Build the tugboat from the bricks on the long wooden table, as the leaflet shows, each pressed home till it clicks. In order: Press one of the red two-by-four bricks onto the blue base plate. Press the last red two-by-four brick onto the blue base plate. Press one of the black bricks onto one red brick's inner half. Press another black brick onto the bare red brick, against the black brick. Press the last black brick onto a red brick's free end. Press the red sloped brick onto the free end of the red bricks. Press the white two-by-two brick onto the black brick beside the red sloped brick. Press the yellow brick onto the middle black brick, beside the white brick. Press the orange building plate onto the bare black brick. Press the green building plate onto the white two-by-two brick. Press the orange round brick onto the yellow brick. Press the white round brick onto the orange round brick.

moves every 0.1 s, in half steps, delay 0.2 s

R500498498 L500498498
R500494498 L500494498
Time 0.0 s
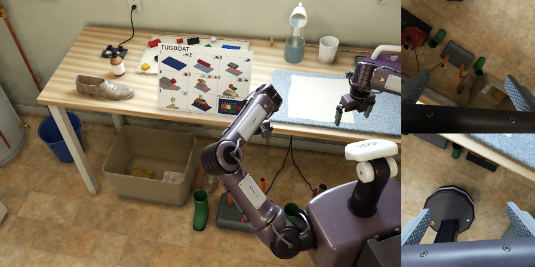C548 R621800521500600500596500529110e676728469 L527805500500600500404500471110e499734430

R500484498e495486503 L498484498e501488504
R499470496e497470505 L499472496e501472504
R499458496e495460503 L501460496e501460504
R501450496e492456500 L501450496e505456503
R500450498e492456500 L500448498e505458503
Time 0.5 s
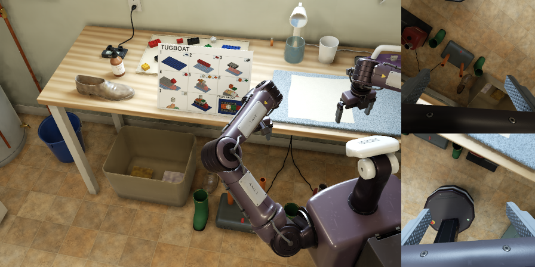C548 R621795521500600500596500530110e676725469 L527800500500600500404500471110e499730430

R500454498e493458503 L500454498e505460505
R500458498e495460505 L500458498e503460505
R500460498e495460505 L500460498e503460505
R500458498e495460503 L500458498e503460505
R501460496e495460505 L501460496e501462504
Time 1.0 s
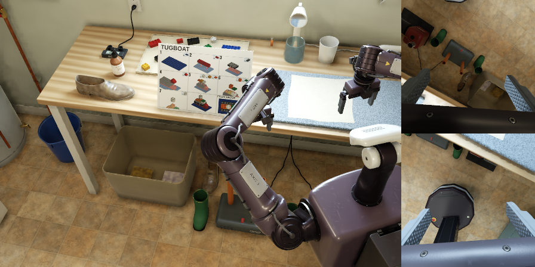C548 R621782521500600500596500530110e675713468 L527787500500600500404500471110e499718430

R499458496e495460505 L499460496e501462504
R498458498e495460505 L498460498e503462505
R500460498e495460505 L500460498e503462505
R500468498e499464506 L500468498e499464506
R501480496e500474508 L501480496e497474505
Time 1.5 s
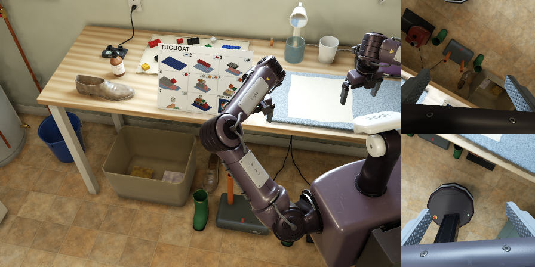C548 R621771521500600500596500530110e675702468 L527776500500600500404500470110e499707430

hold
hold
hold
hold
hold
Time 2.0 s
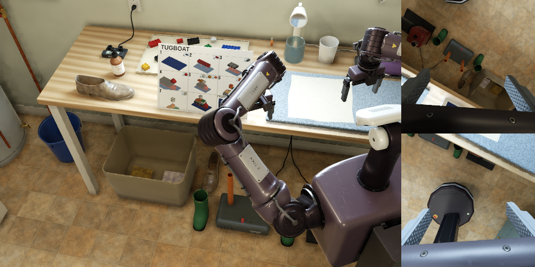C548 R621767521500600500596500530110e676696469 L527773500500600500404500471110e498701430

hold
B499503497
B498507493
B497511488
B496514484
B495518480
B495522476
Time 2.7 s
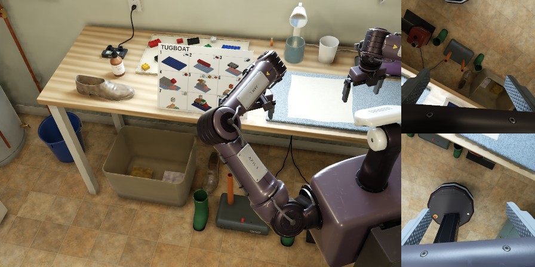C548 R622767520500600500596500528110e675696466 L527773500500600500404500473110e497701431

B494526472
B493530468
B492533464
B491536461
B491539457
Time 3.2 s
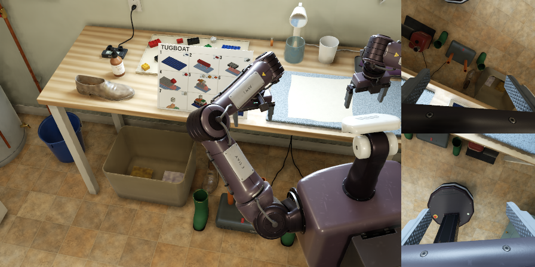C548 R622767510500600500598500518110e670696451 L526773500500600500402500482110e489701434

B490543454
B490546451
B489549447
B489552444
B488554441
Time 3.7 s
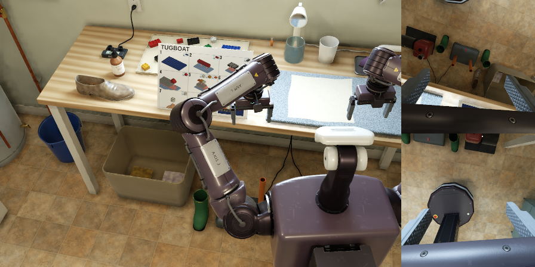C548 R621767494500600500600500501110e658696428 L525773500500600500400500499110e477701441

B488557439
B487559436
B487561434
B487563432
B487565430
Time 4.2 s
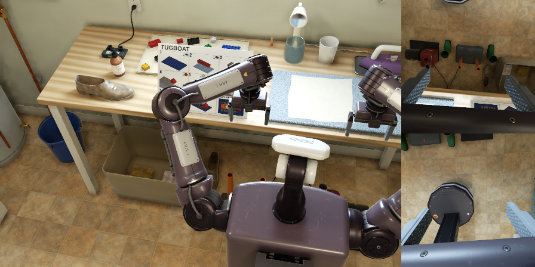C548 R615767472500600500598500478110e636696399 L523773500500600500403500522110e463701455

B486566429
B486567428
B486568426
B486570424
B486571424
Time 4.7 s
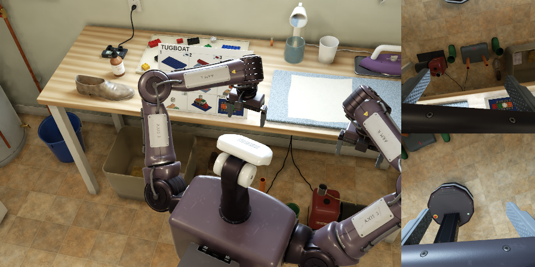C548 R602767450500600500588500452110e602696374 L520773502500600500412500548110e451701474

B486571424
B486570424
B486570424
B486571424
B486570424
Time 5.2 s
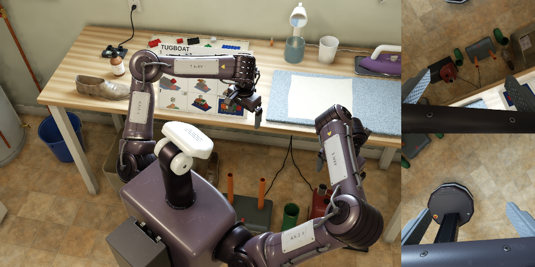C548 R581767430500600500570500429110e560696358 L519773504500600500430500571110e444701497

B486569425
B486568426
B486567427
B487566429
B487565430
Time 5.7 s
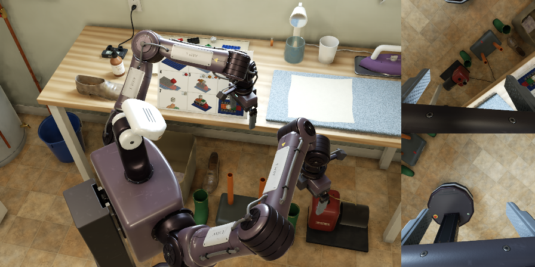C548 R556767418500600500547500411110e515696354 L518773506500600500454500589110e444701521

R499500502 B487563432
B487561434
B487559437
B488556439
B488554441
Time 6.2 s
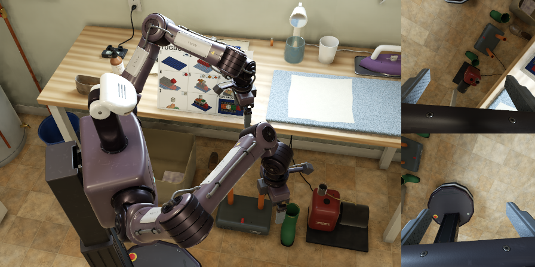C548 R531767413500600500521500402110e474696363 L518773509500600500479500598110e451701543

B489552444
B489549447
B490545451
B490542454
B491539457
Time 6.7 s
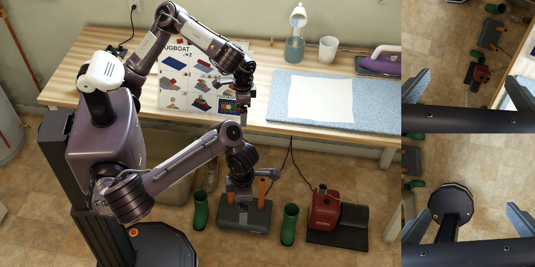C548 R510767415500600500499500400110e443696378 L518773511500600500501500600110e460701559

B491536461
B492533465
B493529468
B494525472
B494522476
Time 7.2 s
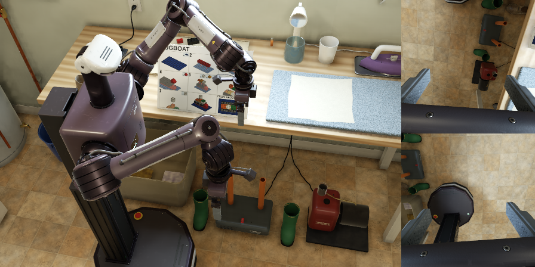C548 R495767418500600500483500401110e423696393 L518773512500600500517500599110e469701569

B495518481
B496514485
B498510489
B499507492
hold
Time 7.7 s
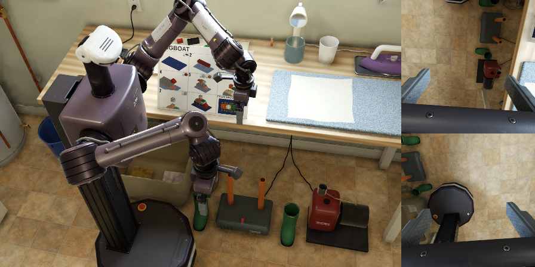C548 R487767422500600500474500403110e414696403 L519773513500600500526500597110e475701574

hold
hold
hold
hold
hold
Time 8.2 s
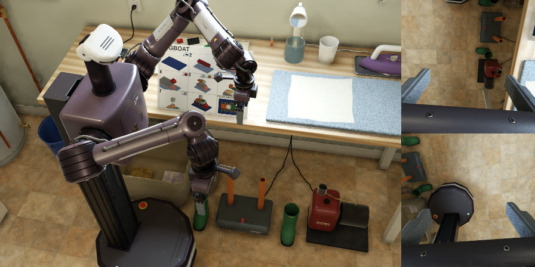C548 R486767422500600500473500404110e412696404 L519773513500600500527500596110e476701574

hold
hold
hold
E505500
E522501
E548502
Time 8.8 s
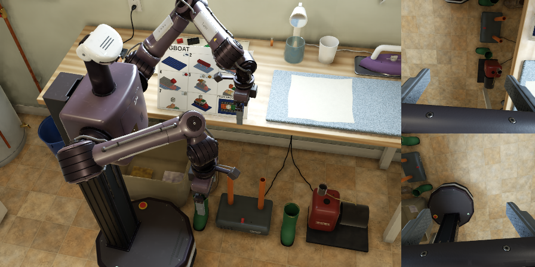C548 R486767422500600500473500404110e412696404 L519773513500600500527500596110e476701574

E579503
E608503
E632504
E648505
E656505
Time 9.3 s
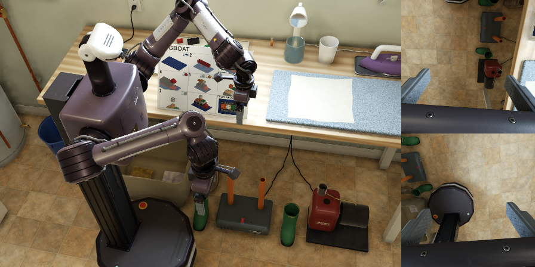C548 R486767422500600500473500404110e412696404 L519773513500600500527500596110e476701574

E656505
E647505
E630504
E605503
E575502
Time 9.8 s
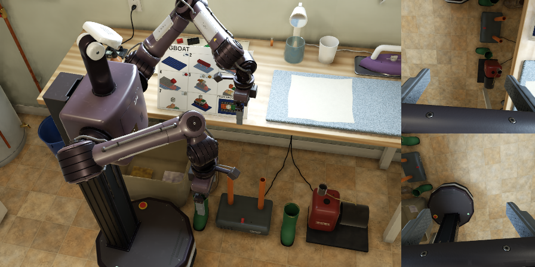C548 R486767422500600500473500404110e412696404 L519773513500600500527500596110e476701574

E543501
hold
hold
hold
hold
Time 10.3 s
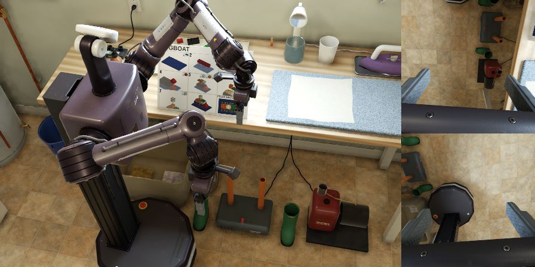C548 R486767422500600500473500404110e412696404 L519773513500600500527500596110e476701574

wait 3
L496500502498502501500
L496502500496504502500
L493504499493510505500
L491504499490514506500e514520514
L490506498485518506500e518530523
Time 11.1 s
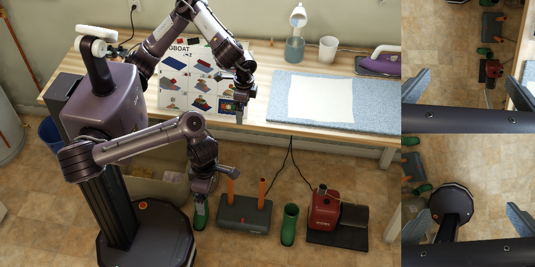C548 R486767422500600500473500404110e412696404 L519773513499600499528501596110e476702575

L490508498482522508500e519534529
L491508499480526508500e517538534
L490506502475528508500e515544541
L492504506470530506500e512550549
L494500511467530503500e509556553
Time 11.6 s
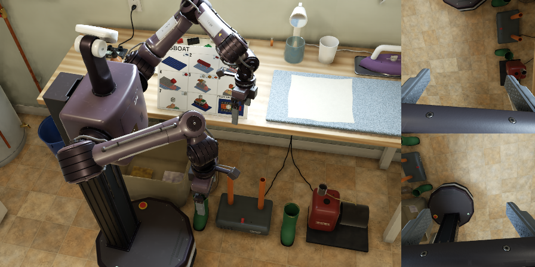C548 R486767422500600500473500404110e412696404 L517775512491598485545517587110e479709583

L496498517465530499500e503560555
L501498523464530496500e496564558
L505496533461530490500e487566562
L507494543461526484500e475566565
L510494554461524479500e465562562
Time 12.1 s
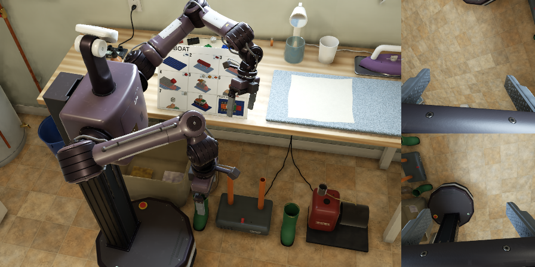C548 R486767422500600500473500404110e412696404 L516775515481589459568542561110e480725599

L513494566466520475500e456562562
L513494577468516470500e448558557
L513494588472514464500e435550557
L510494598479510459500e427540552
L505494604486508456500e422532548
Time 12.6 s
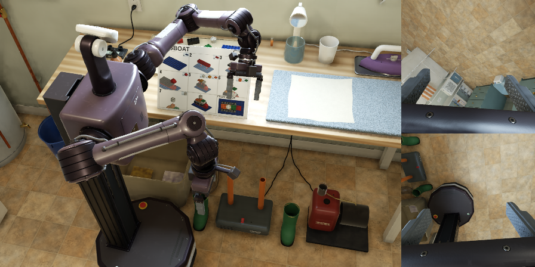C548 R486767422500600500473500404110e412696404 L520774532488574434587540529110e468743618

L498494609493506453500
L492492612500504452500
L484486613509504453500e409502525
L479482611516504454500e410488518
L473480607522506458500e416476511
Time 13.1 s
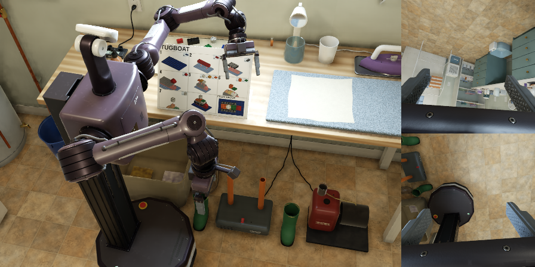C548 R486767422500600500473500404110e412696404 L521773562513566426598503519110e443751631

L470476599527506461500e420474505
L466472590532506463500e423468498
L464468580534508466500e429460491
L463466572535508470500e436460486
L465466560535510475500e446460484
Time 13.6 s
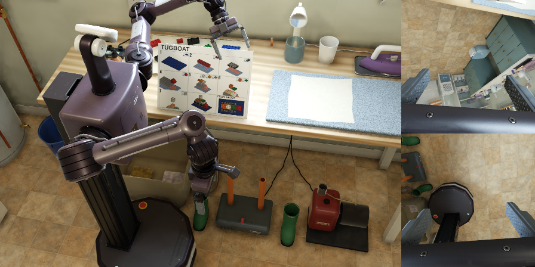C548 R486767422500600500473500404110e413696404 L514767591537571440591460509110e418745633

L467464551535510479500e454462483
L469466541532508484500e462462481
L475470532528508488500e468464481
L478472524524508490500e475468482
L482476518520506492500e481478486
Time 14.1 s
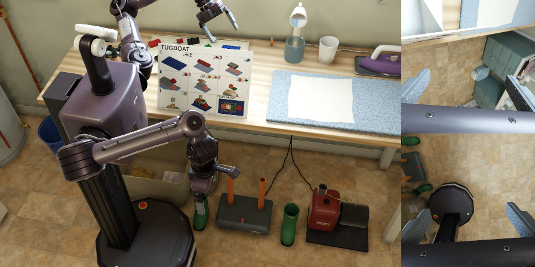C548 R486767422500600500473500404110e413696404 L505758608549578460580442485110e402734628

L486482512515506494500e489482489
L490488506509504496500
hold
hold
hold
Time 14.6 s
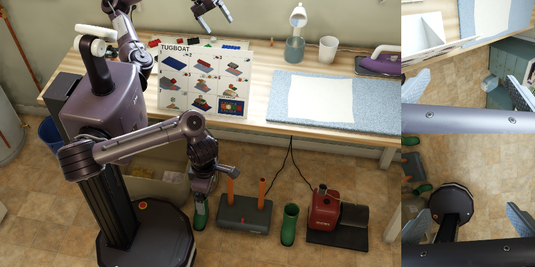C548 R486767422500600500473500404110e413696404 L501752613552580471574440470110e397728624

hold
hold
L494496496
hold
L495498498
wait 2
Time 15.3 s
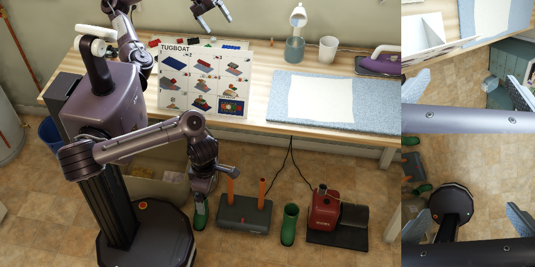C548 R486767422500600500473500404110e413696404 L501752613552580471574440470110e396728624

hold
L497500503503500501500
L500506515505502502500
L504516535506504504500
L507526558509504505500
L505536578514506507500e520462492
L498544598519508509500e525454487
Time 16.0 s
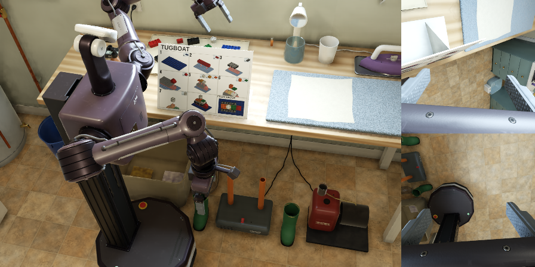C548 R486767422500600500473500404110e413696404 L501754617550582473575443467110e398726624

L485546615524508511500e533454486
L473544628528508514500e537454485
L459538636531508517500
L449528636534510518500
L439514629536512518500
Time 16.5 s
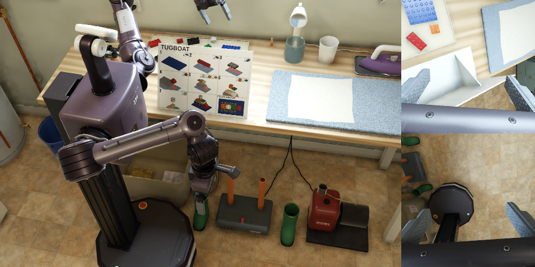C548 R486767422500600500473500404110e413696404 L500766646539591485577458452110e405714621

L436500618534512518500
L440490599530510520500
L449484575525510518500
L461484553518508512500
L477490529511504506500
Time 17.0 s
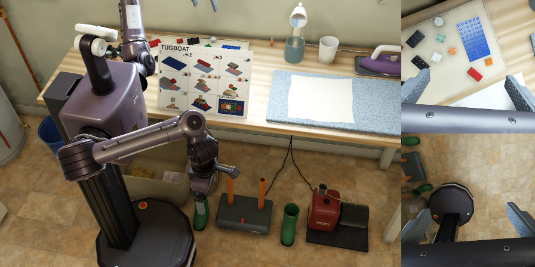C548 R486767422500600500473500404110e413696404 L485770679522597510576489435110e417705616

hold
L496496500
hold
hold
L480502504500502500460
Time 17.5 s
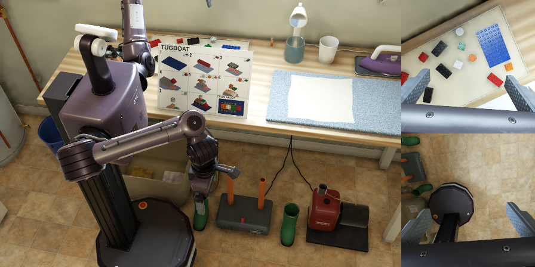C548 R486767422500600500473500404110e413696404 L480768687517597518573500432110e420703615

L458506513500504500460
L438510522500506500460
L423516528500506500500
L414524532500508500460e469516509
L412528533500510500460e467520509
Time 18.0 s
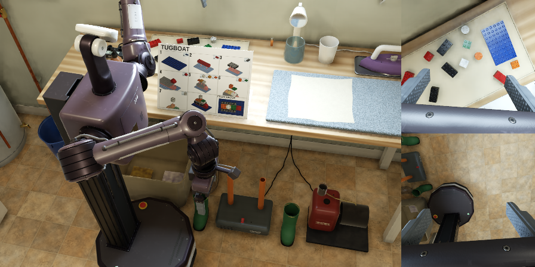C548 R486767422500600500473500404110e413696404 L472769690517597517571500430105e416703615

L412534533498508501473
L412538533499508503500
L415544531501510502500
L417550528500510500500
L420556527500508500500
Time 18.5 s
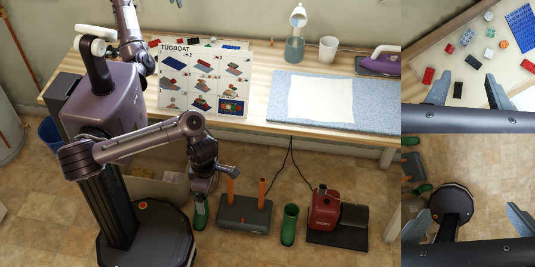C548 R486767422500600500473500404110e413696404 L448779700517597514565500424049e407708617

L425562527501508502500
L430570525501508502500
L437574524501508502500
L444578521501510502500
L450584516500510500500
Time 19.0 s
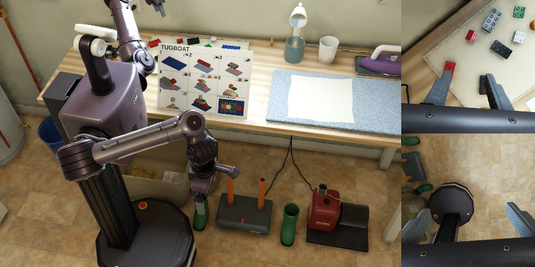C548 R486767422500600500473500404110e413696404 L427796708518598513558500419049e402717621

L460590513500508500500
L469590509501508502500
L480582504501508502500
L488570503501506502500
L494550500
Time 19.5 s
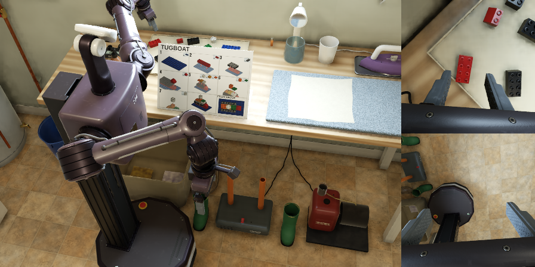C548 R486767422500600500473500404110e413696404 L415820712518598510551499414049e401731627

L497532499502502499500
L495514498
L497504497
hold
hold
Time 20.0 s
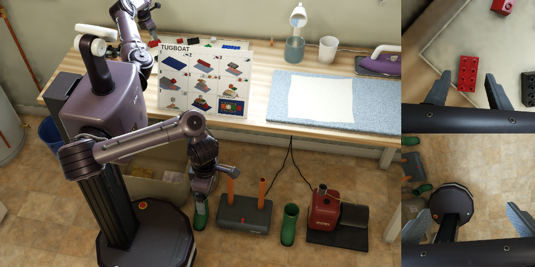C548 R486767422500600500473500404110e413696404 L414833713519598510548500412049e402739629

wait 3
L497498499
hold
hold
L499514498500504500500
L498528496500506500500
L497532497
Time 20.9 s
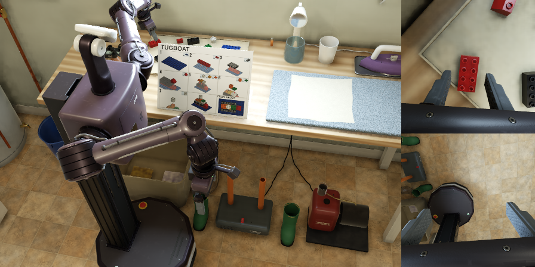C548 R486767422500600500473500404110e413696404 L414833713518598510548500412049e402739629

L497528499500502500500
L497520499
L497512499
hold
hold
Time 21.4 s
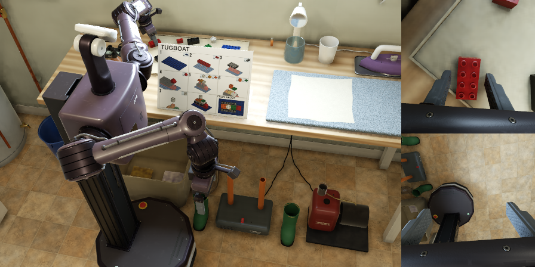C548 R486767422500600500473500404110e413696404 L414841713519598509545500411049e403745630

L497498497500500500460
L497500497500500500460
L497498499500500500460
L499498498
hold
L497498499500500500465
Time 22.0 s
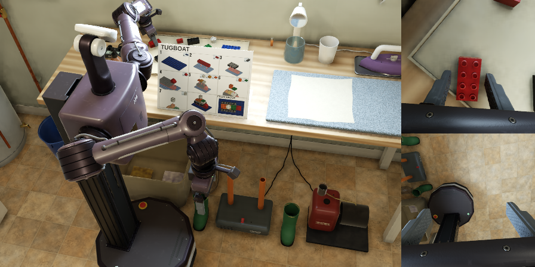C548 R486767422500600500473500404110e413696404 L414842713518598509545500411043e403745631

L497498499
hold
hold
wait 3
L501478497500496500500
L511460495500494500500e492476497
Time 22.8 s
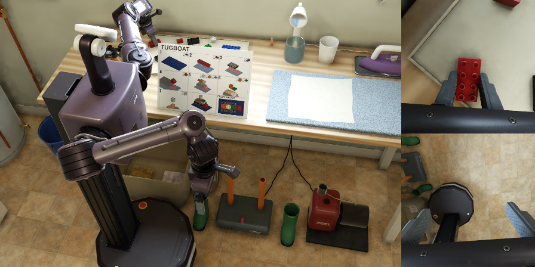C548 R486767422500600500473500404110e413696404 L414842713518598509545500411031e403745631

L536454487500488500500e493470494
L564458482499482498500
L582464479500478500500
L594472476500476500500
L598478476500476500500
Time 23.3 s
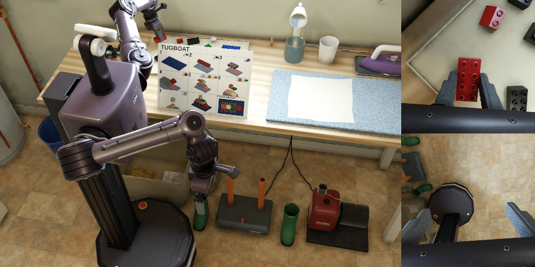C548 R486767422500600500473500404110e413696404 L424832710517598511555500416031e402738629

L598482474499476498500
L598484474499476498500
L598486474500476500500
L598490474500476500500e544516512
L598492474500476500500e548524512
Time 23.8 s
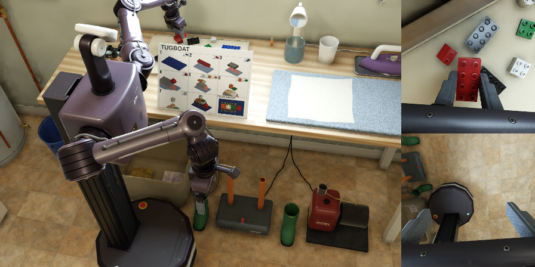C548 R486767422500600500473500404110e413696404 L452827704514598515573500432031e407735630

L598492476500476500500e558522510
L598496474500478500500
L599498474500478500500
L600498475502476499500
L598502474502476499500
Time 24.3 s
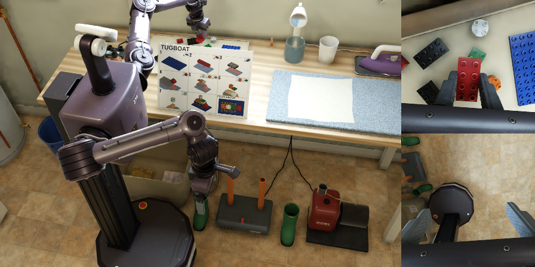C548 R486767422500600500473500404110e413696404 L481826697510598518586500450031e421739632

L596504475500476500500
L586510477500478500500
L570518480500482500500
L546522485500486500500
L525524487500492500500
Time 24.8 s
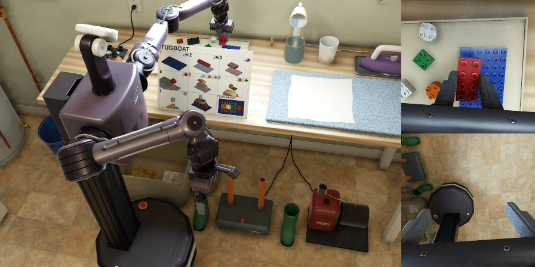C548 R486767422500600500473500404110e413696404 L507828691506598520595500470031e446751630

L508518494502496499500
L499512498
hold
hold
hold
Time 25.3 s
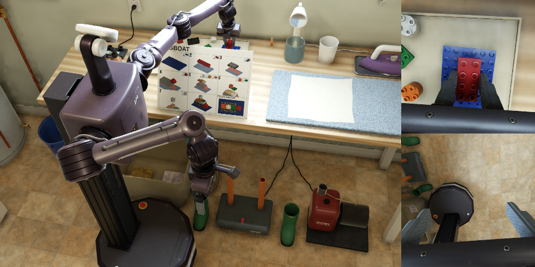C548 R486767422500600500473500404110e412696404 L513833690505598520597500476031e457758625

hold
hold
L493496494
hold
hold
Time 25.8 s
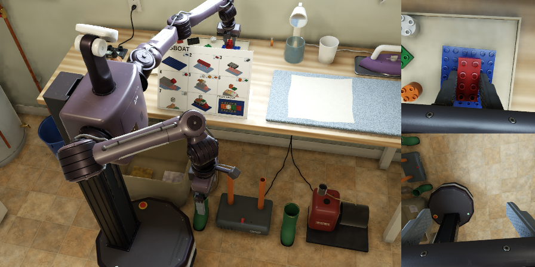C548 R486767422500600500473500404110e412696404 L513833690505598520597500476031e458758625

hold
L496498495
L496500495
L496512495
L496522495500502500500
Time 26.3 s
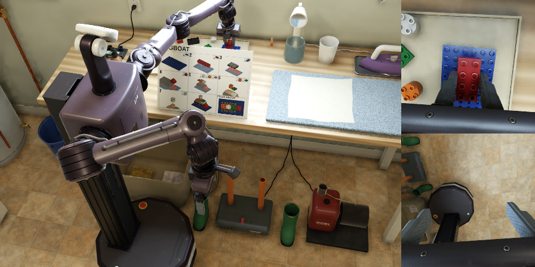C548 R486767422500600500473500404110e412696404 L513833690505598520597500476031e456757626

L496524495
L496518495
L497512497
L497510497
L496518495
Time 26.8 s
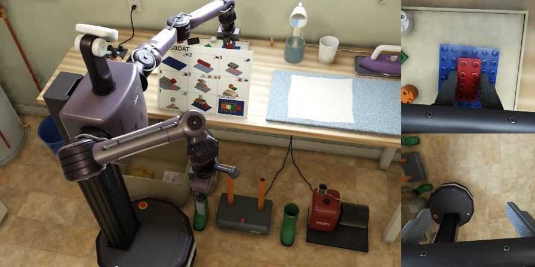C548 R486767422500600500473500404110e412696404 L513839689505598520597500475031e457759625

L496530495
L496530495498500501500
L496526495
hold
hold
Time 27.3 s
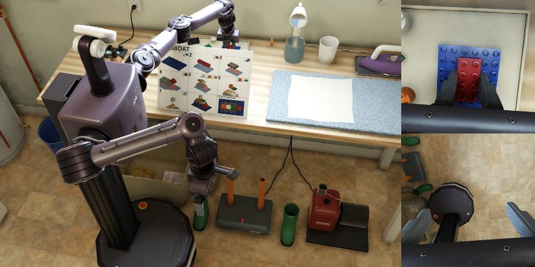C548 R486767421500600500473500404110e413696404 L513841689506598521597499475031e458761624

L496514495499502503500
L497504497501502502514
L497502497501502502509
hold
L496500495500500500500
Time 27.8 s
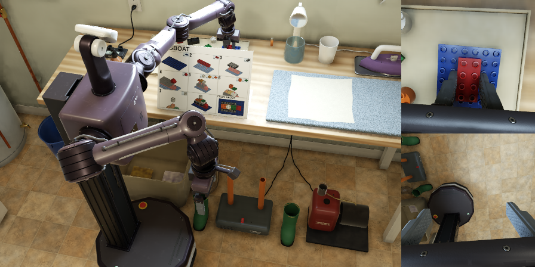C548 R486767422500600500473500404110e413696404 L513841689506598521597500475031e456760625

hold
L495498498
L495494498
L494478496
L493460494
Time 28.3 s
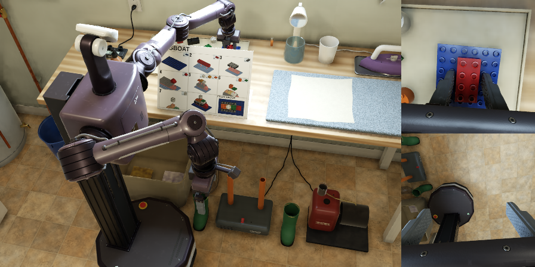C548 R486767422500600500473500404110e413696404 L513841689506598521597500475040e455760626

L486446482496492502500
L476440464492482501510
L464450446490478502500
L453464429490474502500
L446478418487472501500
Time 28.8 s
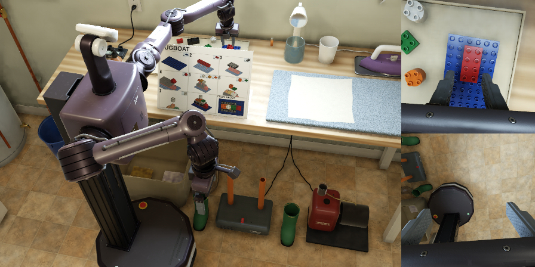C548 R486767422500600500473500404110e412696404 L510829684503598518599499484040e450755628

L445488415487472499500
L448498413487472499500e444442500
L449508415485474500500e456438493
L456520425487476499500e467462494
L466528440488480498500
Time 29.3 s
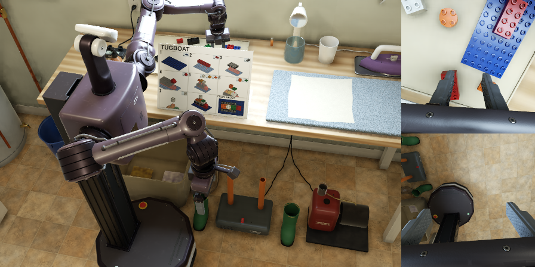C548 R486767422500600500473500404110e413696404 L497825662500600507600499510041e431738632

L479530465491486499500
L490528487496492500500
L497516497
L499504498
hold
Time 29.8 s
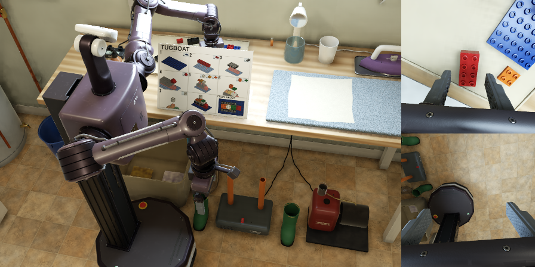C548 R486767422500600500473500404110e413696404 L490833652500600500597500523050e425733631

hold
hold
hold
L498498501
L501500502
hold
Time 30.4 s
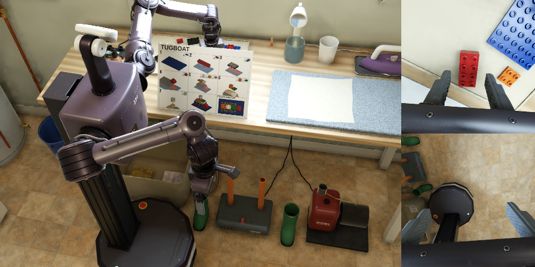C548 R486767422500600500473500404110e413696404 L491833652500600500597500523050e426733631

L497498499
hold
hold
L497506497
L496516495
L498520494
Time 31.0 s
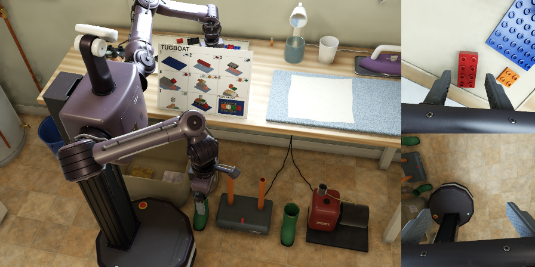C548 R486767422500600500473500404110e413696404 L491833652500600500597500523050e426733631

L498520496500498500500
L497522497
L497524497
L497520499
L497512499
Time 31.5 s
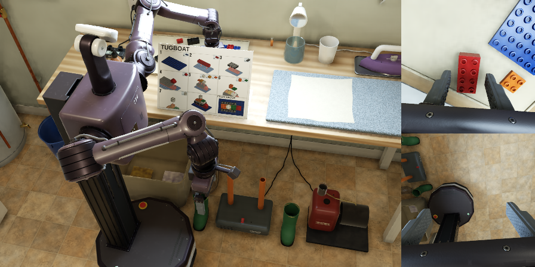C548 R486767422500600500473500404110e413696404 L491839651500600500597500524050e428735631

L497504499
hold
L497498499499500498460
L497498499499500498460
L497498499500500500460
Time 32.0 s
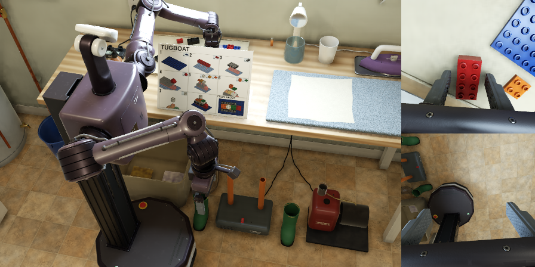C548 R486767422500600500473500404110e413696404 L491843651500600500597500524050e429736631

hold
L497498499500500500460
L497498499502500499469
hold
L497498499500500500500
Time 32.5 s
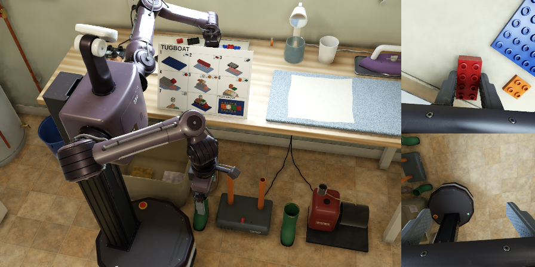C548 R486767422500600500473500404110e413696404 L491843651500600500597500524031e429736631

hold
hold
hold
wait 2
L497482499500504500500
L501464502500508500500
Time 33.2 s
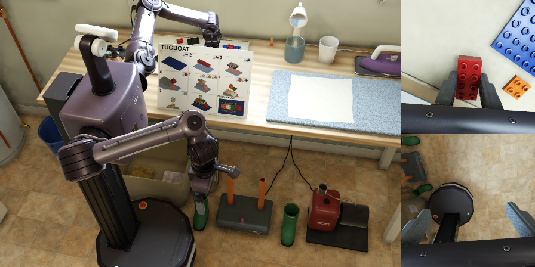C548 R486767422500600500473500404110e413696404 L491843651500600500597500524031e429736631

L509454511500514500500
L519452525500522500500
L531458539500528500500
L541466550500530500500
L545476555500532500500
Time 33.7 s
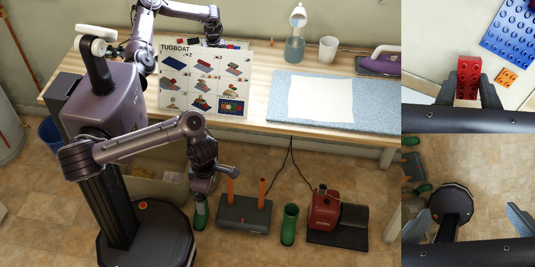C548 R486767422500600500473500404110e413696404 L493834655500600500599500513031e429734631

L544484553502530499500e565546495
L528494536502520499500
L509500516502510499500
L503498507502506499500
L505496507502506499500e521522493
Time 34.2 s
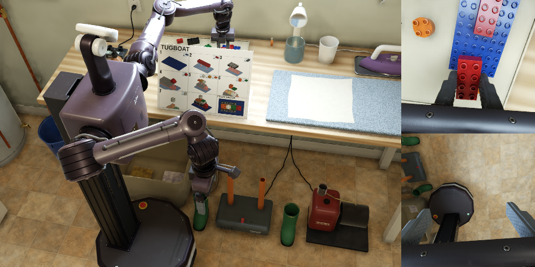C548 R487767422500600500473500404110e413696404 L505828668500600500599500487031e443744630

Re506500504 L507500506e522518495
Re506498504 L501504508500504500500e517514495
L498500512e516500498
L498498512500504500500e518486492
L506502504500506500500e526484489
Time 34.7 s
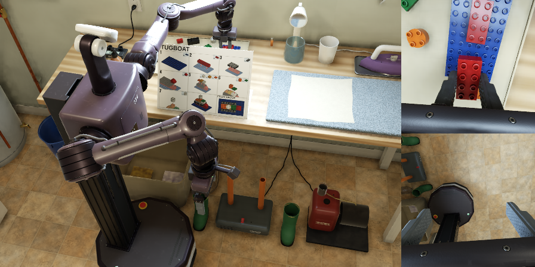C548 R486767422500600500473500404110e412696404 L507829671500600500598500482031e447748629

L506514500500508500500
L504520500499508498500
L500518500499506498500
L497510499
L495502498
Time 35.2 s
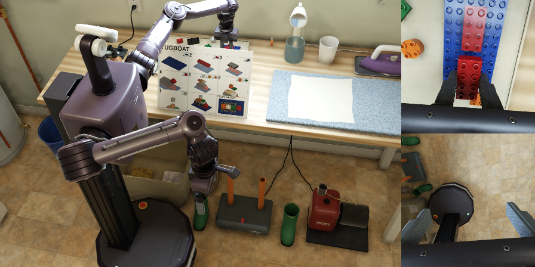C548 R486767422500600500473500404110e412696404 L509832673500600500597500476031e453745627

hold
hold
hold
hold
hold
L494496496
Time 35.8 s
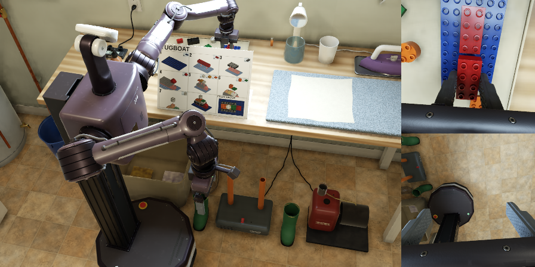C548 R486767422500600500473500404110e412696404 L509834673500600500597500475031e453745627

L493496494
hold
L494496496
hold
L495498498
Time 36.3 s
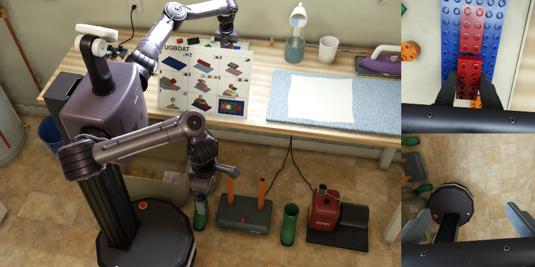C548 R486767422500600500473500404110e412696404 L509834673500600500597500475031e452746627

L495506498
L495512498500498500500
L497514497
L497514497
L497514499
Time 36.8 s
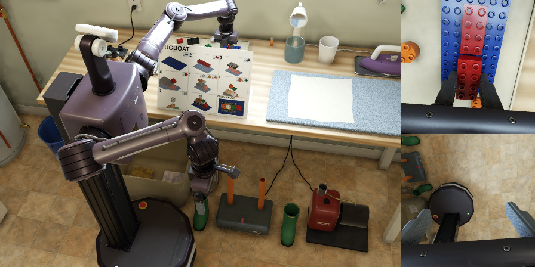C548 R486767422500600500473500404110e412696404 L508836673500600500597500476031e453746627

L496512500
L495508498
L495508498
L495518498
L495528498
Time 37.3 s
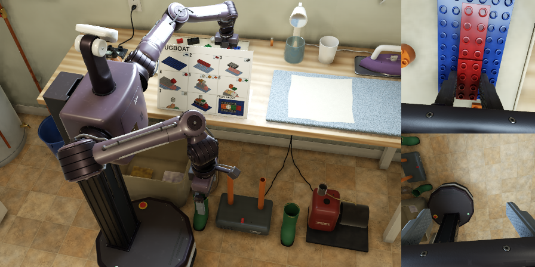C548 R486767422500600500473500404110e412696404 L509840673500600500597500476031e454746626

L495528498
hold
hold
hold
L495514498
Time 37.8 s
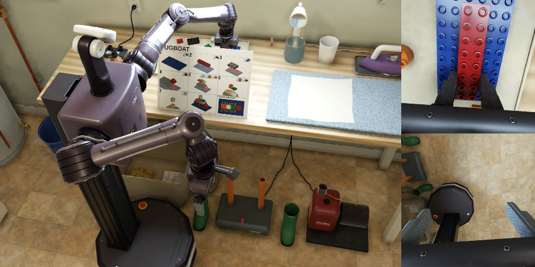C548 R486767421500600500473500404110e413696404 L509841673500600501597500476031e456746626

L495504498498500501514
L495502498498500501509
hold
hold
hold
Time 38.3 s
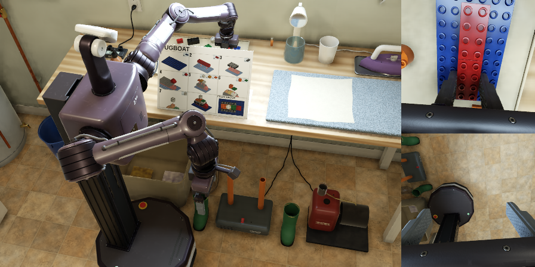C548 R486767422500600500473500404110e413696405 L509841673500600500597500476031e455746626

hold
L494492496
L494474496
L492456497
L474444506497494499500
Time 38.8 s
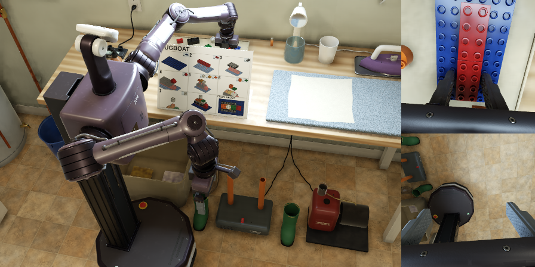C548 R486767422500600500473500404110e412696404 L509841673500600500597500476040e455747626

L455444512494488500510
L454462510494490502500
Re508500503 L461480505496494502500e483506507
Re507502501 L467490503498496501500e483498507
Re509502501 L468490502498494501500e484490504
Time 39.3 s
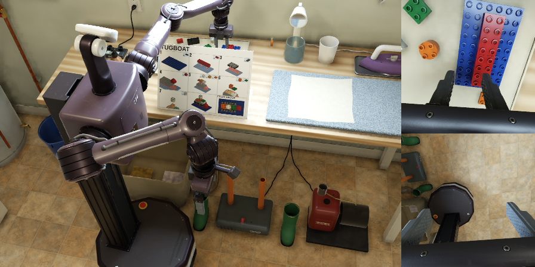C548 R486767422500600500473500404110e412696404 L502829676500600496598500482040e450748628

L467490503498494501500e485486506
L466490506498494501500e484484504
L458490509498494501500e480480504
L440490517494490500500e477472503
L422490522492486501500e475466502
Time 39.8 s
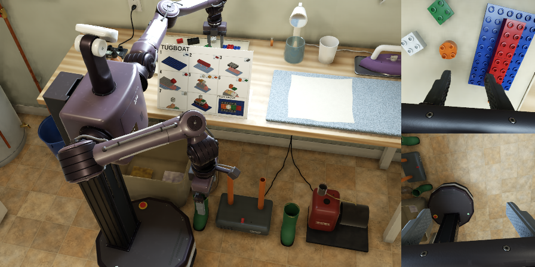C548 R486767422500600500473500404110e413697404 L494827679499600494599500487050e445745630

L409492527492484501500e466464501
L404496529491484499500e468470501
L400500531491482499500e475486502
L403506532491482499500
L417516528492484501500
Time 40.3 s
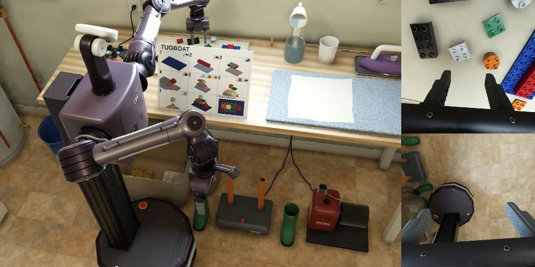C548 R486767422500600500473500404110e413697404 L472826686501599486600500501050e437736630

L433524521494486500500
L458528513496492500500
L480526504498496501500
L491516499
hold
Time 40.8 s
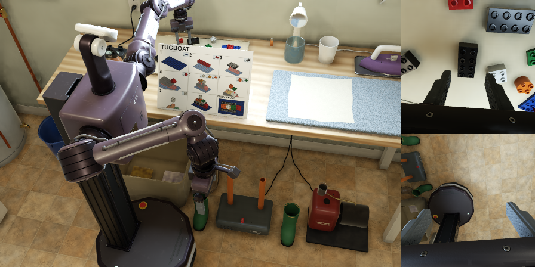C548 R486767422500600500473500404110e413697404 L454832693503598479599500514050e433740632

hold
hold
hold
L499500498
L498506496
L496518495
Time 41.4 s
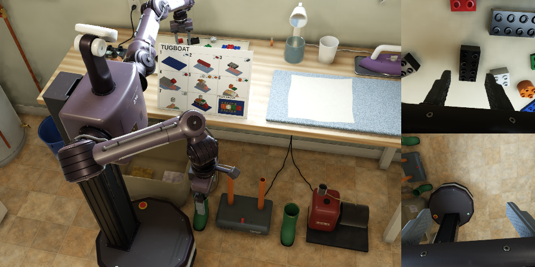C548 R486767422500600500473500404110e413697404 L454833693503598480599500514050e433742632

L496528495
L497532497
L497528499
L497518499
L497508497
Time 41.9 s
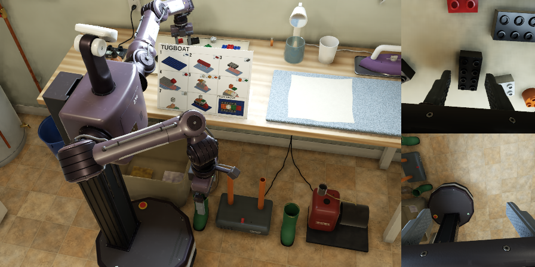C548 R486767422500600500473500404110e413697404 L454840692503598479599500514050e433744632

L498502496
hold
hold
L497498499499500498460
L497498499499500498460
L497498497500500500460
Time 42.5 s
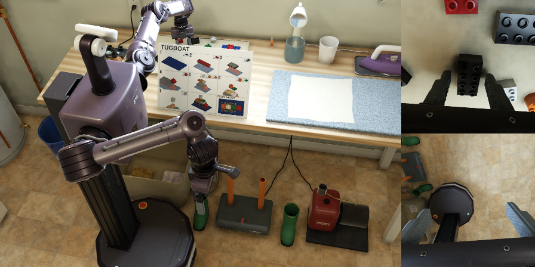C548 R486767422500600500473500404110e413697404 L454842692503598480599500514050e433746633

hold
L497498499500500500460
L497498499500500500468
hold
hold
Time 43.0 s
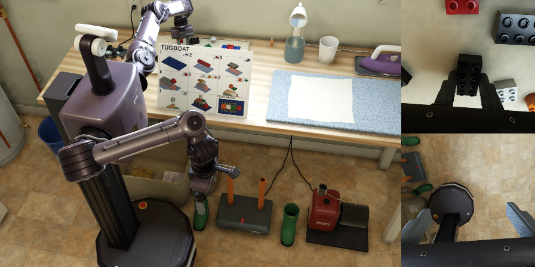C548 R486767422500600500473500404110e413697404 L454842692503598479599500514031e433746633

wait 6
L499498498
hold
hold
L499482498500496500500
L504464498500490500500
L514452496500482500500
L529450492500472500500
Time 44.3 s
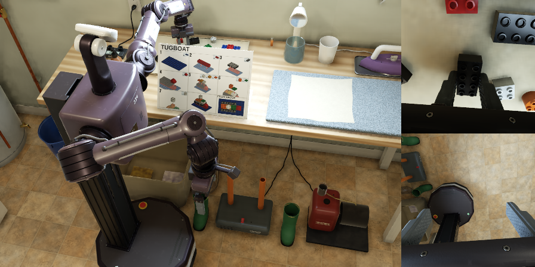C548 R486767422500600500473500404110e413697404 L454840692503598479599500516031e433745633

L544454490500466500500
L556462488499464498500
L562468487499464498500e517494495
L564472488500464500500e517488495
L566478487500464500500e518494497
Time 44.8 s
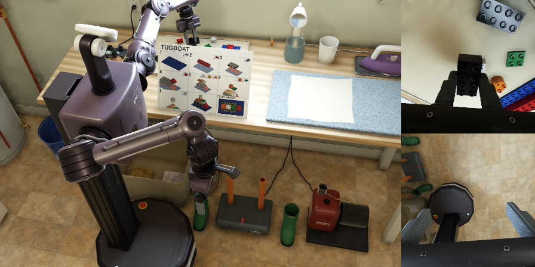C548 R486767422500600500473500404110e413697404 L466828691509598481590500544031e434741632

L568480487499462498500e520498496
L567484489499462498500e526500494
L567486489500464500500
L569490489500464500500
L571494488502464499500
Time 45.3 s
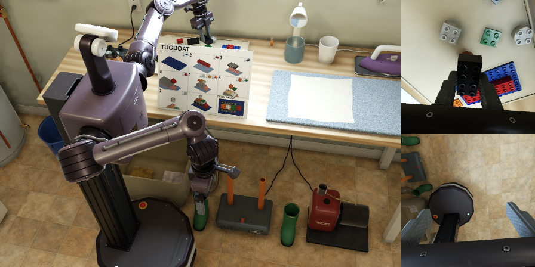C548 R486767422500600500473500404110e413696404 L486823688515598485568500573031e439739631

L569496489502464499500
L567498489499464498500
L559506491499466498500
L548514491501470497500
L530520494501478497500
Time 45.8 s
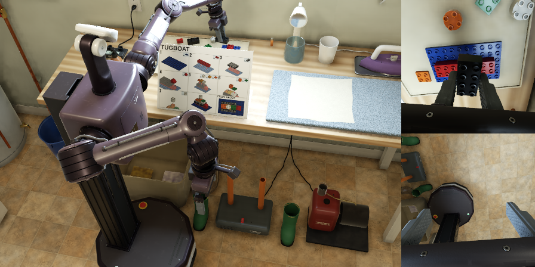C548 R486767422500600500473500404110e413697404 L505822686518598491540501592031e448739628

L513522495500486500500
L503518497
L498512496
hold
L495498498
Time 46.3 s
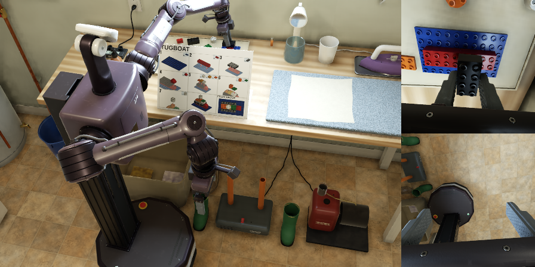C548 R486767422500600500473500404110e413697404 L512828685520598495525500597031e452741627

hold
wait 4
L494496496
hold
hold
L496510495500498500500
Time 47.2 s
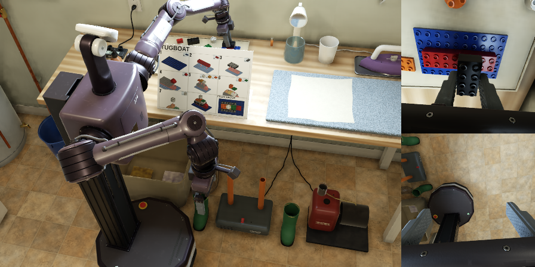C548 R486767422500600500473500404110e413697404 L512828685520598495526500597031e452742627

L496522495
L497524497
L497518497
L497512497
L497508497
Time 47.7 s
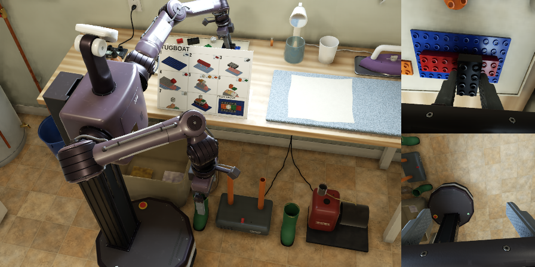C548 R486767422500600500473500404110e413697404 L512833685520598495525500597031e452743627

L494514496
L494524496
L494522496
L494520496
hold
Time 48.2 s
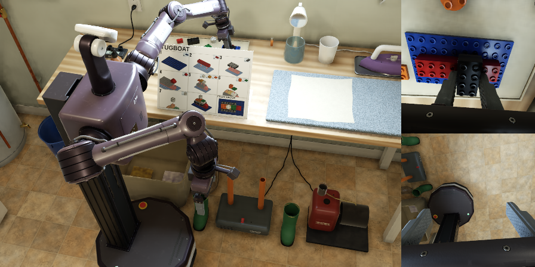C548 R486767422500600500473500404110e413696404 L512836685520598495525500597031e452745627

hold
L494510496
L495504498498500501515
L494502496498500501509
L494502496500500500500
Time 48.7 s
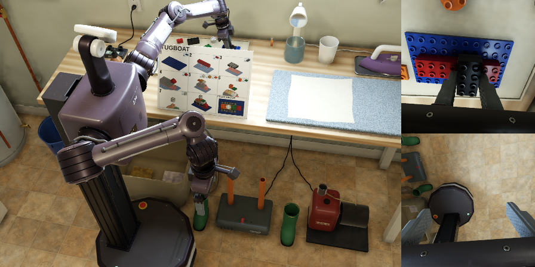C548 R486767422500600500473500404110e413697404 L512836685520598495525499597031e452745627

hold
L497492497
L496474495
L492458497
L481460497500502500500
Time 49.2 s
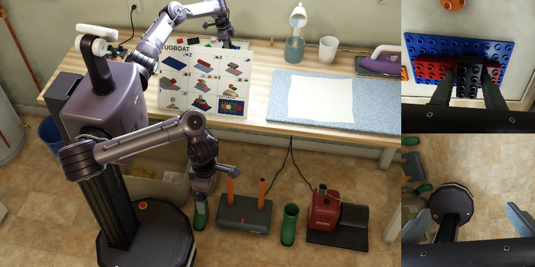C548 R486767422500600500473500404110e413697404 L512836685520598495525500597040e452745627

L469472498501506502500e486502508
L464480496501508502500e484516509
L464480496501508502500e484520509
L465482495502506504540e486516508
Re504500505 L469488493502504504540e487512505
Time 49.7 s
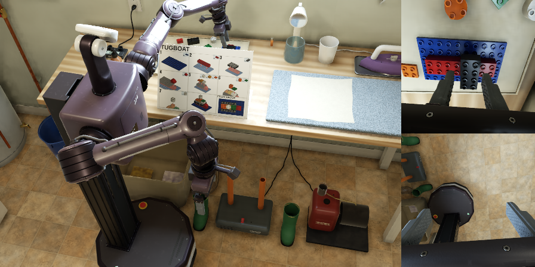C548 R486767422500600500473500404110e413697404 L507828685519598495528500596040e448745629

Re504496505 L475492493501504502540e487510505
L481496491500504500540e487510505
L484498492500504500540e486504504
L484496494500504500500e486496504
L483496496501504502500e486486504
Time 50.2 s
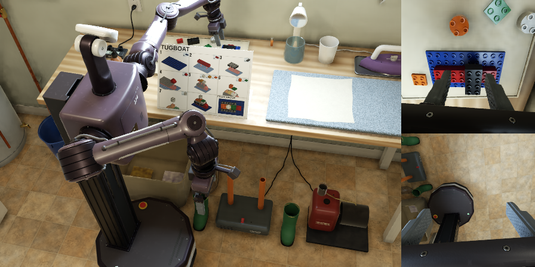C548 R486767422500600500473500404110e413696404 L501825685517598495532500595056e444748630

L481496495e484482502
L480496493500502500500e482488503
L481496497500502500500e484492504
L481498497500502500500e487488501
L481496497500504500500
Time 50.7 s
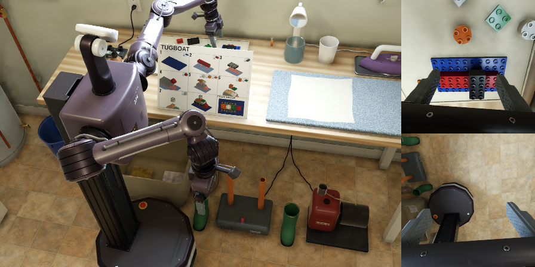C548 R486767422500600500473500404110e413696404 L497825684516599494536500593081e439744631

L481496497
L483494496500502500500
L480496498501504502500
L451494497502510504500
L412492496502516506500
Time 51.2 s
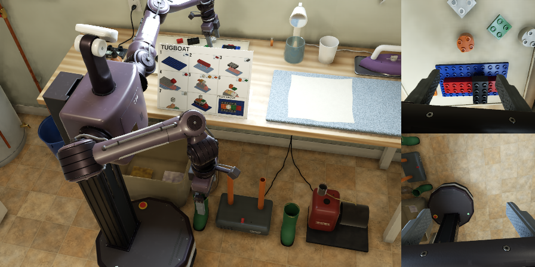C548 R486767422500600500473500404110e413696404 L493825684515599494538500593081e435741632

L390492496504520505500
L386496496504522505500
L389498494502522506500
L392500495503522507500
L393504497505520507500
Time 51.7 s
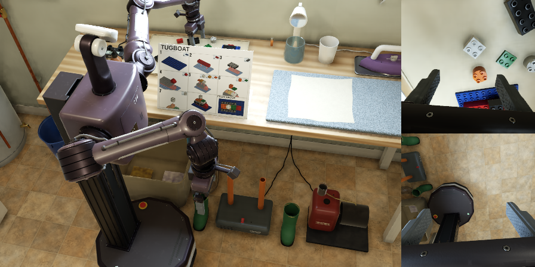C548 R486767422500600500473500404110e413696404 L471824684510599495552499585081e418732631

L393506497504520505500
L391508498504522505500
L391512498504522505500
L405518496504518505500
L423524498504514505500
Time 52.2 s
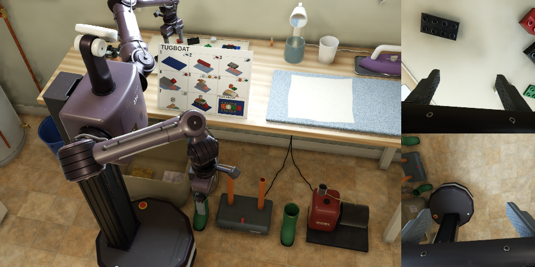C548 R486767422500600500473500404110e413696404 L441825683504600497569500573081e402724625

L452528499503510503500
L478526498503506501500
L491516499
L496506500500502500500
hold
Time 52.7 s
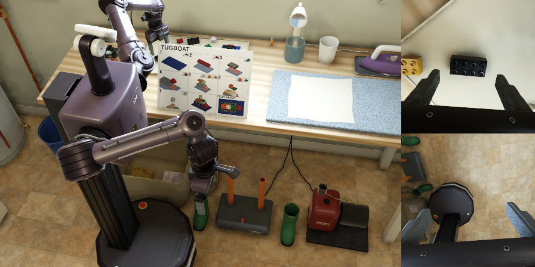C548 R486767422500600500473500404110e413696404 L424832682500600500577500564081e396724622

hold
hold
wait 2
L500500500
hold
hold
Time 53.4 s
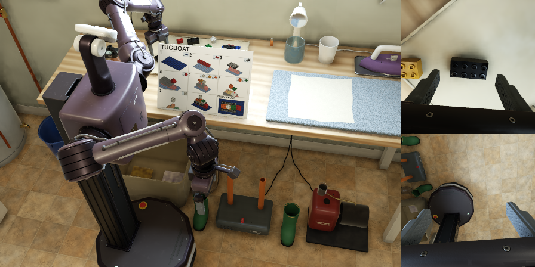C548 R486767422500600500473500404110e413696404 L423833683500600500578500563081e396724622

hold
L499514498
L499532498
L497536499
L498530501
L499520498
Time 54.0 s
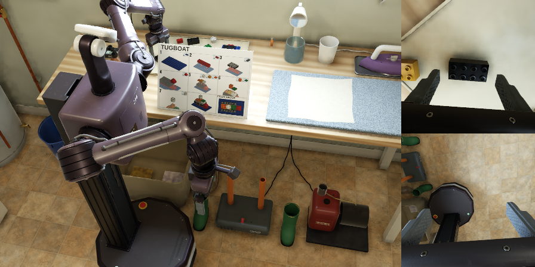C548 R486767422500600500473500404110e413696404 L424837682500600500578500563081e397726624

L497512497
hold
L497500499
L497498499500500500460
L497498499500500500460
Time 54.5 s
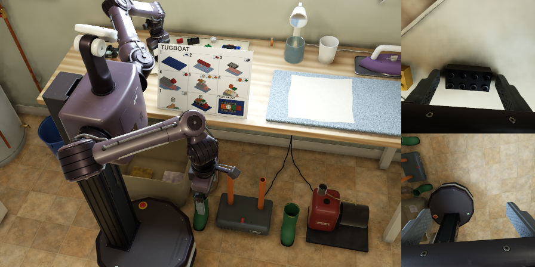C548 R486767422500600500473500404110e413696404 L424843682500600500578500563081e397729625

L497498499500500500460
hold
L497498499500500500460
L497498499500500500460
L497498499500500500490
L499498498502500499490
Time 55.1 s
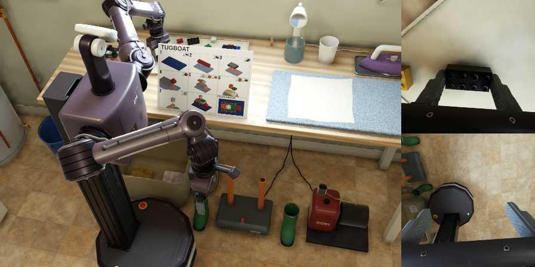C548 R486767422500600500473500404110e413696404 L424843683500600500578500563063e397729625

L499498498502500499490
hold
hold
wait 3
L500480500500502500500
L506460500500508500500
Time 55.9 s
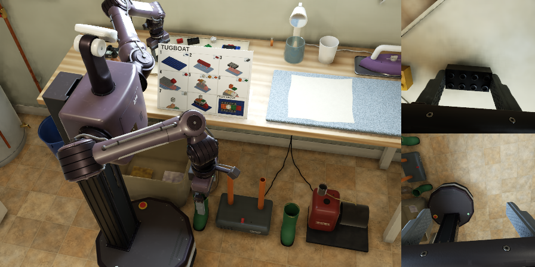C548 R486767422500600500473500404110e413696404 L424843683500600500578500563063e397729625

L529450497500516500500
L555448492500522500500
L579454491498526501500
L590462493498528501500
L595470493499530498500e546498511
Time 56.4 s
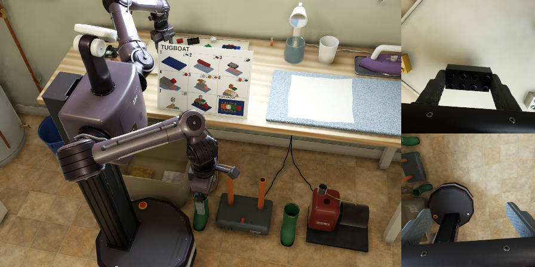C548 R486767422500600500473500404110e413696404 L433831682500600501585500552063e400723624

L596476492499530498500
L596478492500528500500
L596482490502528499500
L598486490502530499500
L598488491500530500500
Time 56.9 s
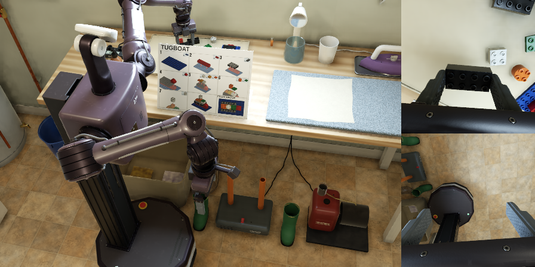C548 R486767422500600500473500404110e413696404 L460824680500600500596500526063e414722627

L599490493500530500500
L598494491499528498500
L586498492499524498500
L572500491502522499500
L564500493502520499500e560536494
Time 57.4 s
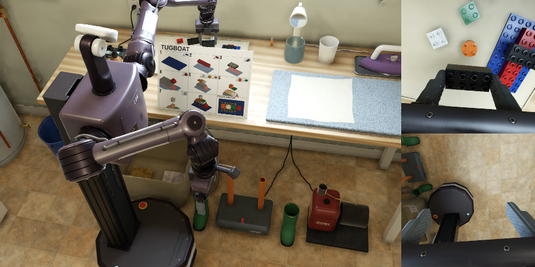C548 R486767422500600500473500404110e413696404 L488822678500600499600500498063e434727628

L552502495499516498500e557534491
L543506495499514498500e553522487
L542508496502514499500e551508481
L534516494502512499500
L524522494500510500500
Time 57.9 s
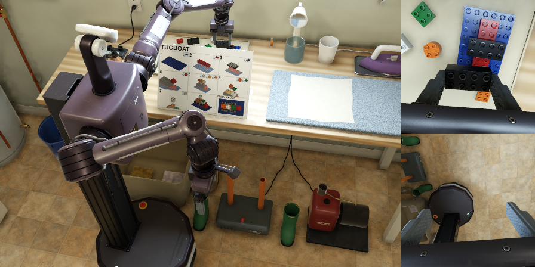C548 R486767422500600500473500404110e413696404 L505824677500600500598500481063e450735626

L511520495499506498500
L501514497
hold
hold
hold
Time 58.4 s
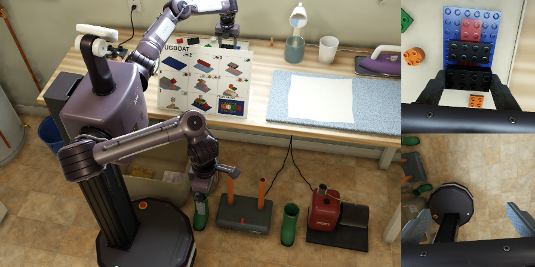C548 R486767422500600500473500404110e412696404 L510829677500600499597500475063e457737623

hold
L497498497
hold
L495504498
L495510498
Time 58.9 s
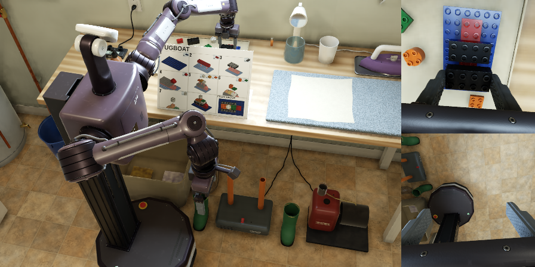C548 R486767422500600500473500404110e412696404 L510829677500600500597500475063e457737623

L495514498
L497514499
L497514499
L497512499
L497508499
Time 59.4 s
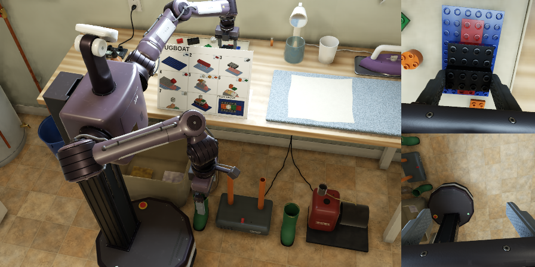C548 R486767422500600500473500404110e412696404 L510833677500600500597500475063e458738624

L495508498
L497514497
L497522497
L495520498
L495518498
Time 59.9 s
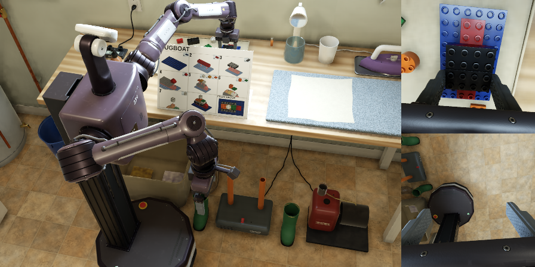C548 R486767422500600500473500404110e413696404 L510836677500600500597500476063e458740623

hold
hold
L496510500
L497504499500500500514
L497502499500500500509
hold
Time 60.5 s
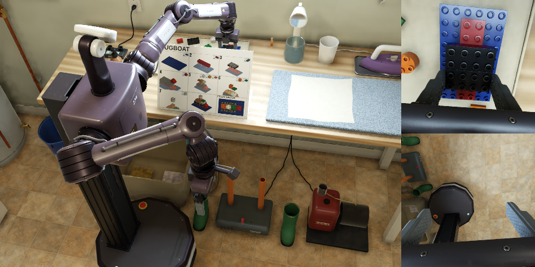C548 R486767422500600500473500404110e413696404 L510836677500600500597500476063e459740623

hold
hold
hold
L497492497
L494476496
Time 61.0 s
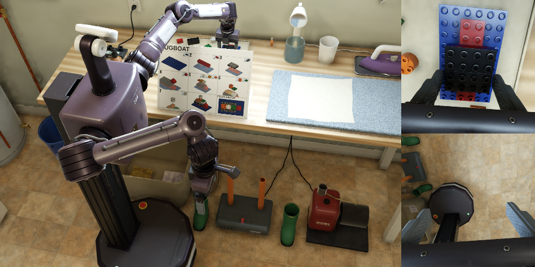C548 R486767422500600500473500404110e413696404 L510837677500600500597500476072e459740623

L493460499
L482454510504494498500
L468456522510490498500
L460464528510488498503
L452476531510488498500
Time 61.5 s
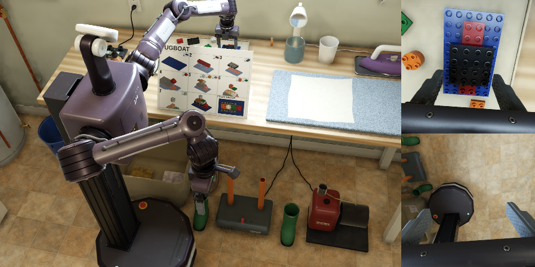C548 R486767422500600500473500404110e412696404 L509830679501600501597500477072e456738624

L450484532511488500500e462488512
L447490535511486500500e466478506
L433490547514484498500e459476506
L422494557517482499500
L417498561519478499500
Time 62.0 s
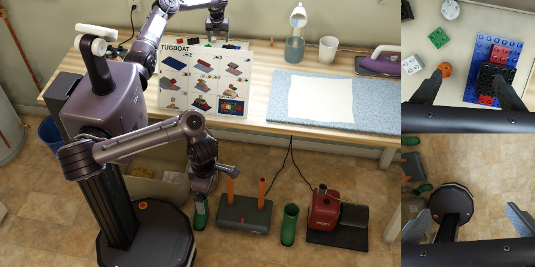C548 R486767422500600500473500404110e413696404 L497825688501599512599500489075e445734628

L417504561519478499500
L419510560518480501500
L424516556517480504500
L438522548516482502500
L454528535513486501500
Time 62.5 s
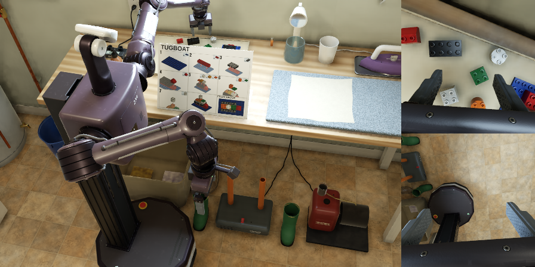C548 R486767422500600500473500404110e413696404 L475826705498596528600500509075e434730629

L473528518507492501500
L487522505504496500500
L496510500
hold
L497498497
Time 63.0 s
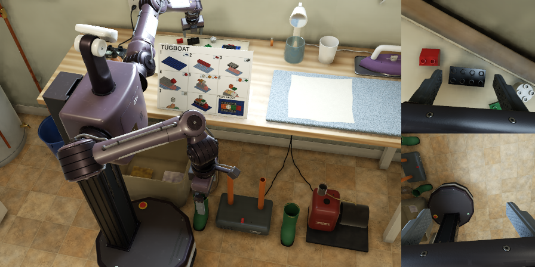C548 R486767422500600500473500404110e413696404 L465833714493593537598500520075e433734631

hold
L497502499
L497514499500504500500
L499526498
L499530498500502500500
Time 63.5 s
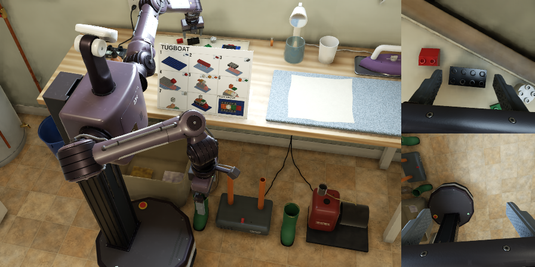C548 R486767422500600500473500404110e413696404 L465834713493593537598500520075e433734631

L497526499
L497518497
L497510499
hold
hold
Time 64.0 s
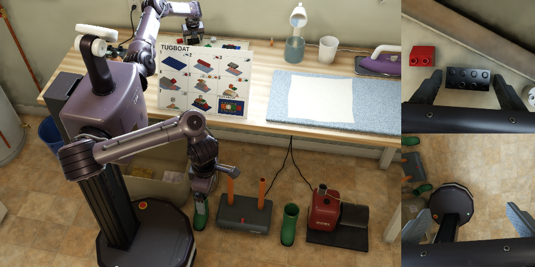C548 R486767422500600500473500404110e413696404 L465841713493593537598500518075e435738631

L497496497500500500460
L497498497500500500460
L497498499500500500460
hold
L499498498500500500460
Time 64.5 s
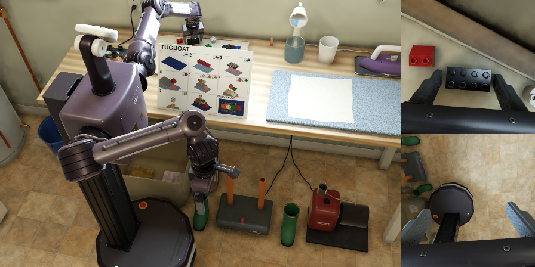C548 R486767422500600500473500404110e413696404 L465842713493593537598500518074e435738631

L497498499500500500490
L497498499500500500490
L497498499500500500490
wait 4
L498478496500502500500
L503458492500504500500
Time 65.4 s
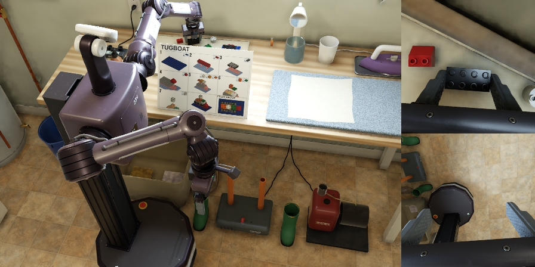C548 R486767422500600500473500404110e413696404 L465842713493593537598500518063e435739631

L517444478500510500500
L533442460500514500500
L547446446500516500500
L558456437500518500500
L565466432500518500500
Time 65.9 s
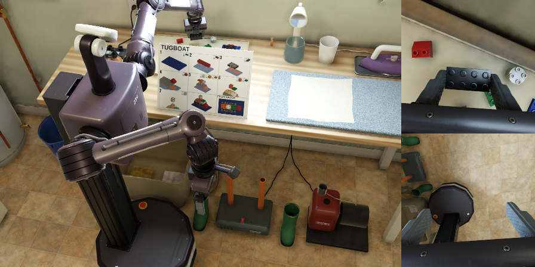C548 R486767422500600500473500404110e413696404 L471830707496593537600500509063e431730630

L566474429499518498500
L568480428499518498500
L568484428500518500500
L567490427500518500500
L567496427500516500500
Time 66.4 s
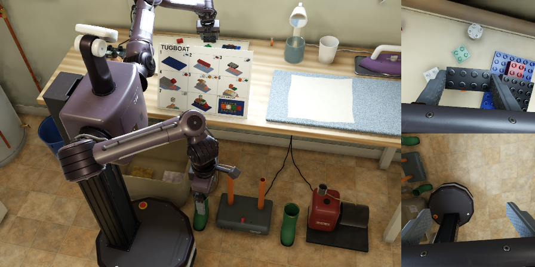C548 R486767422500600500473500404110e413696404 L490822688503593538600500492063e430723627

L559504434500514500500e520524507
L549514445498514501500
L532522463499512498500
L516526480499506498500
L505522491
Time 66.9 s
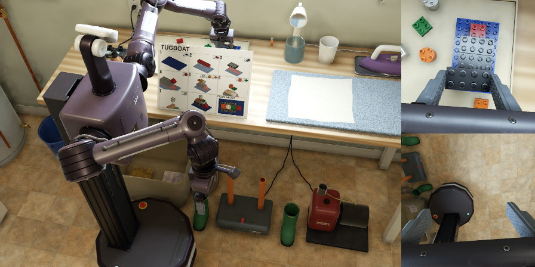C548 R486767422500600500473500404110e413696404 L507824671508593536597500477063e435727628

L499512498500502500500
L497504497
hold
hold
hold
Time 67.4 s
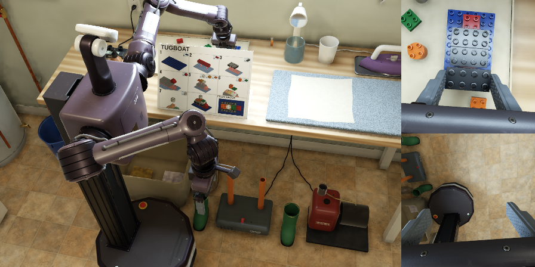C548 R486767422500600500473500404110e413696404 L508828669509593536597500475063e437730629

L498506501
L496514502
L496516500
L497514499
L497514499
L498512501
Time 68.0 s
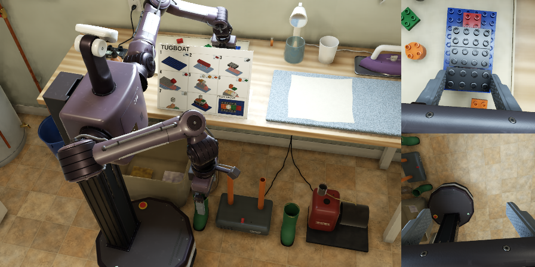C548 R486767422500600500473500404110e413696404 L508831670509593536597500475063e437731629

L498510501
L497508499
L497516499
L497526497
L495526498
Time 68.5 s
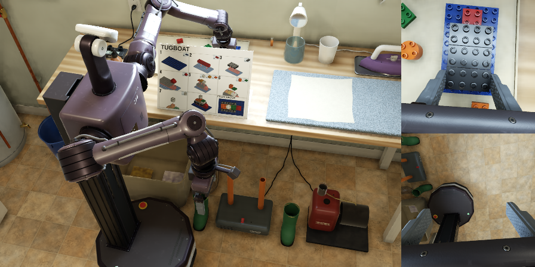C548 R486767422500600500473500404110e413696404 L508835670509593536597500475063e439733629

hold
hold
L497522497
L497520497
L497512499
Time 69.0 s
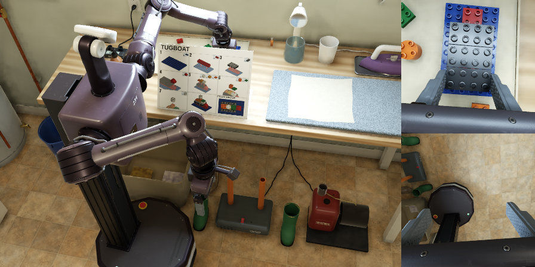C548 R486767422500600500473500404110e413696404 L508835670510592537597500475063e439734629

L497504499500500500514
L497502499500500500509
hold
hold
hold
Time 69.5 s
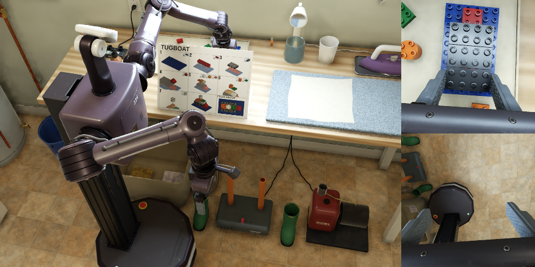C548 R486767422500600500473500404110e413696404 L508835670510592537597500475063e439733629

hold
L497494497
L497476497
L492456501
L471450519500494500500
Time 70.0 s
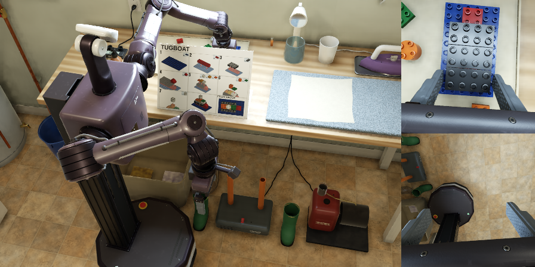C548 R486767422500600500473500404110e413696404 L508835670509592537597500475072e439733629

L446456538500486500478
L429466553500482500500
L416478563500482500500
L412488565500480500500
L410492566500480500500
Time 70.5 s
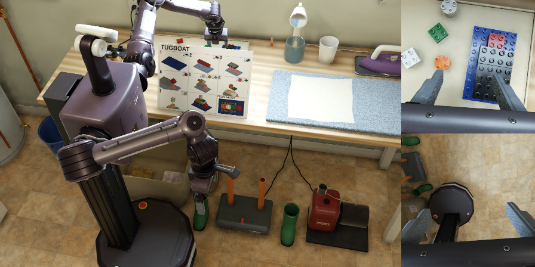C548 R486767422500600500473500404110e413696404 L496825680506592538599500485067e433725627

L412496565500482500500
L410498566500480500500
L410502566500480500500
L410504566500480500500
L412510565500480500500
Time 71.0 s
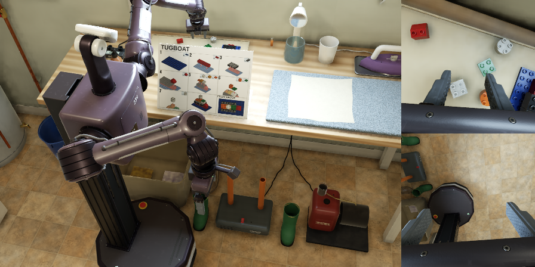C548 R486767422500600500473500404110e413696404 L472824698498592538600500505050e426721626

L415516562500482500500
L427522552500484500500
L442526542500486500500
L464528524500490500500
L484524509
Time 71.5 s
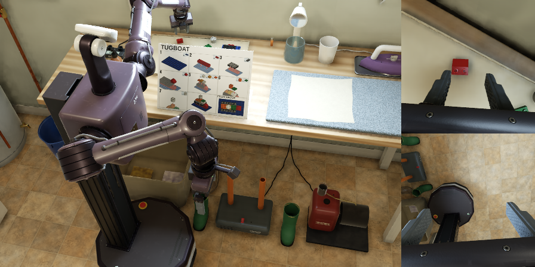C548 R486767422500600500473500404110e413696404 L449829715492593536598500522050e425726629

L494514500502498499500
hold
hold
hold
L497512499
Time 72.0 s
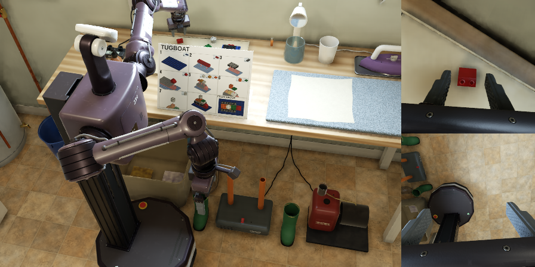C548 R486767422500600500473500404110e413696404 L446833717491593536597500525050e426731630

L497526499
L497534499
L499534498
L499526498
L497514499
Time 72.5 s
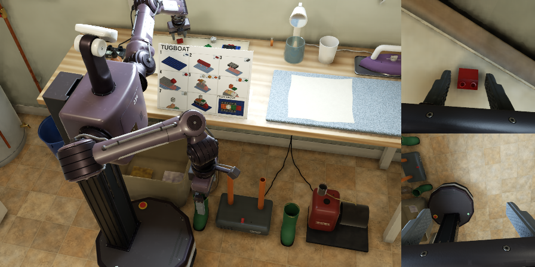C548 R486767422500600500473500404110e413696404 L446840717491593536597500525050e428734631

hold
L497500497
L498498496500500500460
L499498498500500500460
L497498499500500500460
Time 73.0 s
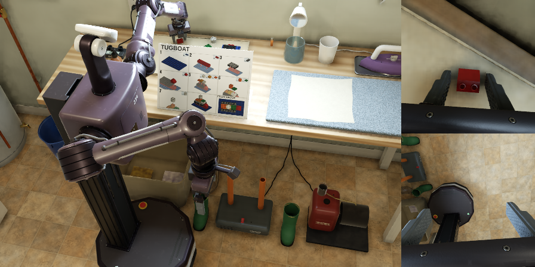C548 R486767422500600500473500404110e413696404 L446843717491593536597500525050e429737632

L497498499
L497498499500500500460
L497498499500500500469
hold
hold
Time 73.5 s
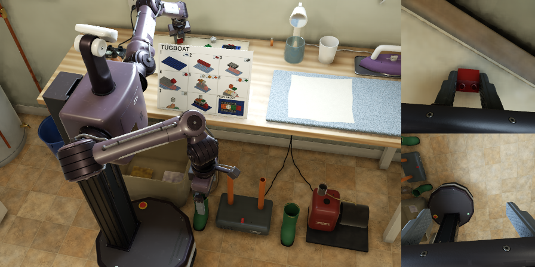C548 R486767422500600500473500404110e413696404 L446843718490593536597500525031e429737632

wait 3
L501478497500502500500
L507460495500506500500
L523448488500510500500
L546446481500514500500
L567450474500516500500e501478493
L581458470500518500500
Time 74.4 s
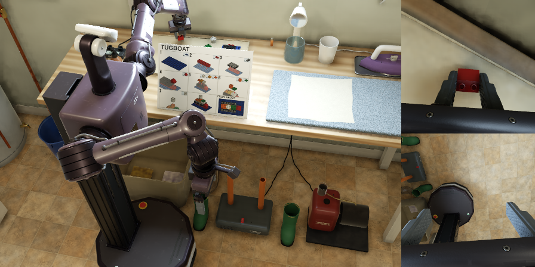C548 R486767422500600500473500404110e413696404 L449836716492593537598500521031e427732631

L586468468499518498500
L588474467500518500500
L590478467500518500500
L589482465500518500500
L589486465499518498500
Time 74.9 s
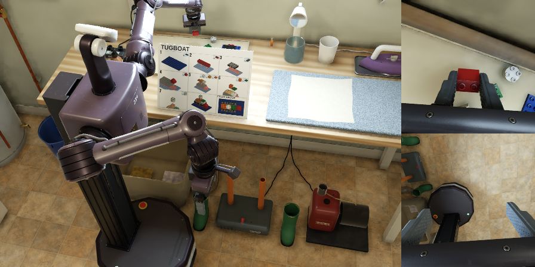C548 R486767422500600500473500404110e413696404 L472825709498593538600500504031e430727629

L590490467499518498500
L592496466500518500500
L589500465500518500500
L580506469502518499500
L567512474502516499500
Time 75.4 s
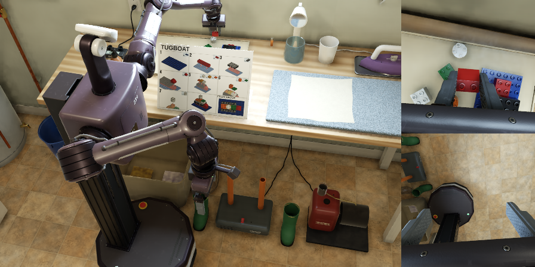C548 R486767422500600500473500404110e413696404 L498822700505593537599500487031e440732629

L542520482499510498500
L520526490499506498500
L506520493
L498510496
L496502495
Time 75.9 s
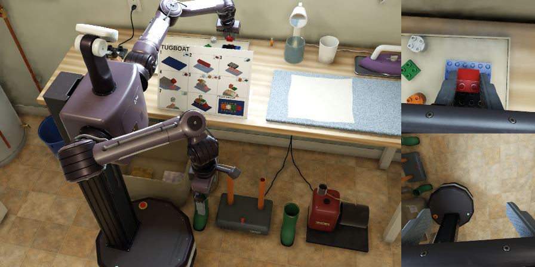C548 R486767422500600500473500404110e412696404 L514827694509593536597500475031e448743629

hold
hold
hold
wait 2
L492504497
L492512497500498500500
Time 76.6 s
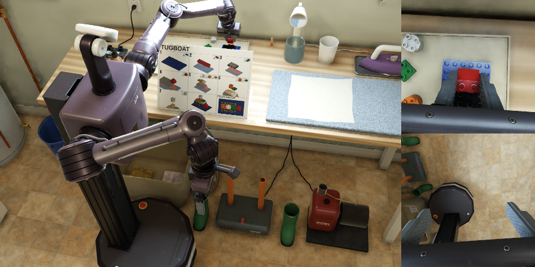C548 R486767422500600500473500404110e413696404 L515829694510593536597500474031e448744629

L494516496
L492516497
L494514496
L493510494
L493508494
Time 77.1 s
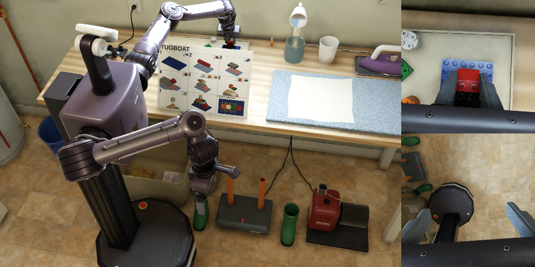C548 R486767422500600500473500404110e413696404 L514833694509593536597500475031e449747629

L496508495e499522503
L495516498e493546505
L492526497e495562504
L492530497497500499500e496548502
L492530497496500500500e497524499
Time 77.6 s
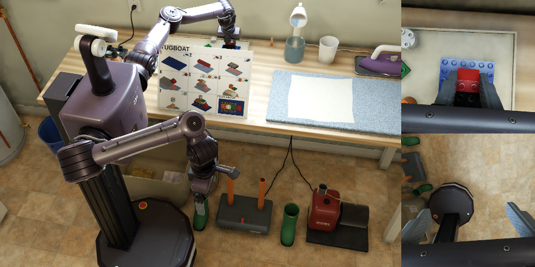C548 R486767422500600500473500404110e413696404 L514835694509592537597500476031e448752629

Le502514499
hold
hold
L493510499
L493496499498500501500e502450499
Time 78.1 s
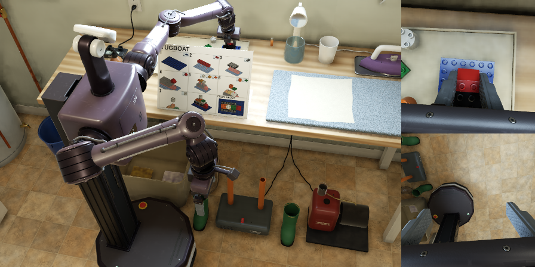C548 R486767421500600500473500404110e413696404 L514835694509592537597500476031e448756629

L490494498e504450498
L488496496e504478498
L491498495e500496500
L491500495500500500500
L491502495
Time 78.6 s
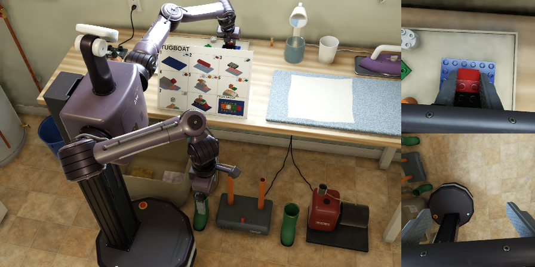C548 R486767422500600500473500404110e413696404 L514835694509593536597500476031e448748629

L492504497
L494516496
L494524496498500501500e496558502
L492524497e492554501
L492522497
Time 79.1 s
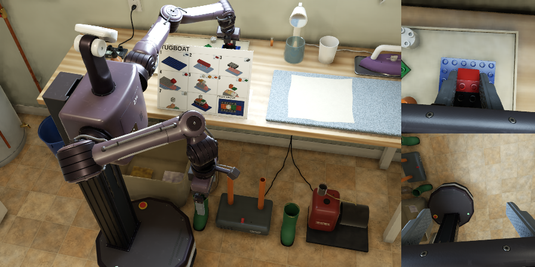C548 R486767422500600500473500404110e413696404 L514836694509592537597500476031e448750629

hold
hold
L493512499
L496504500500500500515e503484501
Re502502504 L497502499500500500509e502484499
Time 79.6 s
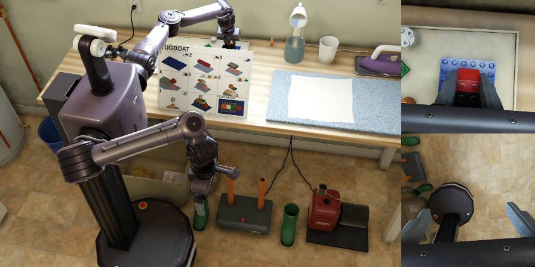C548 R486767422500600500473500404110e413696404 L514837694509593537597500476031e447756629

hold
hold
hold
hold
L496490495
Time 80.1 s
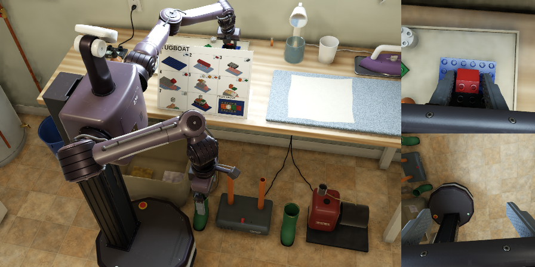C548 R486767422500600500473500404110e413696404 L514837694509593536597500476040e448754629

L495472493e505464496
L491456495e505440496
L478446494496492502500
L462444492490482502510
L442456492486474502500
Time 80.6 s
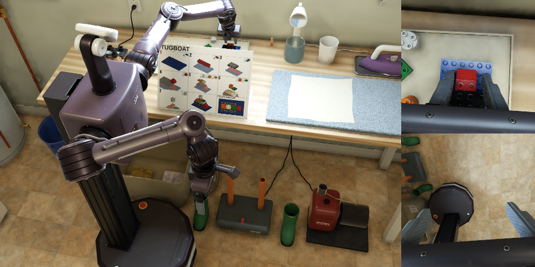C548 R486767422500600500473500404110e412696404 L514831694509593536597500477040e448747629

L424472490484470502500
L415486488481468501500
L411492490482468499500
L413498489482468499500
L415504488482466499500
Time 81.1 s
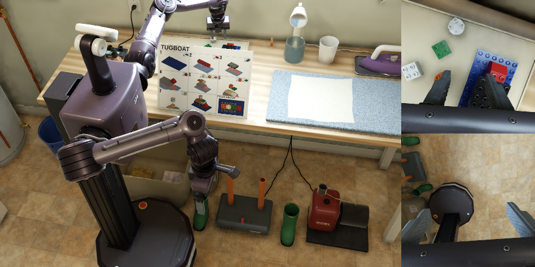C548 R486767422500600500473500404110e412696404 L497823692500597523600499504050e443737629

L417514489482466499500
L423520491481468497500
L436526492485472495500
L451530492488476496500
L471530493490484498500
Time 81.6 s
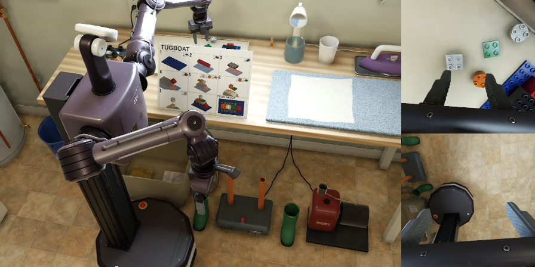C548 R486767422500600500473500404110e413696404 L475827690498600506594500535050e431732630

L488524496495492498500
L497514497499496498500
hold
hold
hold
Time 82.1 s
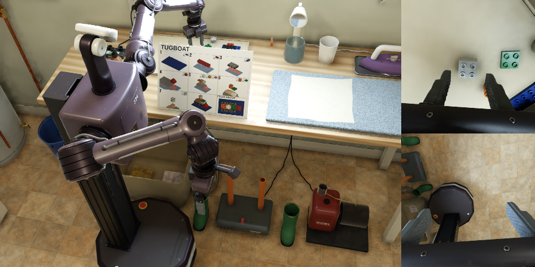C548 R486767422500600500473500404110e413696404 L471833689500600500589500545050e428734631

hold
hold
L497516499
L496532500
L497536499
L497530499
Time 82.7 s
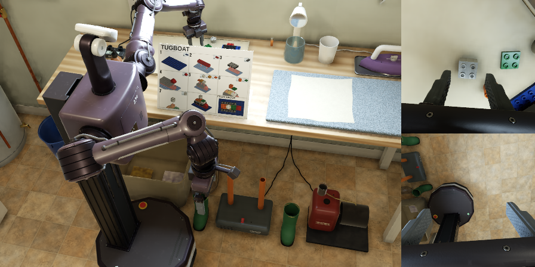C548 R486767422500600500473500404110e413696404 L470835689500600500589500545050e428735631

L497520499
L497510499
hold
L497500497
hold
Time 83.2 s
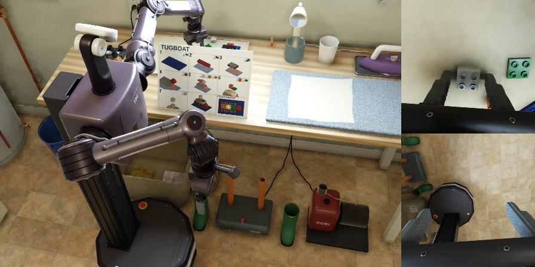C548 R486767422500600500473500404110e413696404 L470842689500600500589500545050e430738632

L497498499500500500460
L497498499500500500460
L499498498500500500460
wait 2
L497498499500500500460
hold
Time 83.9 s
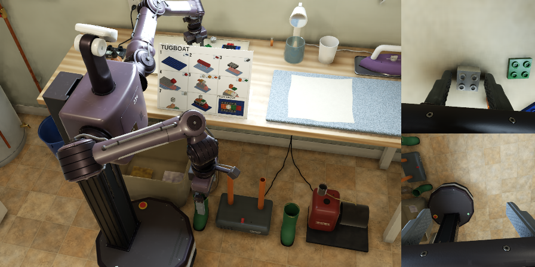C548 R486767422500600500473500404110e413696404 L470843689500600500589500545040e430739632

hold
L497498497
hold
hold
hold
hold
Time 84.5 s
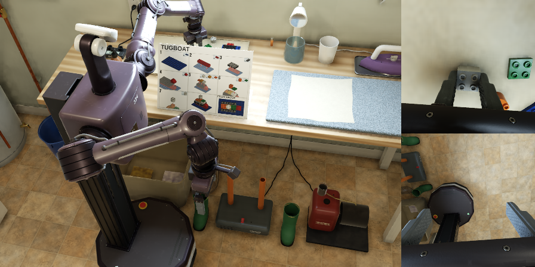C548 R486767422500600500473500404110e413696404 L470843689500600500589500545031e430739632

hold
L499478498500504500500
L502458499500508500500
L512442497500518500500
L530434494500526500500
L552434494500532500500
L563442495500534500500
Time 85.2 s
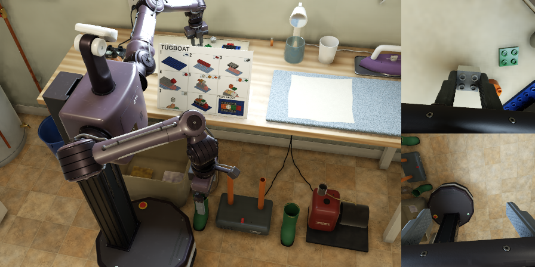C548 R486767422500600500473500404110e413696404 L473833688500600500594500535031e430735631

L556462494500528500500
L544478492500520500500
L538482493499516498500e541520494
L535480496499516498500e547514489
L537484495500516500500e549496482
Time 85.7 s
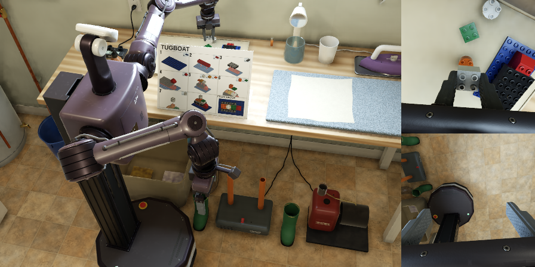C548 R487767422500600500473500404110e413696404 L488822687499600500599501510031e441734629

L543488493502518499500e549484477
L546490491502520499500e546486476
L547490493500520500500e546490474
L552498494499522498500
L556508494499524498500
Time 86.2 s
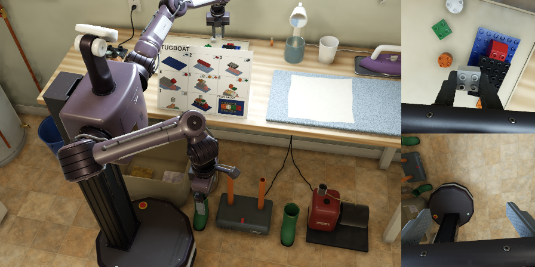C548 R486767422500600500473500404110e413696404 L501818686500600500600500493031e454733624

L542518496500518500500
L520526496502512499500
L504522498501506497500
L496512500
hold
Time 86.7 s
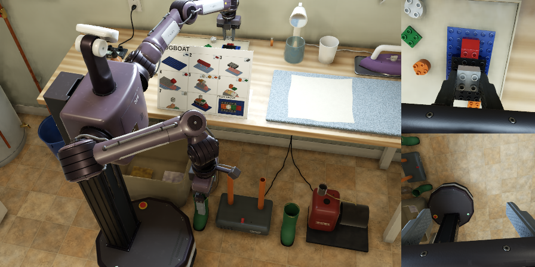C548 R487767422500600500473500404110e412696404 L512823685499600500597501476031e464737619

L497498497
hold
hold
hold
hold
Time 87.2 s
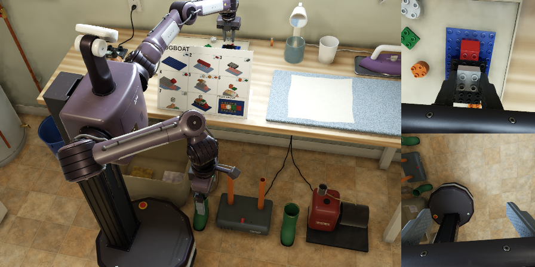C548 R486767422500600500473500404110e412696404 L512824685500600500597500476031e464738620

L494496496
L492496497
hold
L497496497
L497496497
hold
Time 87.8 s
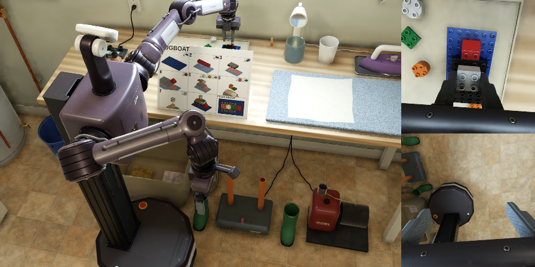C548 R486767422500600500473500404110e412696404 L512824685500600500597500476031e463737620

L497504497
L498518496500502500500
L498524496
L497520499
L497514499
L497508497
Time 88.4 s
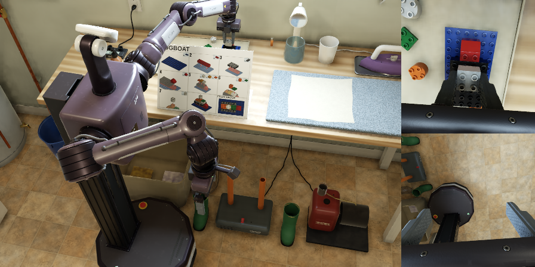C548 R486767422500600500473500404110e412696404 L512828685499600500597500475031e464739620

L496510495
L494518496
L494524496
hold
hold
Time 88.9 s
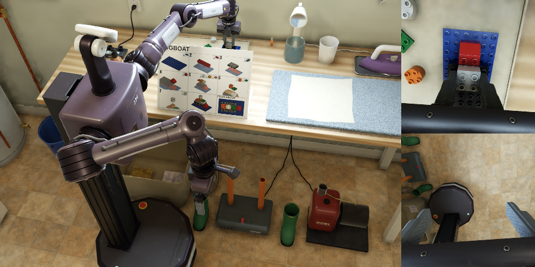C548 R486767422500600500473500404110e412696404 L512831685500600500597500475031e464741620

hold
hold
L495508498
L495502498498500501514
L495500498498500501509
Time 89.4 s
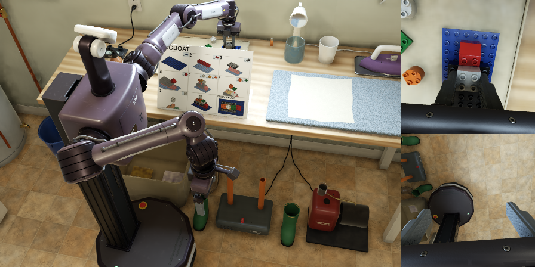C548 R486767422500600500473500404110e413696404 L512832685500600501597500475031e464742620

L495500498500500500500
hold
hold
hold
L496492495
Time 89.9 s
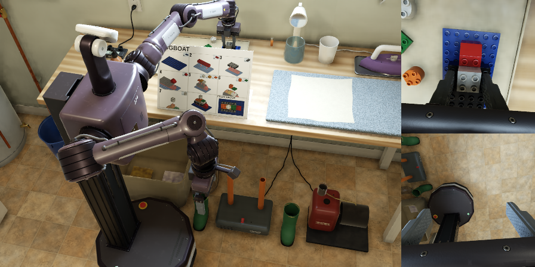C548 R486767422500600500473500404110e413696404 L512832685500600500597500475040e464741620

L496474495
L492456497
L474446494500504500500e483472505
L452448490500508500510e463470515
L447464487500508500500e455482521
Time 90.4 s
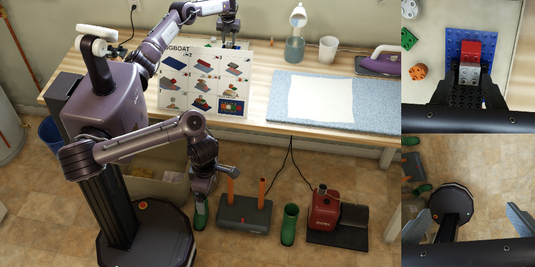C548 R486767422500600500473500404110e412696404 L511826685500600500597500475040e463738620

L449484487500508500500
L449494487498508501500
L453494487499508503500e455484512
L452492488501508502500e454474509
L440492486500508500500e441462505
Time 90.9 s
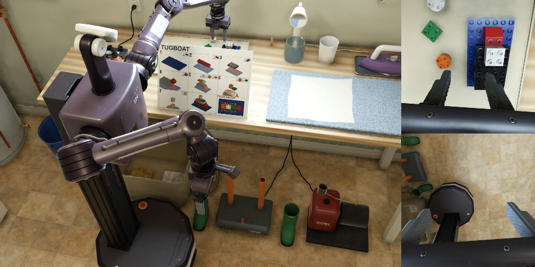C548 R486767422500600500473500404110e412696404 L498820683501600500595499468050e450733626

L428494483500510500500e435458501
L417496483500512500500
L406496483500514500500
L396500481500514500500
L393502478498516501500
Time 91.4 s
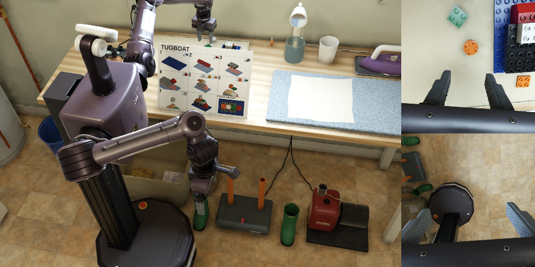C548 R486767422500600500473500404110e412696404 L480819679500600501591500458050e432723627

L393502478498516501500
L394504479500516500500
L394506479500516500500
L394508479500516500500
L394508479500516500500
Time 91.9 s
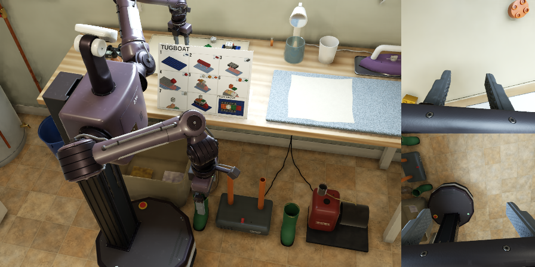C548 R486767422500600500473500404110e413696404 L451820673500600500583500445050e410713621

L394512479500516500500
L395516481500516500500e497466471
L396520480500516500500e538454476
L402522478500514500500e542466487
L417526483500512500500e530490500
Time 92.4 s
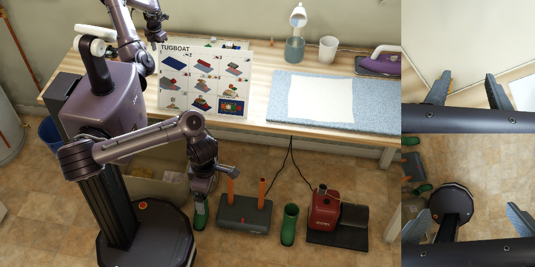C548 R486767422500600500473500404110e413696404 L422824668500600500574500433050e400705612

L434530488500510500500e524504512
L461530495500508500500e525512518
L484524498e522512517
L495512498e512506508
hold
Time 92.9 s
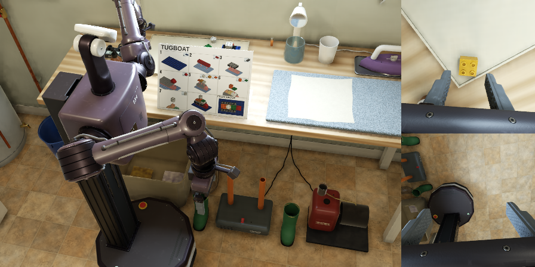C548 R486767422500600500473500404110e413696404 L405832665500600500567500426050e409703613

hold
hold
hold
hold
L500502500
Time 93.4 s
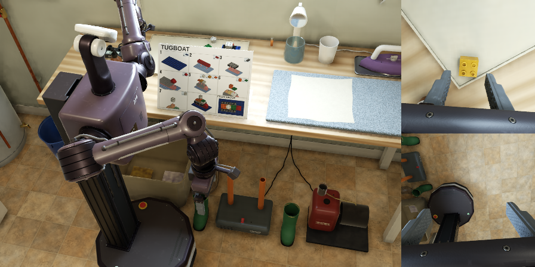C548 R486767422500600500473500404110e413696404 L405833664500600500567500426050e410703614

L503502501
L500500500
hold
hold
L497502499
L499516498
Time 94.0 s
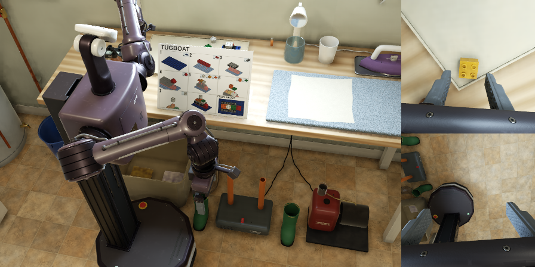C548 R486767422500600500473500404110e413696404 L405833665500600500567500426050e410704614

L499532498
L499536498
L498530501
L497520499
L497512499
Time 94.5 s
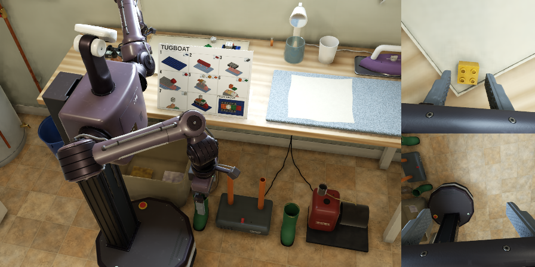C548 R486767422500600500473500404110e413696404 L405839665500600500567500426050e410707617

hold
hold
L497498499500500500460
L497498499500500500460
L497498499500500500460
hold
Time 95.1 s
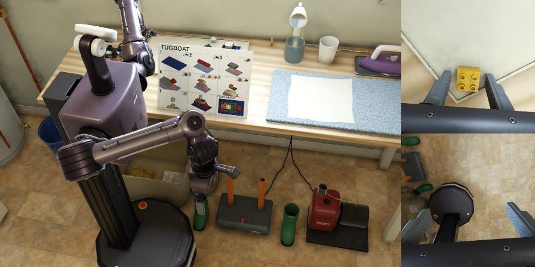C548 R486767422500600500473500404110e413696404 L405843665500600500567500426050e410710619

L497500499500500500460
L497500499500500500468
hold
hold
L502478499
L511456500502496499500
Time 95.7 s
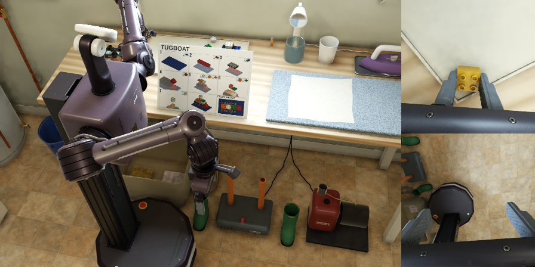C548 R486767422500600500473500404110e413696404 L405843665500600500567500426031e410710619

L533444501500490500500
L560444503499488498500
L581452507500486500500
L596460512500484500500
L601466514500482500500
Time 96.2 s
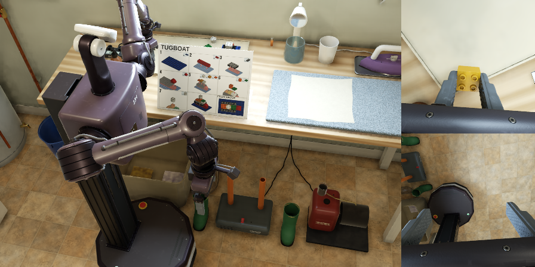C548 R486767422500600500473500404110e413696404 L415830666500600500572500431031e412703614

L603470513500482500500
L603474509499484498500
L604478511499484498500
L604482511500484500500
L607484512500484500500
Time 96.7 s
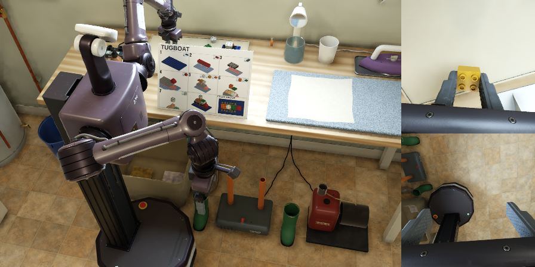C548 R486767422500600500473500404110e413696404 L445822669500600500583500444031e420701613

L607486512500484500500
L604488511502484499500
L604490511502484499500
L607490512499484498500
L607494512499484498500
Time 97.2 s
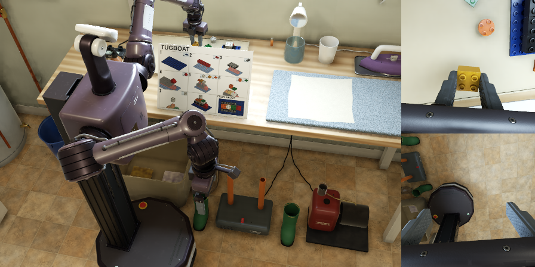C548 R486767422500600500473500404110e413696404 L475819673500600500590500457031e432707618

L604500511502484499500
L593506509502484499500
L579510508500488500500
L554516505499492498500
L529522503501494497500
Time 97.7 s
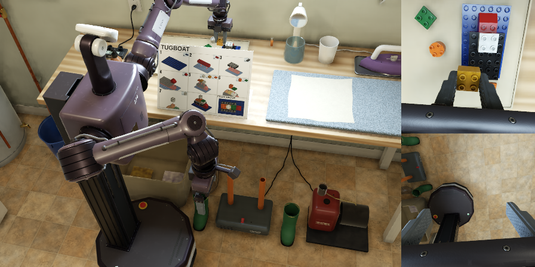C548 R486767422500600500473500404110e413696404 L504819677499600500596500472031e451719620

L511518500
L499512498
L497504497
L497500497
hold
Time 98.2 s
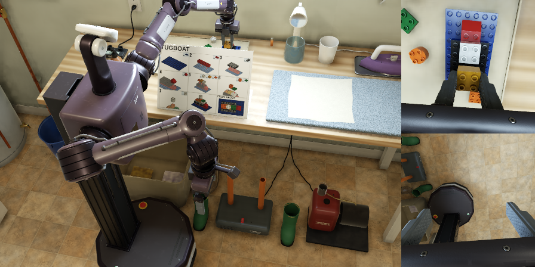C548 R486767422500600500473500404110e412696404 L510824678500600500597500475031e458727620

hold
L497496499500498500500
hold
L495502498
L495510498
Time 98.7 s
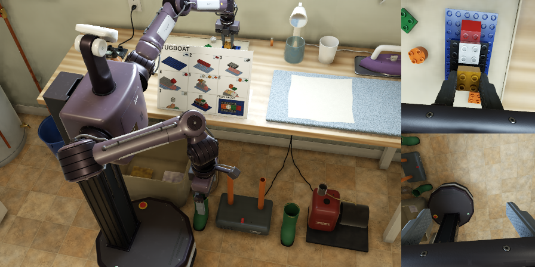C548 R486767422500600500473500404110e412696404 L510824678500600500597500476031e458727620

L495514498
L495514498
L497514499
L498512501
L497510499
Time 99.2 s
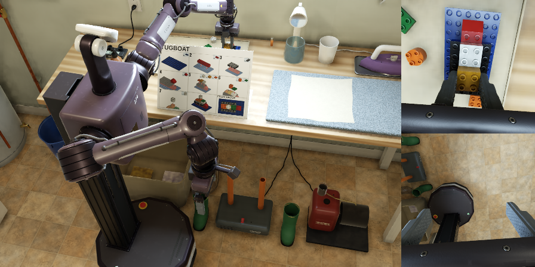C548 R486767422500600500473500404110e412696404 L510828678500600500597500476031e459729620

L497508499
L497512497
L495520498
L495524498
hold
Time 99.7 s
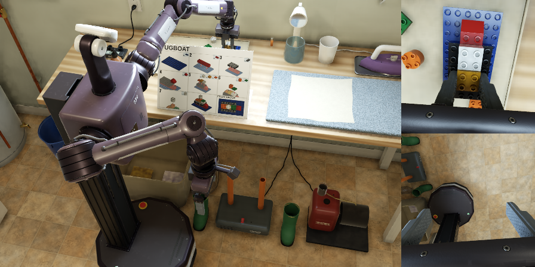C548 R486767422500600500473500404110e412696404 L510831678500600500597500476031e460731621

L495520498
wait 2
L496512500
L496504500498500501514
L497504499498500501509
L497502499
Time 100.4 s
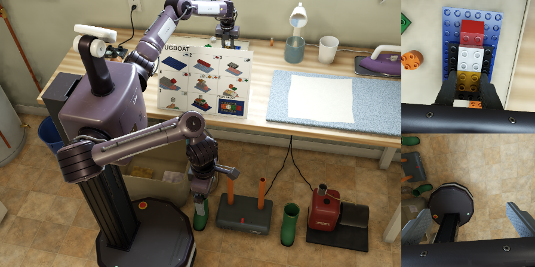C548 R486767422500600500473500404110e413696404 L510832678500600500597500476031e460733621

hold
hold
hold
L494492496
L495474498
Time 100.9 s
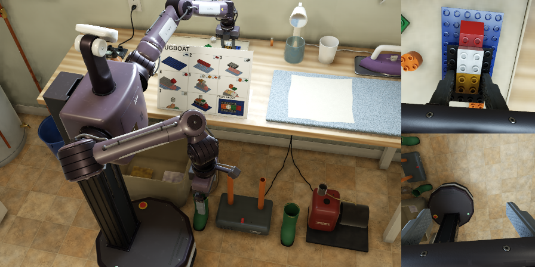C548 R487767423500600500473500404110e413696404 L510833678500600499597500476040e460733621

L497456493
L499450472
L499456446500504500504
L497482421
L497512406500504500500
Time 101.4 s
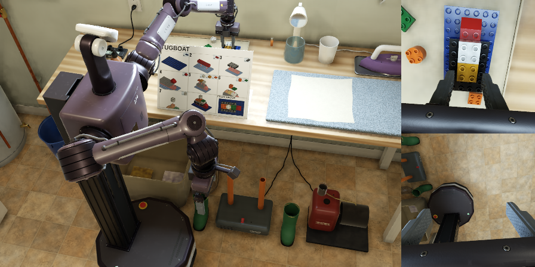C548 R486767422500600500473500404110e412696404 L510825676500600500597500476040e458727620

L497534415500506500500
L500540437500506500500
L499540466
L496532486
L498516494
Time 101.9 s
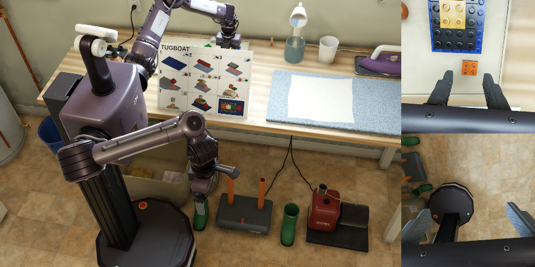C548 R486767422500600500473500404110e413696404 L511829655500600500596500471044e452720620

hold
hold
hold
hold
hold
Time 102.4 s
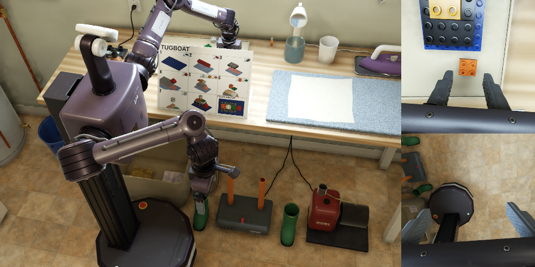C548 R486767422500600500473500404110e412696404 L511833653500600500596500471044e452722621

L496516500
L495532498
L497536497
L497532499
L497522499
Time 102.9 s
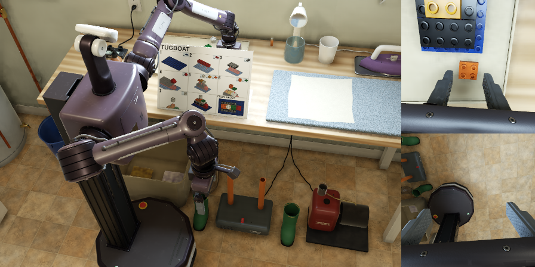C548 R486767422500600500473500404110e412696404 L511838653500600500596500471044e453725621

L497510499
L497502497
L495500498
hold
L497498499500500500460
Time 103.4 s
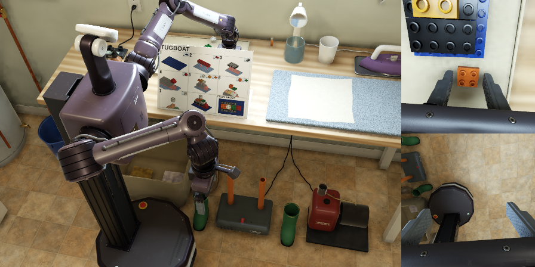C548 R486767422500600500473500404110e412696404 L511843653500600500596500471044e454728622

L497496499500500500460
L497496497500500500460
L497496497500500500460
hold
hold
hold
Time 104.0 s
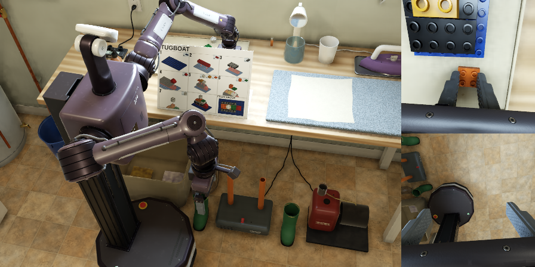C548 R486767422500600500473500404110e412696404 L511843653500600500596500471025e454728622

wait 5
L495496498
hold
L497496497
hold
hold
L496482500
L496464502
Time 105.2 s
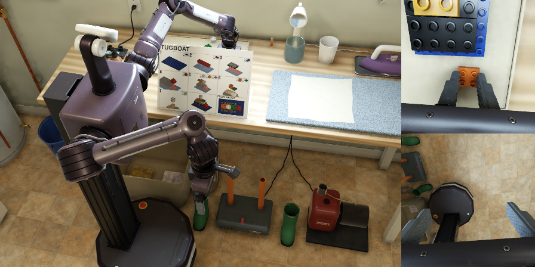C548 R486767422500600500473500404110e412696404 L511843653500600500596500471025e454728622

L497444508502498499500
L492434518500496500500
L491432534500496500500
L490438548500496500500
L490452554
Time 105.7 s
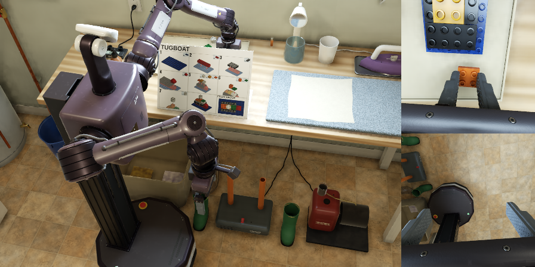C548 R486767422500600500473500404110e412696404 L510832655500600500596500472025e452722621

L489468552500498500500
L492490538500496500500
L494508522
L495512509
L496508502
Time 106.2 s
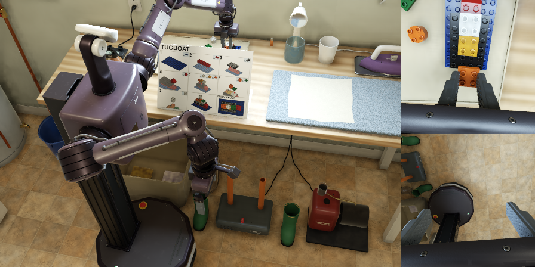C548 R486767422500600500473500404110e413696404 L508822668500600500597500476025e453721620

hold
hold
L497498497
hold
hold
L497506499
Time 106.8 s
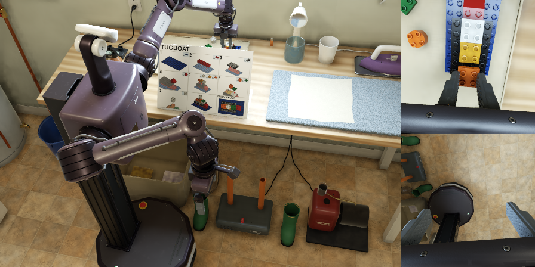C548 R486767422500600500473500404110e412696404 L508824670500600500597500476025e453723620

L496514500
L496516500
L497516499
L497514499
L497512499
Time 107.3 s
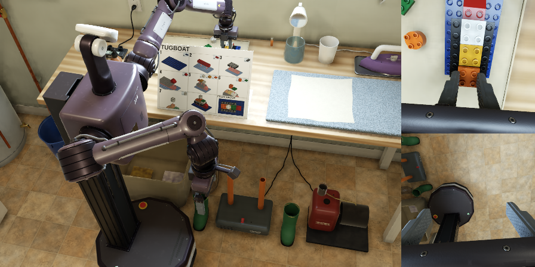C548 R486767422500600500473500404110e412696404 L508827670500600500597500476025e454724621

L497508499
L497508499
L497514499
L496522500
L496520500
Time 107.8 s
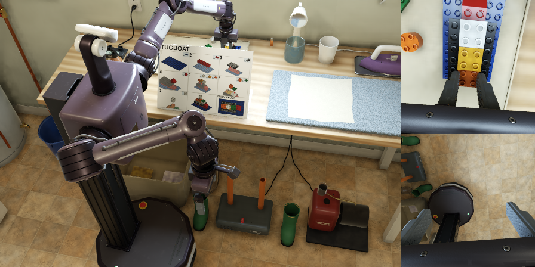C548 R486767422500600500473500404110e412696404 L508831670500600500597500476025e455727621

hold
hold
L495506498
L495498498500500500515
L495498498500500500507
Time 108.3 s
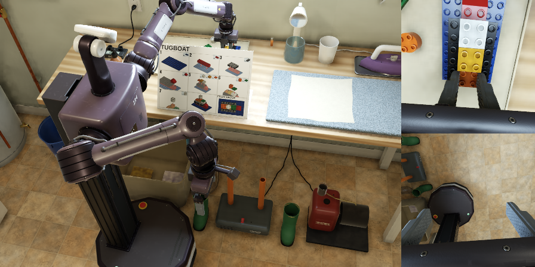C548 R486767422500600500473500404110e413696404 L508832670500600500597500476025e455728622

hold
hold
hold
L497496497
hold
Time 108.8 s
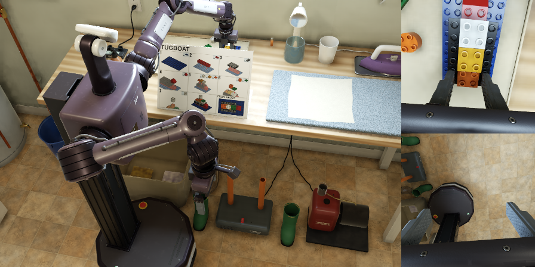C548 R486767422500600500473500404110e413696404 L508832670500600500597500476039e454727622

hold
L497494499
L497478499
L496462500500502500500
L487452510500512500500
L477454523500522500512
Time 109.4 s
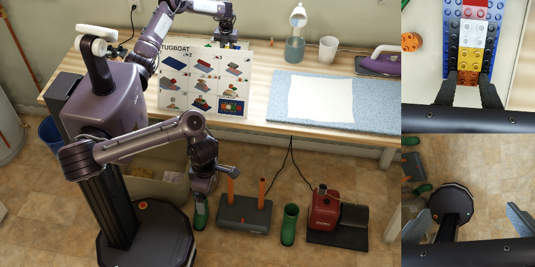C548 R486767422500600500473500404110e412696404 L508830670500600500597500476032e454726622

L466466538500528500500
L458482550500532500500
L455494558500534500500
L455502558500534500500
L454506556500534500500
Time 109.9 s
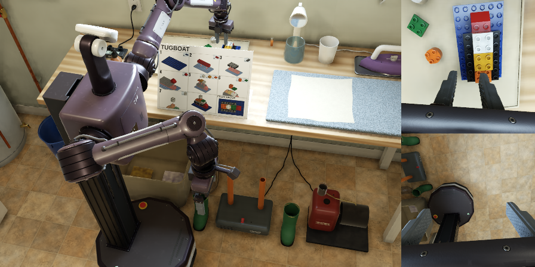C548 R486767422500600500473500404110e412696404 L502821678500600500590500456038e452722620

L453512554500534500500
L454518552502532499500
L457526548502532499500
L467532540500530500500
L477534527500524500500
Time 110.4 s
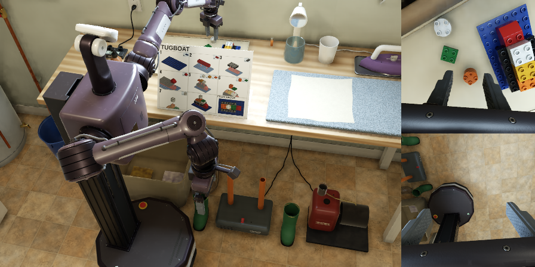C548 R486767422500600500473500404110e413696404 L490824694500600500571500429044e451729624

L488530514502514499500
L494524502502508499500
L495512498
hold
hold
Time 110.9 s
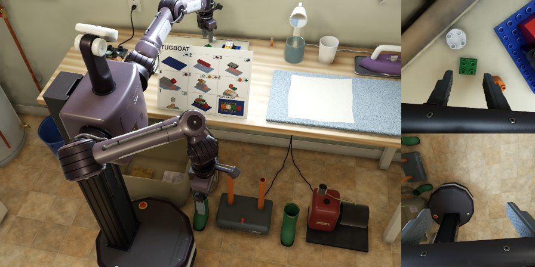C548 R486767422500600500473500404110e413696404 L485833701500600500556500417044e451739627

hold
L497514497
L496532495
L494536496
L497530499
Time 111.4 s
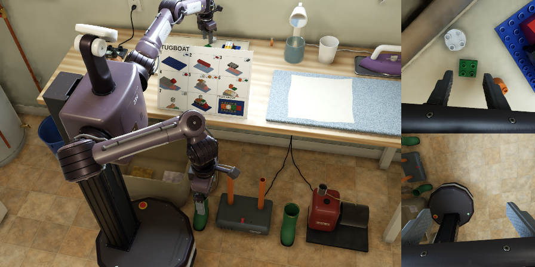C548 R486767422500600500473500404110e413696404 L485836701500600500555500417044e451740627

L497520497
L495510498
L497502497
hold
hold
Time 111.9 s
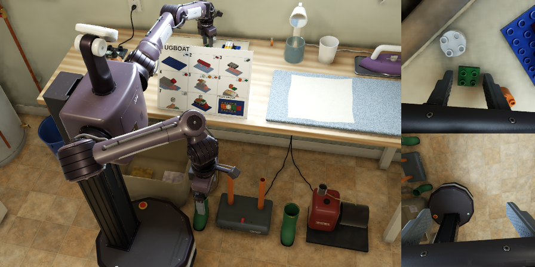C548 R486767422500600500473500404110e413696404 L485843701500600500556500417044e452746627

L496496495499500498460
L496496495499500498460
L495498498500500500460
hold
L496496495500500500460
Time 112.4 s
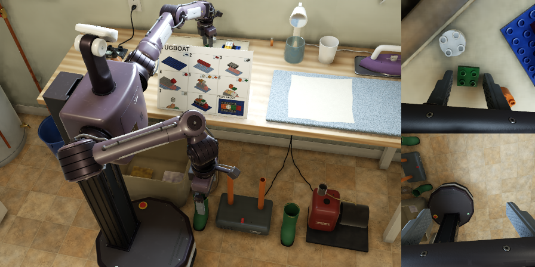C548 R486767422500600500473500404110e413696404 L485843701500600500556500417044e452746628

hold
hold
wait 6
L496496495
hold
hold
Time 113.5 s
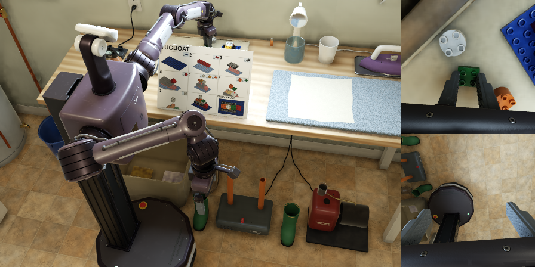C548 R486767422500600500473500404110e413696404 L485843701500600500556500417025e452747628

hold
L497478497500496500500
L498458494500492500500
L506444489500482500500
L514436486500472500500
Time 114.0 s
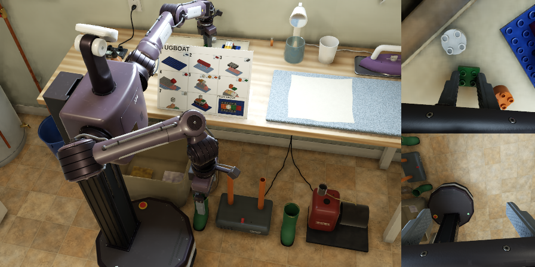C548 R486767422500600500473500404110e413696404 L485840701500600500557500418025e452745627

L524432479500468500500
L535436475500464500500
L545442468500464500500
L551450466500464500500
L554458464500464500500
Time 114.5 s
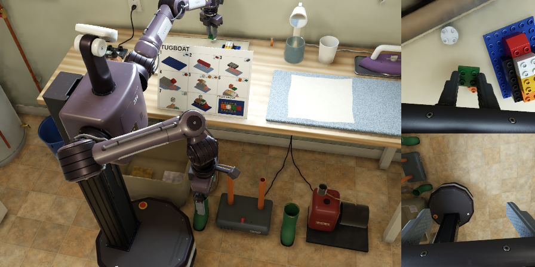C548 R486767422500600500473500404110e413696404 L492824697500600500578500438025e453734625

L558466463500464500500
L554478464500468500500
L547492467500472500500
L529508477500478500500
L514518488499486498500
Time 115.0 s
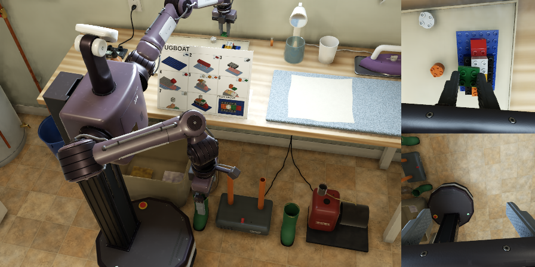C548 R486767422500600500473500404110e413696404 L508815687500600501594500467025e460729619

L504518494
L499512498
hold
hold
hold
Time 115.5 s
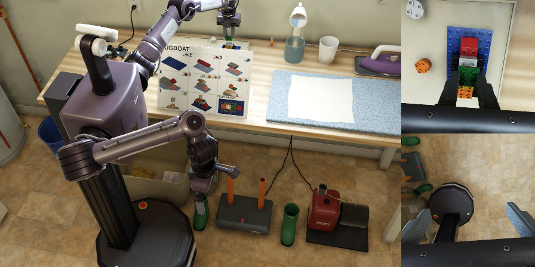C548 R486767422500600500473500404110e412696404 L512819685500600500597500475025e463732619

hold
L495498498
hold
L495506498
L496518500500498500500
L496524500
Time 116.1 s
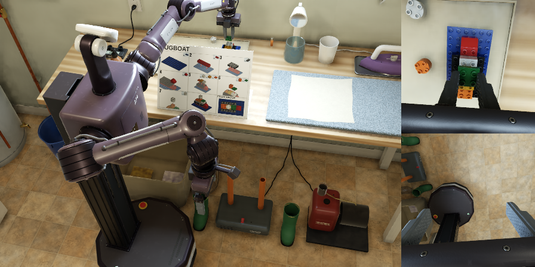C548 R486767422500600500473500404110e412696404 L512820685500600500597500475025e463732619

L496520500
L497514499
L497508497
L496510495
L496518495
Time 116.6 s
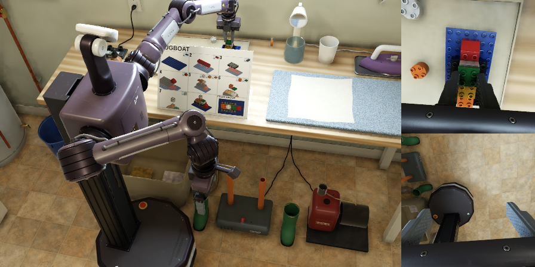C548 R486767422500600500473500404110e412696404 L512826686500600500597500476025e463735620

L495520498
L495518498
hold
hold
L495506498
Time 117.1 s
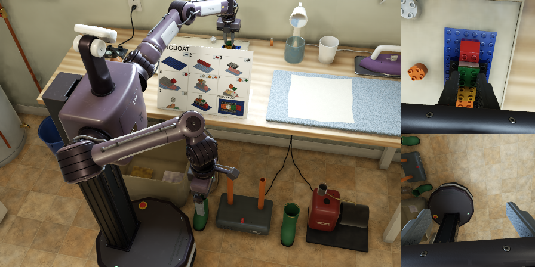C548 R486767422500600500473500404110e413696404 L512827685501600501597500476025e464737620

L494498496498500501515
L494496496498500501507
hold
hold
hold
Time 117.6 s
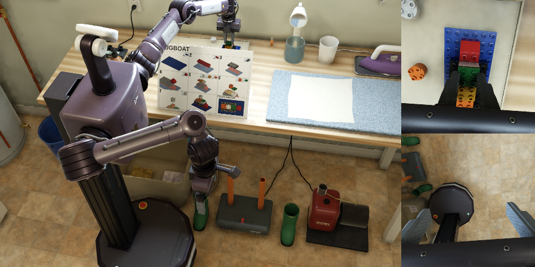C548 R487767423500600500473500404110e413696404 L512827685500600500597500476025e463736620

hold
L497494497
L495480498500498500500
L486466497502494499518
L459470495502486499500
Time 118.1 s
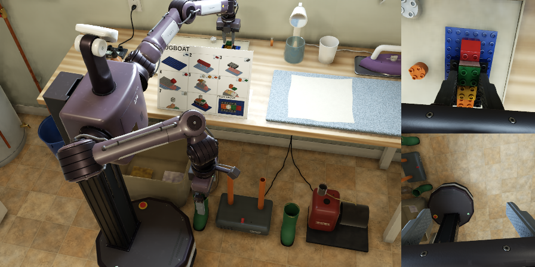C548 R486767422500600500473500404110e412696404 L512827685500600500597500476032e463736620

L431484496500480500500
L417504498498476501500
L414518497498474501500e442478518
L424532495500476500500
L439536495501480502500
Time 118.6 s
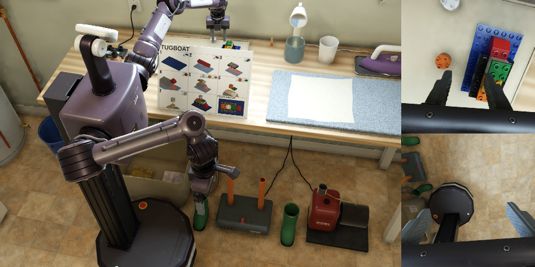C548 R486767422500600500473500404110e412696404 L497823685500600500600500493050e452728623

L464536496501486502500
L484530498500492500500
L493518499500496500500
L496506500
hold
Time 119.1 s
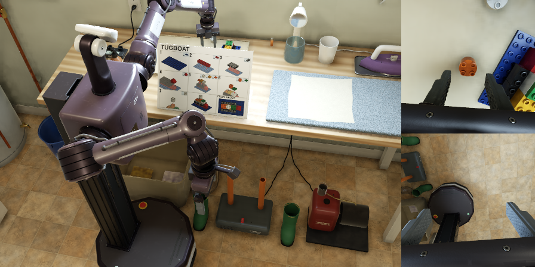C548 R486767422500600500473500404110e413696404 L486833685500600500600500507050e443728627

L497496497
hold
L497510497
L497528497
L497536499
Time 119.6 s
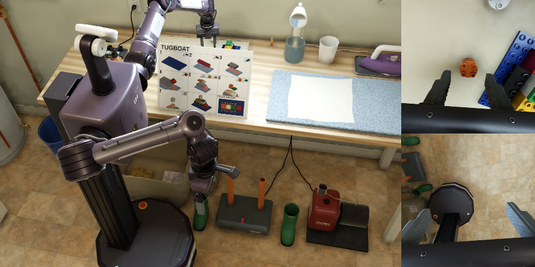C548 R486767422500600500473500404110e413696404 L486833685500600500600500508050e443729627

L497532499
L497522497
L497512499
L497504499
hold
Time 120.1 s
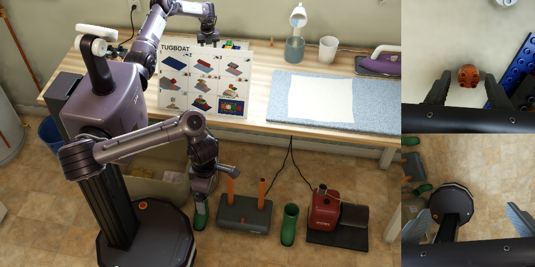C548 R486767422500600500473500404110e413696404 L486842685500600500600500508050e444734628

L497498497500500500460
L497498497500500500460
L497498499500502500460
hold
L497498497499500498460
L497498497499498498490
L497498497500500500490
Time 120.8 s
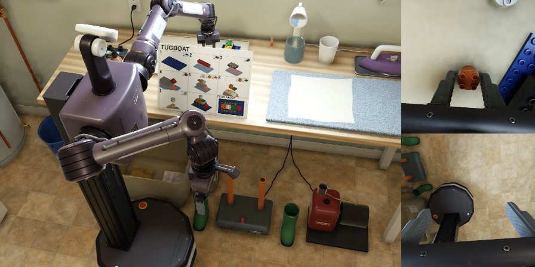C548 R486767422500600500473500404110e413696404 L486842685499600500600501507031e444735628

L495498498500500500490
hold
hold
hold
hold
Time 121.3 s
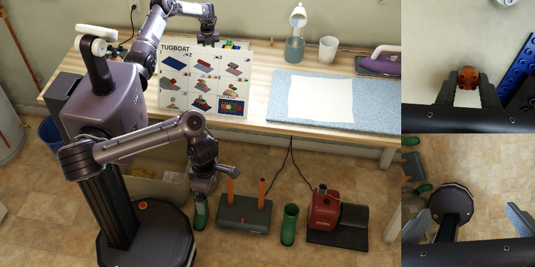C548 R486767422500600500473500404110e413696404 L486842685500600500600500507030e444735628

hold
hold
L497498499
L498498501
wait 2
L497482497502502499500
L498462496502504499500
L505442496500510500500
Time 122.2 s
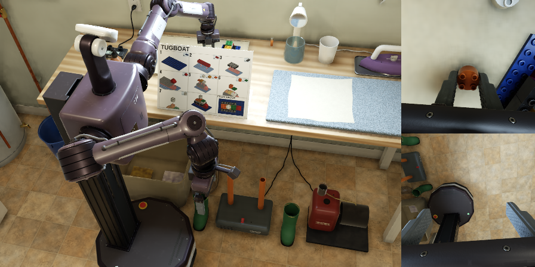C548 R486767422500600500473500404110e413696404 L486842685500600500600500507030e444735628

L516432491498516501500
L531430487500518500500
L542432482500520500500
L554438479500520500500
L561446479500520500500
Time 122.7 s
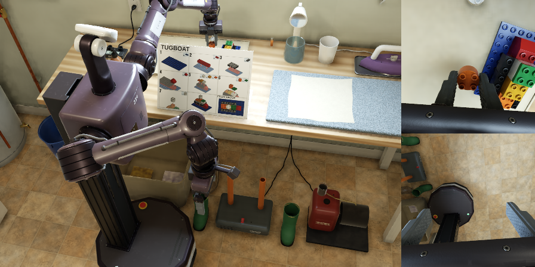C548 R486767422500600500473500404110e413696404 L492826683500600500600500494030e445726625

L561462479500518500500
L554478479500516500500
L537500485499510498500
L518514492499506498500
L506516498
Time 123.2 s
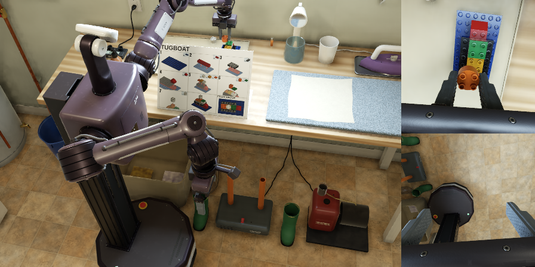C548 R486767422500600500473500404110e413696404 L508816678499600500597501477030e456722619

L499510498
hold
L497498497
hold
hold
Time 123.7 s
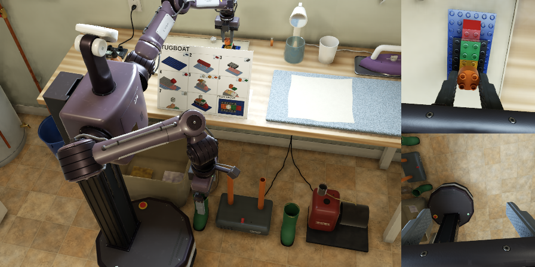C548 R486767422500600500473500404110e412696404 L510819678500600500597500476030e458725619

L497512497500502500500
L497524497
L495524498
L496518500
L497512499
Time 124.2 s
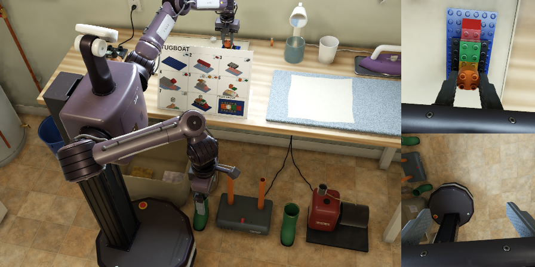C548 R486767422500600500473500404110e412696404 L510823677500600500597500475030e458726619

L497508497
L497514497
L497522497
L495522498
L495518498
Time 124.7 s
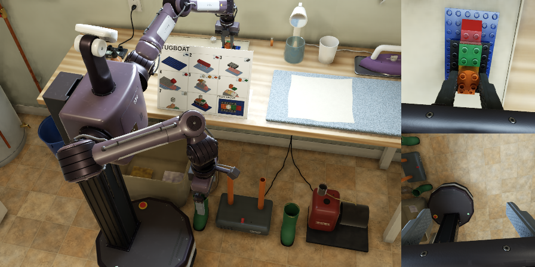C548 R486767422500600500473500404110e412696404 L510826678500600501597500475030e459728620

hold
hold
L495510498
L495504498498500501515
L495502498498500501509
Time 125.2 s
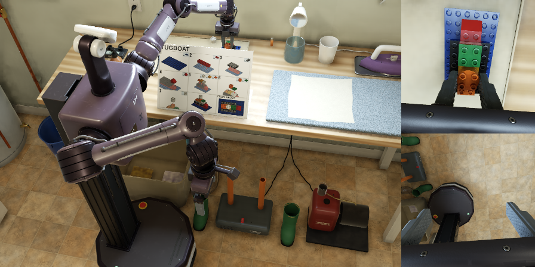C548 R486767422500600500473500404110e413696404 L510827678500600501597500475030e459729620

hold
hold
hold
hold
L497492497
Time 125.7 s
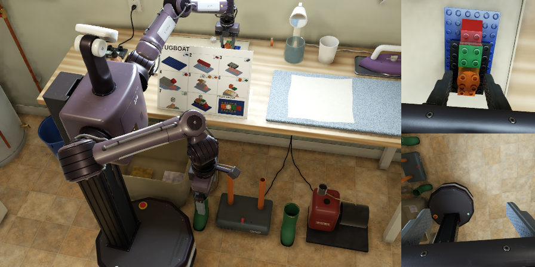C548 R486767422500600500473500404110e413696404 L510827678500600500597500475039e459729620

L497476497
L493460499502502499500
L480450508507506497500
L457450522511510495510
L437470541516514496500
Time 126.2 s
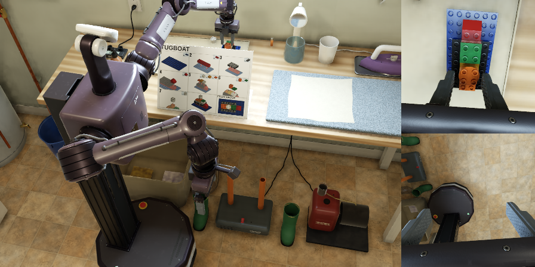C548 R486767422500600500473500404110e412696404 L509822678500600501596500474039e458726620

L430492560519518494500
L438510576520518492500
L453522585520518492500
L471534586520518492500
L487540583520516490500
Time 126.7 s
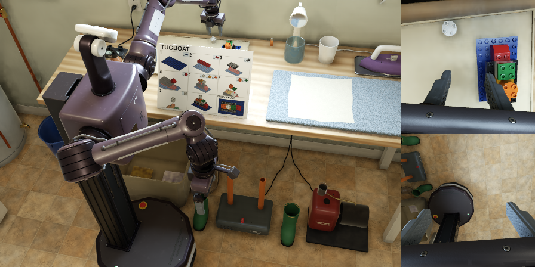C548 R486767422500600500473500404110e412696404 L494818694508598517592500460049e444719622

L499544570518514490500
L502544551516512491500
L503538527510508494500
L501528508507504495500
L498514501
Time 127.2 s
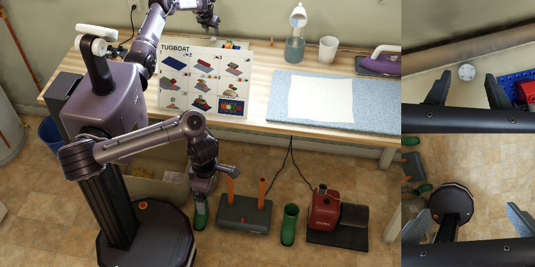C548 R486767422500600500473500404110e413696404 L492830713518594530585500447049e443732628

hold
L497498497500500500500
L497498497
L497500499
L497512499
L497524497
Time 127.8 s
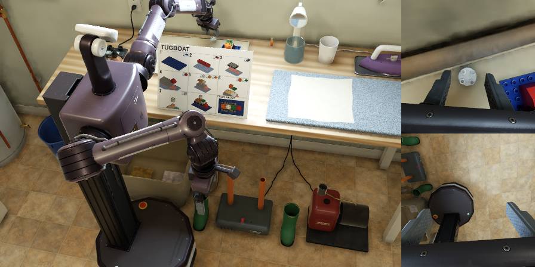C548 R486767422500600500473500404110e413696404 L492833713520593532584500446049e443735629

L497528497
L497526499
L497520497
L497512497
hold
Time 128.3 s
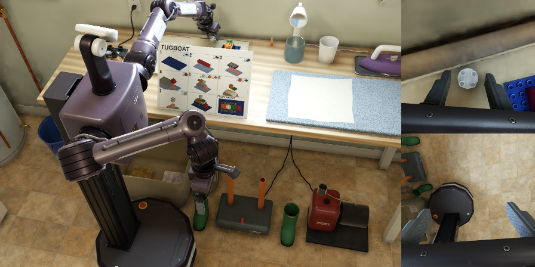C548 R486767422500600500473500404110e413696404 L492840713520593531584500446049e444740630

hold
L497496499500500500460
L497498499500500500460
L495498498500500500460
hold
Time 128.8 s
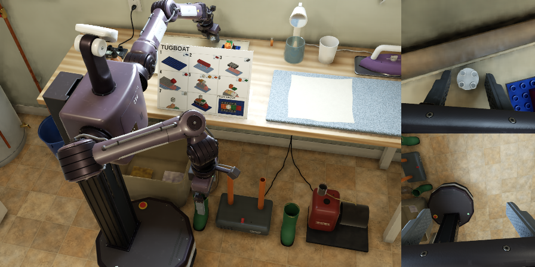C548 R486767422500600500473500404110e413696404 L492842713520593531584500446049e444742630

hold
L497496499502500499460
hold
hold
hold
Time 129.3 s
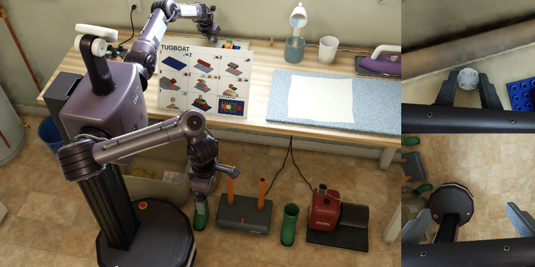C548 R486767422500600500473500404110e413696404 L492842713520593532584500446030e444742630

hold
L497498497
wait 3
L497478497500498500500
L498456496500496500500
L503434486500492500500
L508424473500488500500
L515418459498486501500
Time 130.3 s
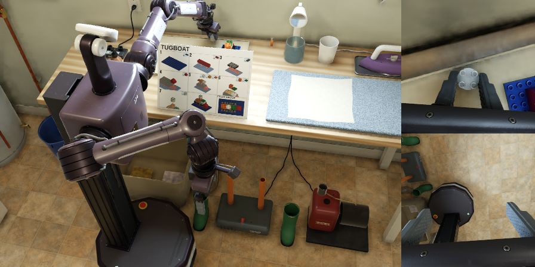C548 R486767422500600500473500404110e413696404 L492837713520593532585500448030e443738629

L523422445498486501500
L529432436500484500500
L533442428500484500500
L535452423498484501500
L538460419498484501500
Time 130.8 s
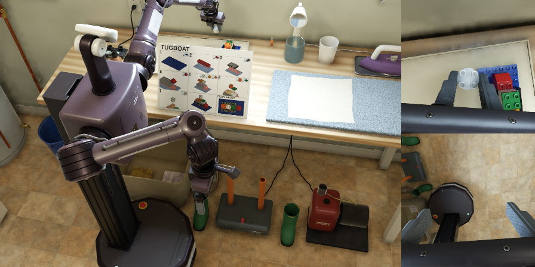C548 R486767422500600500473500404110e413696404 L498817701515592535591500460030e441720624

L535476423500486500500e517474478
L528494432500488500500
L518512456500492500500
L510524476499494498500
L502524490
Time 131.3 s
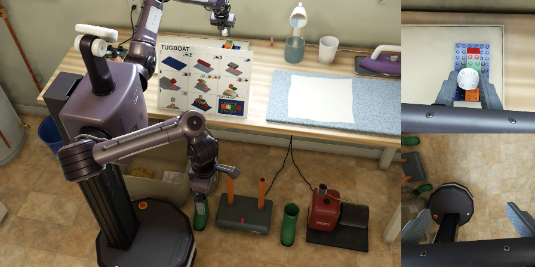C548 R486767422500600500473500404110e413696404 L508809681510593537596500473030e443711618

L498514496
L497504499
hold
hold
hold
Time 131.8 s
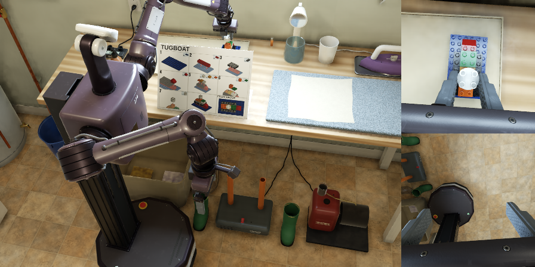C548 R486767422500600500473500404110e412696404 L510814678510593536597500475030e445713619

L497510499
L497524499
L497526499
L497518499500500500500
L497510499
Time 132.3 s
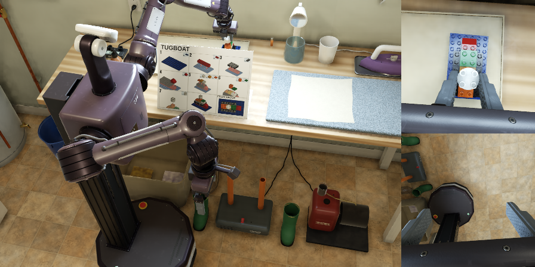C548 R486767422500600500473500404110e413696404 L510817678510593536597500475030e445715619

L497508497
L497516497
L495524498498500501500
L495526498
hold
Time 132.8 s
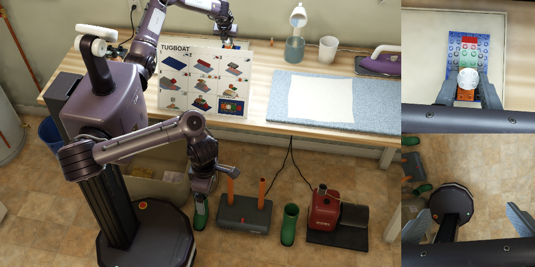C548 R486767422500600500473500404110e413696404 L510821678510592537597500475030e446717620

hold
L495512498498500501500
L495504498500500500515
L497502497498500501509
hold
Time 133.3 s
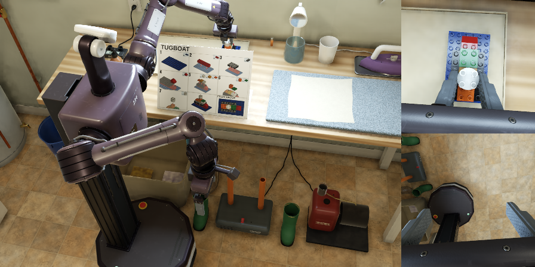C548 R486767422500600500473500404110e413696404 L510821678510592538597500475030e447718621

L496500500500500500500
hold
hold
L497494497
L497480497
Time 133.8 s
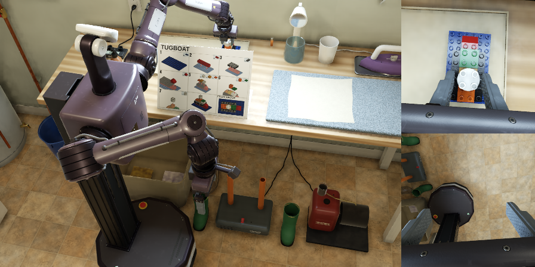C548 R486767422500600500473500404110e413696404 L510822678509592537597500475039e447717621

L497464497
L496444495
L491430489500500500540
L478428472500500500540
L464438456500500500540
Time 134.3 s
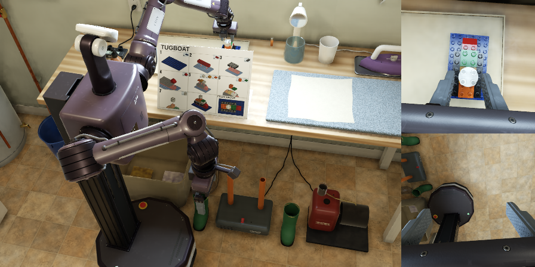C548 R486767422500600500473500404110e413696404 L510815677509592537597500475039e445713619

L460458452500500500540
L461478453500500500540
L470492465500500500540
L479496476498498501540
L488498488498500501533
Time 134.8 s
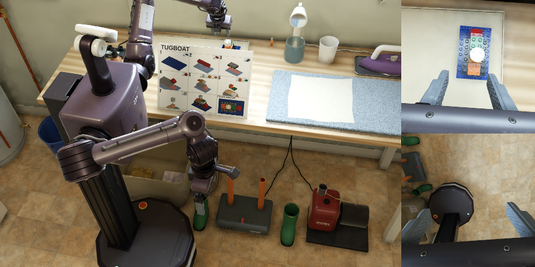C548 R486767422500600500473500404110e413696404 L502801667510592538597500475063e433702613

L496498495500500500500
hold
L497498497
hold
hold
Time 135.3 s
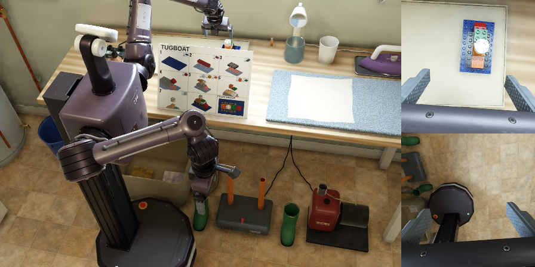C548 R486767422500600500473500404110e413696404 L499801664509592537597500476110e431701612

hold
hold
hold
hold
hold
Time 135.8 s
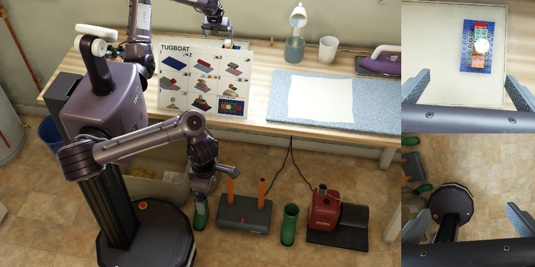C548 R486767422500600500473500404110e413696404 L499801664509592537597500476110e431701612

hold
hold
hold
hold
hold
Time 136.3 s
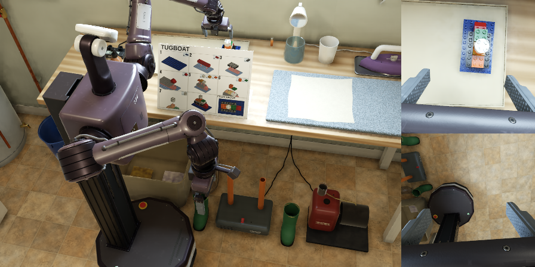C548 R486767422500600500473500404110e413696404 L499801664509592537597500476110e431701612

done
